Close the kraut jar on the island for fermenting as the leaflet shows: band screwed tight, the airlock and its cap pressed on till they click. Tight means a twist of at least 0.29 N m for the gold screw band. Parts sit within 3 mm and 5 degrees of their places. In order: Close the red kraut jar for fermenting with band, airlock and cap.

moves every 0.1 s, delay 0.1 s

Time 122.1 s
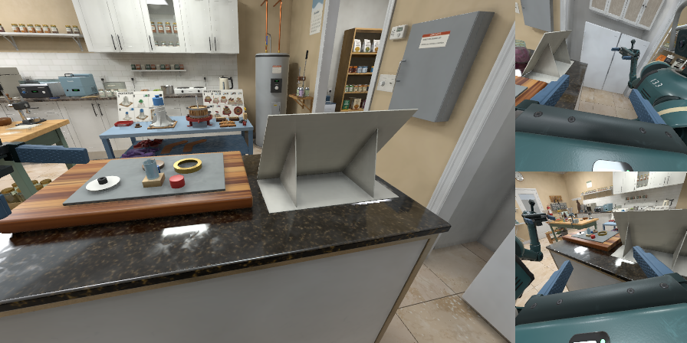C528 R570536288427506568567488574110e611602222 L445528296598510514515496401110e388594266 E511528

hold
R500498500 L500498500
R500493500e500493500 L500493500e500493500
R500487500e499487500 L500487500e501487500
R500480500e500480500 L500480500e500480500
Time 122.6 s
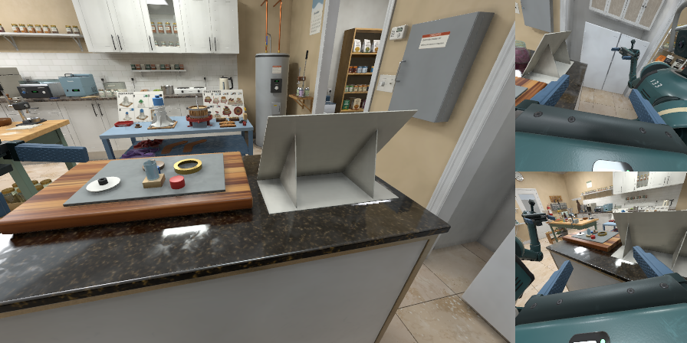C528 R570535288427506568567488574110e612602222 L445528296598510514515496401110e388595266 E511528

R500476500e503476501 L500476500e498476501
R500473500e504474502 L500473500e497474502
R500476500e502477501 L500476500e499476501
R500478500e500478500 L500478500e500478500
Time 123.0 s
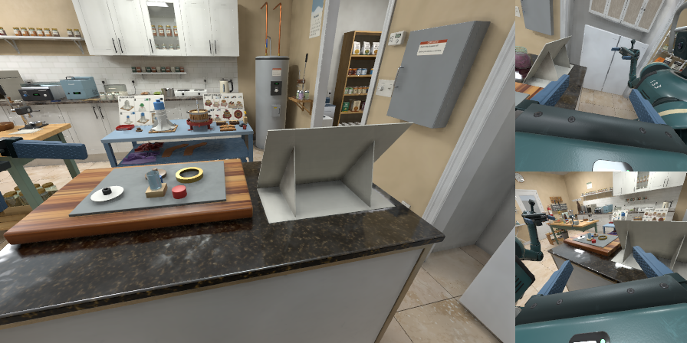C528 R570534288427506568567488574110e613601222 L445526296598510514515496401110e388594266 E511528

R500479500e499479499 L500479500e501479499
R500478500e500478500 L500478500e500478500
R500478500e501478500 L500478500e500478500
R500478500e500478500 L500478500e500478500
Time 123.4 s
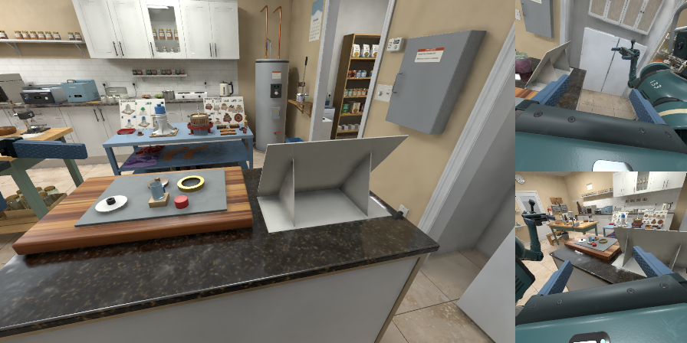C528 R570534288427506568567488574110e613601222 L445526296598510514515496401110e387594266 E511528

R500478500e500478500 L500478500e500478500
R500480500e499480500 L500480500e501480499
R500480500e499480500 L500480500e500480500
R500479500e500479500 L500479500e500479500
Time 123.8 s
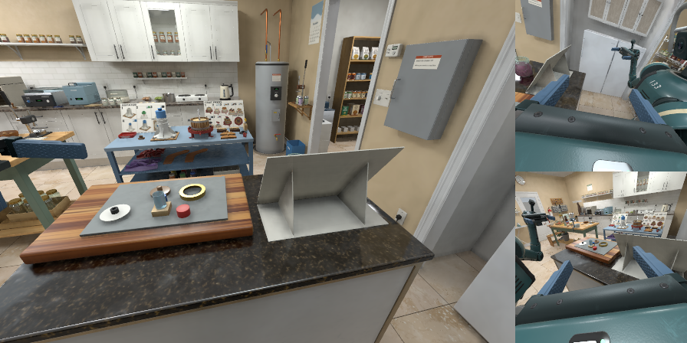C528 R570534288427506568567488574110e613601222 L445527296598510514515496401110e387594266 E511528

R500480500e499480499 L500480500e501480500
R500485500e495484498 L500485500e504484498
R500492500e494491498 L500492500e504491498
hold
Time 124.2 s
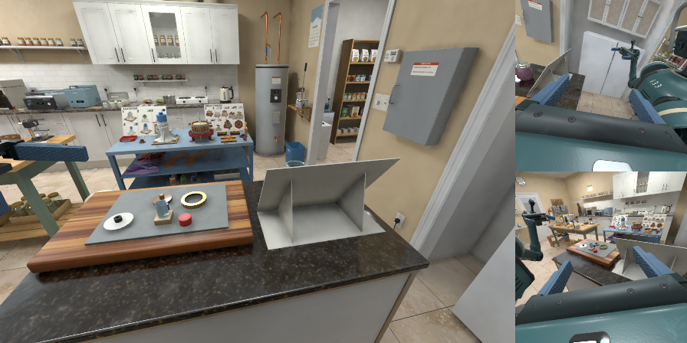C528 R570535289427506568567488574110e612602222 L445528296598510514515496401110e388595266 E511528

hold
R500499500
hold
hold
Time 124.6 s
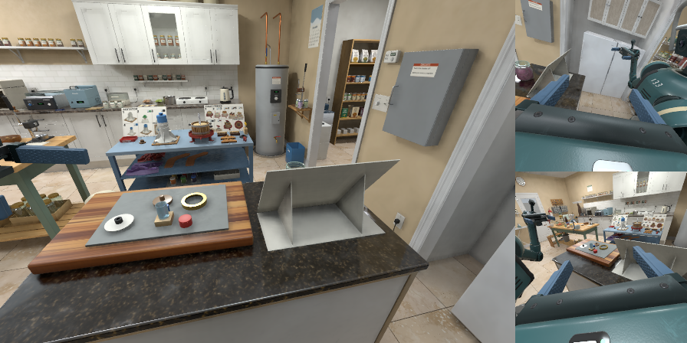C528 R570536288427506568567488574110e611602222 L445528296598510514515496401110e389594266 E511528

E508501
E530503
E563507
E597510
E623513
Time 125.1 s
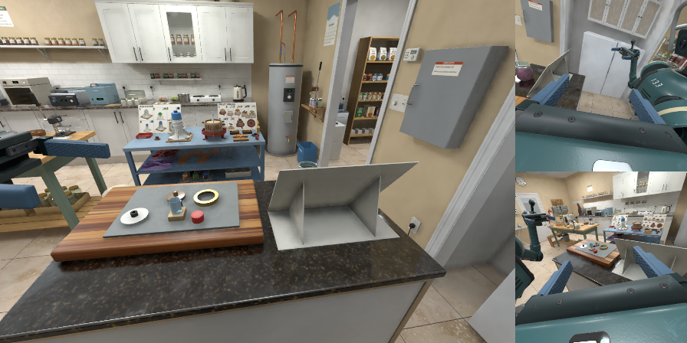C528 R576535281433506574573488567110e611601211 L452528301599510505505496400110e393594276 E516528

E635514
E631514
E612512
E578509
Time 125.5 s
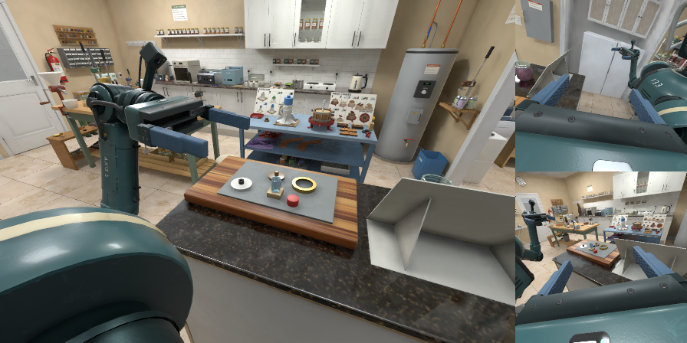C532 R594534235480506598597488521110e589600157 L497527314588510454454496411110e434593323 E546531

hold
hold
hold
hold
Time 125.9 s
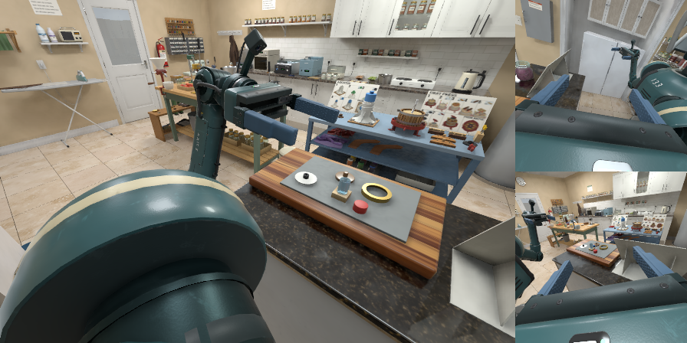C533 R594533210506506600599488494110e568599136 L521526312573510432432496426110e462592337 E562533

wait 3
E508504
E530515
E556528
E571535
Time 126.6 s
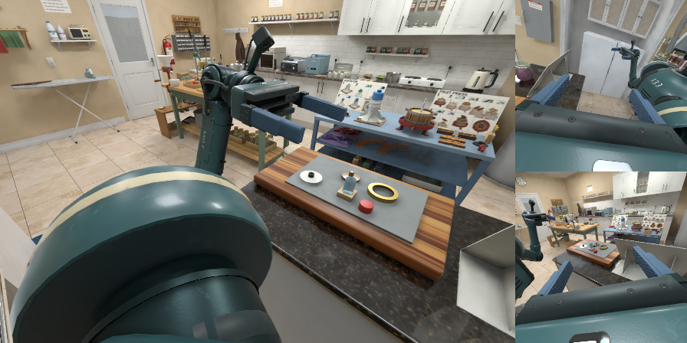C534 R593533206510506599599488491110e565599133 L524525311570510430430496429110e467591338 E564534

E563531
hold
hold
hold
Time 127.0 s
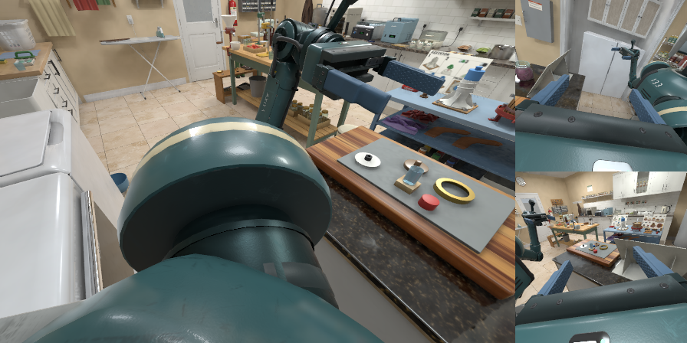C542 R586530184535506593593488466110e539596121 L545522303550510414414496449110e497588344 E579541

hold
hold
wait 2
E494498
E472492
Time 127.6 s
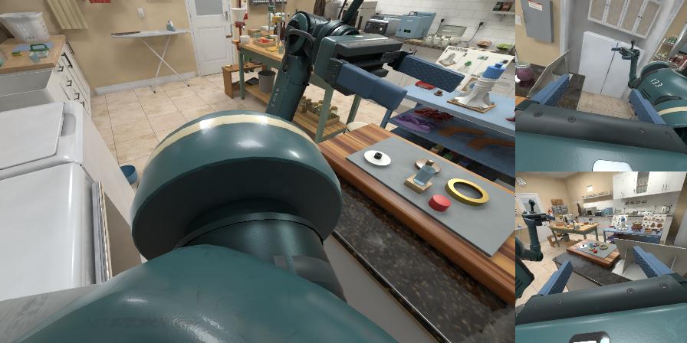C542 R585529182537506593592488464110e537595120 L547522302548510413413496451110e499588344 E580542

E439483
E406474
E385469
E381468
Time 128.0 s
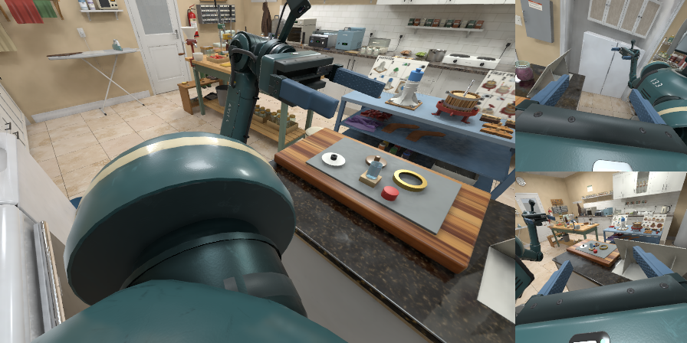C538 R593531204513506599599488488110e562597132 L526524311568510428428496431110e470590340 E565538

E397472
E429480
hold
hold
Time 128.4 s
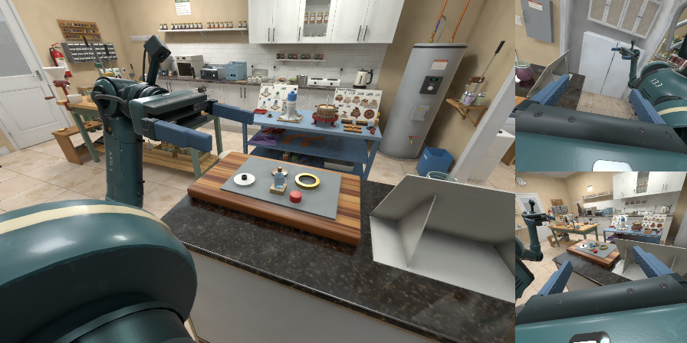C532 R593534242472506596595488528110e594600164 L490527314591510461461496408110e427593318 E542532

hold
hold
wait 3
B504498497
B512492492
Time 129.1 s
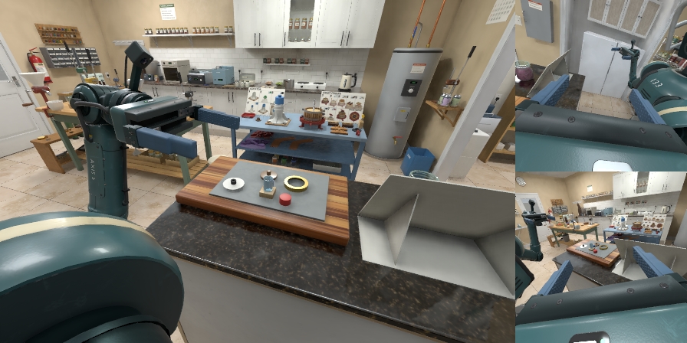C531 R593534245469506595594488531110e596600167 L487527314593510464464496407110e424593315 E540531

B522484484
B532477476
B541471470
B547467466
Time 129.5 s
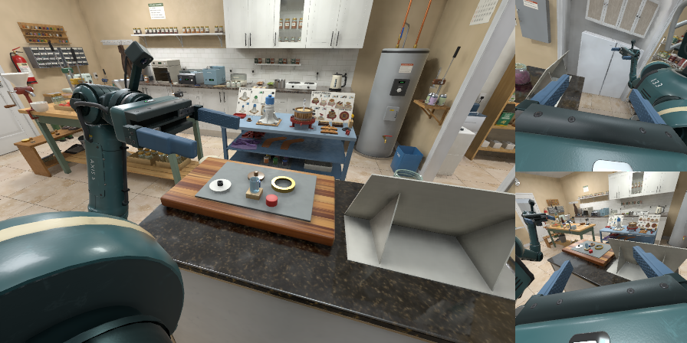C531 R593534245470506595594488531110e596600167 L487527314593510464464496407110e424593315 E540531

B550464464
B551463462
B549464464
B545468467
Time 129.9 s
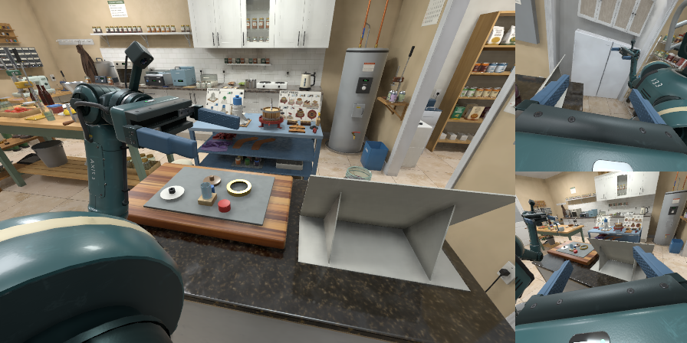C531 R593534245469506595594488531110e596600167 L487527314593510464464496407110e424593315 E540531

B540472471
B531478477
B521485484
B510493492
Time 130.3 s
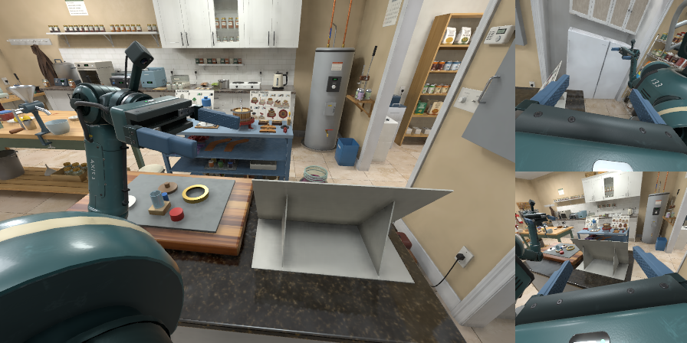C531 R593534245469506595594488531110e595600167 L487527314593510464464496407110e423593315 E540531

hold
hold
hold
hold
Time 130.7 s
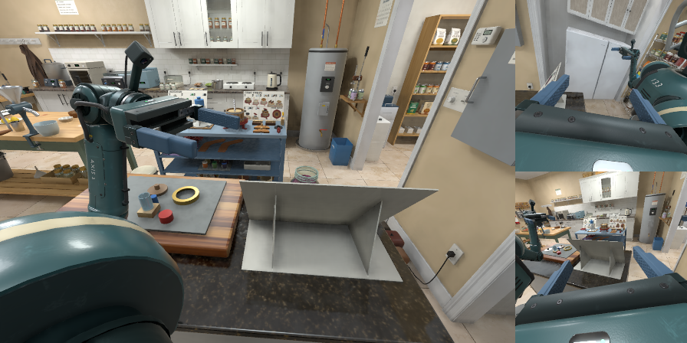C531 R593534245469506595594488531110e596600167 L487527314593510464464496407110e424593315 E540531

hold
hold
hold
hold
L502499500
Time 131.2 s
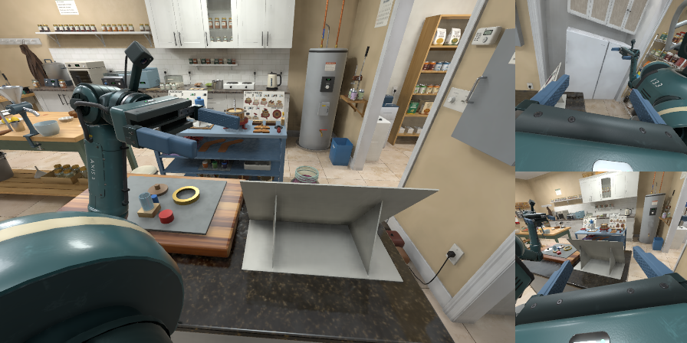C531 R593534245469506595594488531110e596600167 L487527314593510464464496407110e424593315 E540531

L504498500501501501500
L507498500502501502500
L510497501502501503500e501490510
L512497501502501504500e502487512
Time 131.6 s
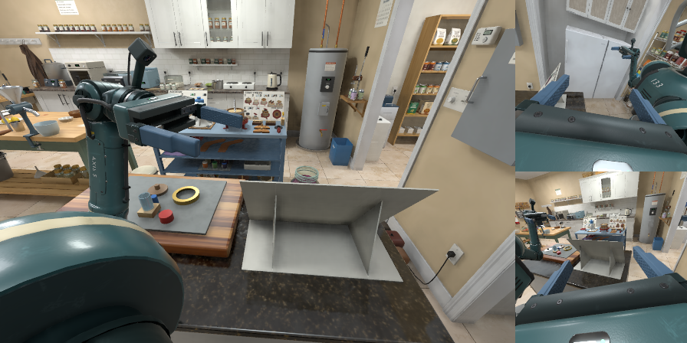C531 R593534245469506595594488531110e596600167 L489526314592512463463497407110e423591317 E540531

L514496501503501505500e501484513
L516496502504501506500e499481513
L518497502504500506500e498478513
L519498503504499507500e497476513
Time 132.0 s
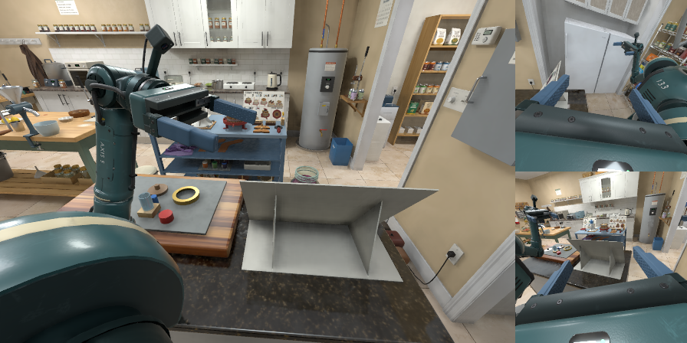C531 R593534245469506595594488531110e596600167 L494525314590520462462498408110e423585322 E540531

L519498505505498508500e496473513
L519499507505497509500e495470512
L519501509505496509500e492469509
L517503512505494510500e491468507
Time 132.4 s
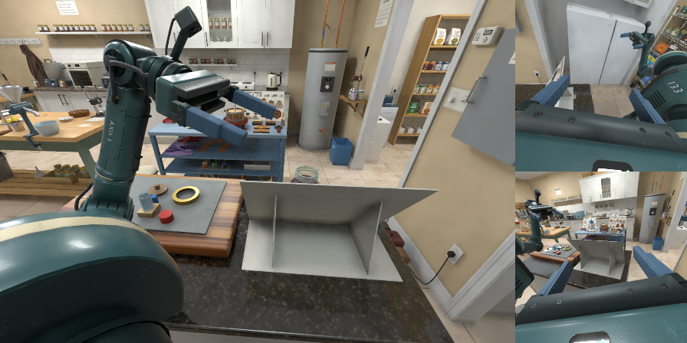C531 R593534245469506595594488531110e596600167 L502524316588533466464500407110e422573327 E540531

L514504516506492510500e489467504
L511505519506490510500e488468501
L507507524505489510500e485468497
L503508528505487509500e483469493
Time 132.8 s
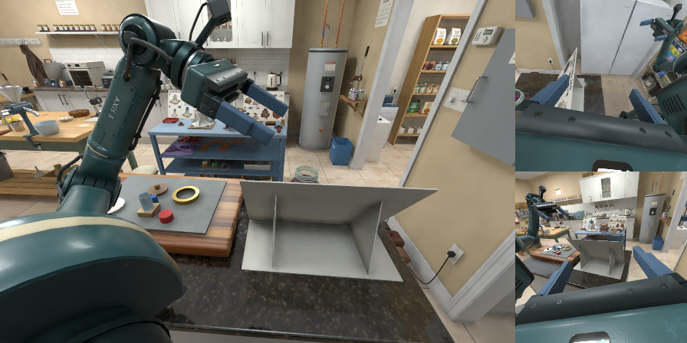C531 R593534245469506595594488531110e596600167 L509526322585548478474503404110e417560329 E540531

L497509533505485508500e480473489
L490509536505484508500e479473486
Re498500500 L484509539504483507500e478476482
L478509540503482506500
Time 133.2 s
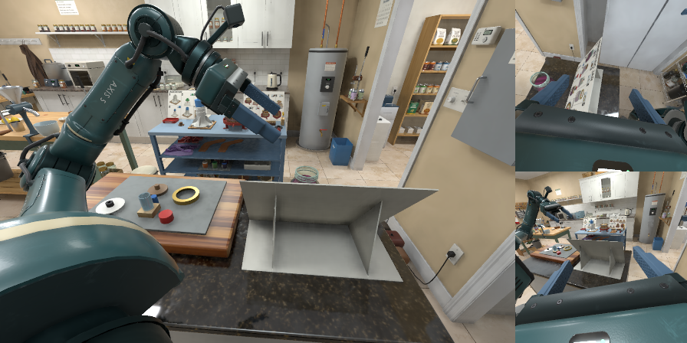C531 R593534245469506595594488531110e595600167 L508530335580560499493508401110e410548325 E540531

L471510541502481505500e478486478
L466511540501481504500e477486475
L461512539501481503500e476488472
L457513536501481502500e480498475
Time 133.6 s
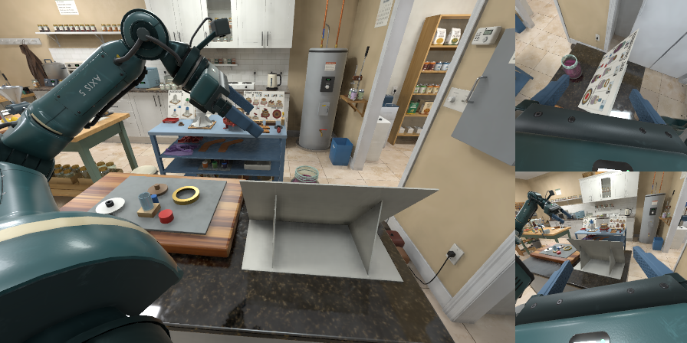C531 R593534245469506595594488531110e596600167 L497533352573565521518511402110e400540316 E540531

L455515532499482501500e483506478
L455518529498483500500e484510478
L456519525498484499500e485509477
L458520521498485499500e487510479
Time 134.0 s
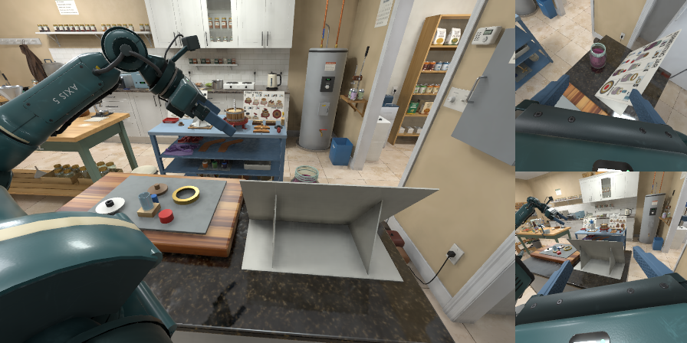C531 R593534245469506595594488531110e596600167 L480539366564566538542510410110e393542306 E540531

L460521517497487499500e489510480
Re501500500 L464521514497488499500e492511482
L469520511497490498500e493512483
L473518508497491498500e494512485
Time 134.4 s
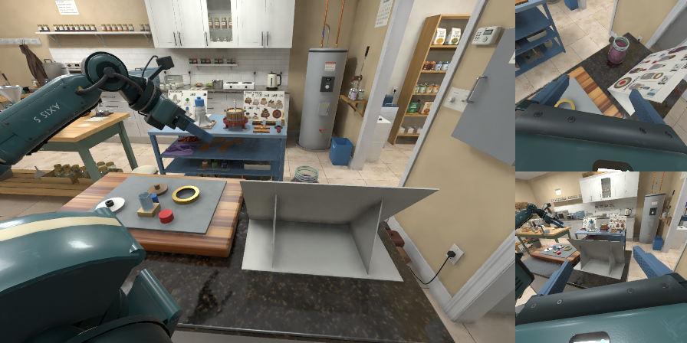C531 R593534245469506595594488531110e596600167 L463548374557567548559506420110e388546297 E540531

L477517506497493498500e495511487
L482515504498494499500e498509492
L487512503498496499500e498507493
L492508502499497499500e498504494
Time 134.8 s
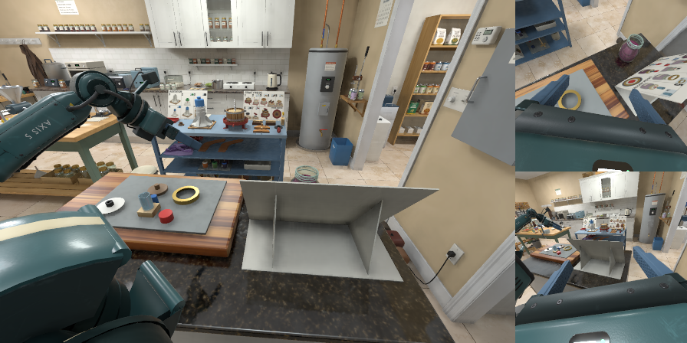C531 R593534245469506595594488531110e596600167 L453555377554567551568501427110e386551292 E540531

L495505501e499502497
Le501502501
hold
hold
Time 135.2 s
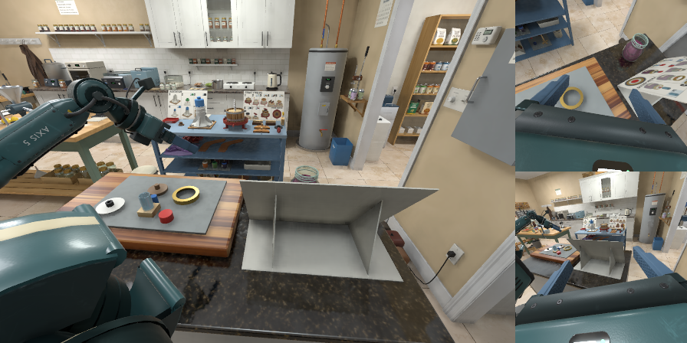C531 R593534245469506595594488531110e596600167 L451557378553567552570500428110e386552291 E540531

hold
L491508504498494501460
L481517510497488501460
L468527516496483502460
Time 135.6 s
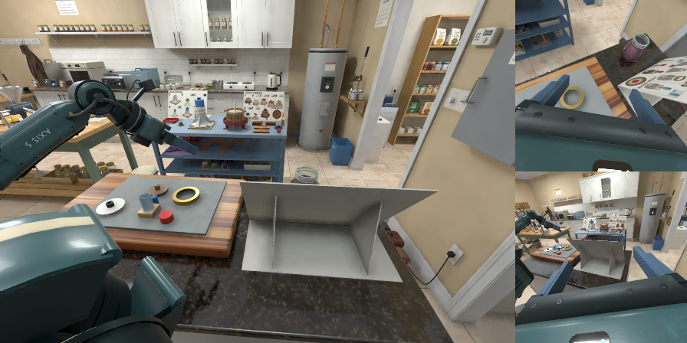C531 R593535245469506595594488531110e595601167 L450559378551568553572500430106e386553290 E540531

L459534520495481503460
L453539523494480503460
L453539523495481502467e500500500
L454539523495482502500
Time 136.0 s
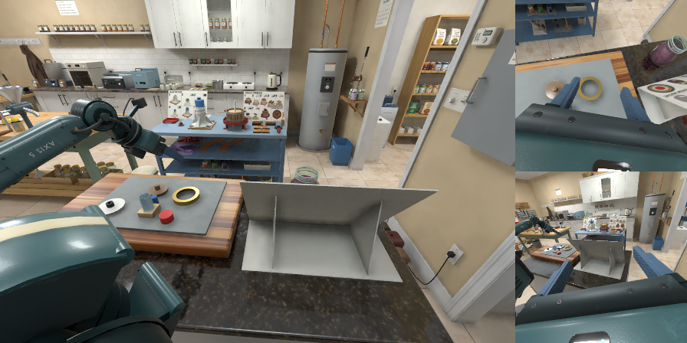C531 R593535245469506595594488531110e595601167 L435572386535573559587498451070e385550288 E540531

L454541522495482503500
L458544520495482503500
L463544516496482503500
L475535511497486502500e504500511
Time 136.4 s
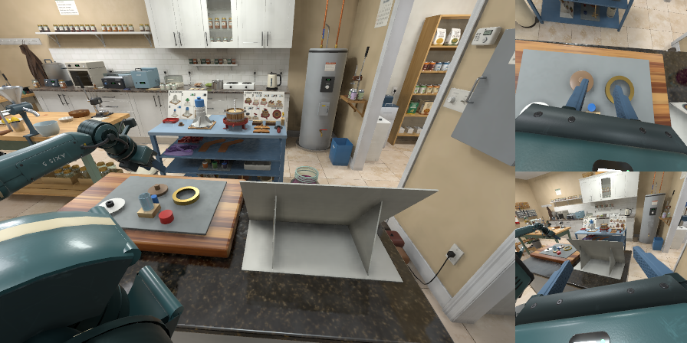C531 R593534245469506595594488531110e596600167 L416589396517578560597498475046e386549290 E540531

L485524506497490502500
L494513503499494501500
L497507502
L499503501
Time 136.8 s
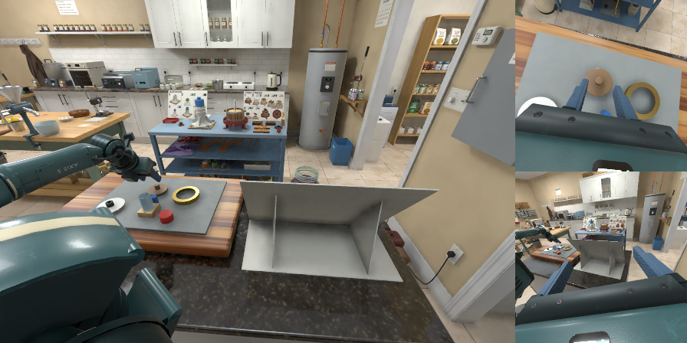C531 R593534245469506595594488531110e596600167 L408600399505581558600500491046e387549294 E540531

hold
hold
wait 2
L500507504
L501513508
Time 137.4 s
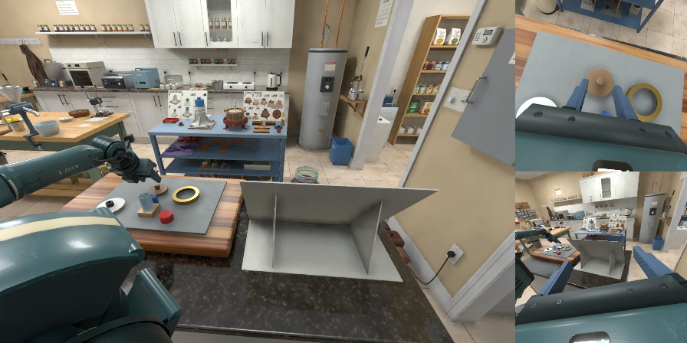C531 R593534245469506595594488531110e596600167 L408601400505581559600500492046e387549294 E540531

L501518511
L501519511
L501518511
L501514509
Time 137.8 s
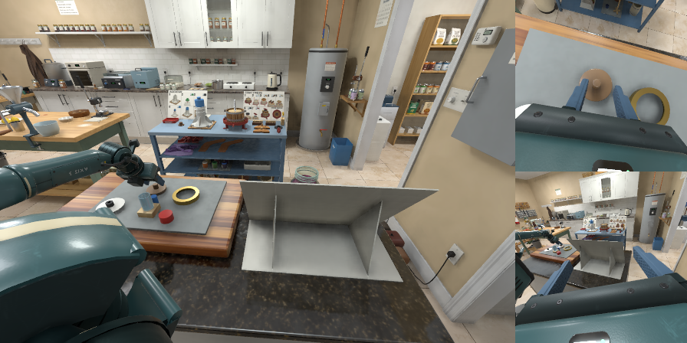C531 R593534245469506595594488531110e596600167 L409608403505581558600500491046e389548299 E540531

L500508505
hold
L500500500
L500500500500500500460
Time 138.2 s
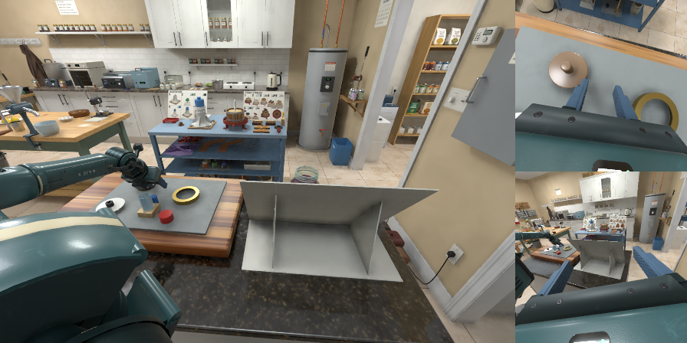C531 R593534245469506595594488531110e596600167 L409612406505581559600500492046e391548302 E540531

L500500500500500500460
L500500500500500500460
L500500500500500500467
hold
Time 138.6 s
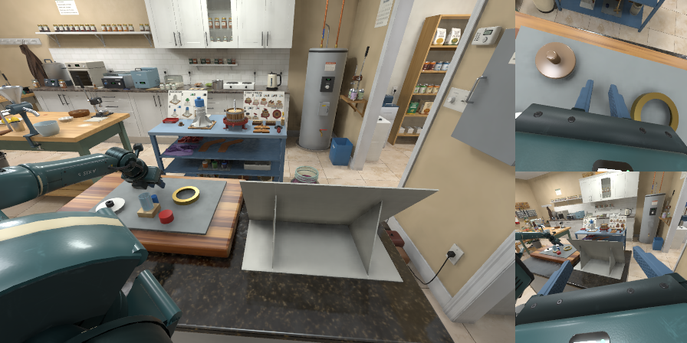C531 R593534245469506595594488531110e596600167 L409612406505581559600500492024e391548302 E540531

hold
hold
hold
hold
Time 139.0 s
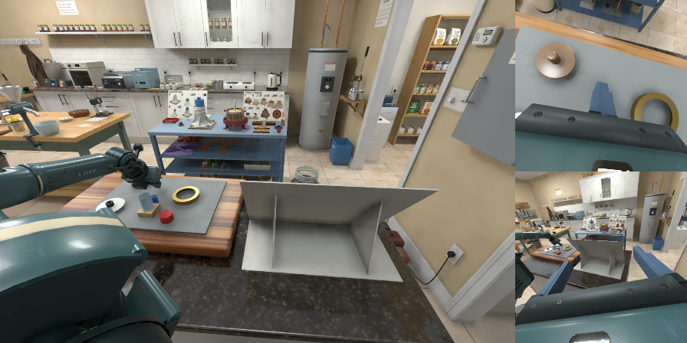C531 R593534245469506595594488531110e596600167 L409612406505581559600500492000e391548302 E540531

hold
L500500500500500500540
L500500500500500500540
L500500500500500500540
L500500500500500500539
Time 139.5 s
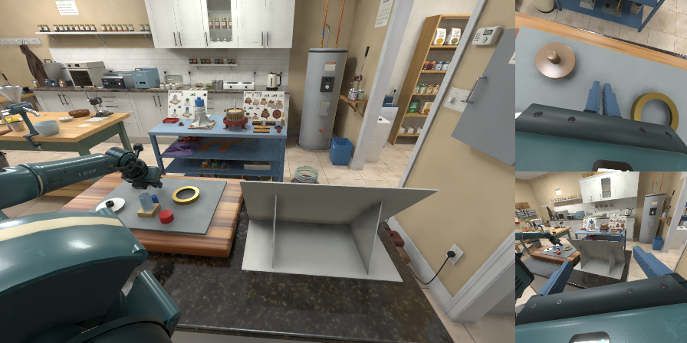C531 R593534245469506595594488531110e596600167 L409612406505581559600500492012e391548302 E540531

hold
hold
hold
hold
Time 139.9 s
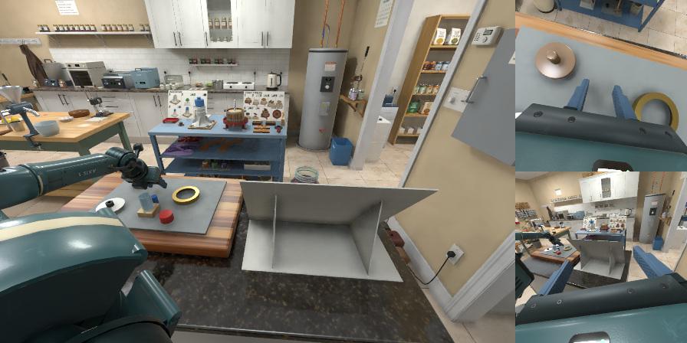C531 R593534245469506595594488531110e596600167 L409612406505581559600500492046e391548302 E540531

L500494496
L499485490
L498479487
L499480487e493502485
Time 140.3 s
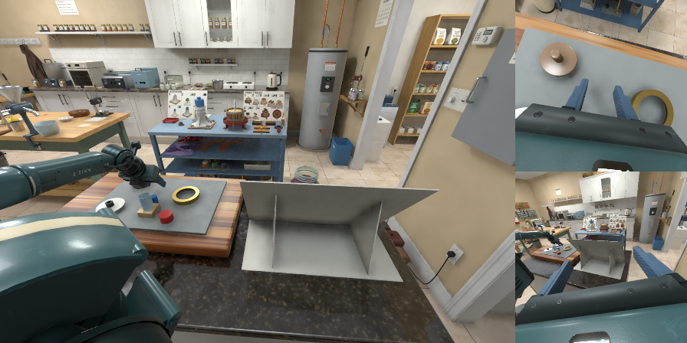C531 R593534245469506595594488531110e596600167 L409608403505581559600500492046e390548300 E540531

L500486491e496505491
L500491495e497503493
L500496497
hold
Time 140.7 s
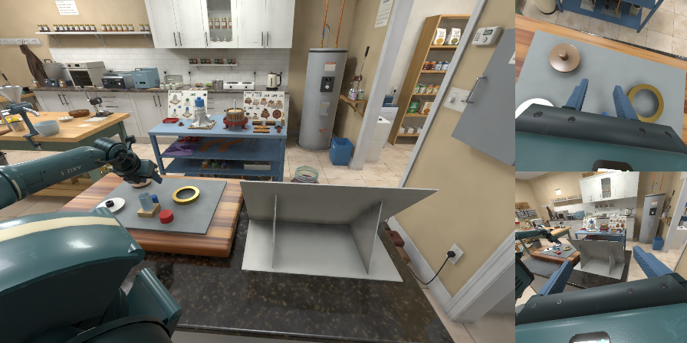C531 R593534245469506595594488531110e596600167 L408602400505581559600500491046e387548295 E540531

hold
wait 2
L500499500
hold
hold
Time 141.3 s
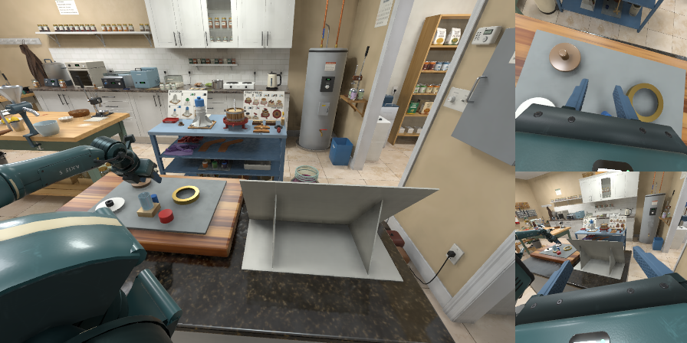C531 R593534245469506595594488531110e596600167 L408602400505581559600500491046e387548295 E540531

hold
L489499507501499500500
L476498514503497500500
L462501522505495500500
L455505526506495500500
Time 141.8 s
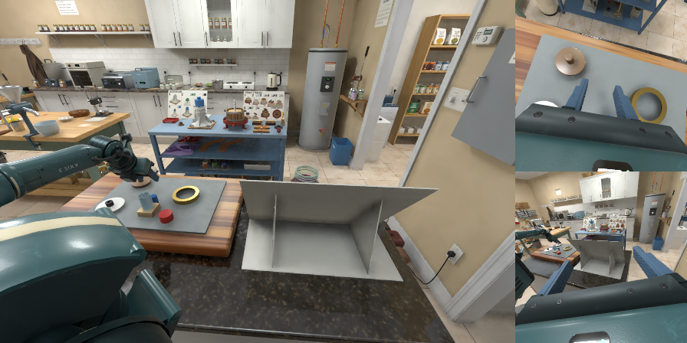C531 R593534245469506595594488531110e596600167 L404601403504580560600500493046e388548296 E540531

L463507522505496500500
L475507514504496501500
L487505507
L493503503501499500500
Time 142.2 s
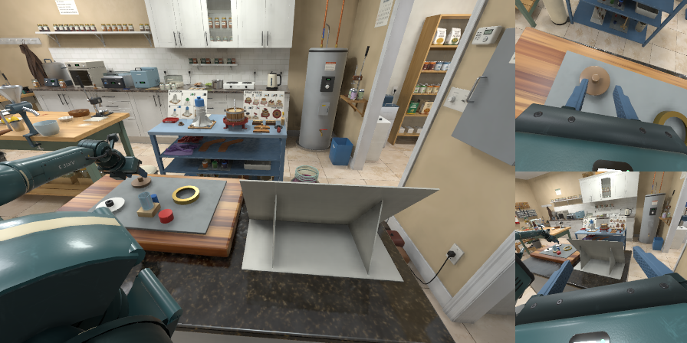C531 R593534245469506595594488531110e596600167 L389604411500576566600500500046e390548301 E540531

L498502502
L499501501
hold
L499500500
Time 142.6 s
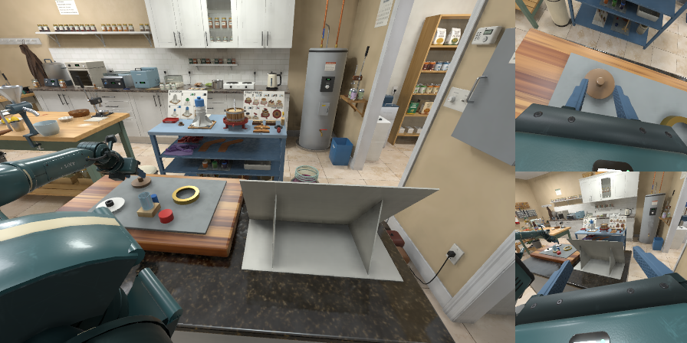C531 R593534245469506595594488531110e596600167 L387605413500575566600500500046e391548302 E540531

hold
hold
hold
L501507506
L500513512501500500500
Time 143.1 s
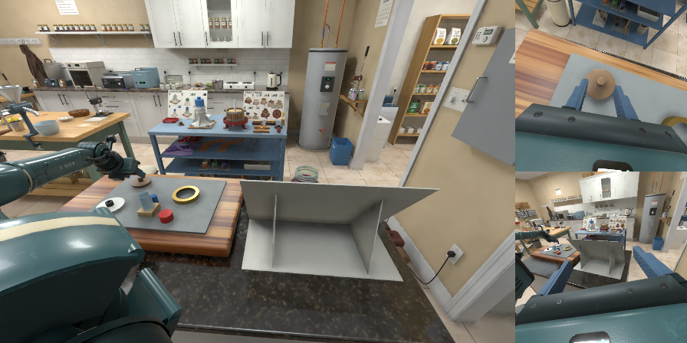C531 R593534245469506595594488531110e596600167 L387605413500575566600500501046e391548302 E540531

L500516515
L499514514
L500508508
L500502503
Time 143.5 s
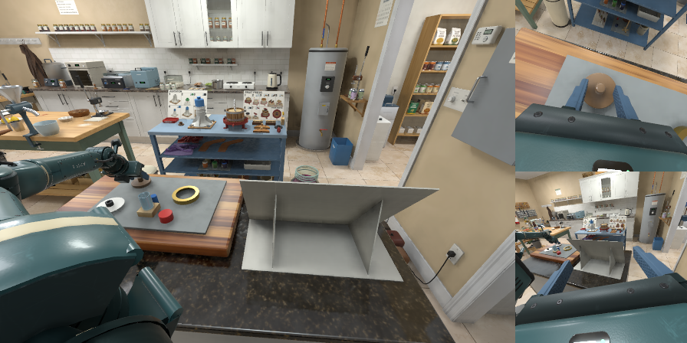C531 R593534245469506595594488531110e596600167 L387611418500574567600500501046e395548309 E540531

hold
L499500500500500500460
L500500500500500500460
L500500500500500500460
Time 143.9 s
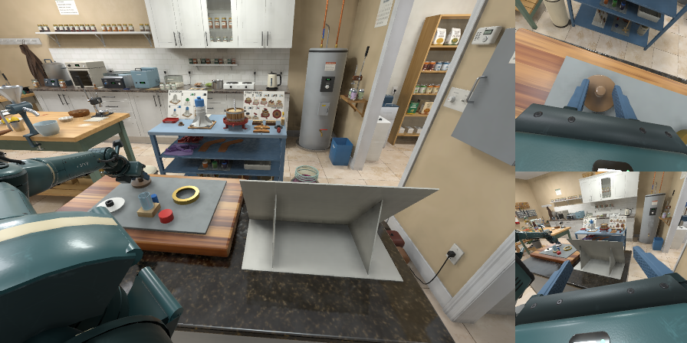C531 R593534245469506595594488531110e596600167 L387611419500574567600500501039e396548310 E540531

L500500500500500500466
hold
L500500500
hold
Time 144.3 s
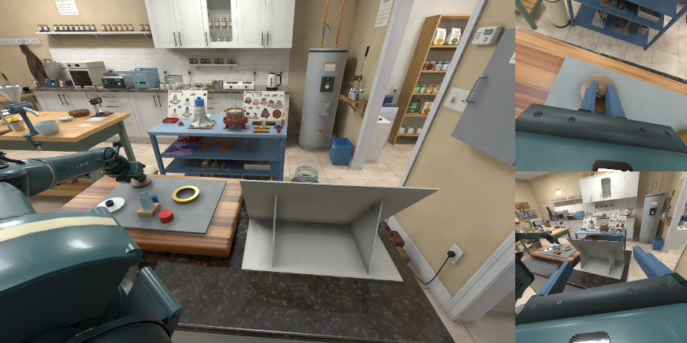C531 R593534245469506595594488531110e596600167 L387611419500574567600500500017e396548310 E540531

hold
L506492500500502500500
L514483499500504500500
L532477498500508500500
L549476496500512500500e494502489
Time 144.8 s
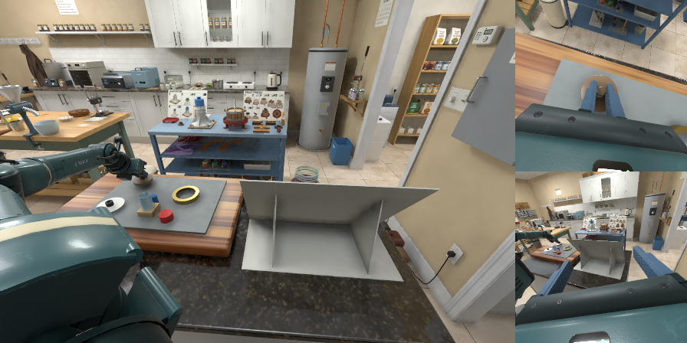C531 R593534245469506595594488531110e596600167 L391607418502574567600500497017e395548309 E540531

L560478496500514500500e497503495
L563482496501513500500e499501499
L564486496500512500500e502498503
L564489495500511500500
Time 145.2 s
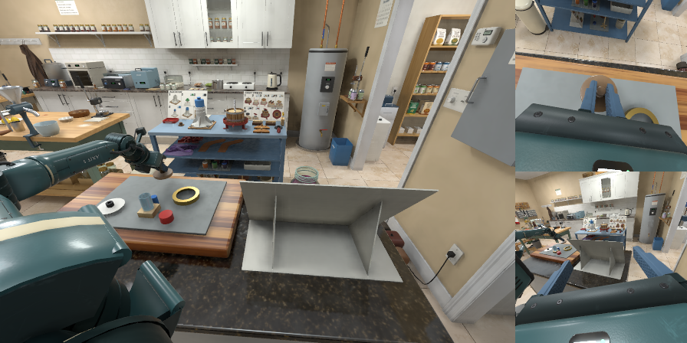C531 R593534245469506595594488531110e596600167 L415599416514574566598501478017e393549306 E540531

L565490495500511499500
L565491495500511499500
L566492495500511500500
L565492495500510500500
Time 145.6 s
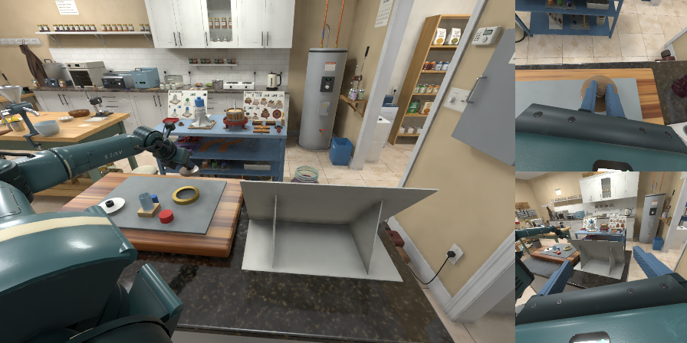C531 R593534245469506595594488531110e596600167 L442595414524574563593500463017e396548310 E540531

L565493495500510500500
L564493495500510500500
L565493495500510500500
L565493495500510499500
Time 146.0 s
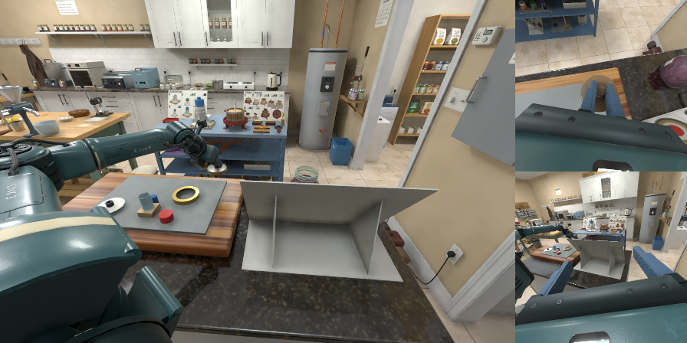C531 R593534245469506595594488531110e596600167 L469592411533574558587501450017e403546319 E540531

L565493495500510499500e529492523
L563494494500510500500e532490523
L564493494500510500500
L564494494500510500500
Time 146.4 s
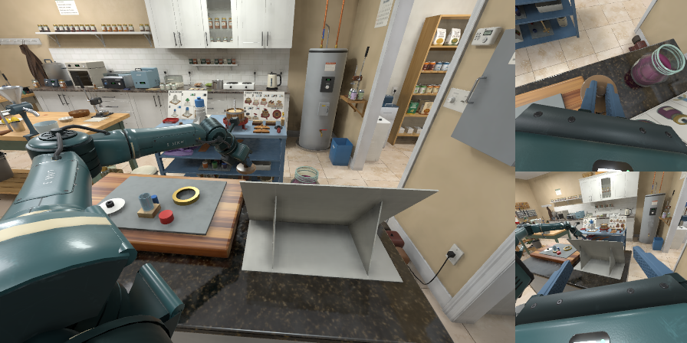C531 R593534245469506595594488531110e595600167 L496590408541574553579500438017e415543329 E540531

L565496494500511500500
L564497494500512500500
L564498494500513499500
L560500493500514499500
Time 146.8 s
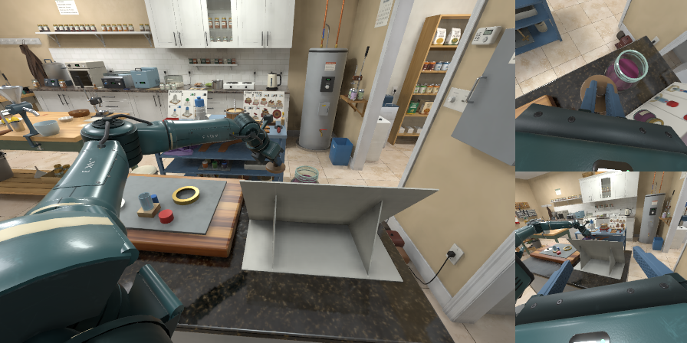C531 R593534245469506595594488531110e596600167 L523588406549575545568500426017e431540338 E540531

L546501495501512500500
L529502496501509500500e523498505
L514501498500505500500e512497502
L507500499e506501501
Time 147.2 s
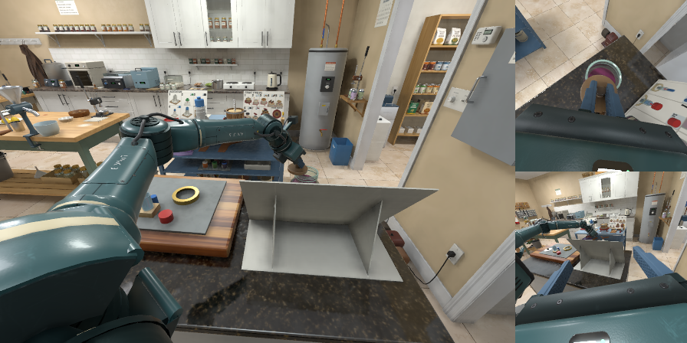C531 R593534245469506595594488531110e596600167 L540589403555575537555500417017e446541342 E540531

Le502500500
L502500500
L501499500
hold
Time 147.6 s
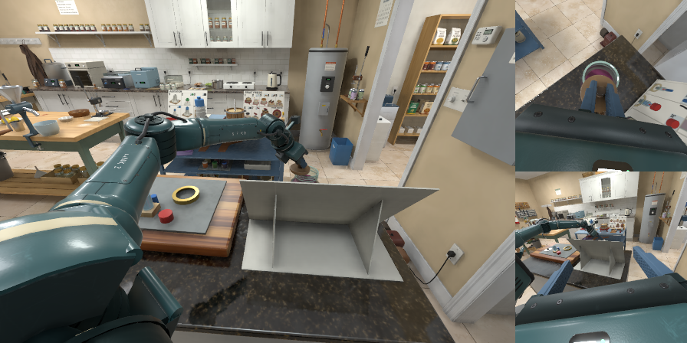C531 R593534245469506595594488531110e596600167 L541589403556575537555500416017e448540342 E540531

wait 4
L499500499
hold
hold
L500499500
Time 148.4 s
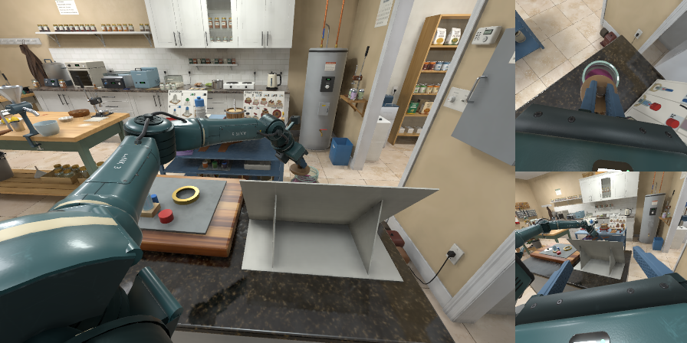C531 R593534245469506595594488531110e596600167 L541589403555575537555500417017e447540342 E540531

hold
L503500502
L509501506
L515502509
L516503510501500499500
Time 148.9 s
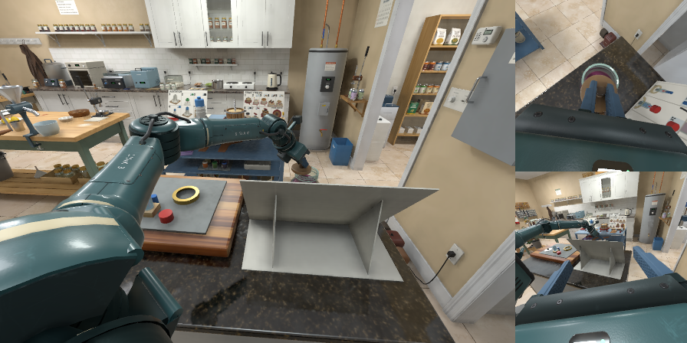C531 R593534245469506595594488531110e596600167 L543589405556575537555500416017e450540342 E540531

L514505509
L510505507
L507507504
L503512502
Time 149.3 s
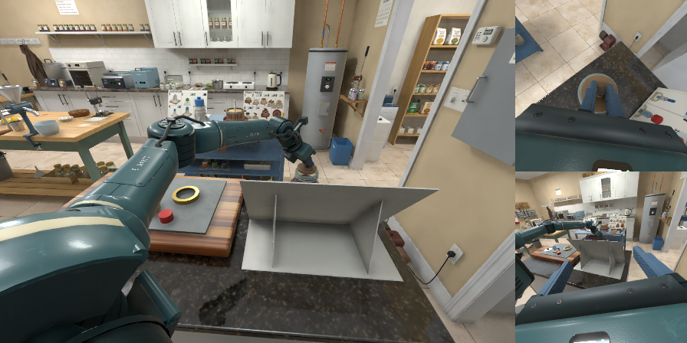C531 R593534245469506595594488531110e596600167 L549591408556574537555500416017e457542343 E540531

L500516500
L499519500
L499520500
L500517500
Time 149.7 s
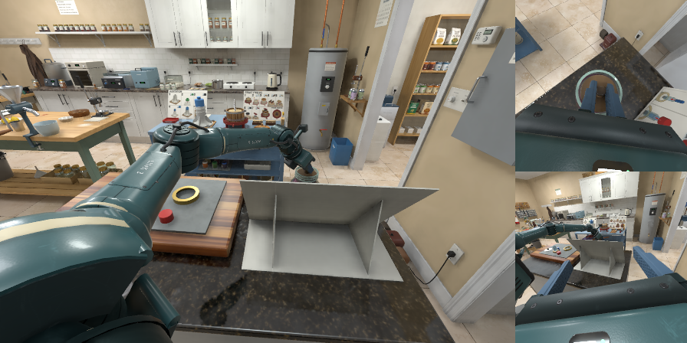C531 R593534245469506595594488531110e596600167 L549598409556574537555500416017e459545343 E540531

L500512500
L500505500
hold
hold
L500503500499501500510
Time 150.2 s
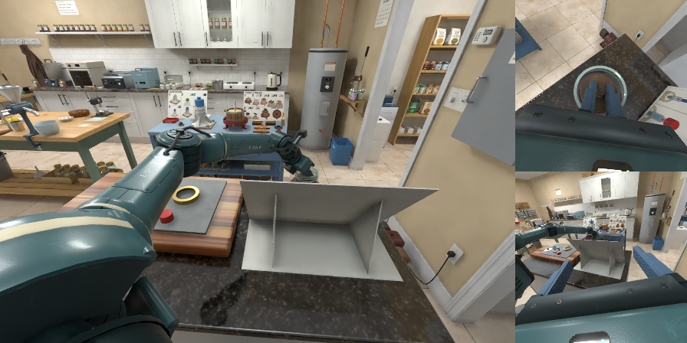C531 R593534245469506595594488531110e596600167 L549602409556574537555500417017e459548343 E540531

L500503500500501500508
hold
L500500499500500500500
L500498500
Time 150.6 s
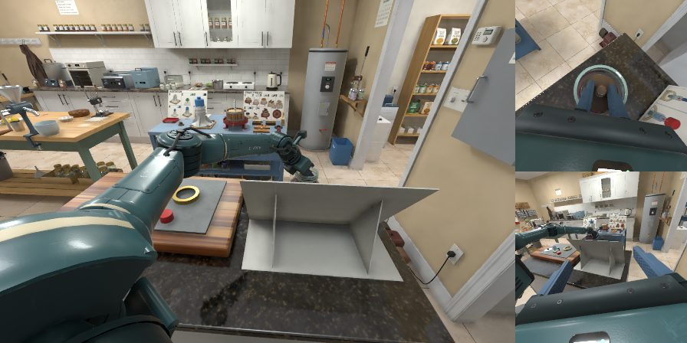C531 R593534245469506595594488531110e596600167 L549602409557574537554500416025e459548343 E540531

L500488500
L498475500500499500500
L487465498501496500500
L473463496502492500525
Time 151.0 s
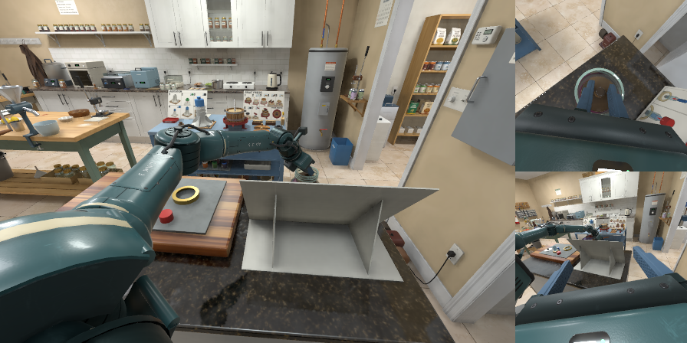C531 R593534245469506595594488531110e596600167 L549597408556574537555500416025e458546343 E540531

L456470493502488499500
L444477491502486498500
L438485489502486499500
L436490488502486499500
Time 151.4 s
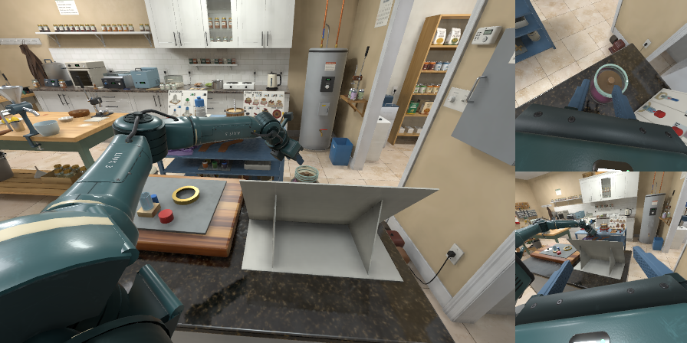C531 R593534245469506595594488531110e596600167 L532585406551572547567502426046e440539340 E540531

L436496488502487499500
L435499488502488499500
L434501488502489499500
L434501488502489499500
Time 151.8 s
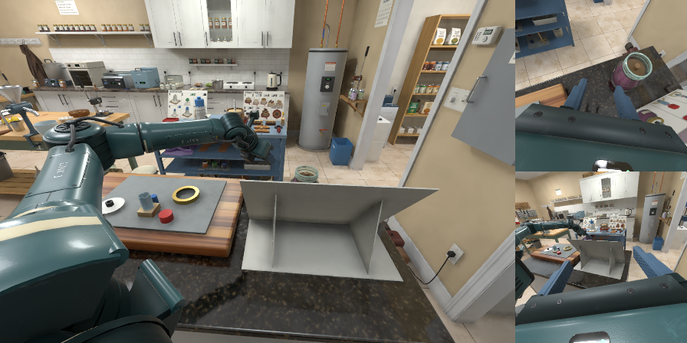C531 R593534245469506595594488531110e596600167 L506582401542569559580503440050e418541331 E540531

L434503487501489500500
L434504487501489500500
L434505487501489500500
L435505487502490500500e470517454
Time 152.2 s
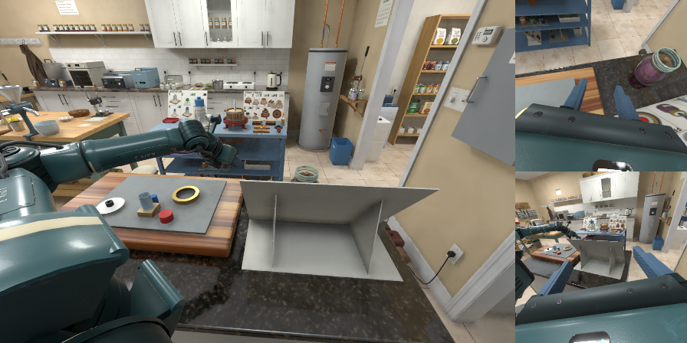C531 R593534245469506595594488531110e596600167 L478583396533567566588503453050e399547315 E540531

L434505487502490500500e474520452
L435505487501490499500
L434507487501489499500
L435507487502489499500
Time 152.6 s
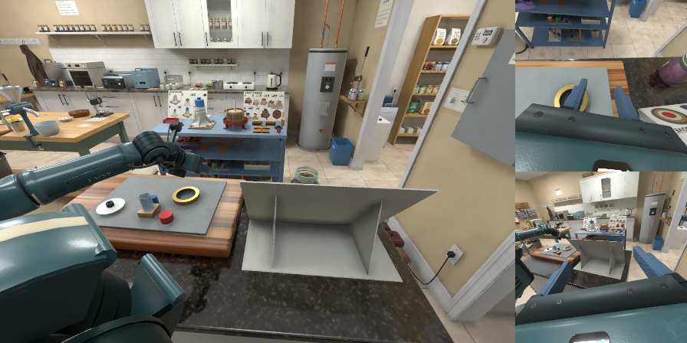C531 R593534245469506595594488531110e595600167 L451585391523565572594503467050e388554295 E540531

L434507487502489500500e490510456
L434509486502489500500e493510457
L434511486502489499500e496509460
L436513486502488499500e498506463
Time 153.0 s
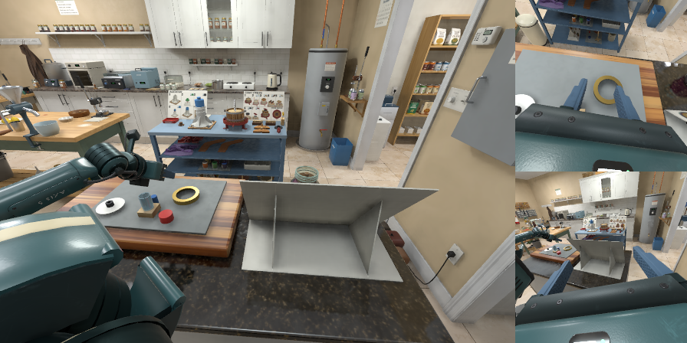C531 R593534245469506595594488531110e596600167 L424588386512563577598503482050e383558276 E540531

L436516487502487499500e500506468
L439520487502487500500e502509474
L441526487502487500500e504514478
L447531488502487499500
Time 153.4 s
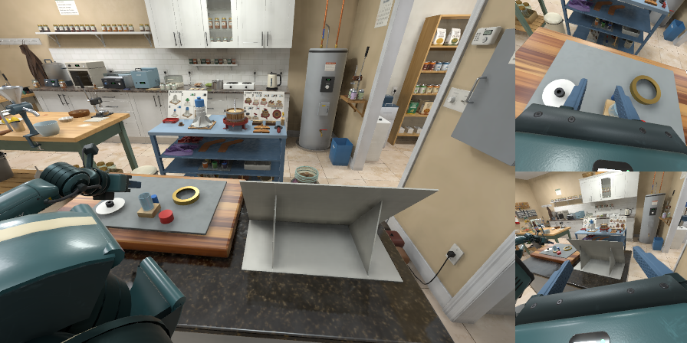C531 R593534245469506595594488531110e596600167 L398595381499560580600501500050e383561263 E540531

L461526491502489499500
L475519494502491499500
L487510497501495500500
L494505499e499497500
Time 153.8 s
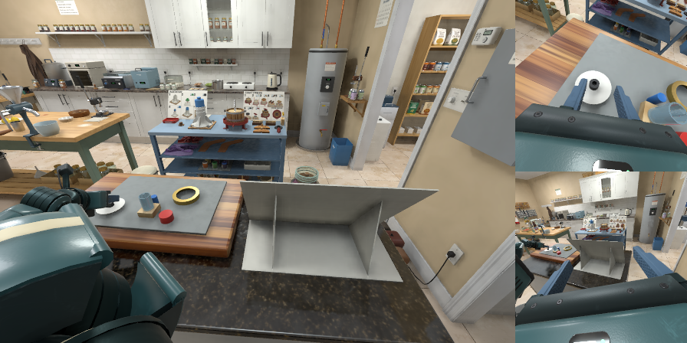C531 R593534245469506595594488531110e596600167 L381605377488558581599499515050e385568258 E540531

L497501500e496488502
L499501500e497490502
Le499496501
L500500500
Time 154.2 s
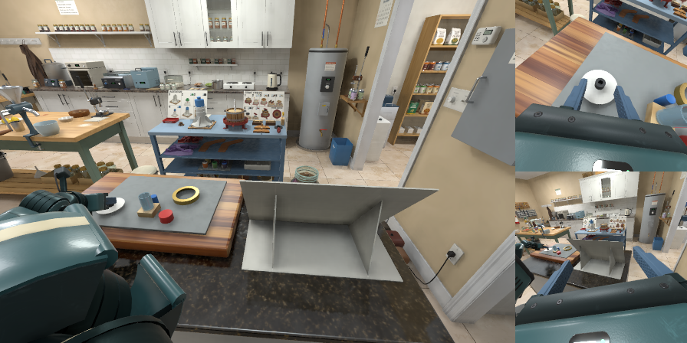C531 R593534245469506595594488531110e596600167 L379606377486558580599500517050e384565258 E540531

hold
hold
hold
L499506507
L498511513
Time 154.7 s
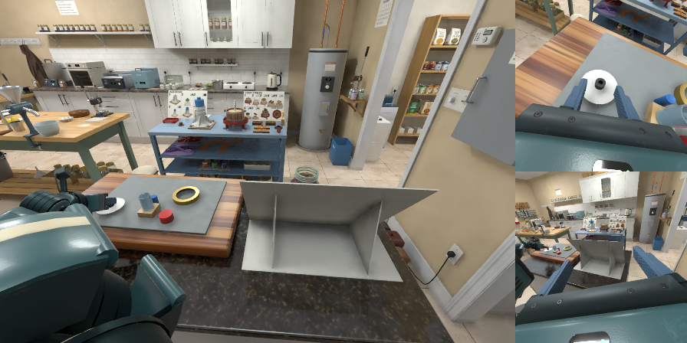C531 R593534245469506595594488531110e596600167 L378607377486558580599500517050e384565258 E540531

L498513516
L498512514
L498507508
hold
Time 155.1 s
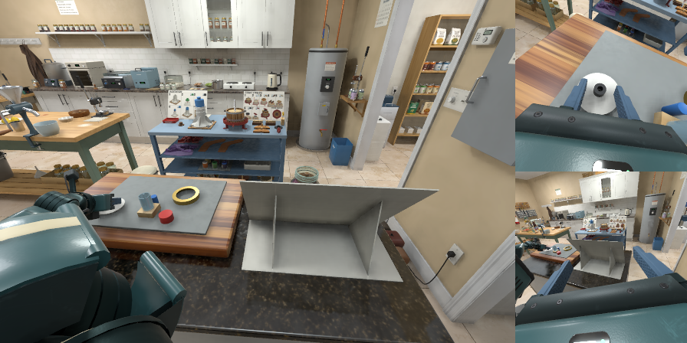C531 R593534245469506595594488531110e596600167 L378612383486558580599500517050e384567264 E540531

hold
L500500500500500500460
L500500500500500500460
L500500500500500500460
L500500500500500500461
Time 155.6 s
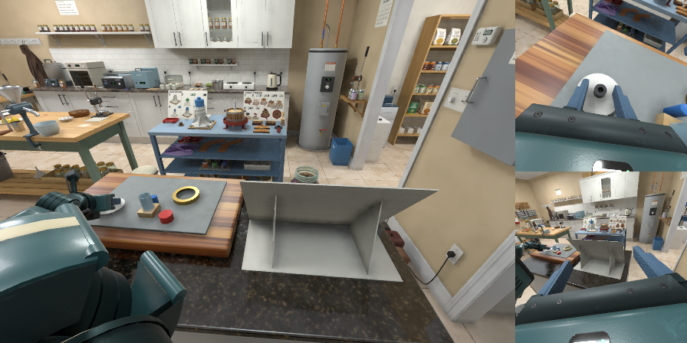C531 R593534245469506595594488531110e596600167 L377612384486558580599500517039e384567265 E540531

L500500500
hold
hold
hold
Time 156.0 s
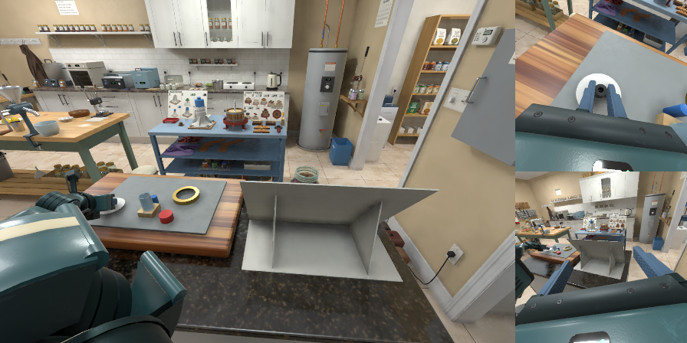C531 R593534245469506595594488531110e596600167 L377612384486558580599500517021e384567265 E540531

L505489501500501500500
L511478502500503500500
L525466504500507500500
L539461506500511500500
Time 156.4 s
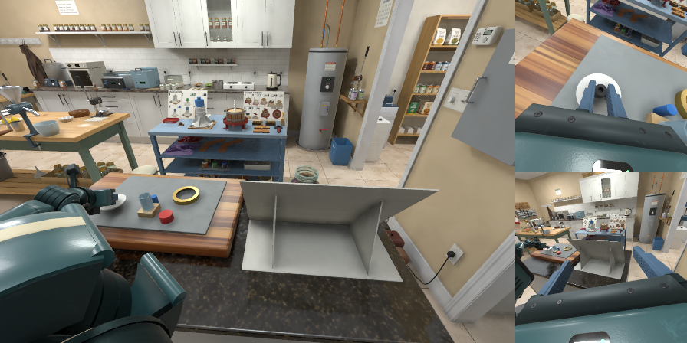C531 R593534245469506595594488531110e596600167 L381606384489558581599500514021e384565265 E540531

L551462509500514500500
L557468510500514500500
L561473510500514500500e500495518
L563478510500513500500e501497522
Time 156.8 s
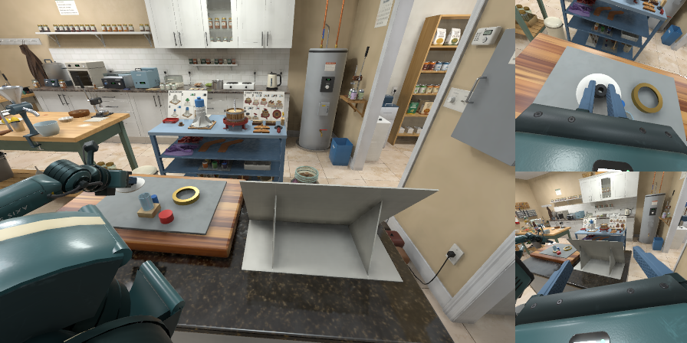C531 R593534245469506595594488531110e596600167 L402591387504558581600500495021e382557268 E540531

L564482510501512500500e502498525
L565486510500512500500
L565488510500512499500
L565490510500512499500
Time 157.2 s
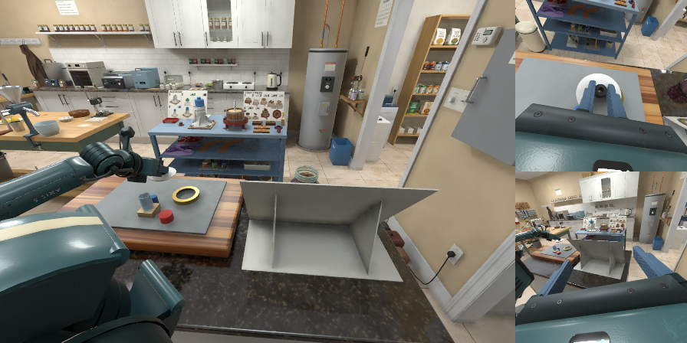C531 R593534245469506595594488531110e596600167 L429584390518558579597500478021e383556278 E540531

L566491509500511500500
L565492509500511500500
L566493509500511500500
L565494509500511499500
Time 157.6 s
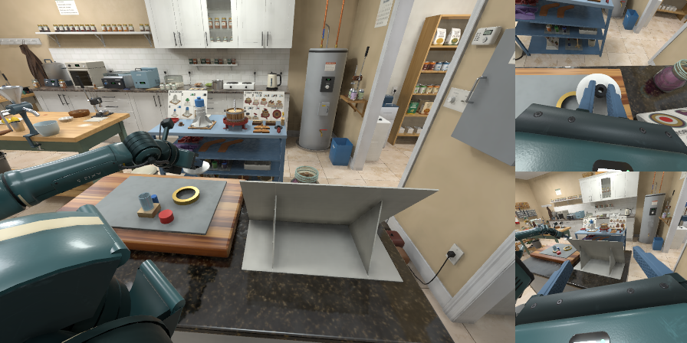C531 R593534245469506595594488531110e596600167 L456581394531558575593500462021e387552294 E540531

L566493509500511499500
L566494509501511500500
L566495509501512500500
L566496509500512500500
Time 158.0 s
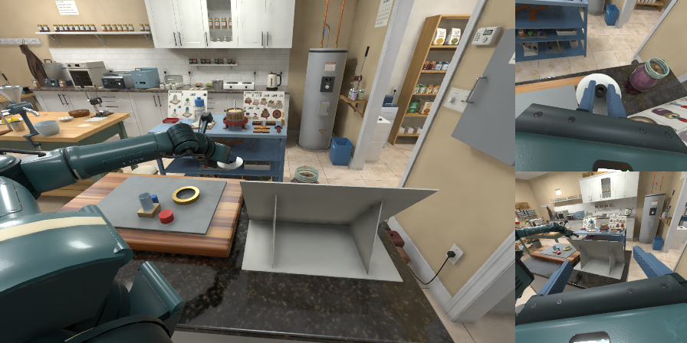C531 R593534245469506595594488531110e596600167 L483578397542558570585500448021e397547312 E540531

L565498508500512500500
L566500507500512500500e541488533
L565504508500513499500e544489531
L564507508501514499500e545490527
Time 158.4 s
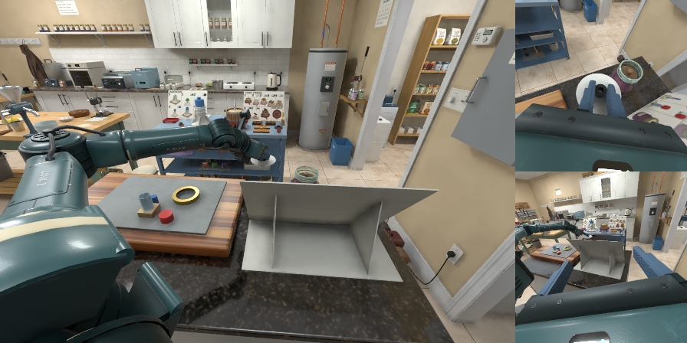C531 R593534245469506595594488531110e596600167 L511578400554558561575500434021e413543328 E540531

L561516507500515500500
L556520506500515500500
L540519504501512500500
L525515503501509500500
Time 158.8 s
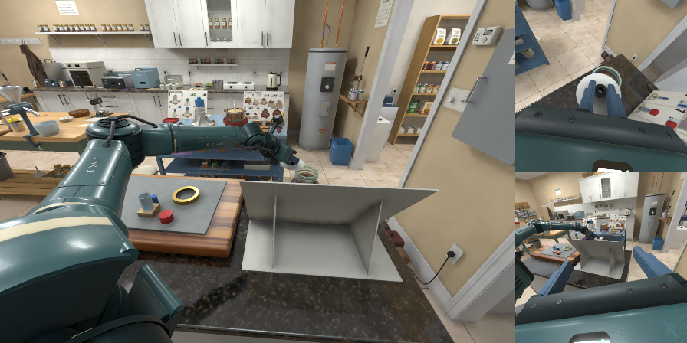C531 R593534245469506595594488531110e596600167 L536585403566558548559499420021e433540338 E540531

L512509502
L506504501500502500500
L502502500
hold
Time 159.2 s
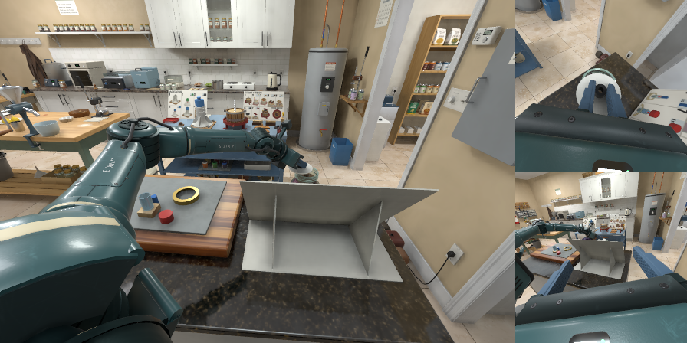C531 R593534245469506595594488531110e596600167 L541588403568558544554500416021e440542340 E540531

hold
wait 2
L506502505
L513504509
L516506510
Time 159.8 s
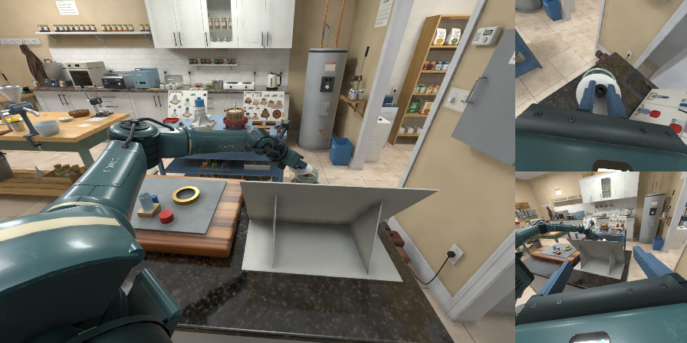C531 R593534245469506595594488531110e596600167 L542588404568558544554500416021e441542341 E540531

L514506509500499499500
L510506507
L507506505
L504508503
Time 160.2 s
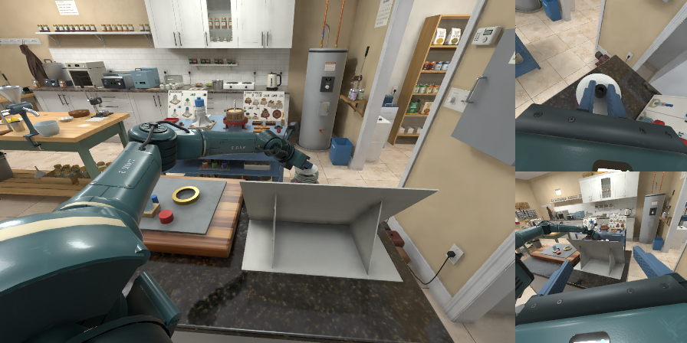C531 R593534245469506595594488531110e596600167 L547591408569557545555499416021e448544342 E540531

L502509501
L500508500
L500506500
L500504500
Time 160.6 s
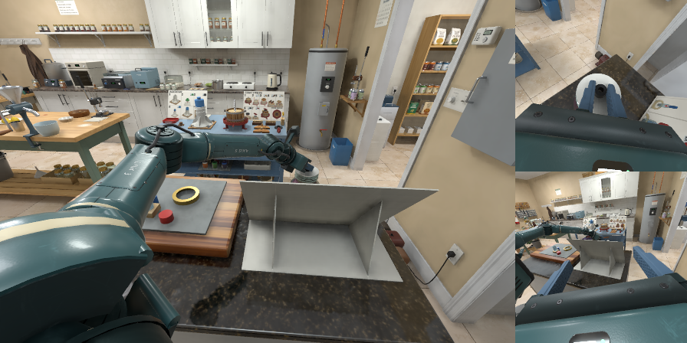C531 R593534245469506595594488531110e596600167 L549594408569557545555499417021e450546342 E540531

hold
hold
L500502500500500500516
hold
hold
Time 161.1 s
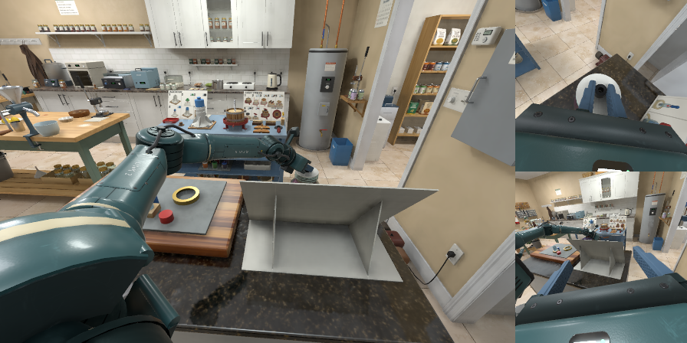C531 R593534245469506595594488531110e596600167 L549595408569557545555500416021e450546342 E540531

L500500500
hold
hold
L496497497
L488491492
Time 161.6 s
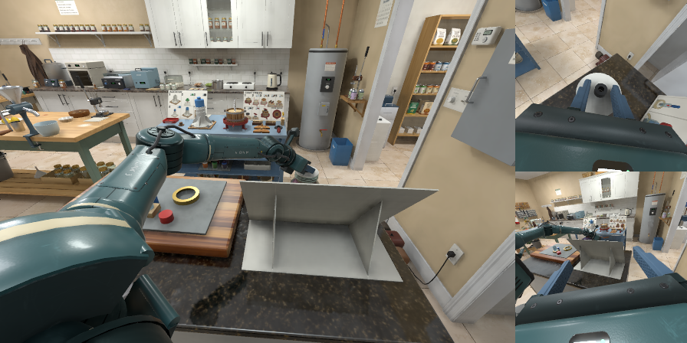C531 R593534245469506595594488531110e596600167 L548595408569557545555500417037e450546342 E540531

L474487490496497503540
L457488491490492507540e470483493
L445494493486489510540e468484491
L438500494485488510540e466491489
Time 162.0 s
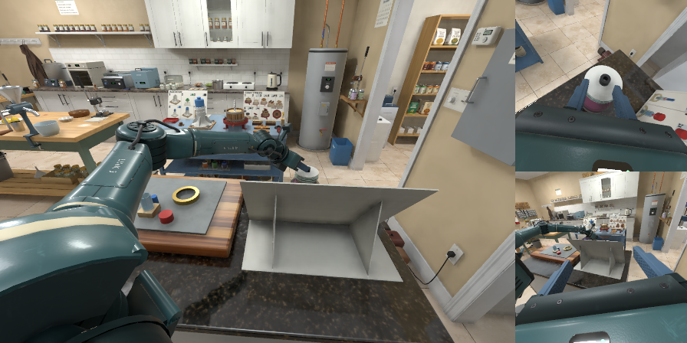C531 R593534245469506595594488531110e596600167 L538591405564563545559497419048e441542341 E540531

L436505494485488510540e468494488
L435508493486489510540
L436508493487490509535
L437509493488491508500
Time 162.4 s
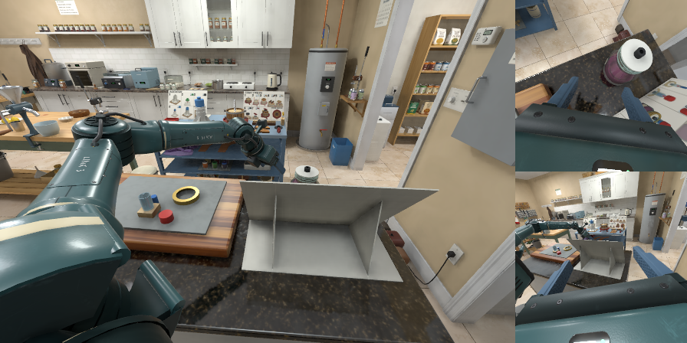C531 R593534245469506595594488531110e596600167 L512592403546579540572492432084e427539336 E540531

L436509493488490508500
L436510493488491509500
L436510493488491509500
L436511493488490508500
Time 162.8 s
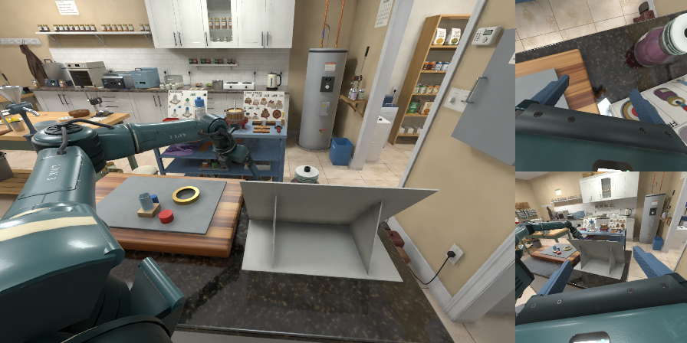C531 R593534245469506595594488531110e596600167 L486596400532590531582491443110e416541330 E540531

L436512492488490509500
L437513492488490509500
L439516492487489510500
L442521492486488510500
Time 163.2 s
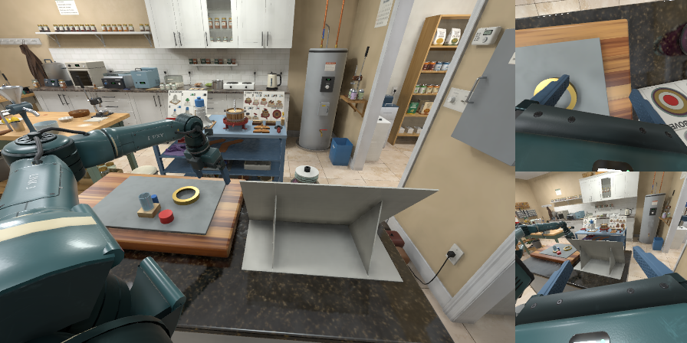C531 R593534245469506595594488531110e596600167 L460601397517597519590493457110e409543324 E540531

L453520493487490509500
L467516494490492508500
L482510497493495506500
L491506499497497503500
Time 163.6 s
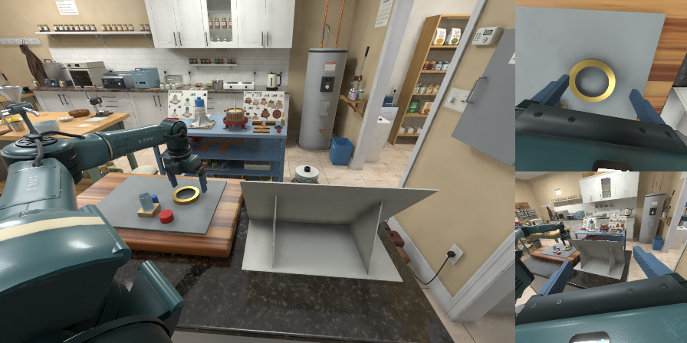C531 R593534245469506595594488531110e596600167 L440608395503600503596498471110e409544324 E540531

L496503500
L498502500
hold
hold
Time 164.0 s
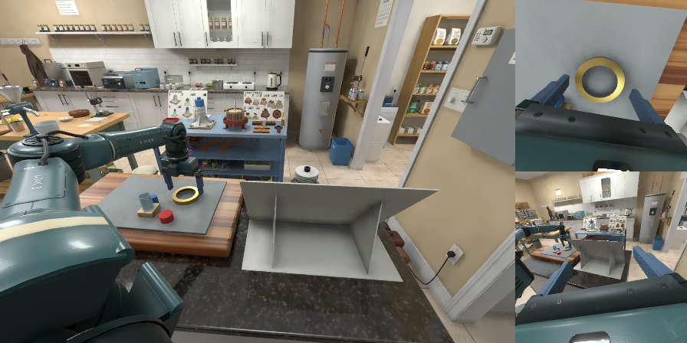C531 R593534245469506595594488531110e596600167 L438610395500600500596500474110e410544325 E540531

L500500500
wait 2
L499506500
L499512500
L499515501500501500500
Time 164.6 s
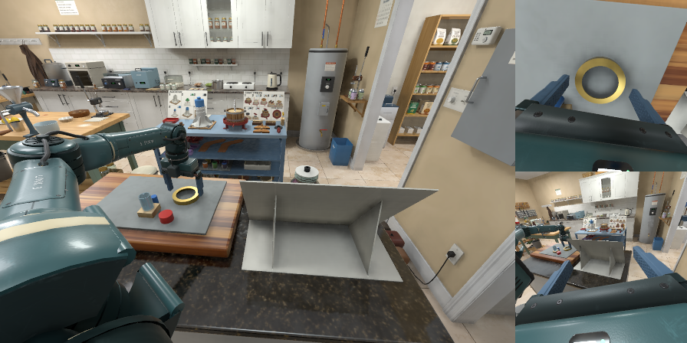C531 R593534245469506595594488531110e596600167 L437612394500600500596500474110e410544325 E540531

L499513501
L499508500
hold
L500500500
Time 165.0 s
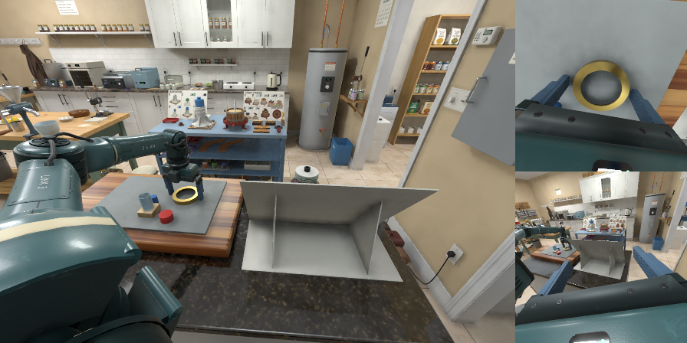C531 R593534245469506595594488531110e596600167 L437616395500600500596500473110e410545326 E540531

L500500500500500500460
L500500500500500500460
L500500500500500500460
L500500500500500500460
L500500500500500500460
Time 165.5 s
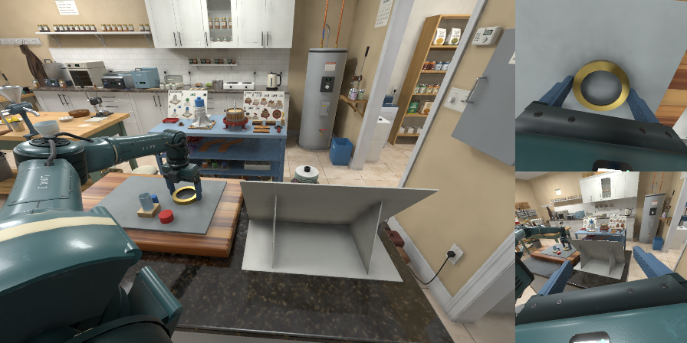C531 R593534245469506595594488531110e596600167 L437616395500600500596500473093e410545326 E540531

L500500500500500500490
L500500500500500500490
L500500500500500500490
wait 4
L501492500500496500500
L502485501500491500500
L506481503500478500500
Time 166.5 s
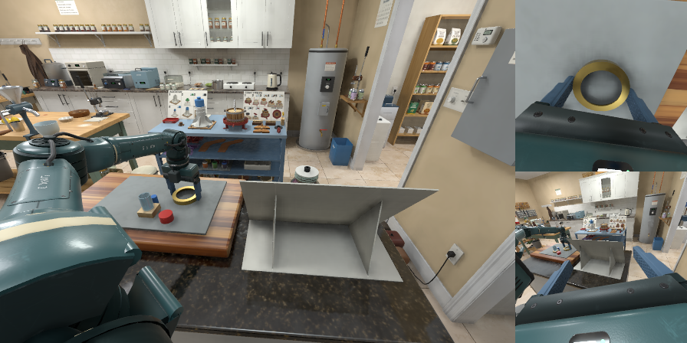C531 R593534245469506595594488531110e596600167 L437615395500600500597500475092e410545326 E540531

Re500501500 L510481505500465500500e506493505
L514481507500456500500
L516481508500451500500
L519482509500448500500
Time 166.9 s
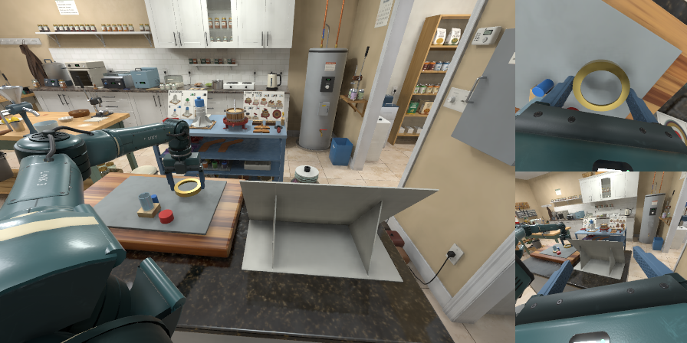C531 R593534245469506595594488531110e596600167 L441607397500600500598500518092e412543327 E540531

L520482510500448500500
L521483510500449500500
L522484510501449500500e519491512
L522485511501448500500e521489512
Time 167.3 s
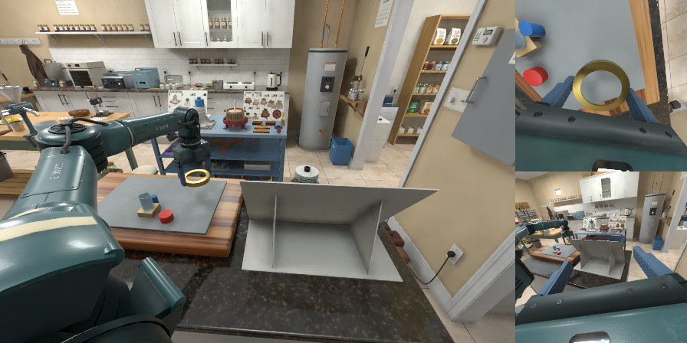C531 R593534245469506595594488531110e596600167 L449600400500600500560500580092e419540331 E540531

L521484511500448500500
L520485509500448500500
L518487508500449500500
L515489507501452500500
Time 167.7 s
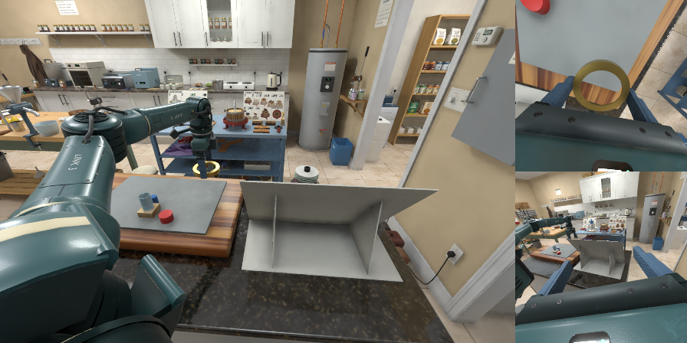C531 R593534245469506595594488531110e596600167 L458593405500600500490500599092e427537336 E540531

L512492506500458500500
L508494504500467500500
L504497502500478500500
L501499501500489500500
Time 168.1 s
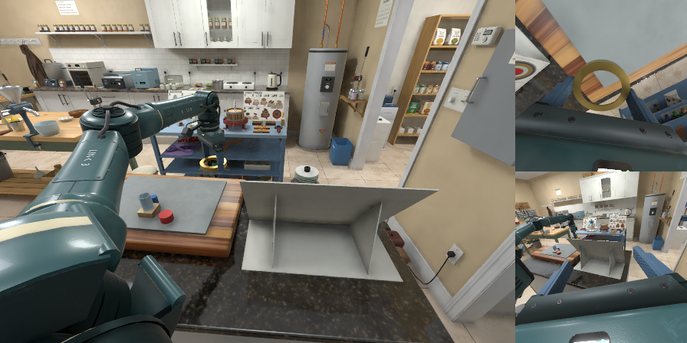C531 R593534245469506595594488531110e596600167 L463590407500600500435500576092e433535338 E540531

hold
L501500500
L501499500
hold
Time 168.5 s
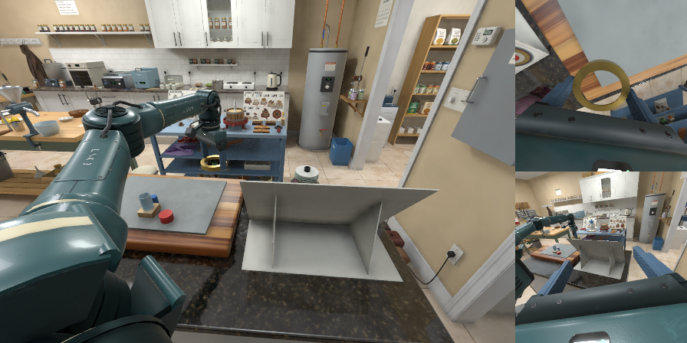C531 R593534245469506595594488531110e596600167 L463590407500600500428500569092e434535338 E540531

hold
hold
B501499496
B507494483
B514486465
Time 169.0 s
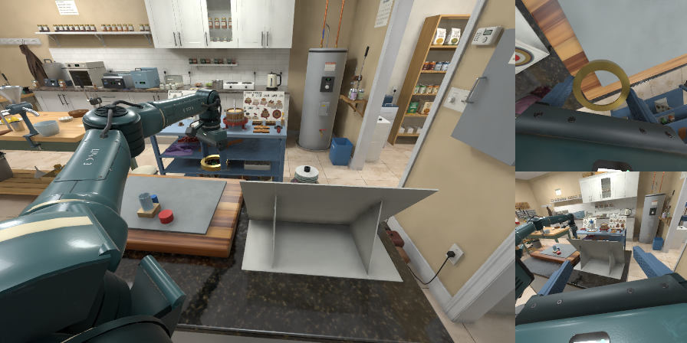C531 R593534245469506595594488531110e596600167 L463589407500600500428500570092e434535338 E540531

B521479448
B525474438
B527472433
B525474437
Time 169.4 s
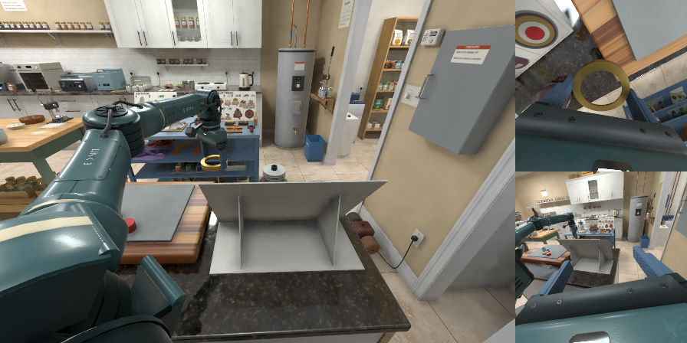C531 R593534245470506595594488531110e596600167 L464589407500600499428500570092e434535338 E540531

B522478446
B516484460
B509491478
hold
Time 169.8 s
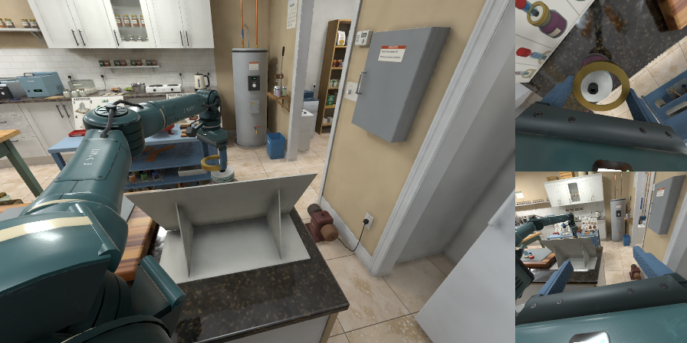C531 R593534245469506595594488531110e595600167 L463589407499600499428500570092e434535338 E540531

hold
hold
hold
hold
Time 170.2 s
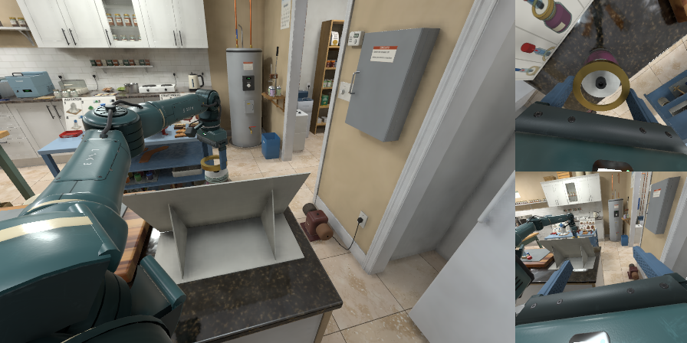C531 R593534245469506595594488531110e596600167 L463589407500600500428500569092e434535338 E540531

hold
hold
L501507502
L502513503
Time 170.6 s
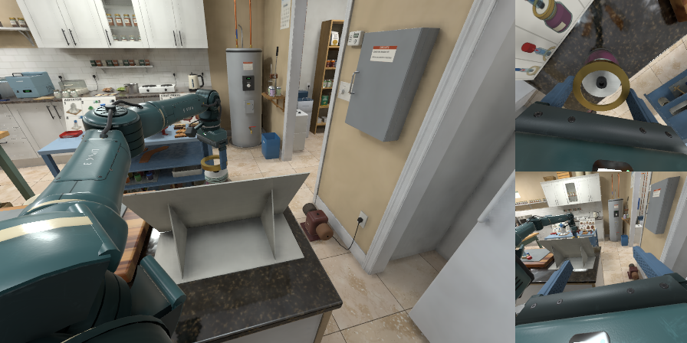C531 R593534245469506595594488531110e596600167 L463589407500600500428500570092e434535338 E540531

L502515503
L501513502501499500500
L501512500
L500510500
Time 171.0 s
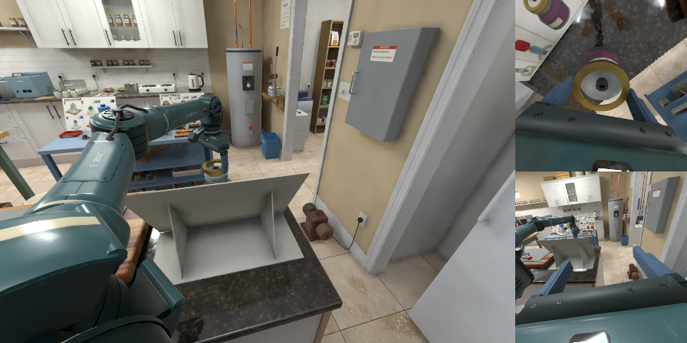C531 R593534245469506595594488531110e596600167 L464595408500600500428500569092e435537339 E540531

L500509500
L499508500
L500506500
hold
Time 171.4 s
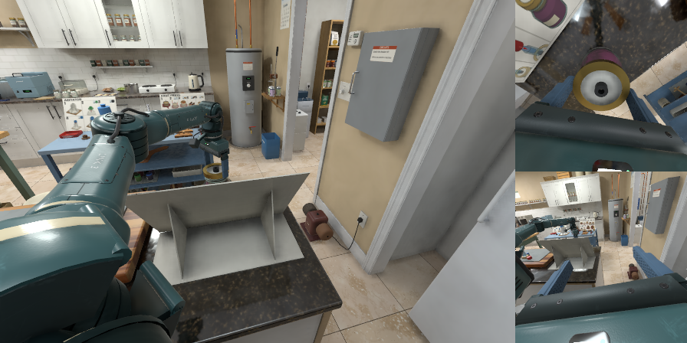C531 R593534245469506595594488531110e596600167 L464599408500600500427500569092e435538339 E540531

hold
L500502500500512501500
L500502500500525501500
L501502500500540501500
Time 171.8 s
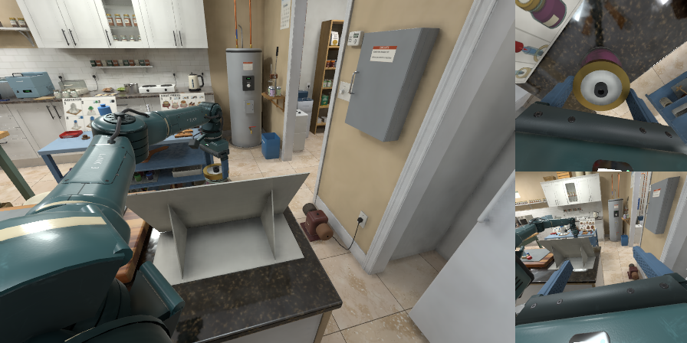C531 R593534245469506595594488531110e596600167 L464599408500600500431500573092e435539339 E540531

L501502500500551501500
L501502500500556501500
L501502500500557500500
L501502500500558500500
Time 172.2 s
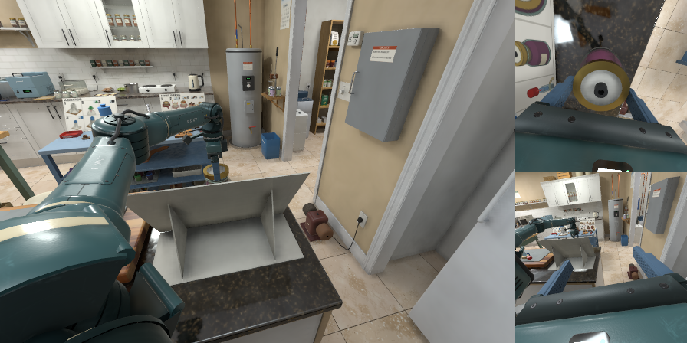C531 R593534245469506595594488531110e596600167 L464599408500600500490500600092e435539339 E540531

L501502500500558500500
L501502500500558500500
L501502500500558500500e500499501
L501502500500558500500
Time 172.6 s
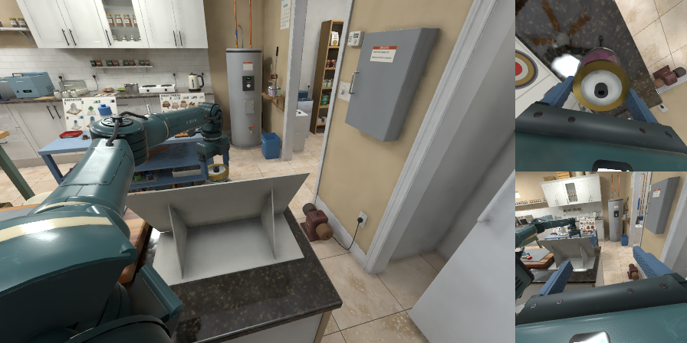C531 R593534245469506595594488531110e596600167 L464599408500600501566499575092e434540339 E540531

L501502500500557500500
L501502500500558501500
L501502500500558501500
L501502500499559501500
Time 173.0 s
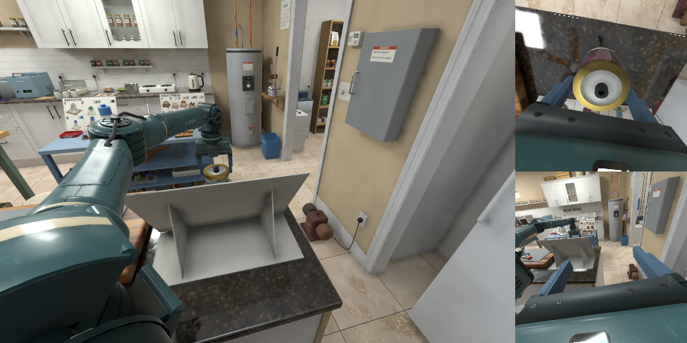C531 R593534245469506595594488531110e596600167 L464599408501600501600499504092e434540339 E540531

L501502500499558501500
L501502500500557501500
L501502500500557500500
L501502500500559500500e501497500
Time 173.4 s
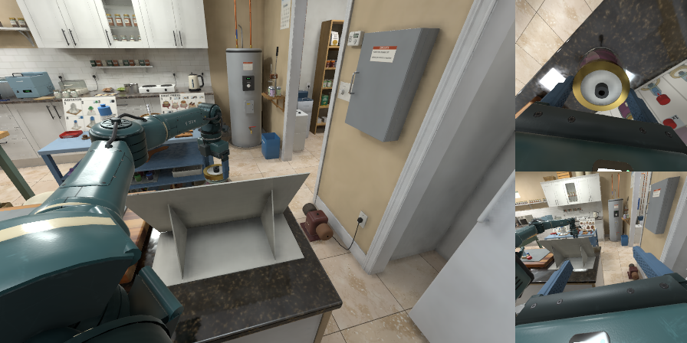C531 R593534245469506595594488531110e596600167 L464599408501600500571500430092e434541339 E540531

L501502499500559501500
L501502499500558501500
L501502499499557500500
L501502499499558500500
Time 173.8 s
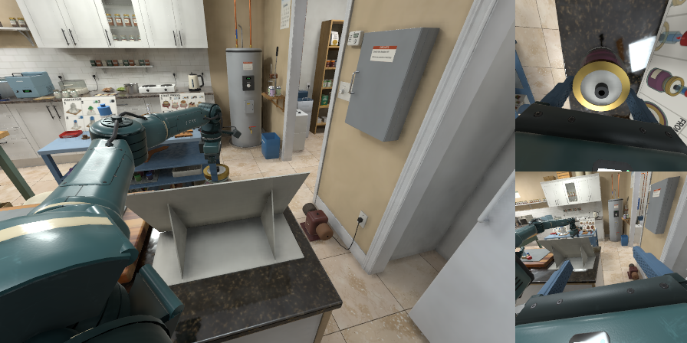C531 R593534245469506595594488531110e596600167 L464599408500600500496500400092e434540339 E540531

L500502499499558500500
L500502499500558500500
L499502499500558501500
L499502499499558501500
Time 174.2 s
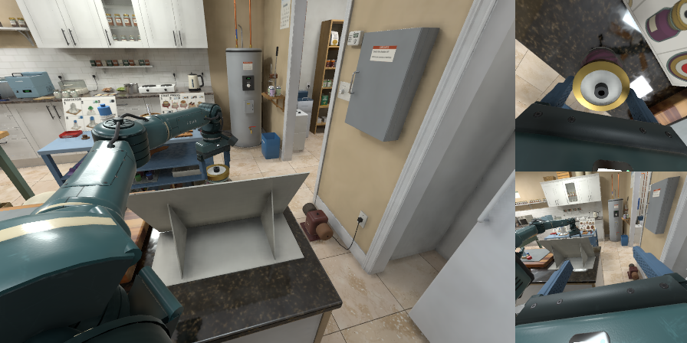C531 R593534245469506595594488531110e596600167 L464600408500600500425500434092e435541339 E540531

L499502499499556500500
L499502499499546501500
L499502499499534501500
L498502499499519501500
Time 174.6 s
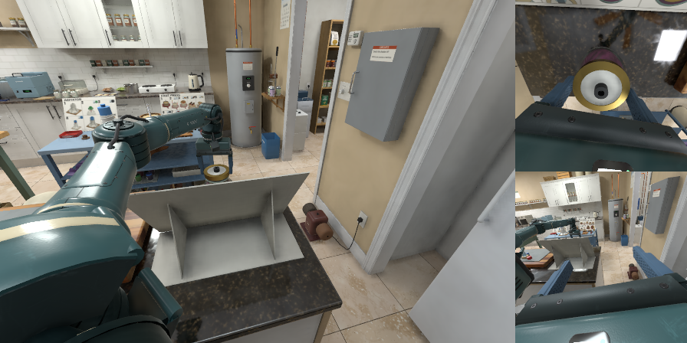C531 R593534245469506595594488531110e596600167 L464600408500600500400500504092e435542339 E540531

hold
hold
hold
L498501499500500501514
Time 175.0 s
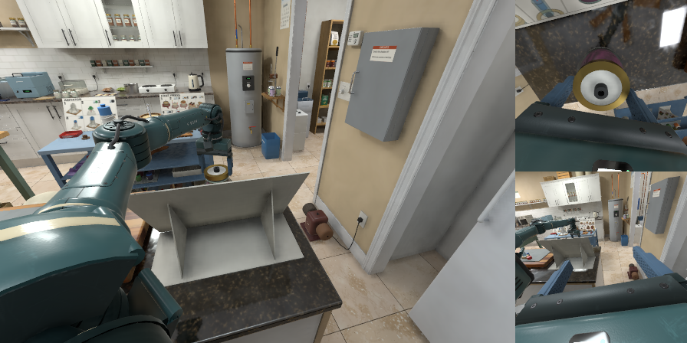C531 R593534245469506595594488531110e596600167 L464600408500600500402500521092e435542339 E540531

hold
hold
hold
L500500500499495500500
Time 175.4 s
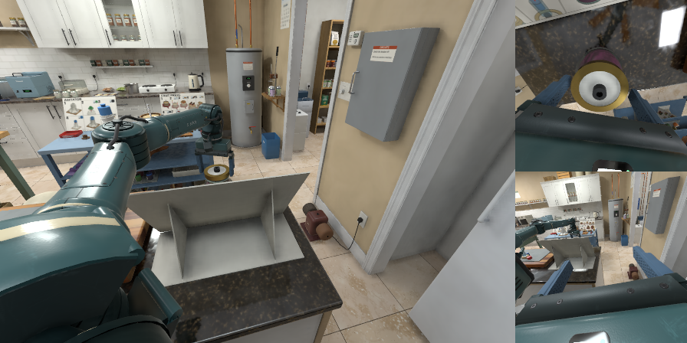C531 R593534245469506595594488531110e596600167 L464600408500600500402500521106e434542339 E540531

L500499500500485500500
L500499500500471500500e501496500
L500499500500458500500
L500500500500451500500
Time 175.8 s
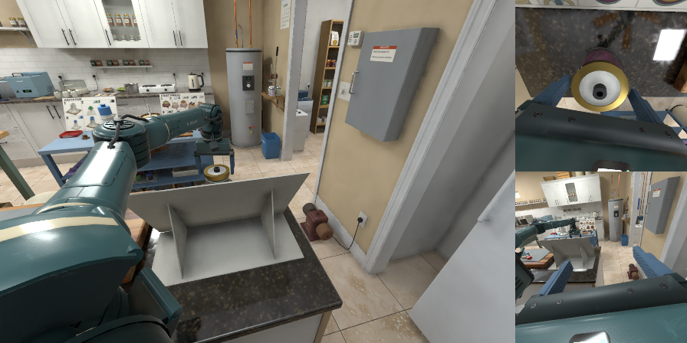C531 R593534245469506595594488531110e596600167 L464600408500600499400500491106e435542339 E540531

L500500499501448500500
L500500499501447500500
L500500500500447500500
L500500500500447500500
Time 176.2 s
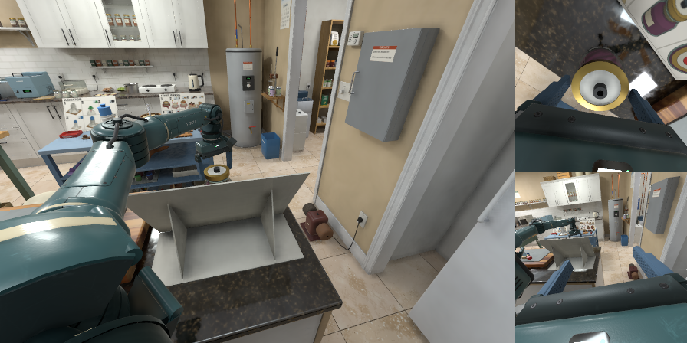C531 R593534245469506595594488531110e596600167 L464600408500600500433500426106e434541339 E540531

L500500500501448500500
L500500499501448500500
L500500499500448500500e499497498
L501500500500448500500
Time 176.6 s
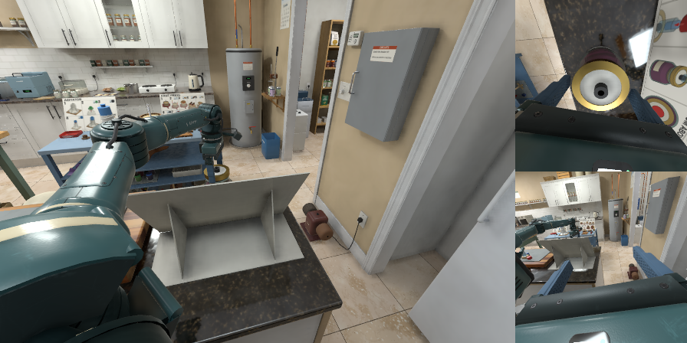C531 R593534245469506595594488531110e596600167 L464600408500600500501500400106e434542339 E540531

L501499500501448500500
L500500500501453500500
L500500500500463500500
L500500500500476500460
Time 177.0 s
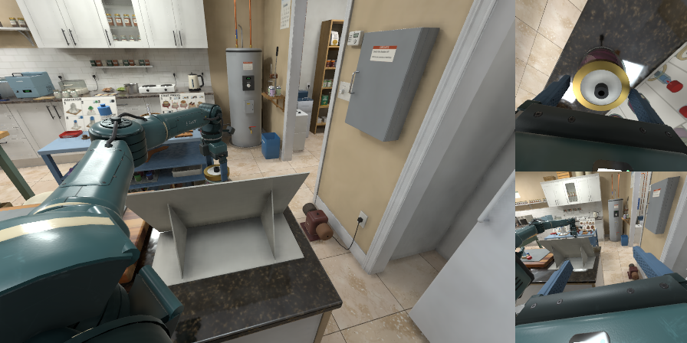C531 R593534245469506595594488531110e596600167 L464600408500600500565500424106e434541339 E540531

L501500500500489500460
L500500500500497500460
hold
hold
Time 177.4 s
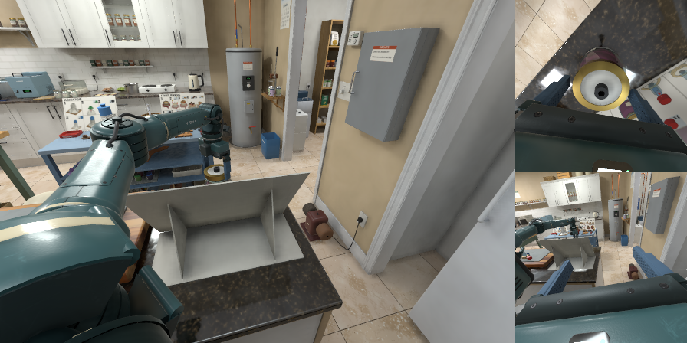C531 R593534245469506595594488531110e596600167 L464600408500600500576500435106e434541339 E540531

hold
L500500500500500500460
L500500500500500500490
L500501500500513500490
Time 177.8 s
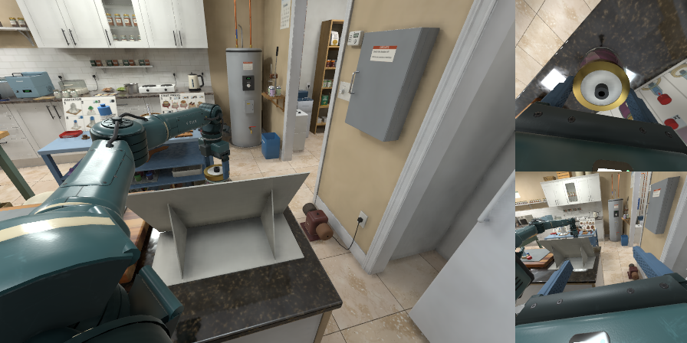C531 R593534245469506595594488531110e596600167 L464600408500600500576500435091e434541339 E540531

L500501500500534500490
L499502500500551500500
L499502500500556500500e500499501
L499503500499557500500
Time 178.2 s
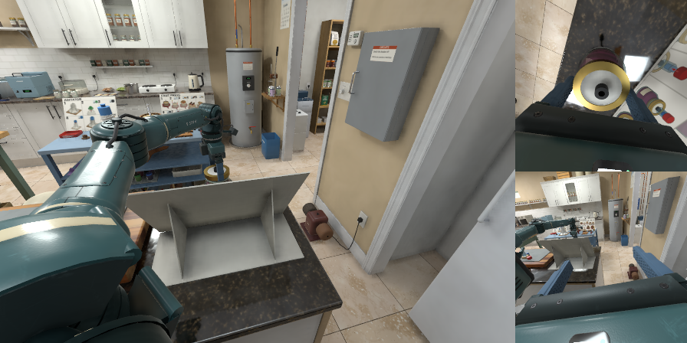C531 R593534245469506595594488531110e596600167 L464600408500600500534500406091e434541339 E540531

L499504499499557500500
L499506499499557500500
L499507499499557500500
L499509499499557501500
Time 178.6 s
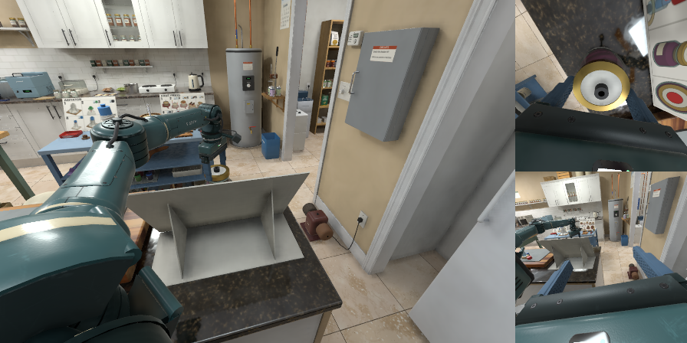C531 R593534245469506595594488531110e596600167 L464600408501600500455501411091e434541339 E540531

L499510499499557501500
L499511499499553501500
L499511499499542501500
L498511499499532501500
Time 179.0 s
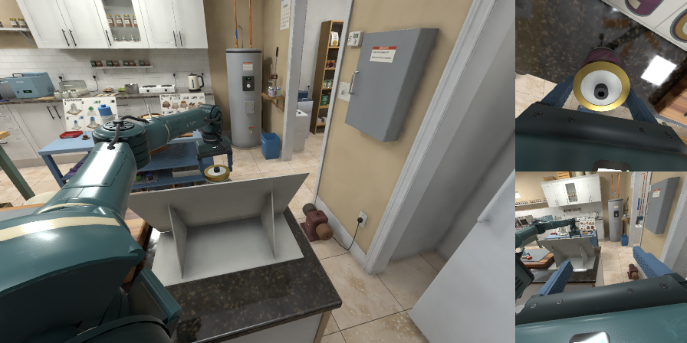C531 R593534246469506595594488531110e596600168 L464600409501600501405501468091e435542339 E540531

L498510499499526501500e500499500
L498510499499518501500
L498510499499510501500
hold
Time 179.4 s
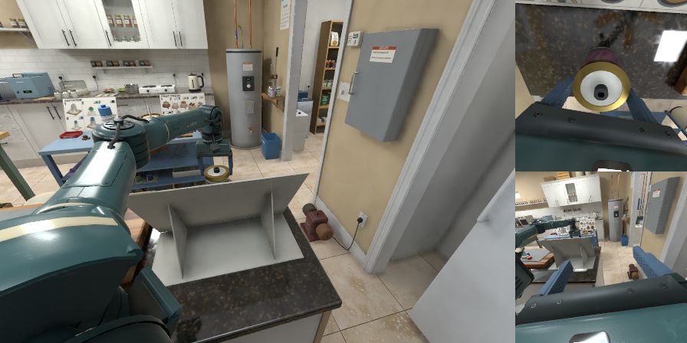C531 R593534246469506595594488531110e595600168 L464601409501600501400501498092e434542339 E540531

hold
L498509500499506501500
L498510500499510501500
L498510501499509501500
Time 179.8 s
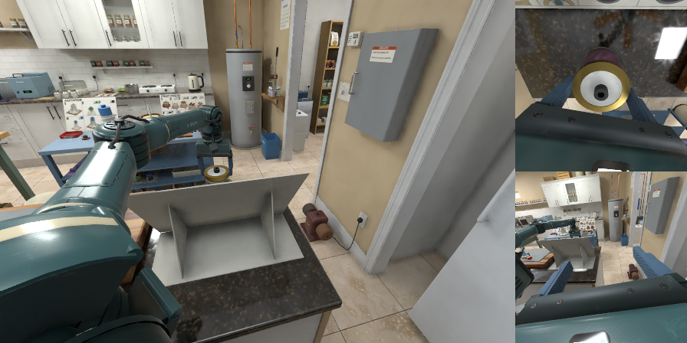C531 R593534246469506595594488531110e595600168 L464601409501600500400501503092e435542339 E540531

hold
hold
hold
L499510501500507501500
L499510501500511501500
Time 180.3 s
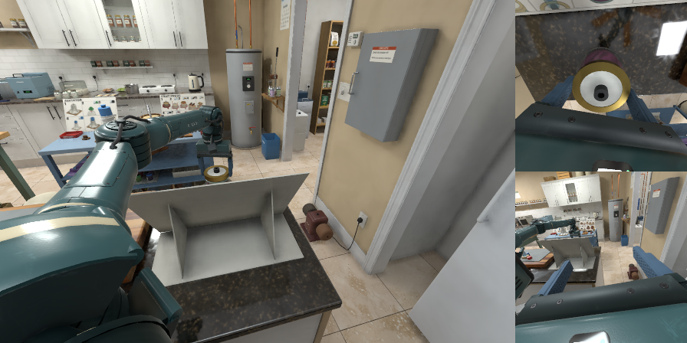C531 R593534246469506595594488531110e595600168 L464601409500600500400500508091e435542340 E540531

hold
hold
L498509500499502501500
hold
hold
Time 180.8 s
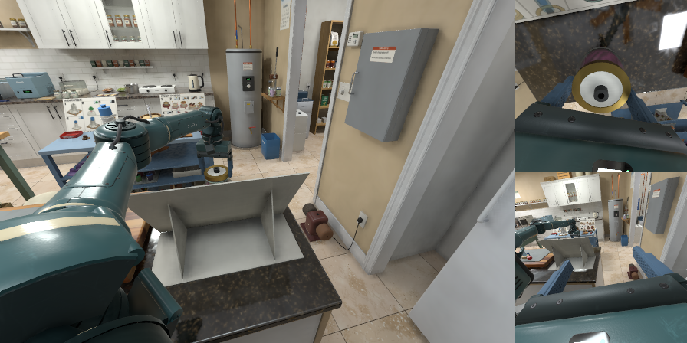C531 R593534246469506595594488531110e595600168 L464602409500600500401500516092e435542340 E540531

L499505500
L499502500499502501516
L499501500
hold
hold
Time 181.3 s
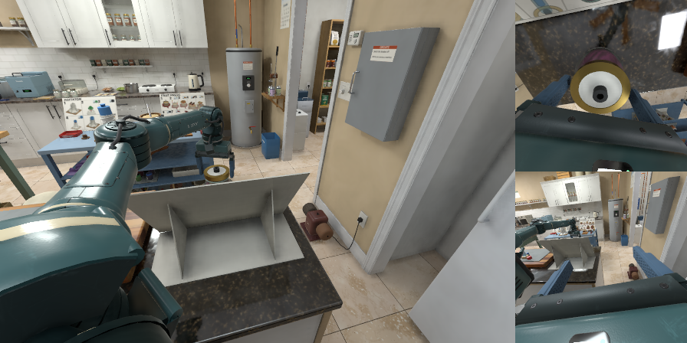C531 R593534245469506595594488531110e596600167 L464602408500600500402500517108e435542339 E540531

L500498500
L500493500
L500486500
L500478500
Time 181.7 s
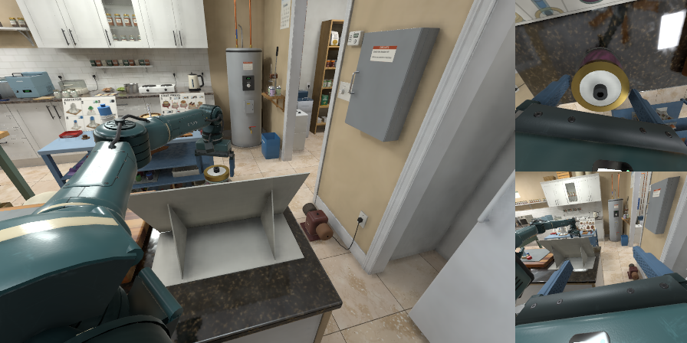C531 R593534245469506595594488531110e596600167 L464600408499600499402500518108e435542339 E540531

L500474500
L500476500
L500483500
L500491500
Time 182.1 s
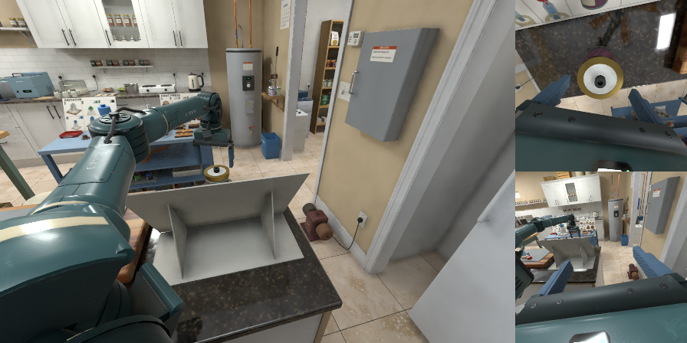C531 R593534245469506595594488531110e596600167 L464590408500600500402500518108e435538339 E540531

hold
hold
hold
B499501504
B497504516
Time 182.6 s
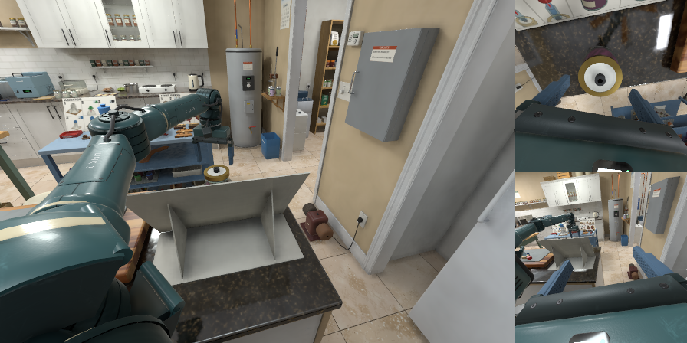C531 R593534245469506595594488531110e596600167 L464589408499600500402500518108e435538339 E540531

B493507532
B489510549
B486513561
B485514569
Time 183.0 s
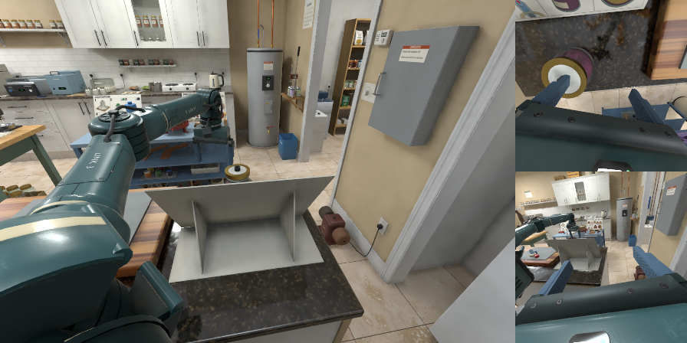C531 R593534245469506595594488531110e595600165 L464589408499600500402499518108e439538340 E540531

B485515572
B485514569
B486513563
B488511552
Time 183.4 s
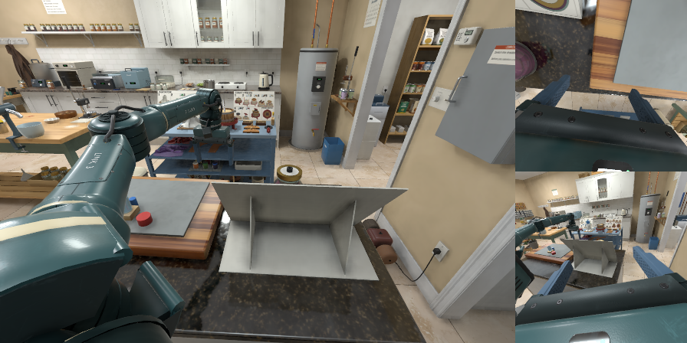C531 R593534245469506595594488531110e596600165 L464589408500600500402500518108e439538340 E540531

B492508539
B496504522
hold
hold
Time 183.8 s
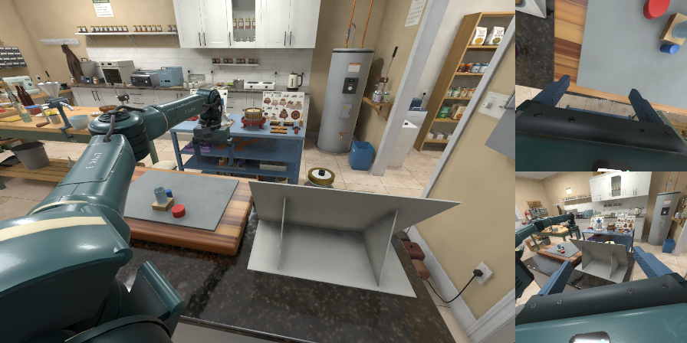C531 R593534245469506595594488531110e596600167 L464589408500600500402500518108e436538339 E540531

hold
hold
hold
L498499498498493500460
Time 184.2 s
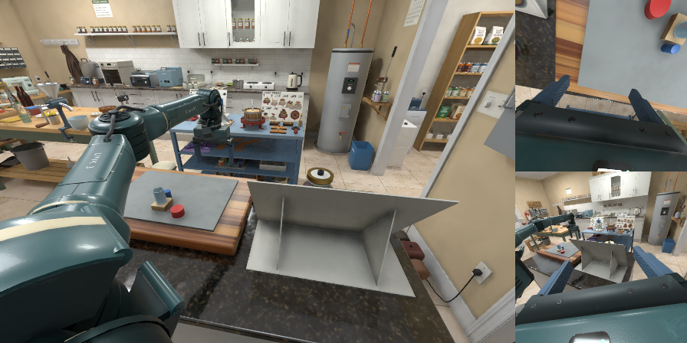C531 R593534245469506595594488531110e596600167 L464589408500600500402500518108e436538339 E540531

L496497495496485500460
L493496491493475499460
L489495487490466499465
L485496483488458497500
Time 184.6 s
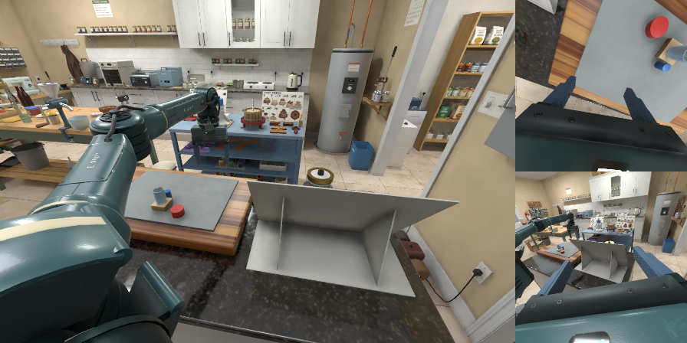C531 R593534245469506595594488531110e596600167 L462588406501600492400501491083e436538339 E540531

L483497480488454495500
L481498479489453493500
L479499478489452491500
L478501478491452489500
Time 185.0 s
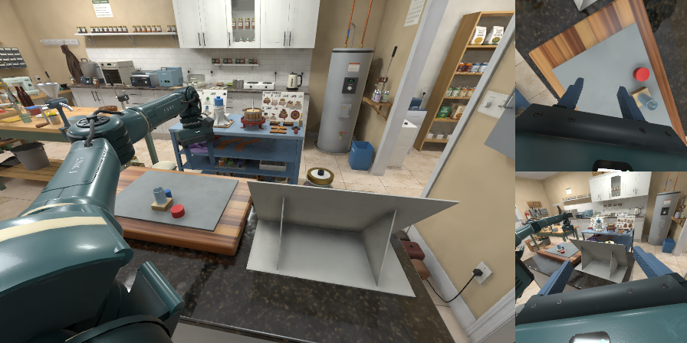C531 R593534245469506595594488531110e596600167 L454586398518597481426501432062e428539336 E540531

L478502479493452488500
L477502480495452487500
L476501481497452486500
L475501482500453486500e452518439
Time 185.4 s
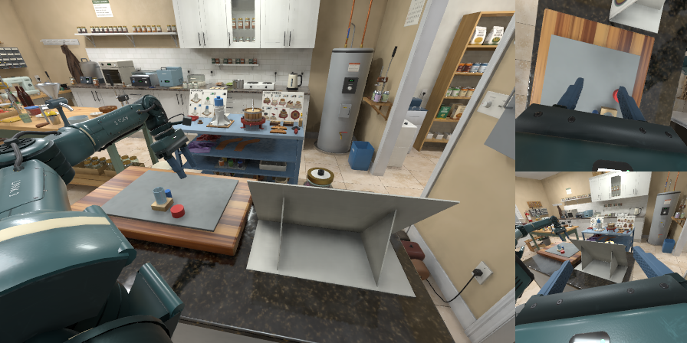C531 R593534245469506595594488531110e596600167 L445587389544590494487500401062e406544322 E540531

L474502483502452486500e458522435
L474504485505452487500e466522431
L473505486507452488500e474516431
L473505487509454490500e482509435
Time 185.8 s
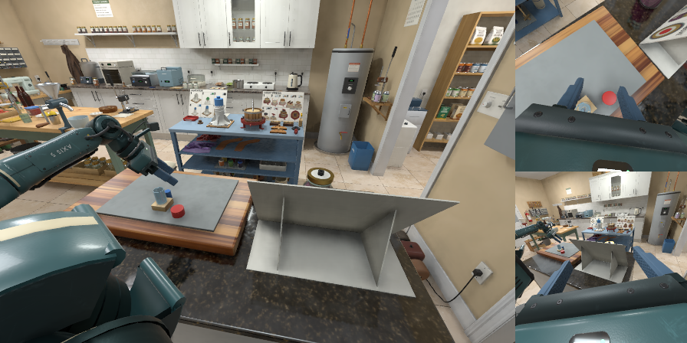C531 R593534245469506595594488531110e596600167 L434588382551579533553501415062e388552295 E540531

L474506489510455492500e489502444
L478507491510458494500e494500455
L482507493510463495500e498503469
L487505496509471496500e500509480
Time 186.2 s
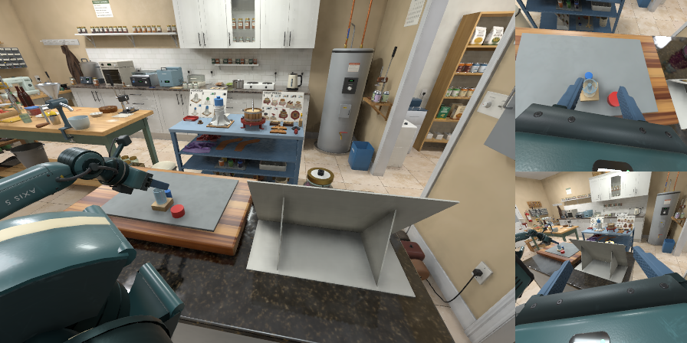C531 R593534246469506595594488531110e596600167 L424591378527567569593501463062e382554271 E540531

L491503498506479498500e502516491
L494501499503488499500e502513496
L497501500e501506499
L498501500501499500500e500500499
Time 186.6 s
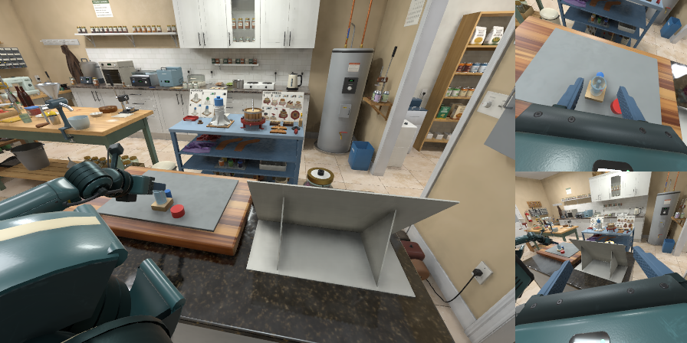C531 R593534245469506595594488531110e596600167 L421592377510561578599500488062e383559266 E540531

L499501500
L499501499500500500500
hold
L500500500
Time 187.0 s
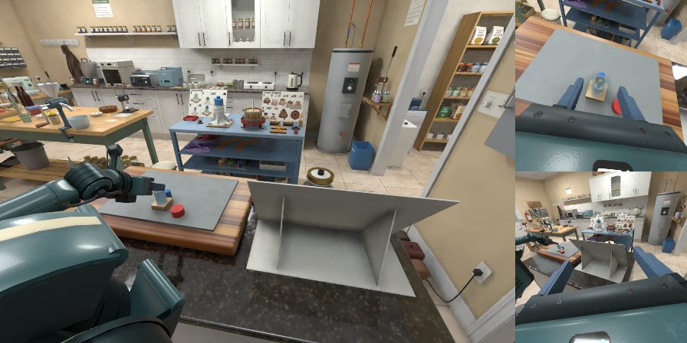C531 R593534245469506595594488531110e596600167 L420593377510561579599500488062e383559265 E540531

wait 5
L501500500
hold
L501500500
hold
hold
L500508505
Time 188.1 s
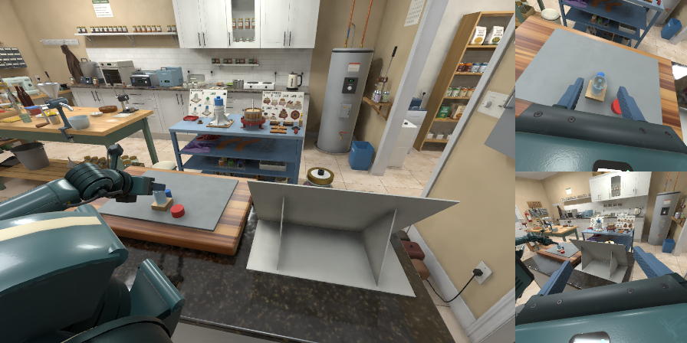C531 R593534245469506595594488531110e596600167 L421592377510561579599500488062e383559266 E540531

L501516510
L501522513
L501523513
L501522512
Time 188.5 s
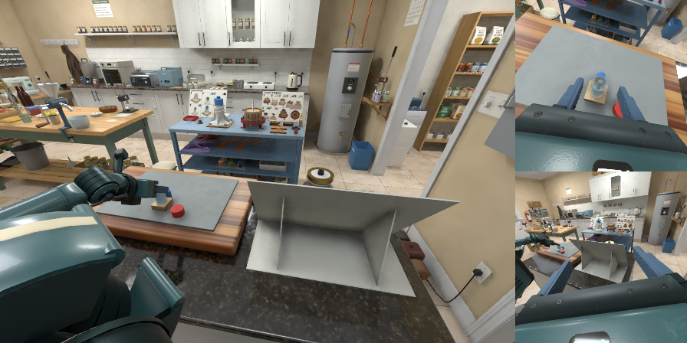C531 R593534245469506595594488531110e596600167 L421598380510561579599500488062e383560269 E540531

L501518510
L500510506
hold
hold
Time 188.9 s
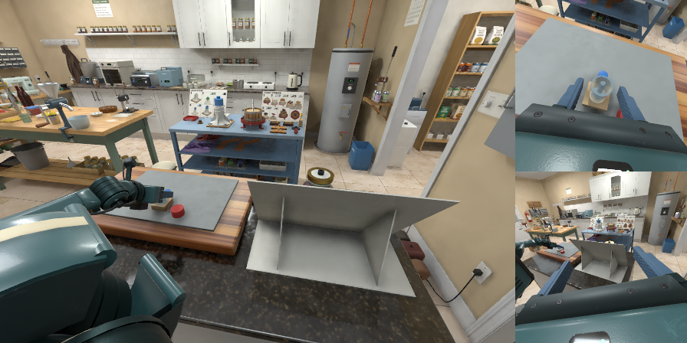C531 R593534245469506595594488531110e596600167 L421605385510561579599500488062e384562274 E540531

L500500499500500500460
L500501500500500500460
L500501500500500500460
L500500500500500500460
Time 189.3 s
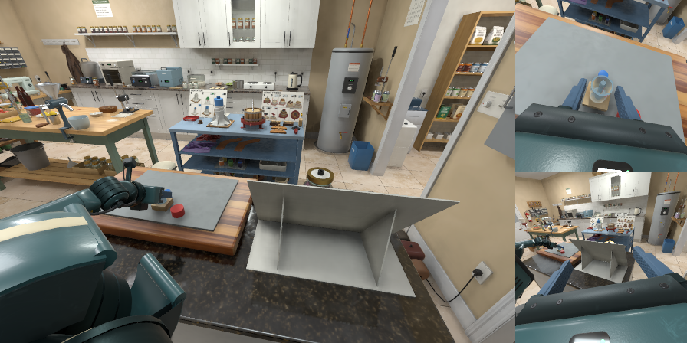C531 R593534245469506595594488531110e596600167 L421605385510561579599500488048e384562274 E540531

L500499500500500500460
L500500500500500500466
hold
L500500500
hold
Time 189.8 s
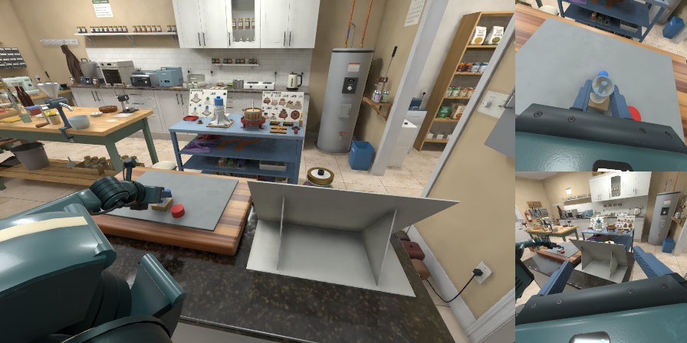C531 R593534245469506595594488531110e596600167 L421605385510561579599500488033e384562274 E540531

hold
L500490500
L503479500
L515473502500504500500e499491506
L531474505500509500500e500492513
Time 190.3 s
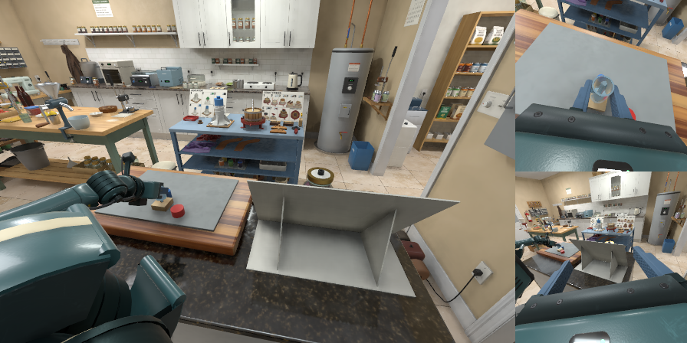C531 R593534245469506595594488531110e596600167 L422600385510561579599500488033e383561274 E540531

L547477508500513500500e503492525
L557479509500514500500e505492532
L562482509500514500500e508491538
L563486509500513500500e511490541
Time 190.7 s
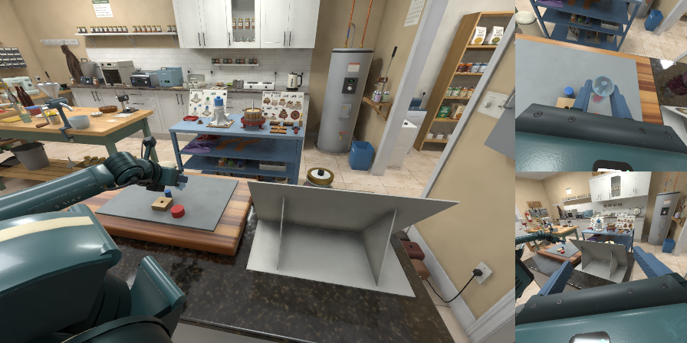C531 R593534245469506595594488531110e595600167 L442591387524561576595500470033e384558283 E540531

L564489509500512499500e514491542
L565490509500511499500
L564491509500511500500
L564492509501511500500
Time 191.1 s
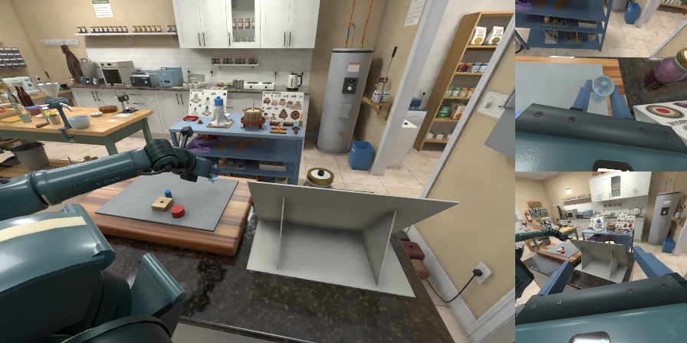C531 R593535245469506595594488531110e595600167 L469586391536561570589500454033e390553300 E540531

L563493509501511500500
L564493508500511500500
L564493508500511500500
L563493508500511499500
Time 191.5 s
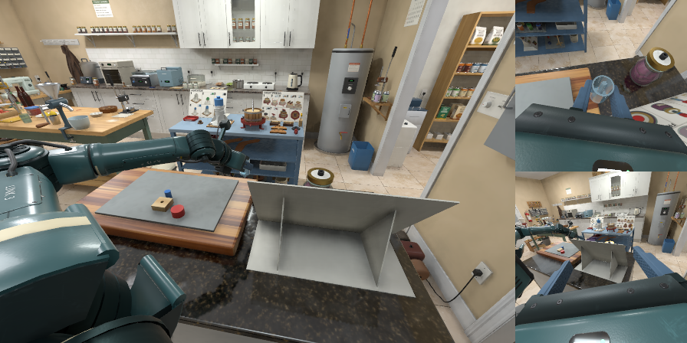C531 R593535245469506595594488531110e595601167 L495583394547561564581500441033e403546319 E540531

L564493508500511499500
L563494508500511500500
L563494507500512500500e549486526
L563496507501513500500e551485522
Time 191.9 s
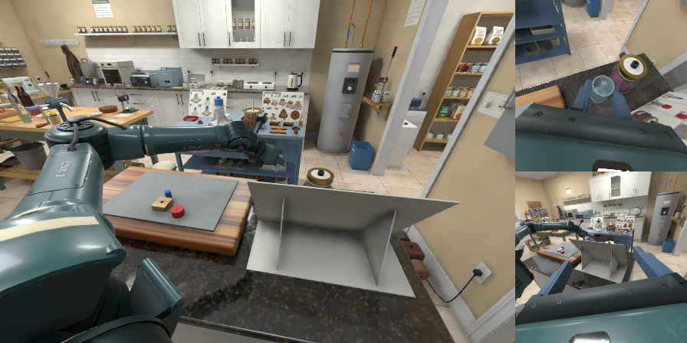C531 R593535245469506595594488531110e595600167 L522581397556561555570500429033e421540332 E540531

L562498507501514499500e551489518
L558501507500514500500e551498515
L544502505500512500500
L529502503501510499500
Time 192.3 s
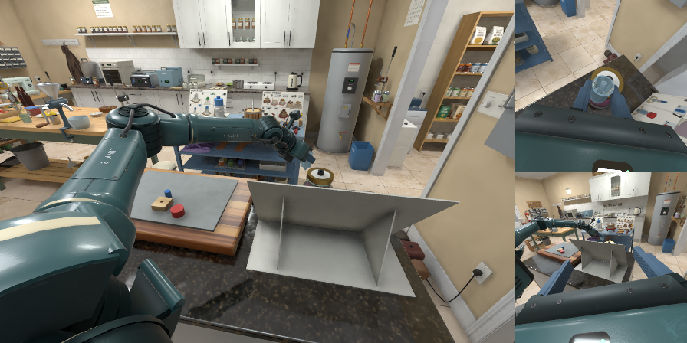C531 R593534245469506595594488531110e596600167 L547581399566561543555500416033e442536340 E540531

L514502502501506499500
L506501502
L502500501
L501500500
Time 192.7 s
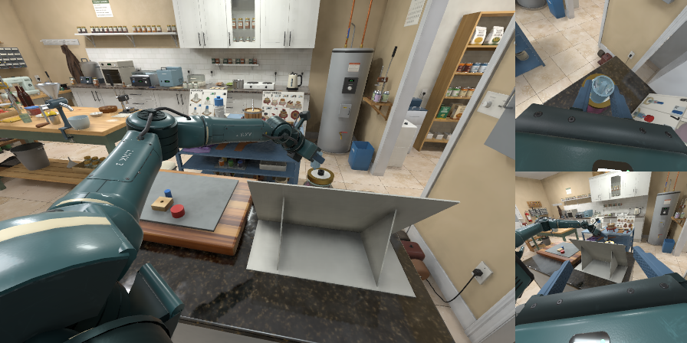C531 R593534245469506595594488531110e596600167 L553581400570560539549500413033e449538342 E540531

hold
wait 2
L508501503
L515502506
L517503506
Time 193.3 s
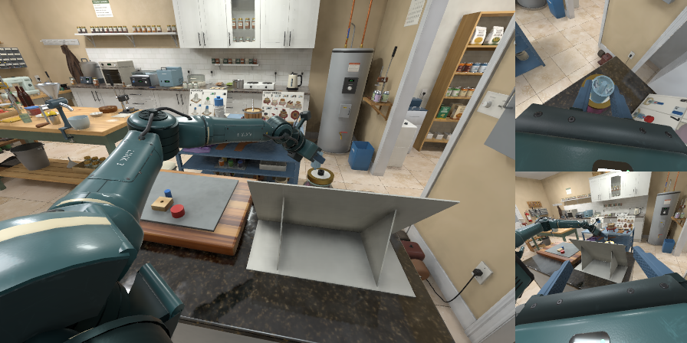C531 R593534245469506595594488531110e596600167 L554581400569560539549500413033e451538342 E540531

L513503504
L507506502500500500500
L502511501
L500514501
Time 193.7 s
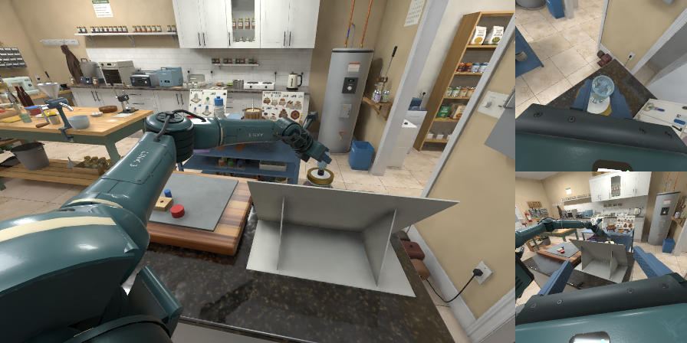C531 R593534245469506595594488531110e596600167 L559583402569561539549500413033e457539343 E540531

L500512501
L500507500
hold
L500502500
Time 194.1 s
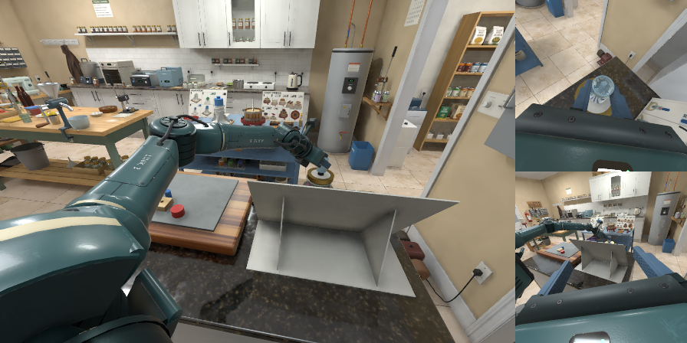C531 R593534245469506595594488531110e596600167 L560587402570561539549500413033e458541343 E540531

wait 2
L500506500
L500510500
L499513500
L500516500
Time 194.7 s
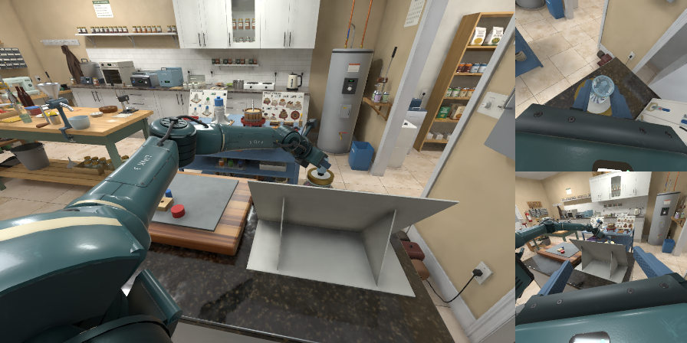C531 R593534246469506595594488531110e596600168 L560587403570559539549500413033e458542343 E540531

L500517500
L500516500
L500512500
L500507500
L500502500
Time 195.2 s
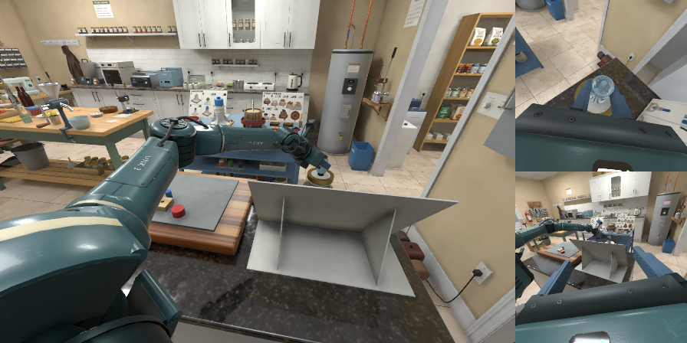C531 R593534246469506595594488531110e596600168 L560588403570559540549500413033e458542343 E540531

L500499500
L500498500
hold
hold
L500498500500500501516
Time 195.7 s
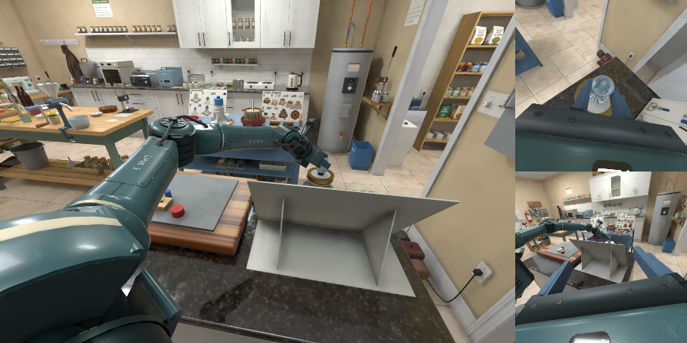C531 R593534245469506595594488531110e596600167 L560588402570560539549499413033e457542343 E540531

hold
hold
hold
hold
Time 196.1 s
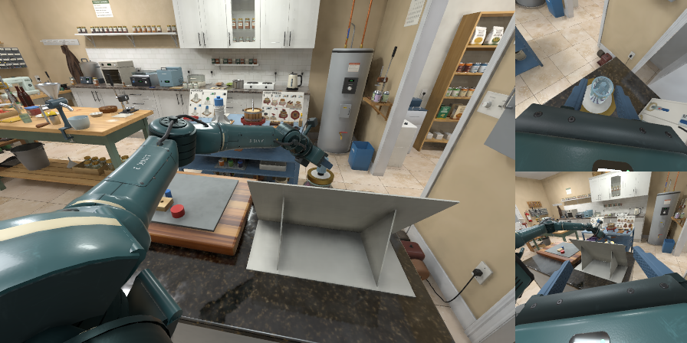C531 R593534245469506595594488531110e596600167 L560587402569561539549500413049e458541343 E540531

hold
L497495498
L491485494
L478480492500497500500
L463481492500492500500e463482494
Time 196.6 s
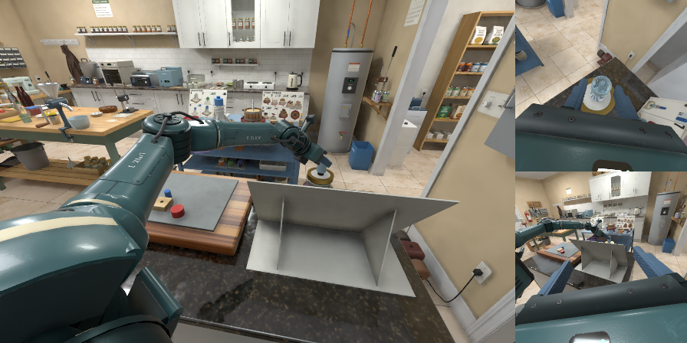C531 R593534245469506595594488531110e596600167 L557583401569561539549500413049e455540343 E540531

L450488494500489500500e455486491
L442496494500487500500e449495487
L436503495500486500500e447504484
L435506494500487500500
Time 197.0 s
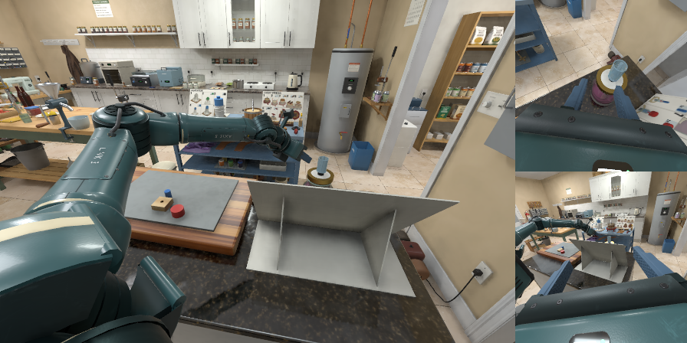C531 R593534245469506595594488531110e596600167 L536579398562561550563500422049e437535339 E540531

L435507494500488500500
L435508494500489500500
L435509495500489500500
L435510494500489500500
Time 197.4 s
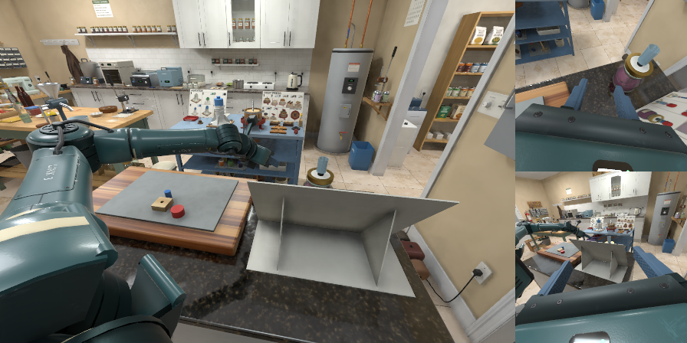C531 R593535245469506595594488531110e595601167 L509582396553560560575500434049e416540330 E540531

L435510494500490500500
L435510493499490500500
L435510494500490501500e468520458
L436510493500490501500e473521458
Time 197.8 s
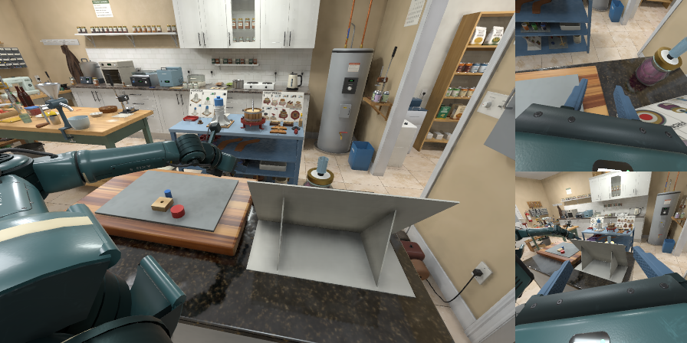C531 R593534245469506595594488531110e595601167 L482586394543560567584500446049e399548314 E540531

L437510493500489500500e477520457
L435512493500489500500
L436514494500489500500
L436516493500488500500
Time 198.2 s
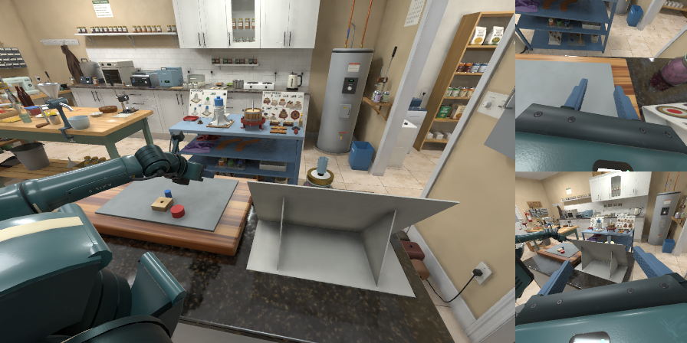C531 R593534245469506595594488531110e595600167 L455590391533560573591500459049e389556296 E540531

L438518493500487500500e491510464
L439521493500487500500e494511468
L450521495500488500500
L466518496500490501500
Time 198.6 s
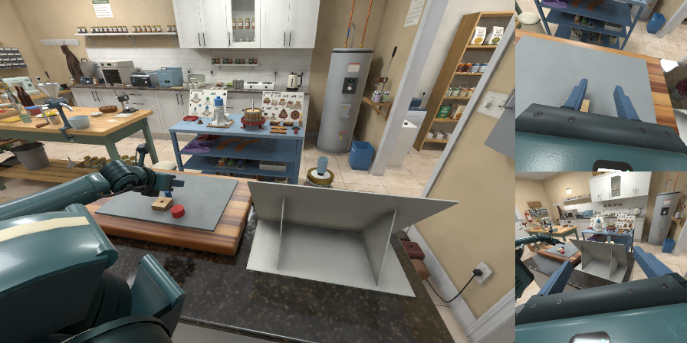C531 R593534245469506595594488531110e596600167 L430598389519560578597500476049e384559281 E540531

L481511498500493500500
L490506499
L495503500500499500500
hold
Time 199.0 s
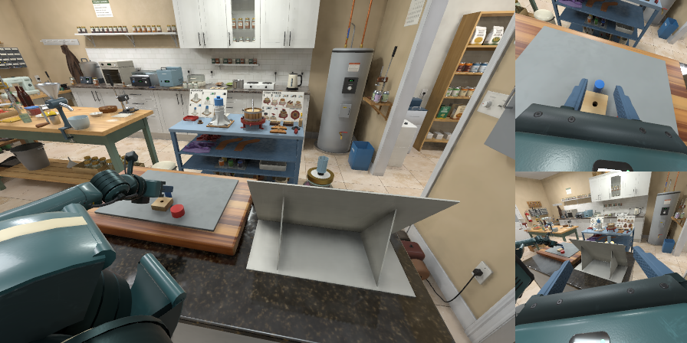C531 R593534245469506595594488531110e596600167 L422602388513560579599500484049e384561276 E540531

L499500500
L500500500
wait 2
L501506506
L502511512
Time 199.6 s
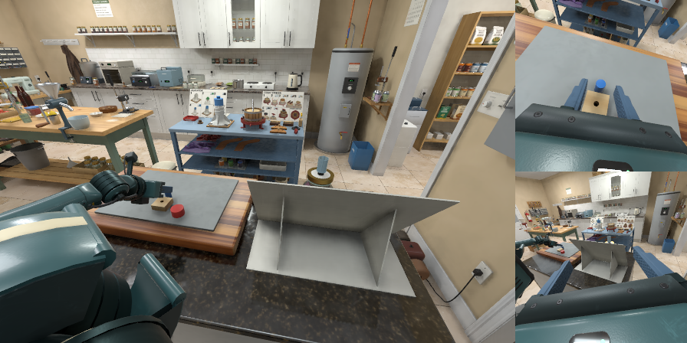C531 R593534245469506595594488531110e596600167 L422603388512560579599500485049e384561276 E540531

L503514515
L503512513
L502507508
hold
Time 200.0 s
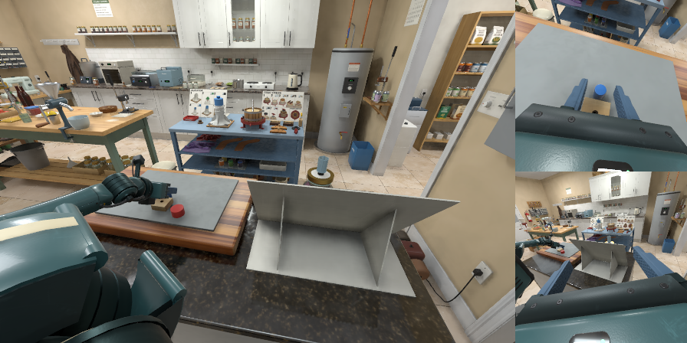C531 R593534245469506595594488531110e596600167 L423608394512560579599500485049e385562282 E540531

hold
L500500499500501500460
L500501500500501500460
L500501500500500500460
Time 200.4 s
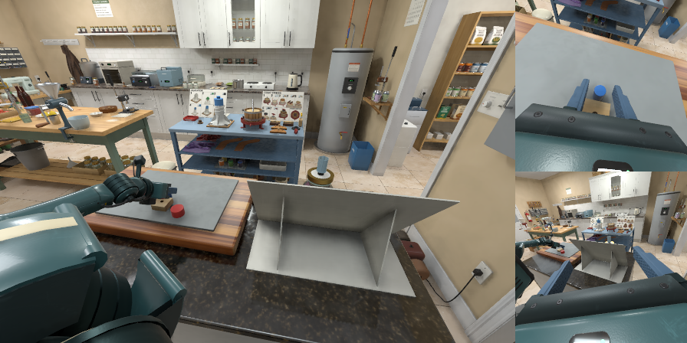C531 R593534245469506595594488531110e596600167 L423608394513559579599500484039e385562283 E540531

L500500500500500500465
hold
hold
hold
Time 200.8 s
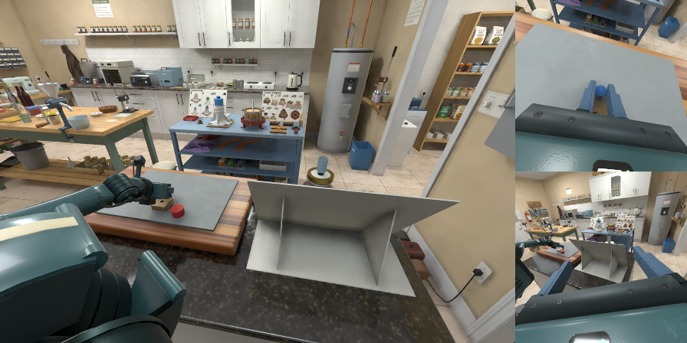C531 R593534245469506595594488531110e596600167 L423608394513559579599500484020e385562283 E540531

hold
L505490500500501500500
L513479501500504500500
L530470502500508500500
L545467502500512500500e503491516
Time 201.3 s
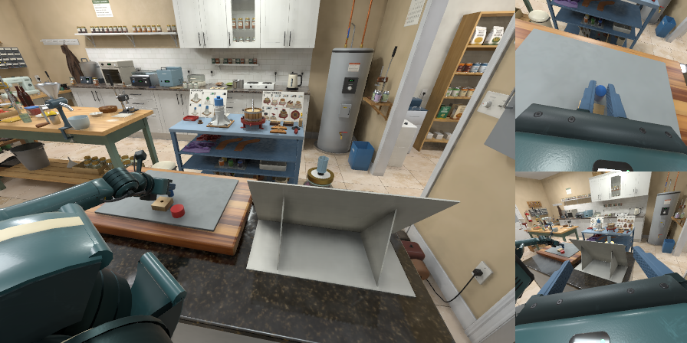C531 R593534245469506595594488531110e596600167 L427603394516560579598500480020e385560283 E540531

L556469503500514500500e505494521
L561472503500514500500
L563477503500513500500
L564480503500512499500
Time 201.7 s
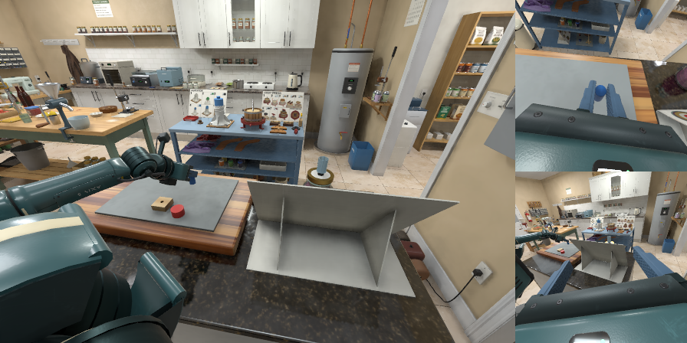C531 R593534245469506595594488531110e596600167 L450590395530560574592500462020e387557292 E540531

L564482503500511499500
L565482502500511500500
L566483502500511500500
L564485502500511500500
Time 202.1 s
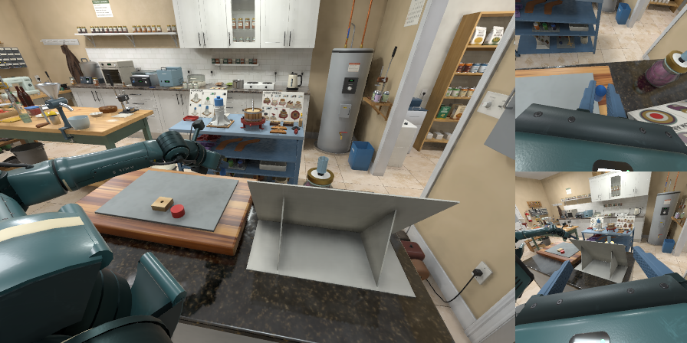C531 R593534245469506595594488531110e596600167 L477583395542560568585500447020e394551308 E540531

L565484502501511499500
L564484502501511499500
L565484502500512500500
L565485502500512500500e541480530
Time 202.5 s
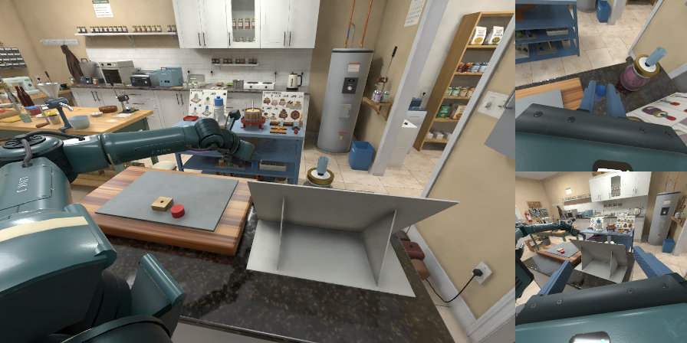C531 R593534245469506595594488531110e596600167 L504577396553559561576500434020e407543323 E540531

L565486502500512500500e544479527
L564486501500512500500e545482523
L564488500500514500500e547486520
L560490501500514499500e546489516
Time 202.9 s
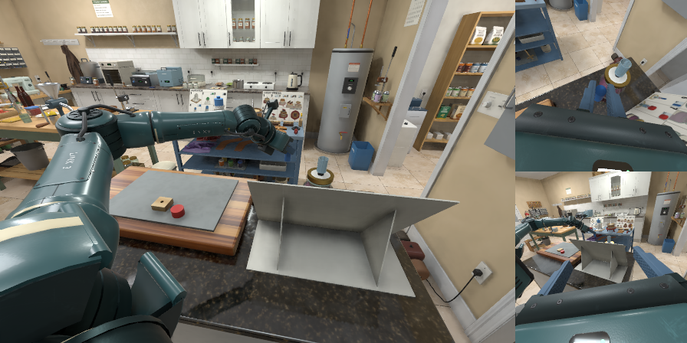C531 R593534245469506595594488531110e596600167 L531571396562560550563500422020e426535335 E540531

L547492501501513499500
L529495500501510500500
L515498500500506500500
L507499500
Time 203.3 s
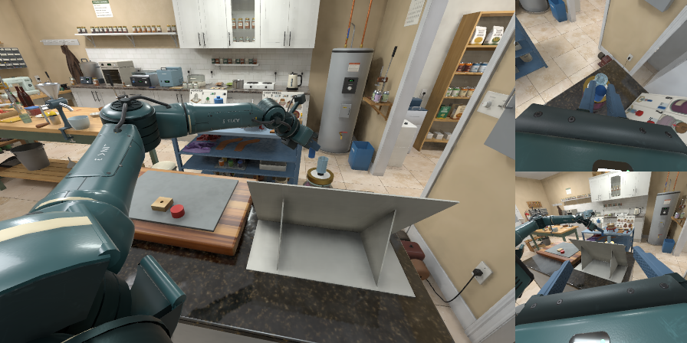C531 R593534245469506595594488531110e595600167 L548568396570560539549500413020e441533340 E540531

L503501500
hold
hold
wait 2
L507500505
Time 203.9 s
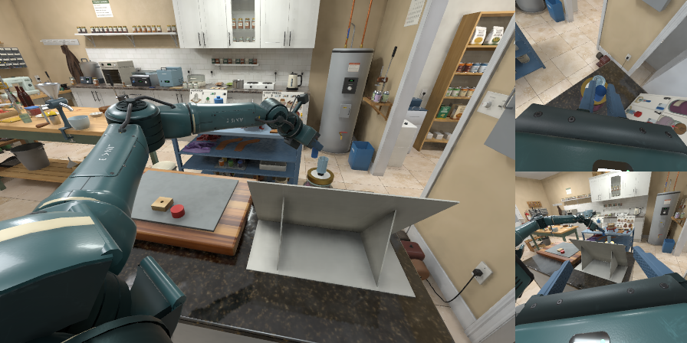C531 R593534245469506595594488531110e596600167 L549568396571559539548500412020e444533340 E540531

L515500509
L520501511
L519501512
L515502510
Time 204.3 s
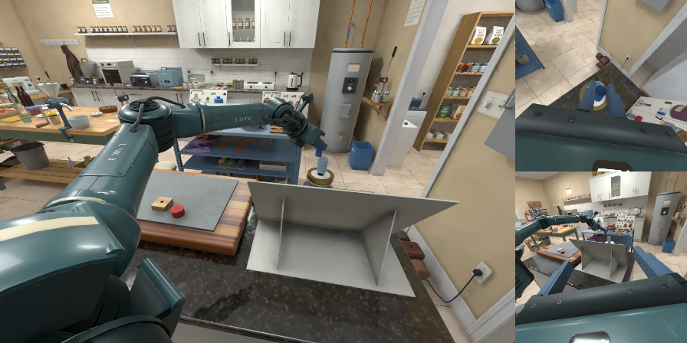C531 R593534245469506595594488531110e595600167 L554568399571560538548500412020e450533341 E540531

L511503507501500500500
L506508504
L502512502
L500516500
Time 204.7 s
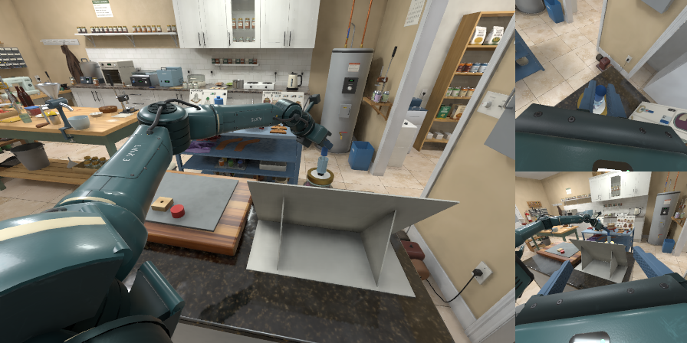C531 R593534245469506595594488531110e595600167 L559570402571559539548500412020e456535342 E540531

L500517500
L500517500
L500514500
L500509499
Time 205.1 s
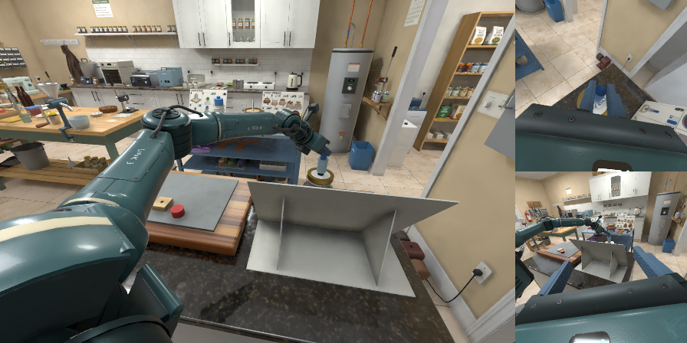C531 R593534245469506595594488531110e595600167 L560577402571559539548500412020e456537342 E540531

hold
hold
L499500500500500500511
hold
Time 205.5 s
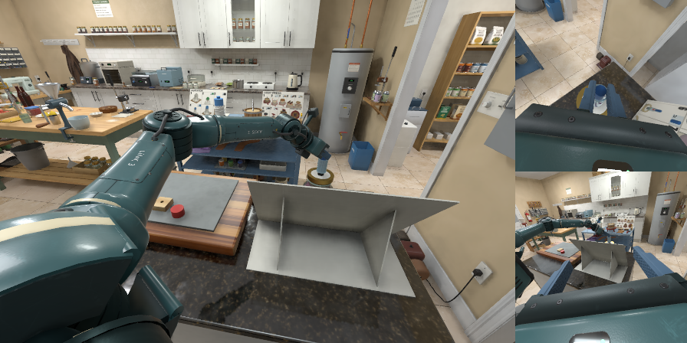C531 R593534245469506595594488531110e596600167 L560579402571559539548500412020e456538342 E540531

hold
hold
L499499499
L491493495
L481487491500498500537
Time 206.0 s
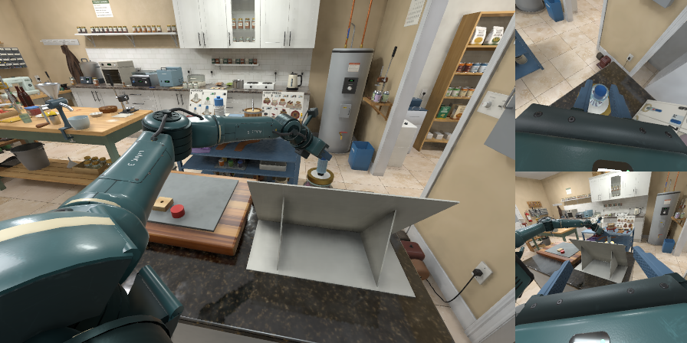C531 R593534245469506595594488531110e595600167 L559579402571559539548500412031e456538342 E540531

L467481489499491500500
L457480488498483500500
L448484487497478501500e457484487
L441493485497477501500e455494485
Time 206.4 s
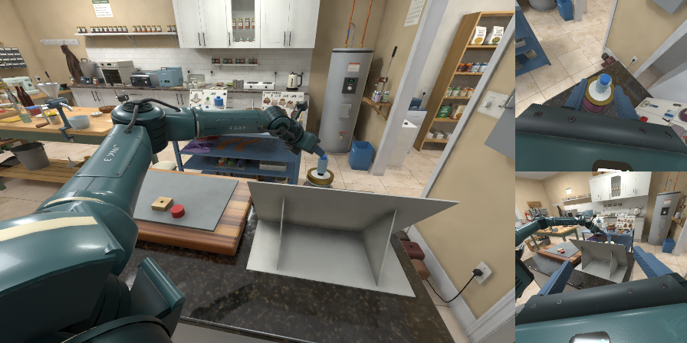C531 R593534245469506595594488531110e595600167 L547572398565560547558499419052e443533340 E540531

L436501484497478501500e452505483
L434506484497479501500e453511481
L434509484497480501500
L436512483498481501500
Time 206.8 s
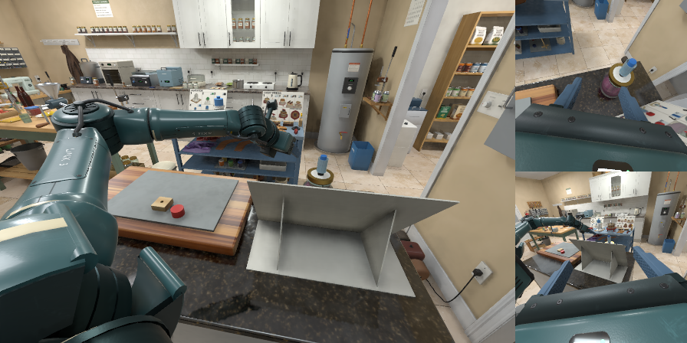C531 R593534245469506595594488531110e596600167 L521571392548562562580497441068e424533333 E540531

L435514482498482502500
L435515482497482502500
L435515482497482501500
L435517482498482501500
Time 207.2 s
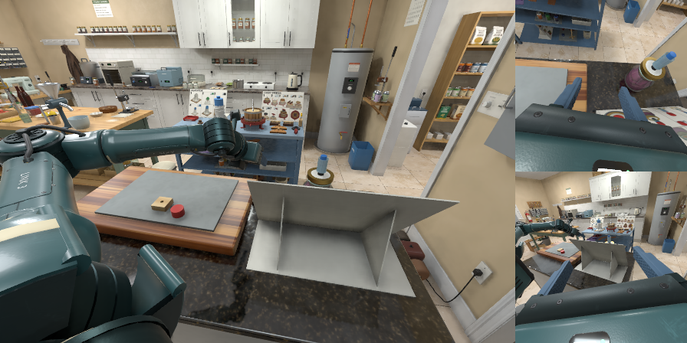C531 R593534245469506595594488531110e596600167 L495576385530565570593497463068e407542322 E540531

L436519482498482502500
L436522482497481502500e473525460
L438526482497481502500e477525459
L440530482497480501500e482522460
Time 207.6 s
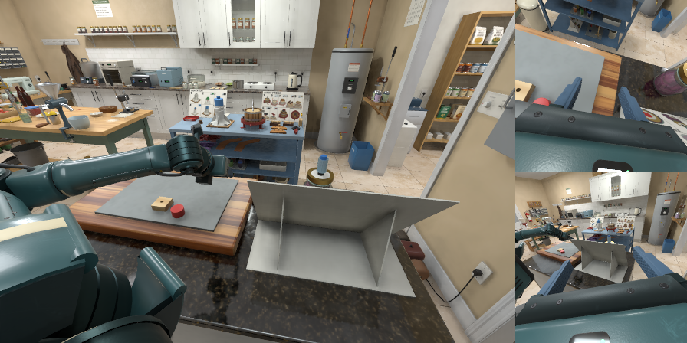C531 R593534245469506595594488531110e596600167 L468583377510567574599497489068e394553307 E540531

L445536483497480501500e486514465
L450542485497481502500e490508472
L463537488498484502500e494500484
L477526493499488501500e498492497
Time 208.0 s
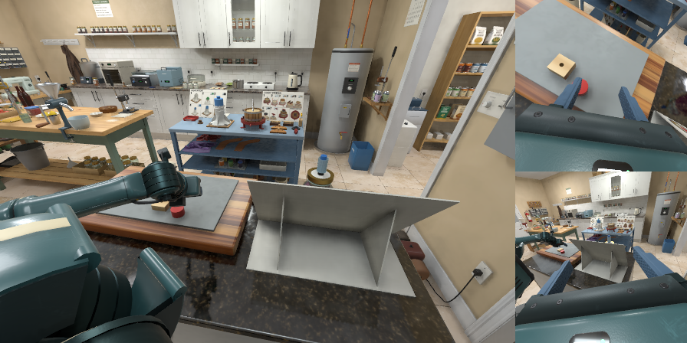C531 R593534245469506595594488531110e596600167 L445598371489570571599499516068e387560292 E540531

L488516496499492501500e498492502
L494509498e499497501
L497504499e499499499
hold
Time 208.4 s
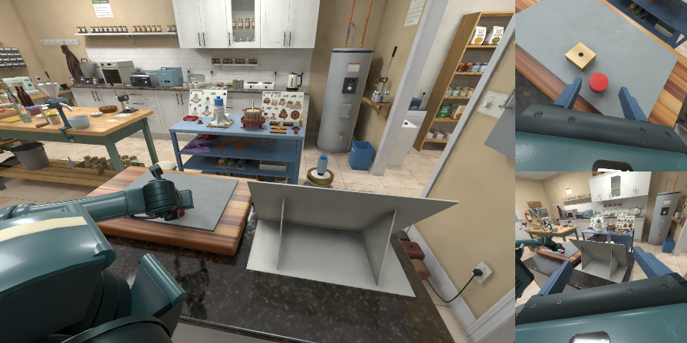C531 R593534245469506595594488531110e596600167 L439606369480570568596500528068e387558291 E540531

hold
hold
hold
L498508506e500493505
L496517512e501489510
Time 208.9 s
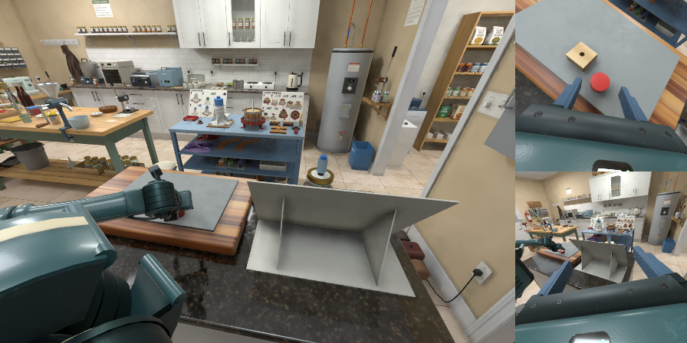C531 R593534245469506595594488531110e596600167 L438607369480571568596500528068e387557291 E540531

L494520515e503485514
L495518514e503488513
L497511508e502493508
Le500498502
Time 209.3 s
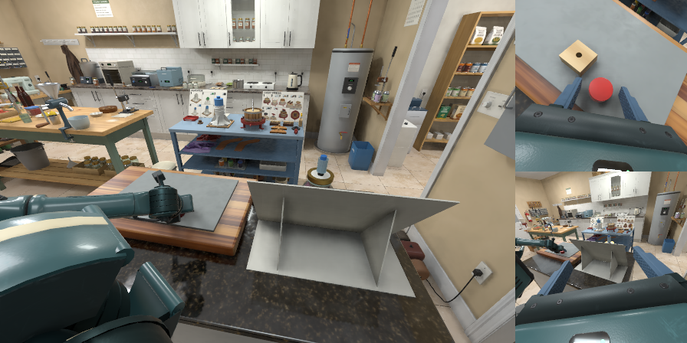C531 R593534245469506595594488531110e595600167 L436614374480571568596500529068e388552296 E540531

hold
L501500500500501500460
L500500500500500500460
L500500500500500500460
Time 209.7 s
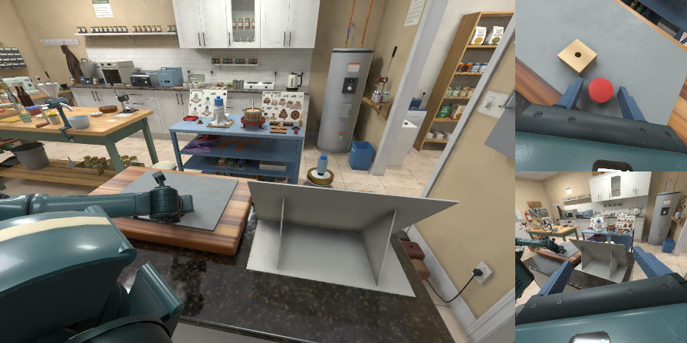C531 R593534245469506595594488531110e596600167 L436615375480571568596500528058e388552297 E540531

L500500500500500500460
L500500500500500500460
L500500500500500500490
L500500500500500500490
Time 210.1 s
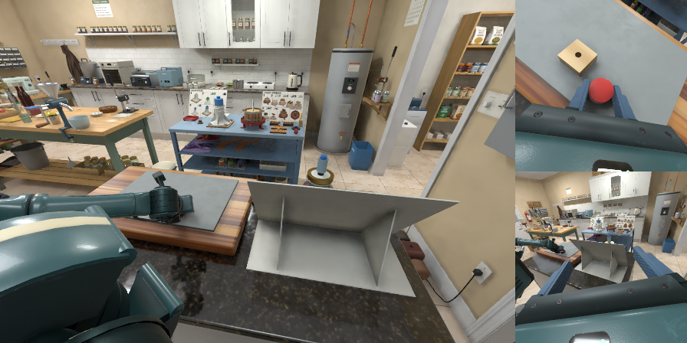C531 R593534245469506595594488531110e596600167 L436615375480571568596500528040e388552297 E540531

L500500500500500500490
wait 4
L505489501500503500500
L513478503500507500500
L530469507500513499500
L546466511500519500500
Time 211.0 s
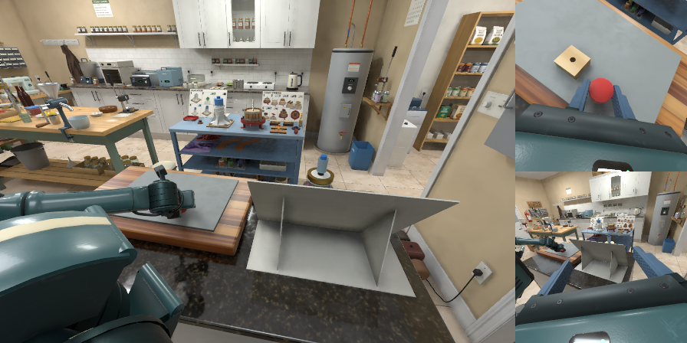C531 R593534245469506595594488531110e596600167 L440609375485571569598500522040e388552296 E540531

L557467514500522500500
L562471515500522500500
L564475515500521499500
L566478515500520500500
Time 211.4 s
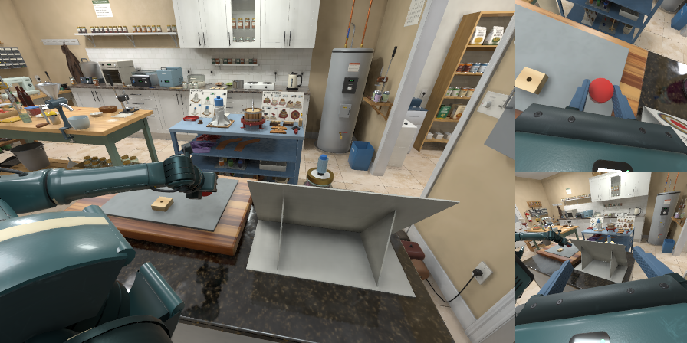C531 R593534245469506595594488531110e596600167 L463596381506571570600500491040e393549305 E540531

L566480515500519500500
L566481514500518500500
L565482514500518499500
L565482513500518499500e538485530
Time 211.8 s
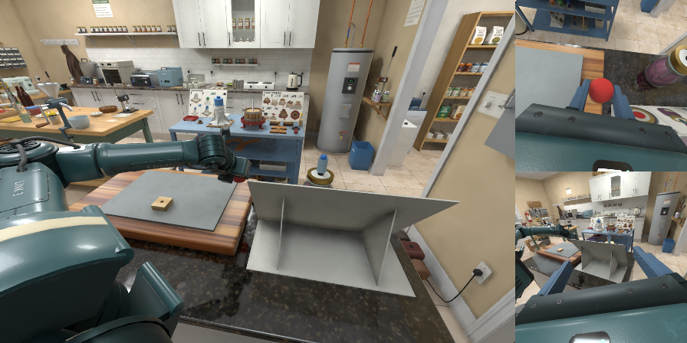C531 R593534245469506595594488531110e596600167 L491588386524571566594500465040e405545321 E540531

L566483513500519499500e542483529
L565483513501519500500e542483525
L565484513501520500500
L564484513500520500500
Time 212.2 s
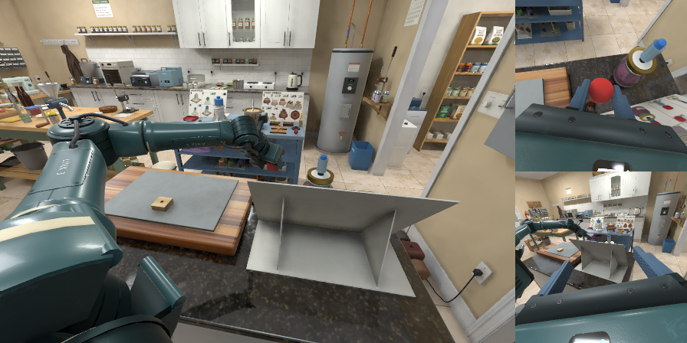C531 R593534245469506595594488531110e596600167 L518581391542571557581500441040e422539333 E540531

L564486512500522500500
L562488511500523499500
L547492508501521499500
L530496505501517500500
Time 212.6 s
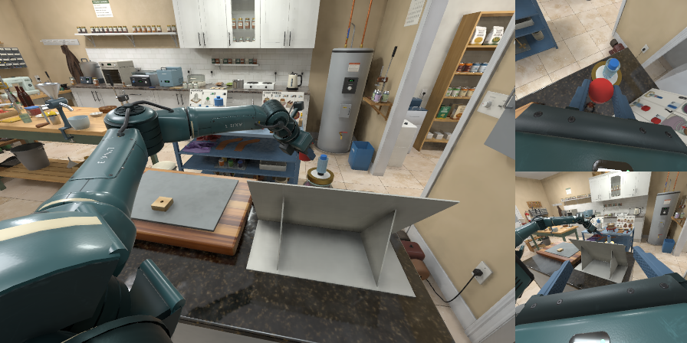C531 R593534245469506595594488531110e596600167 L544575396557571541559499419040e442535340 E540531

L514499503500510500500
L507500502
hold
L502500500
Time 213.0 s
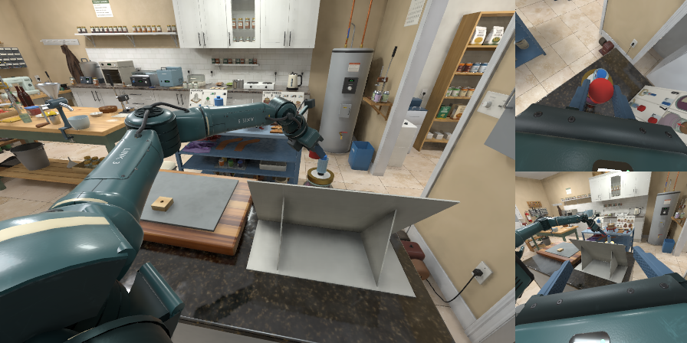C531 R593534245469506595594488531110e596600167 L551574397562571534548500412040e450536342 E540531

hold
hold
L499500501
hold
hold
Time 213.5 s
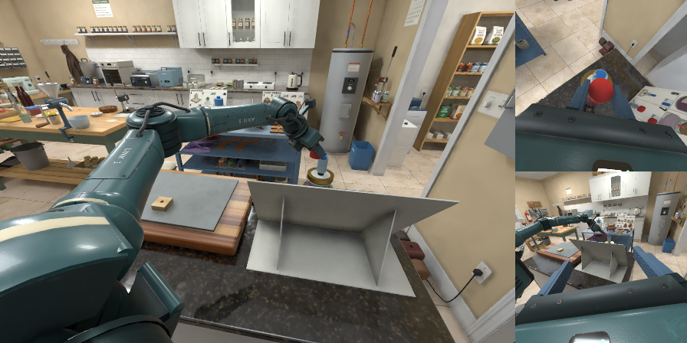C531 R593534245469506595594488531110e596600167 L551574397562571534548500412040e451536342 E540531

hold
L506500504
L513501508
L518501510
L517502510501500500500
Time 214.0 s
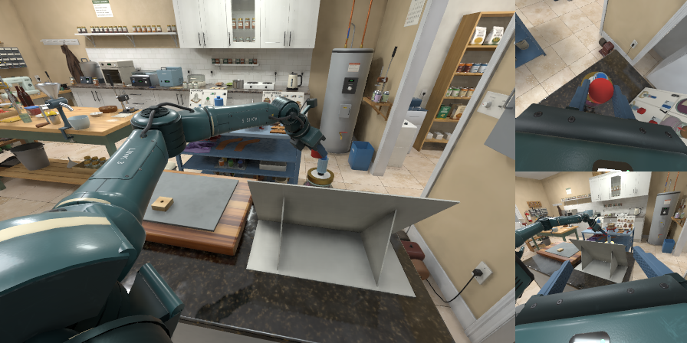C531 R593534245469506595594488531110e596600167 L553574399562571534548500412040e454537342 E540531

L514502509
L510502507
L505506504
L501511501
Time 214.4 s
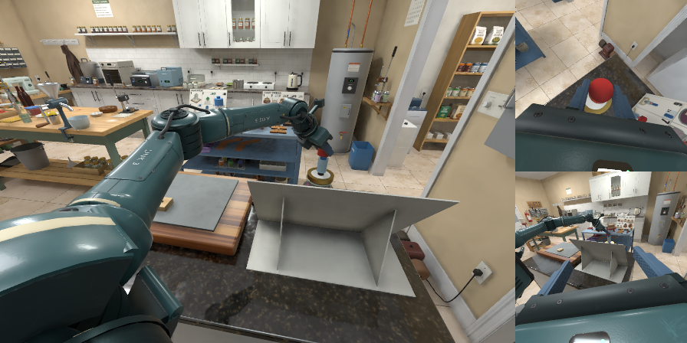C531 R593534245469506595594488531110e596600167 L559575402562570534548500412040e462538342 E540531

L500513500
L500512500
L500508500
hold
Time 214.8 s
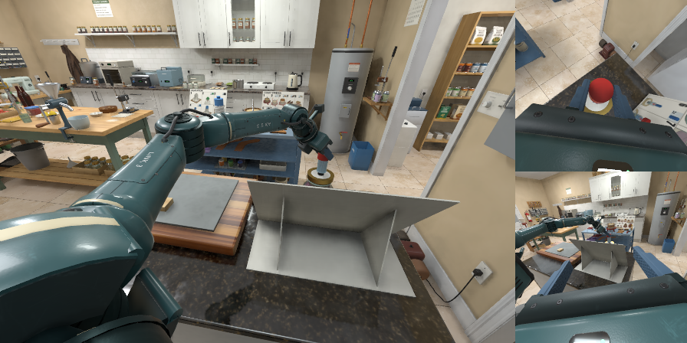C531 R593534245469506595594488531110e596600167 L560579402562570535548500412040e462540343 E540531

hold
L500506500
L500510500
L500511500
L500510500
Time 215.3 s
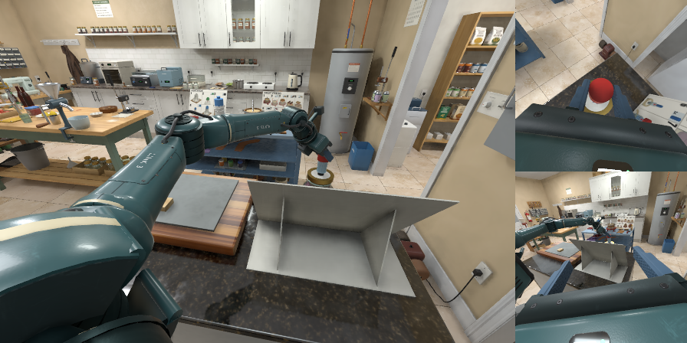C531 R593534246469506595594488531110e596600168 L560580403563569535548500412040e462540343 E540531

L499504500
L499499500
L500498500
hold
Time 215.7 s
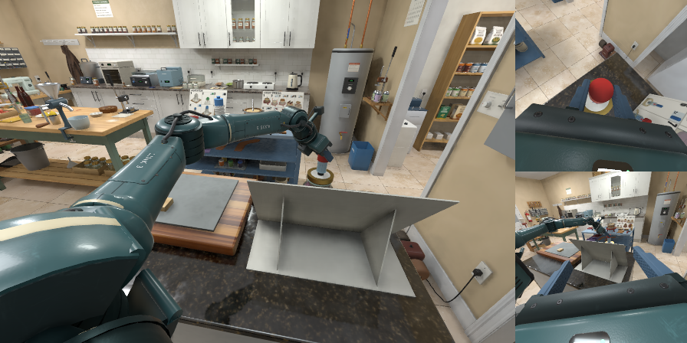C531 R593534245469506595594488531110e595600167 L560580402563570535548500412040e462540343 E540531

hold
hold
L499497500500500500530
hold
hold
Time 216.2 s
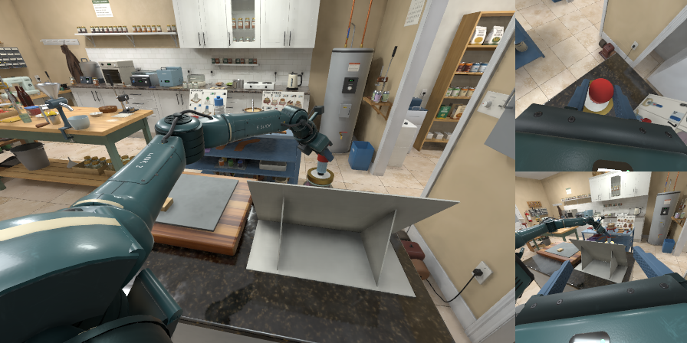C531 R593534245469506595594488531110e596600167 L560579403563570535548500412047e462540343 E540531

hold
hold
hold
L497497498e497494500
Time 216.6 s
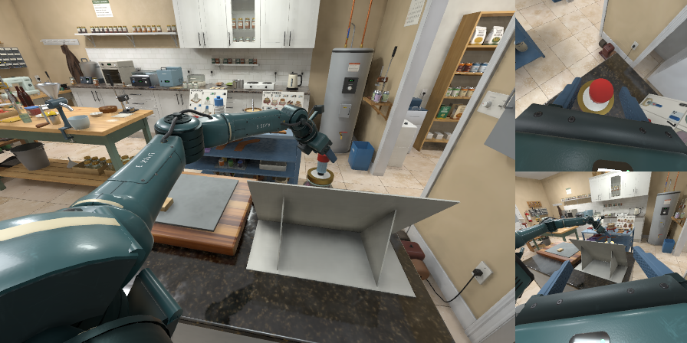C531 R593534245469506595594488531110e596600167 L560579402563570535548500412070e462540343 E540531

L491489495
L481483497500500500540
L470482504
L460483513
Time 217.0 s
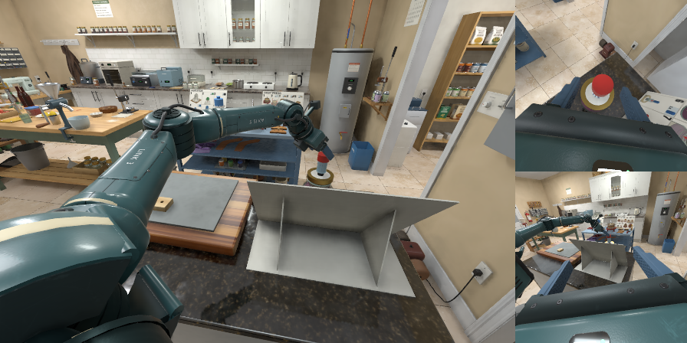C531 R593534245469506595594488531110e595600167 L554575401562570535548500412078e457537343 E540531

L454486520
L452487524
L453488524
L460490521
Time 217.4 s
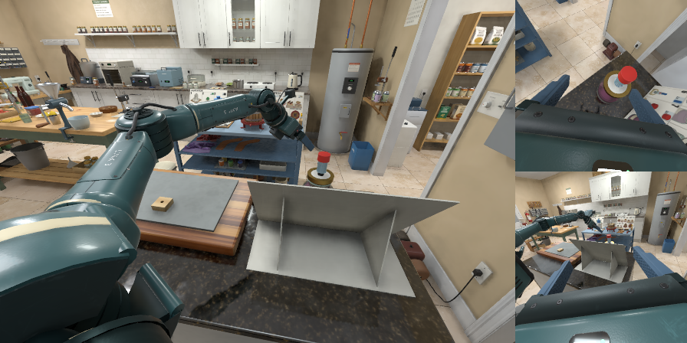C531 R593534245469506595594488531110e596600167 L536569410563570534548500412110e446537341 E540531

L470494515
L483497509
L493499504
hold
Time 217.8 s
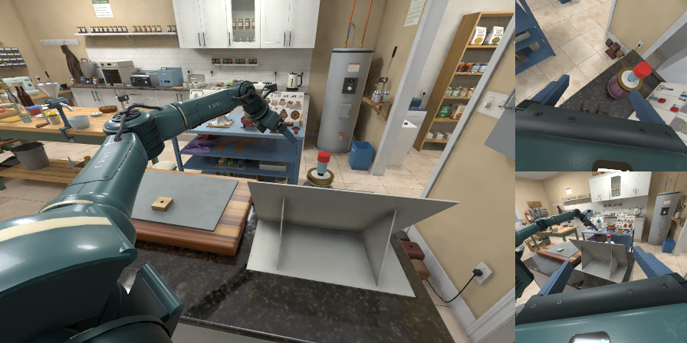C531 R593534245469506595594488531110e596600167 L525566416563570534548500412110e441538340 E540531

hold
hold
hold
hold
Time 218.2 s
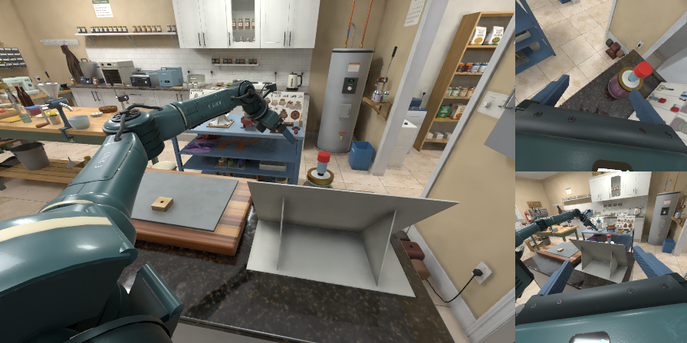C531 R593534245469506595594488531110e595600167 L525566416563570534548500412110e441538340 E540531

hold
hold
hold
hold
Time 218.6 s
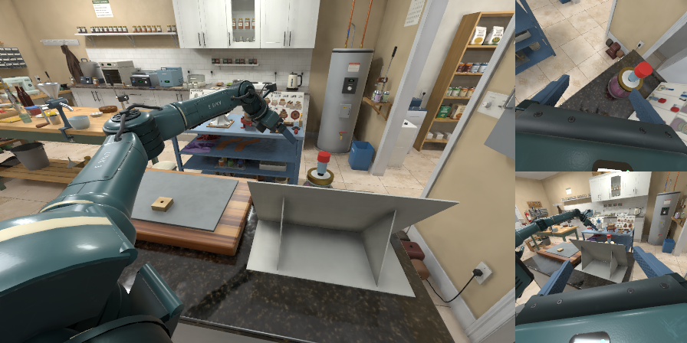C531 R593534245469506595594488531110e595600167 L525566416563570534548500412110e441538340 E540531

done
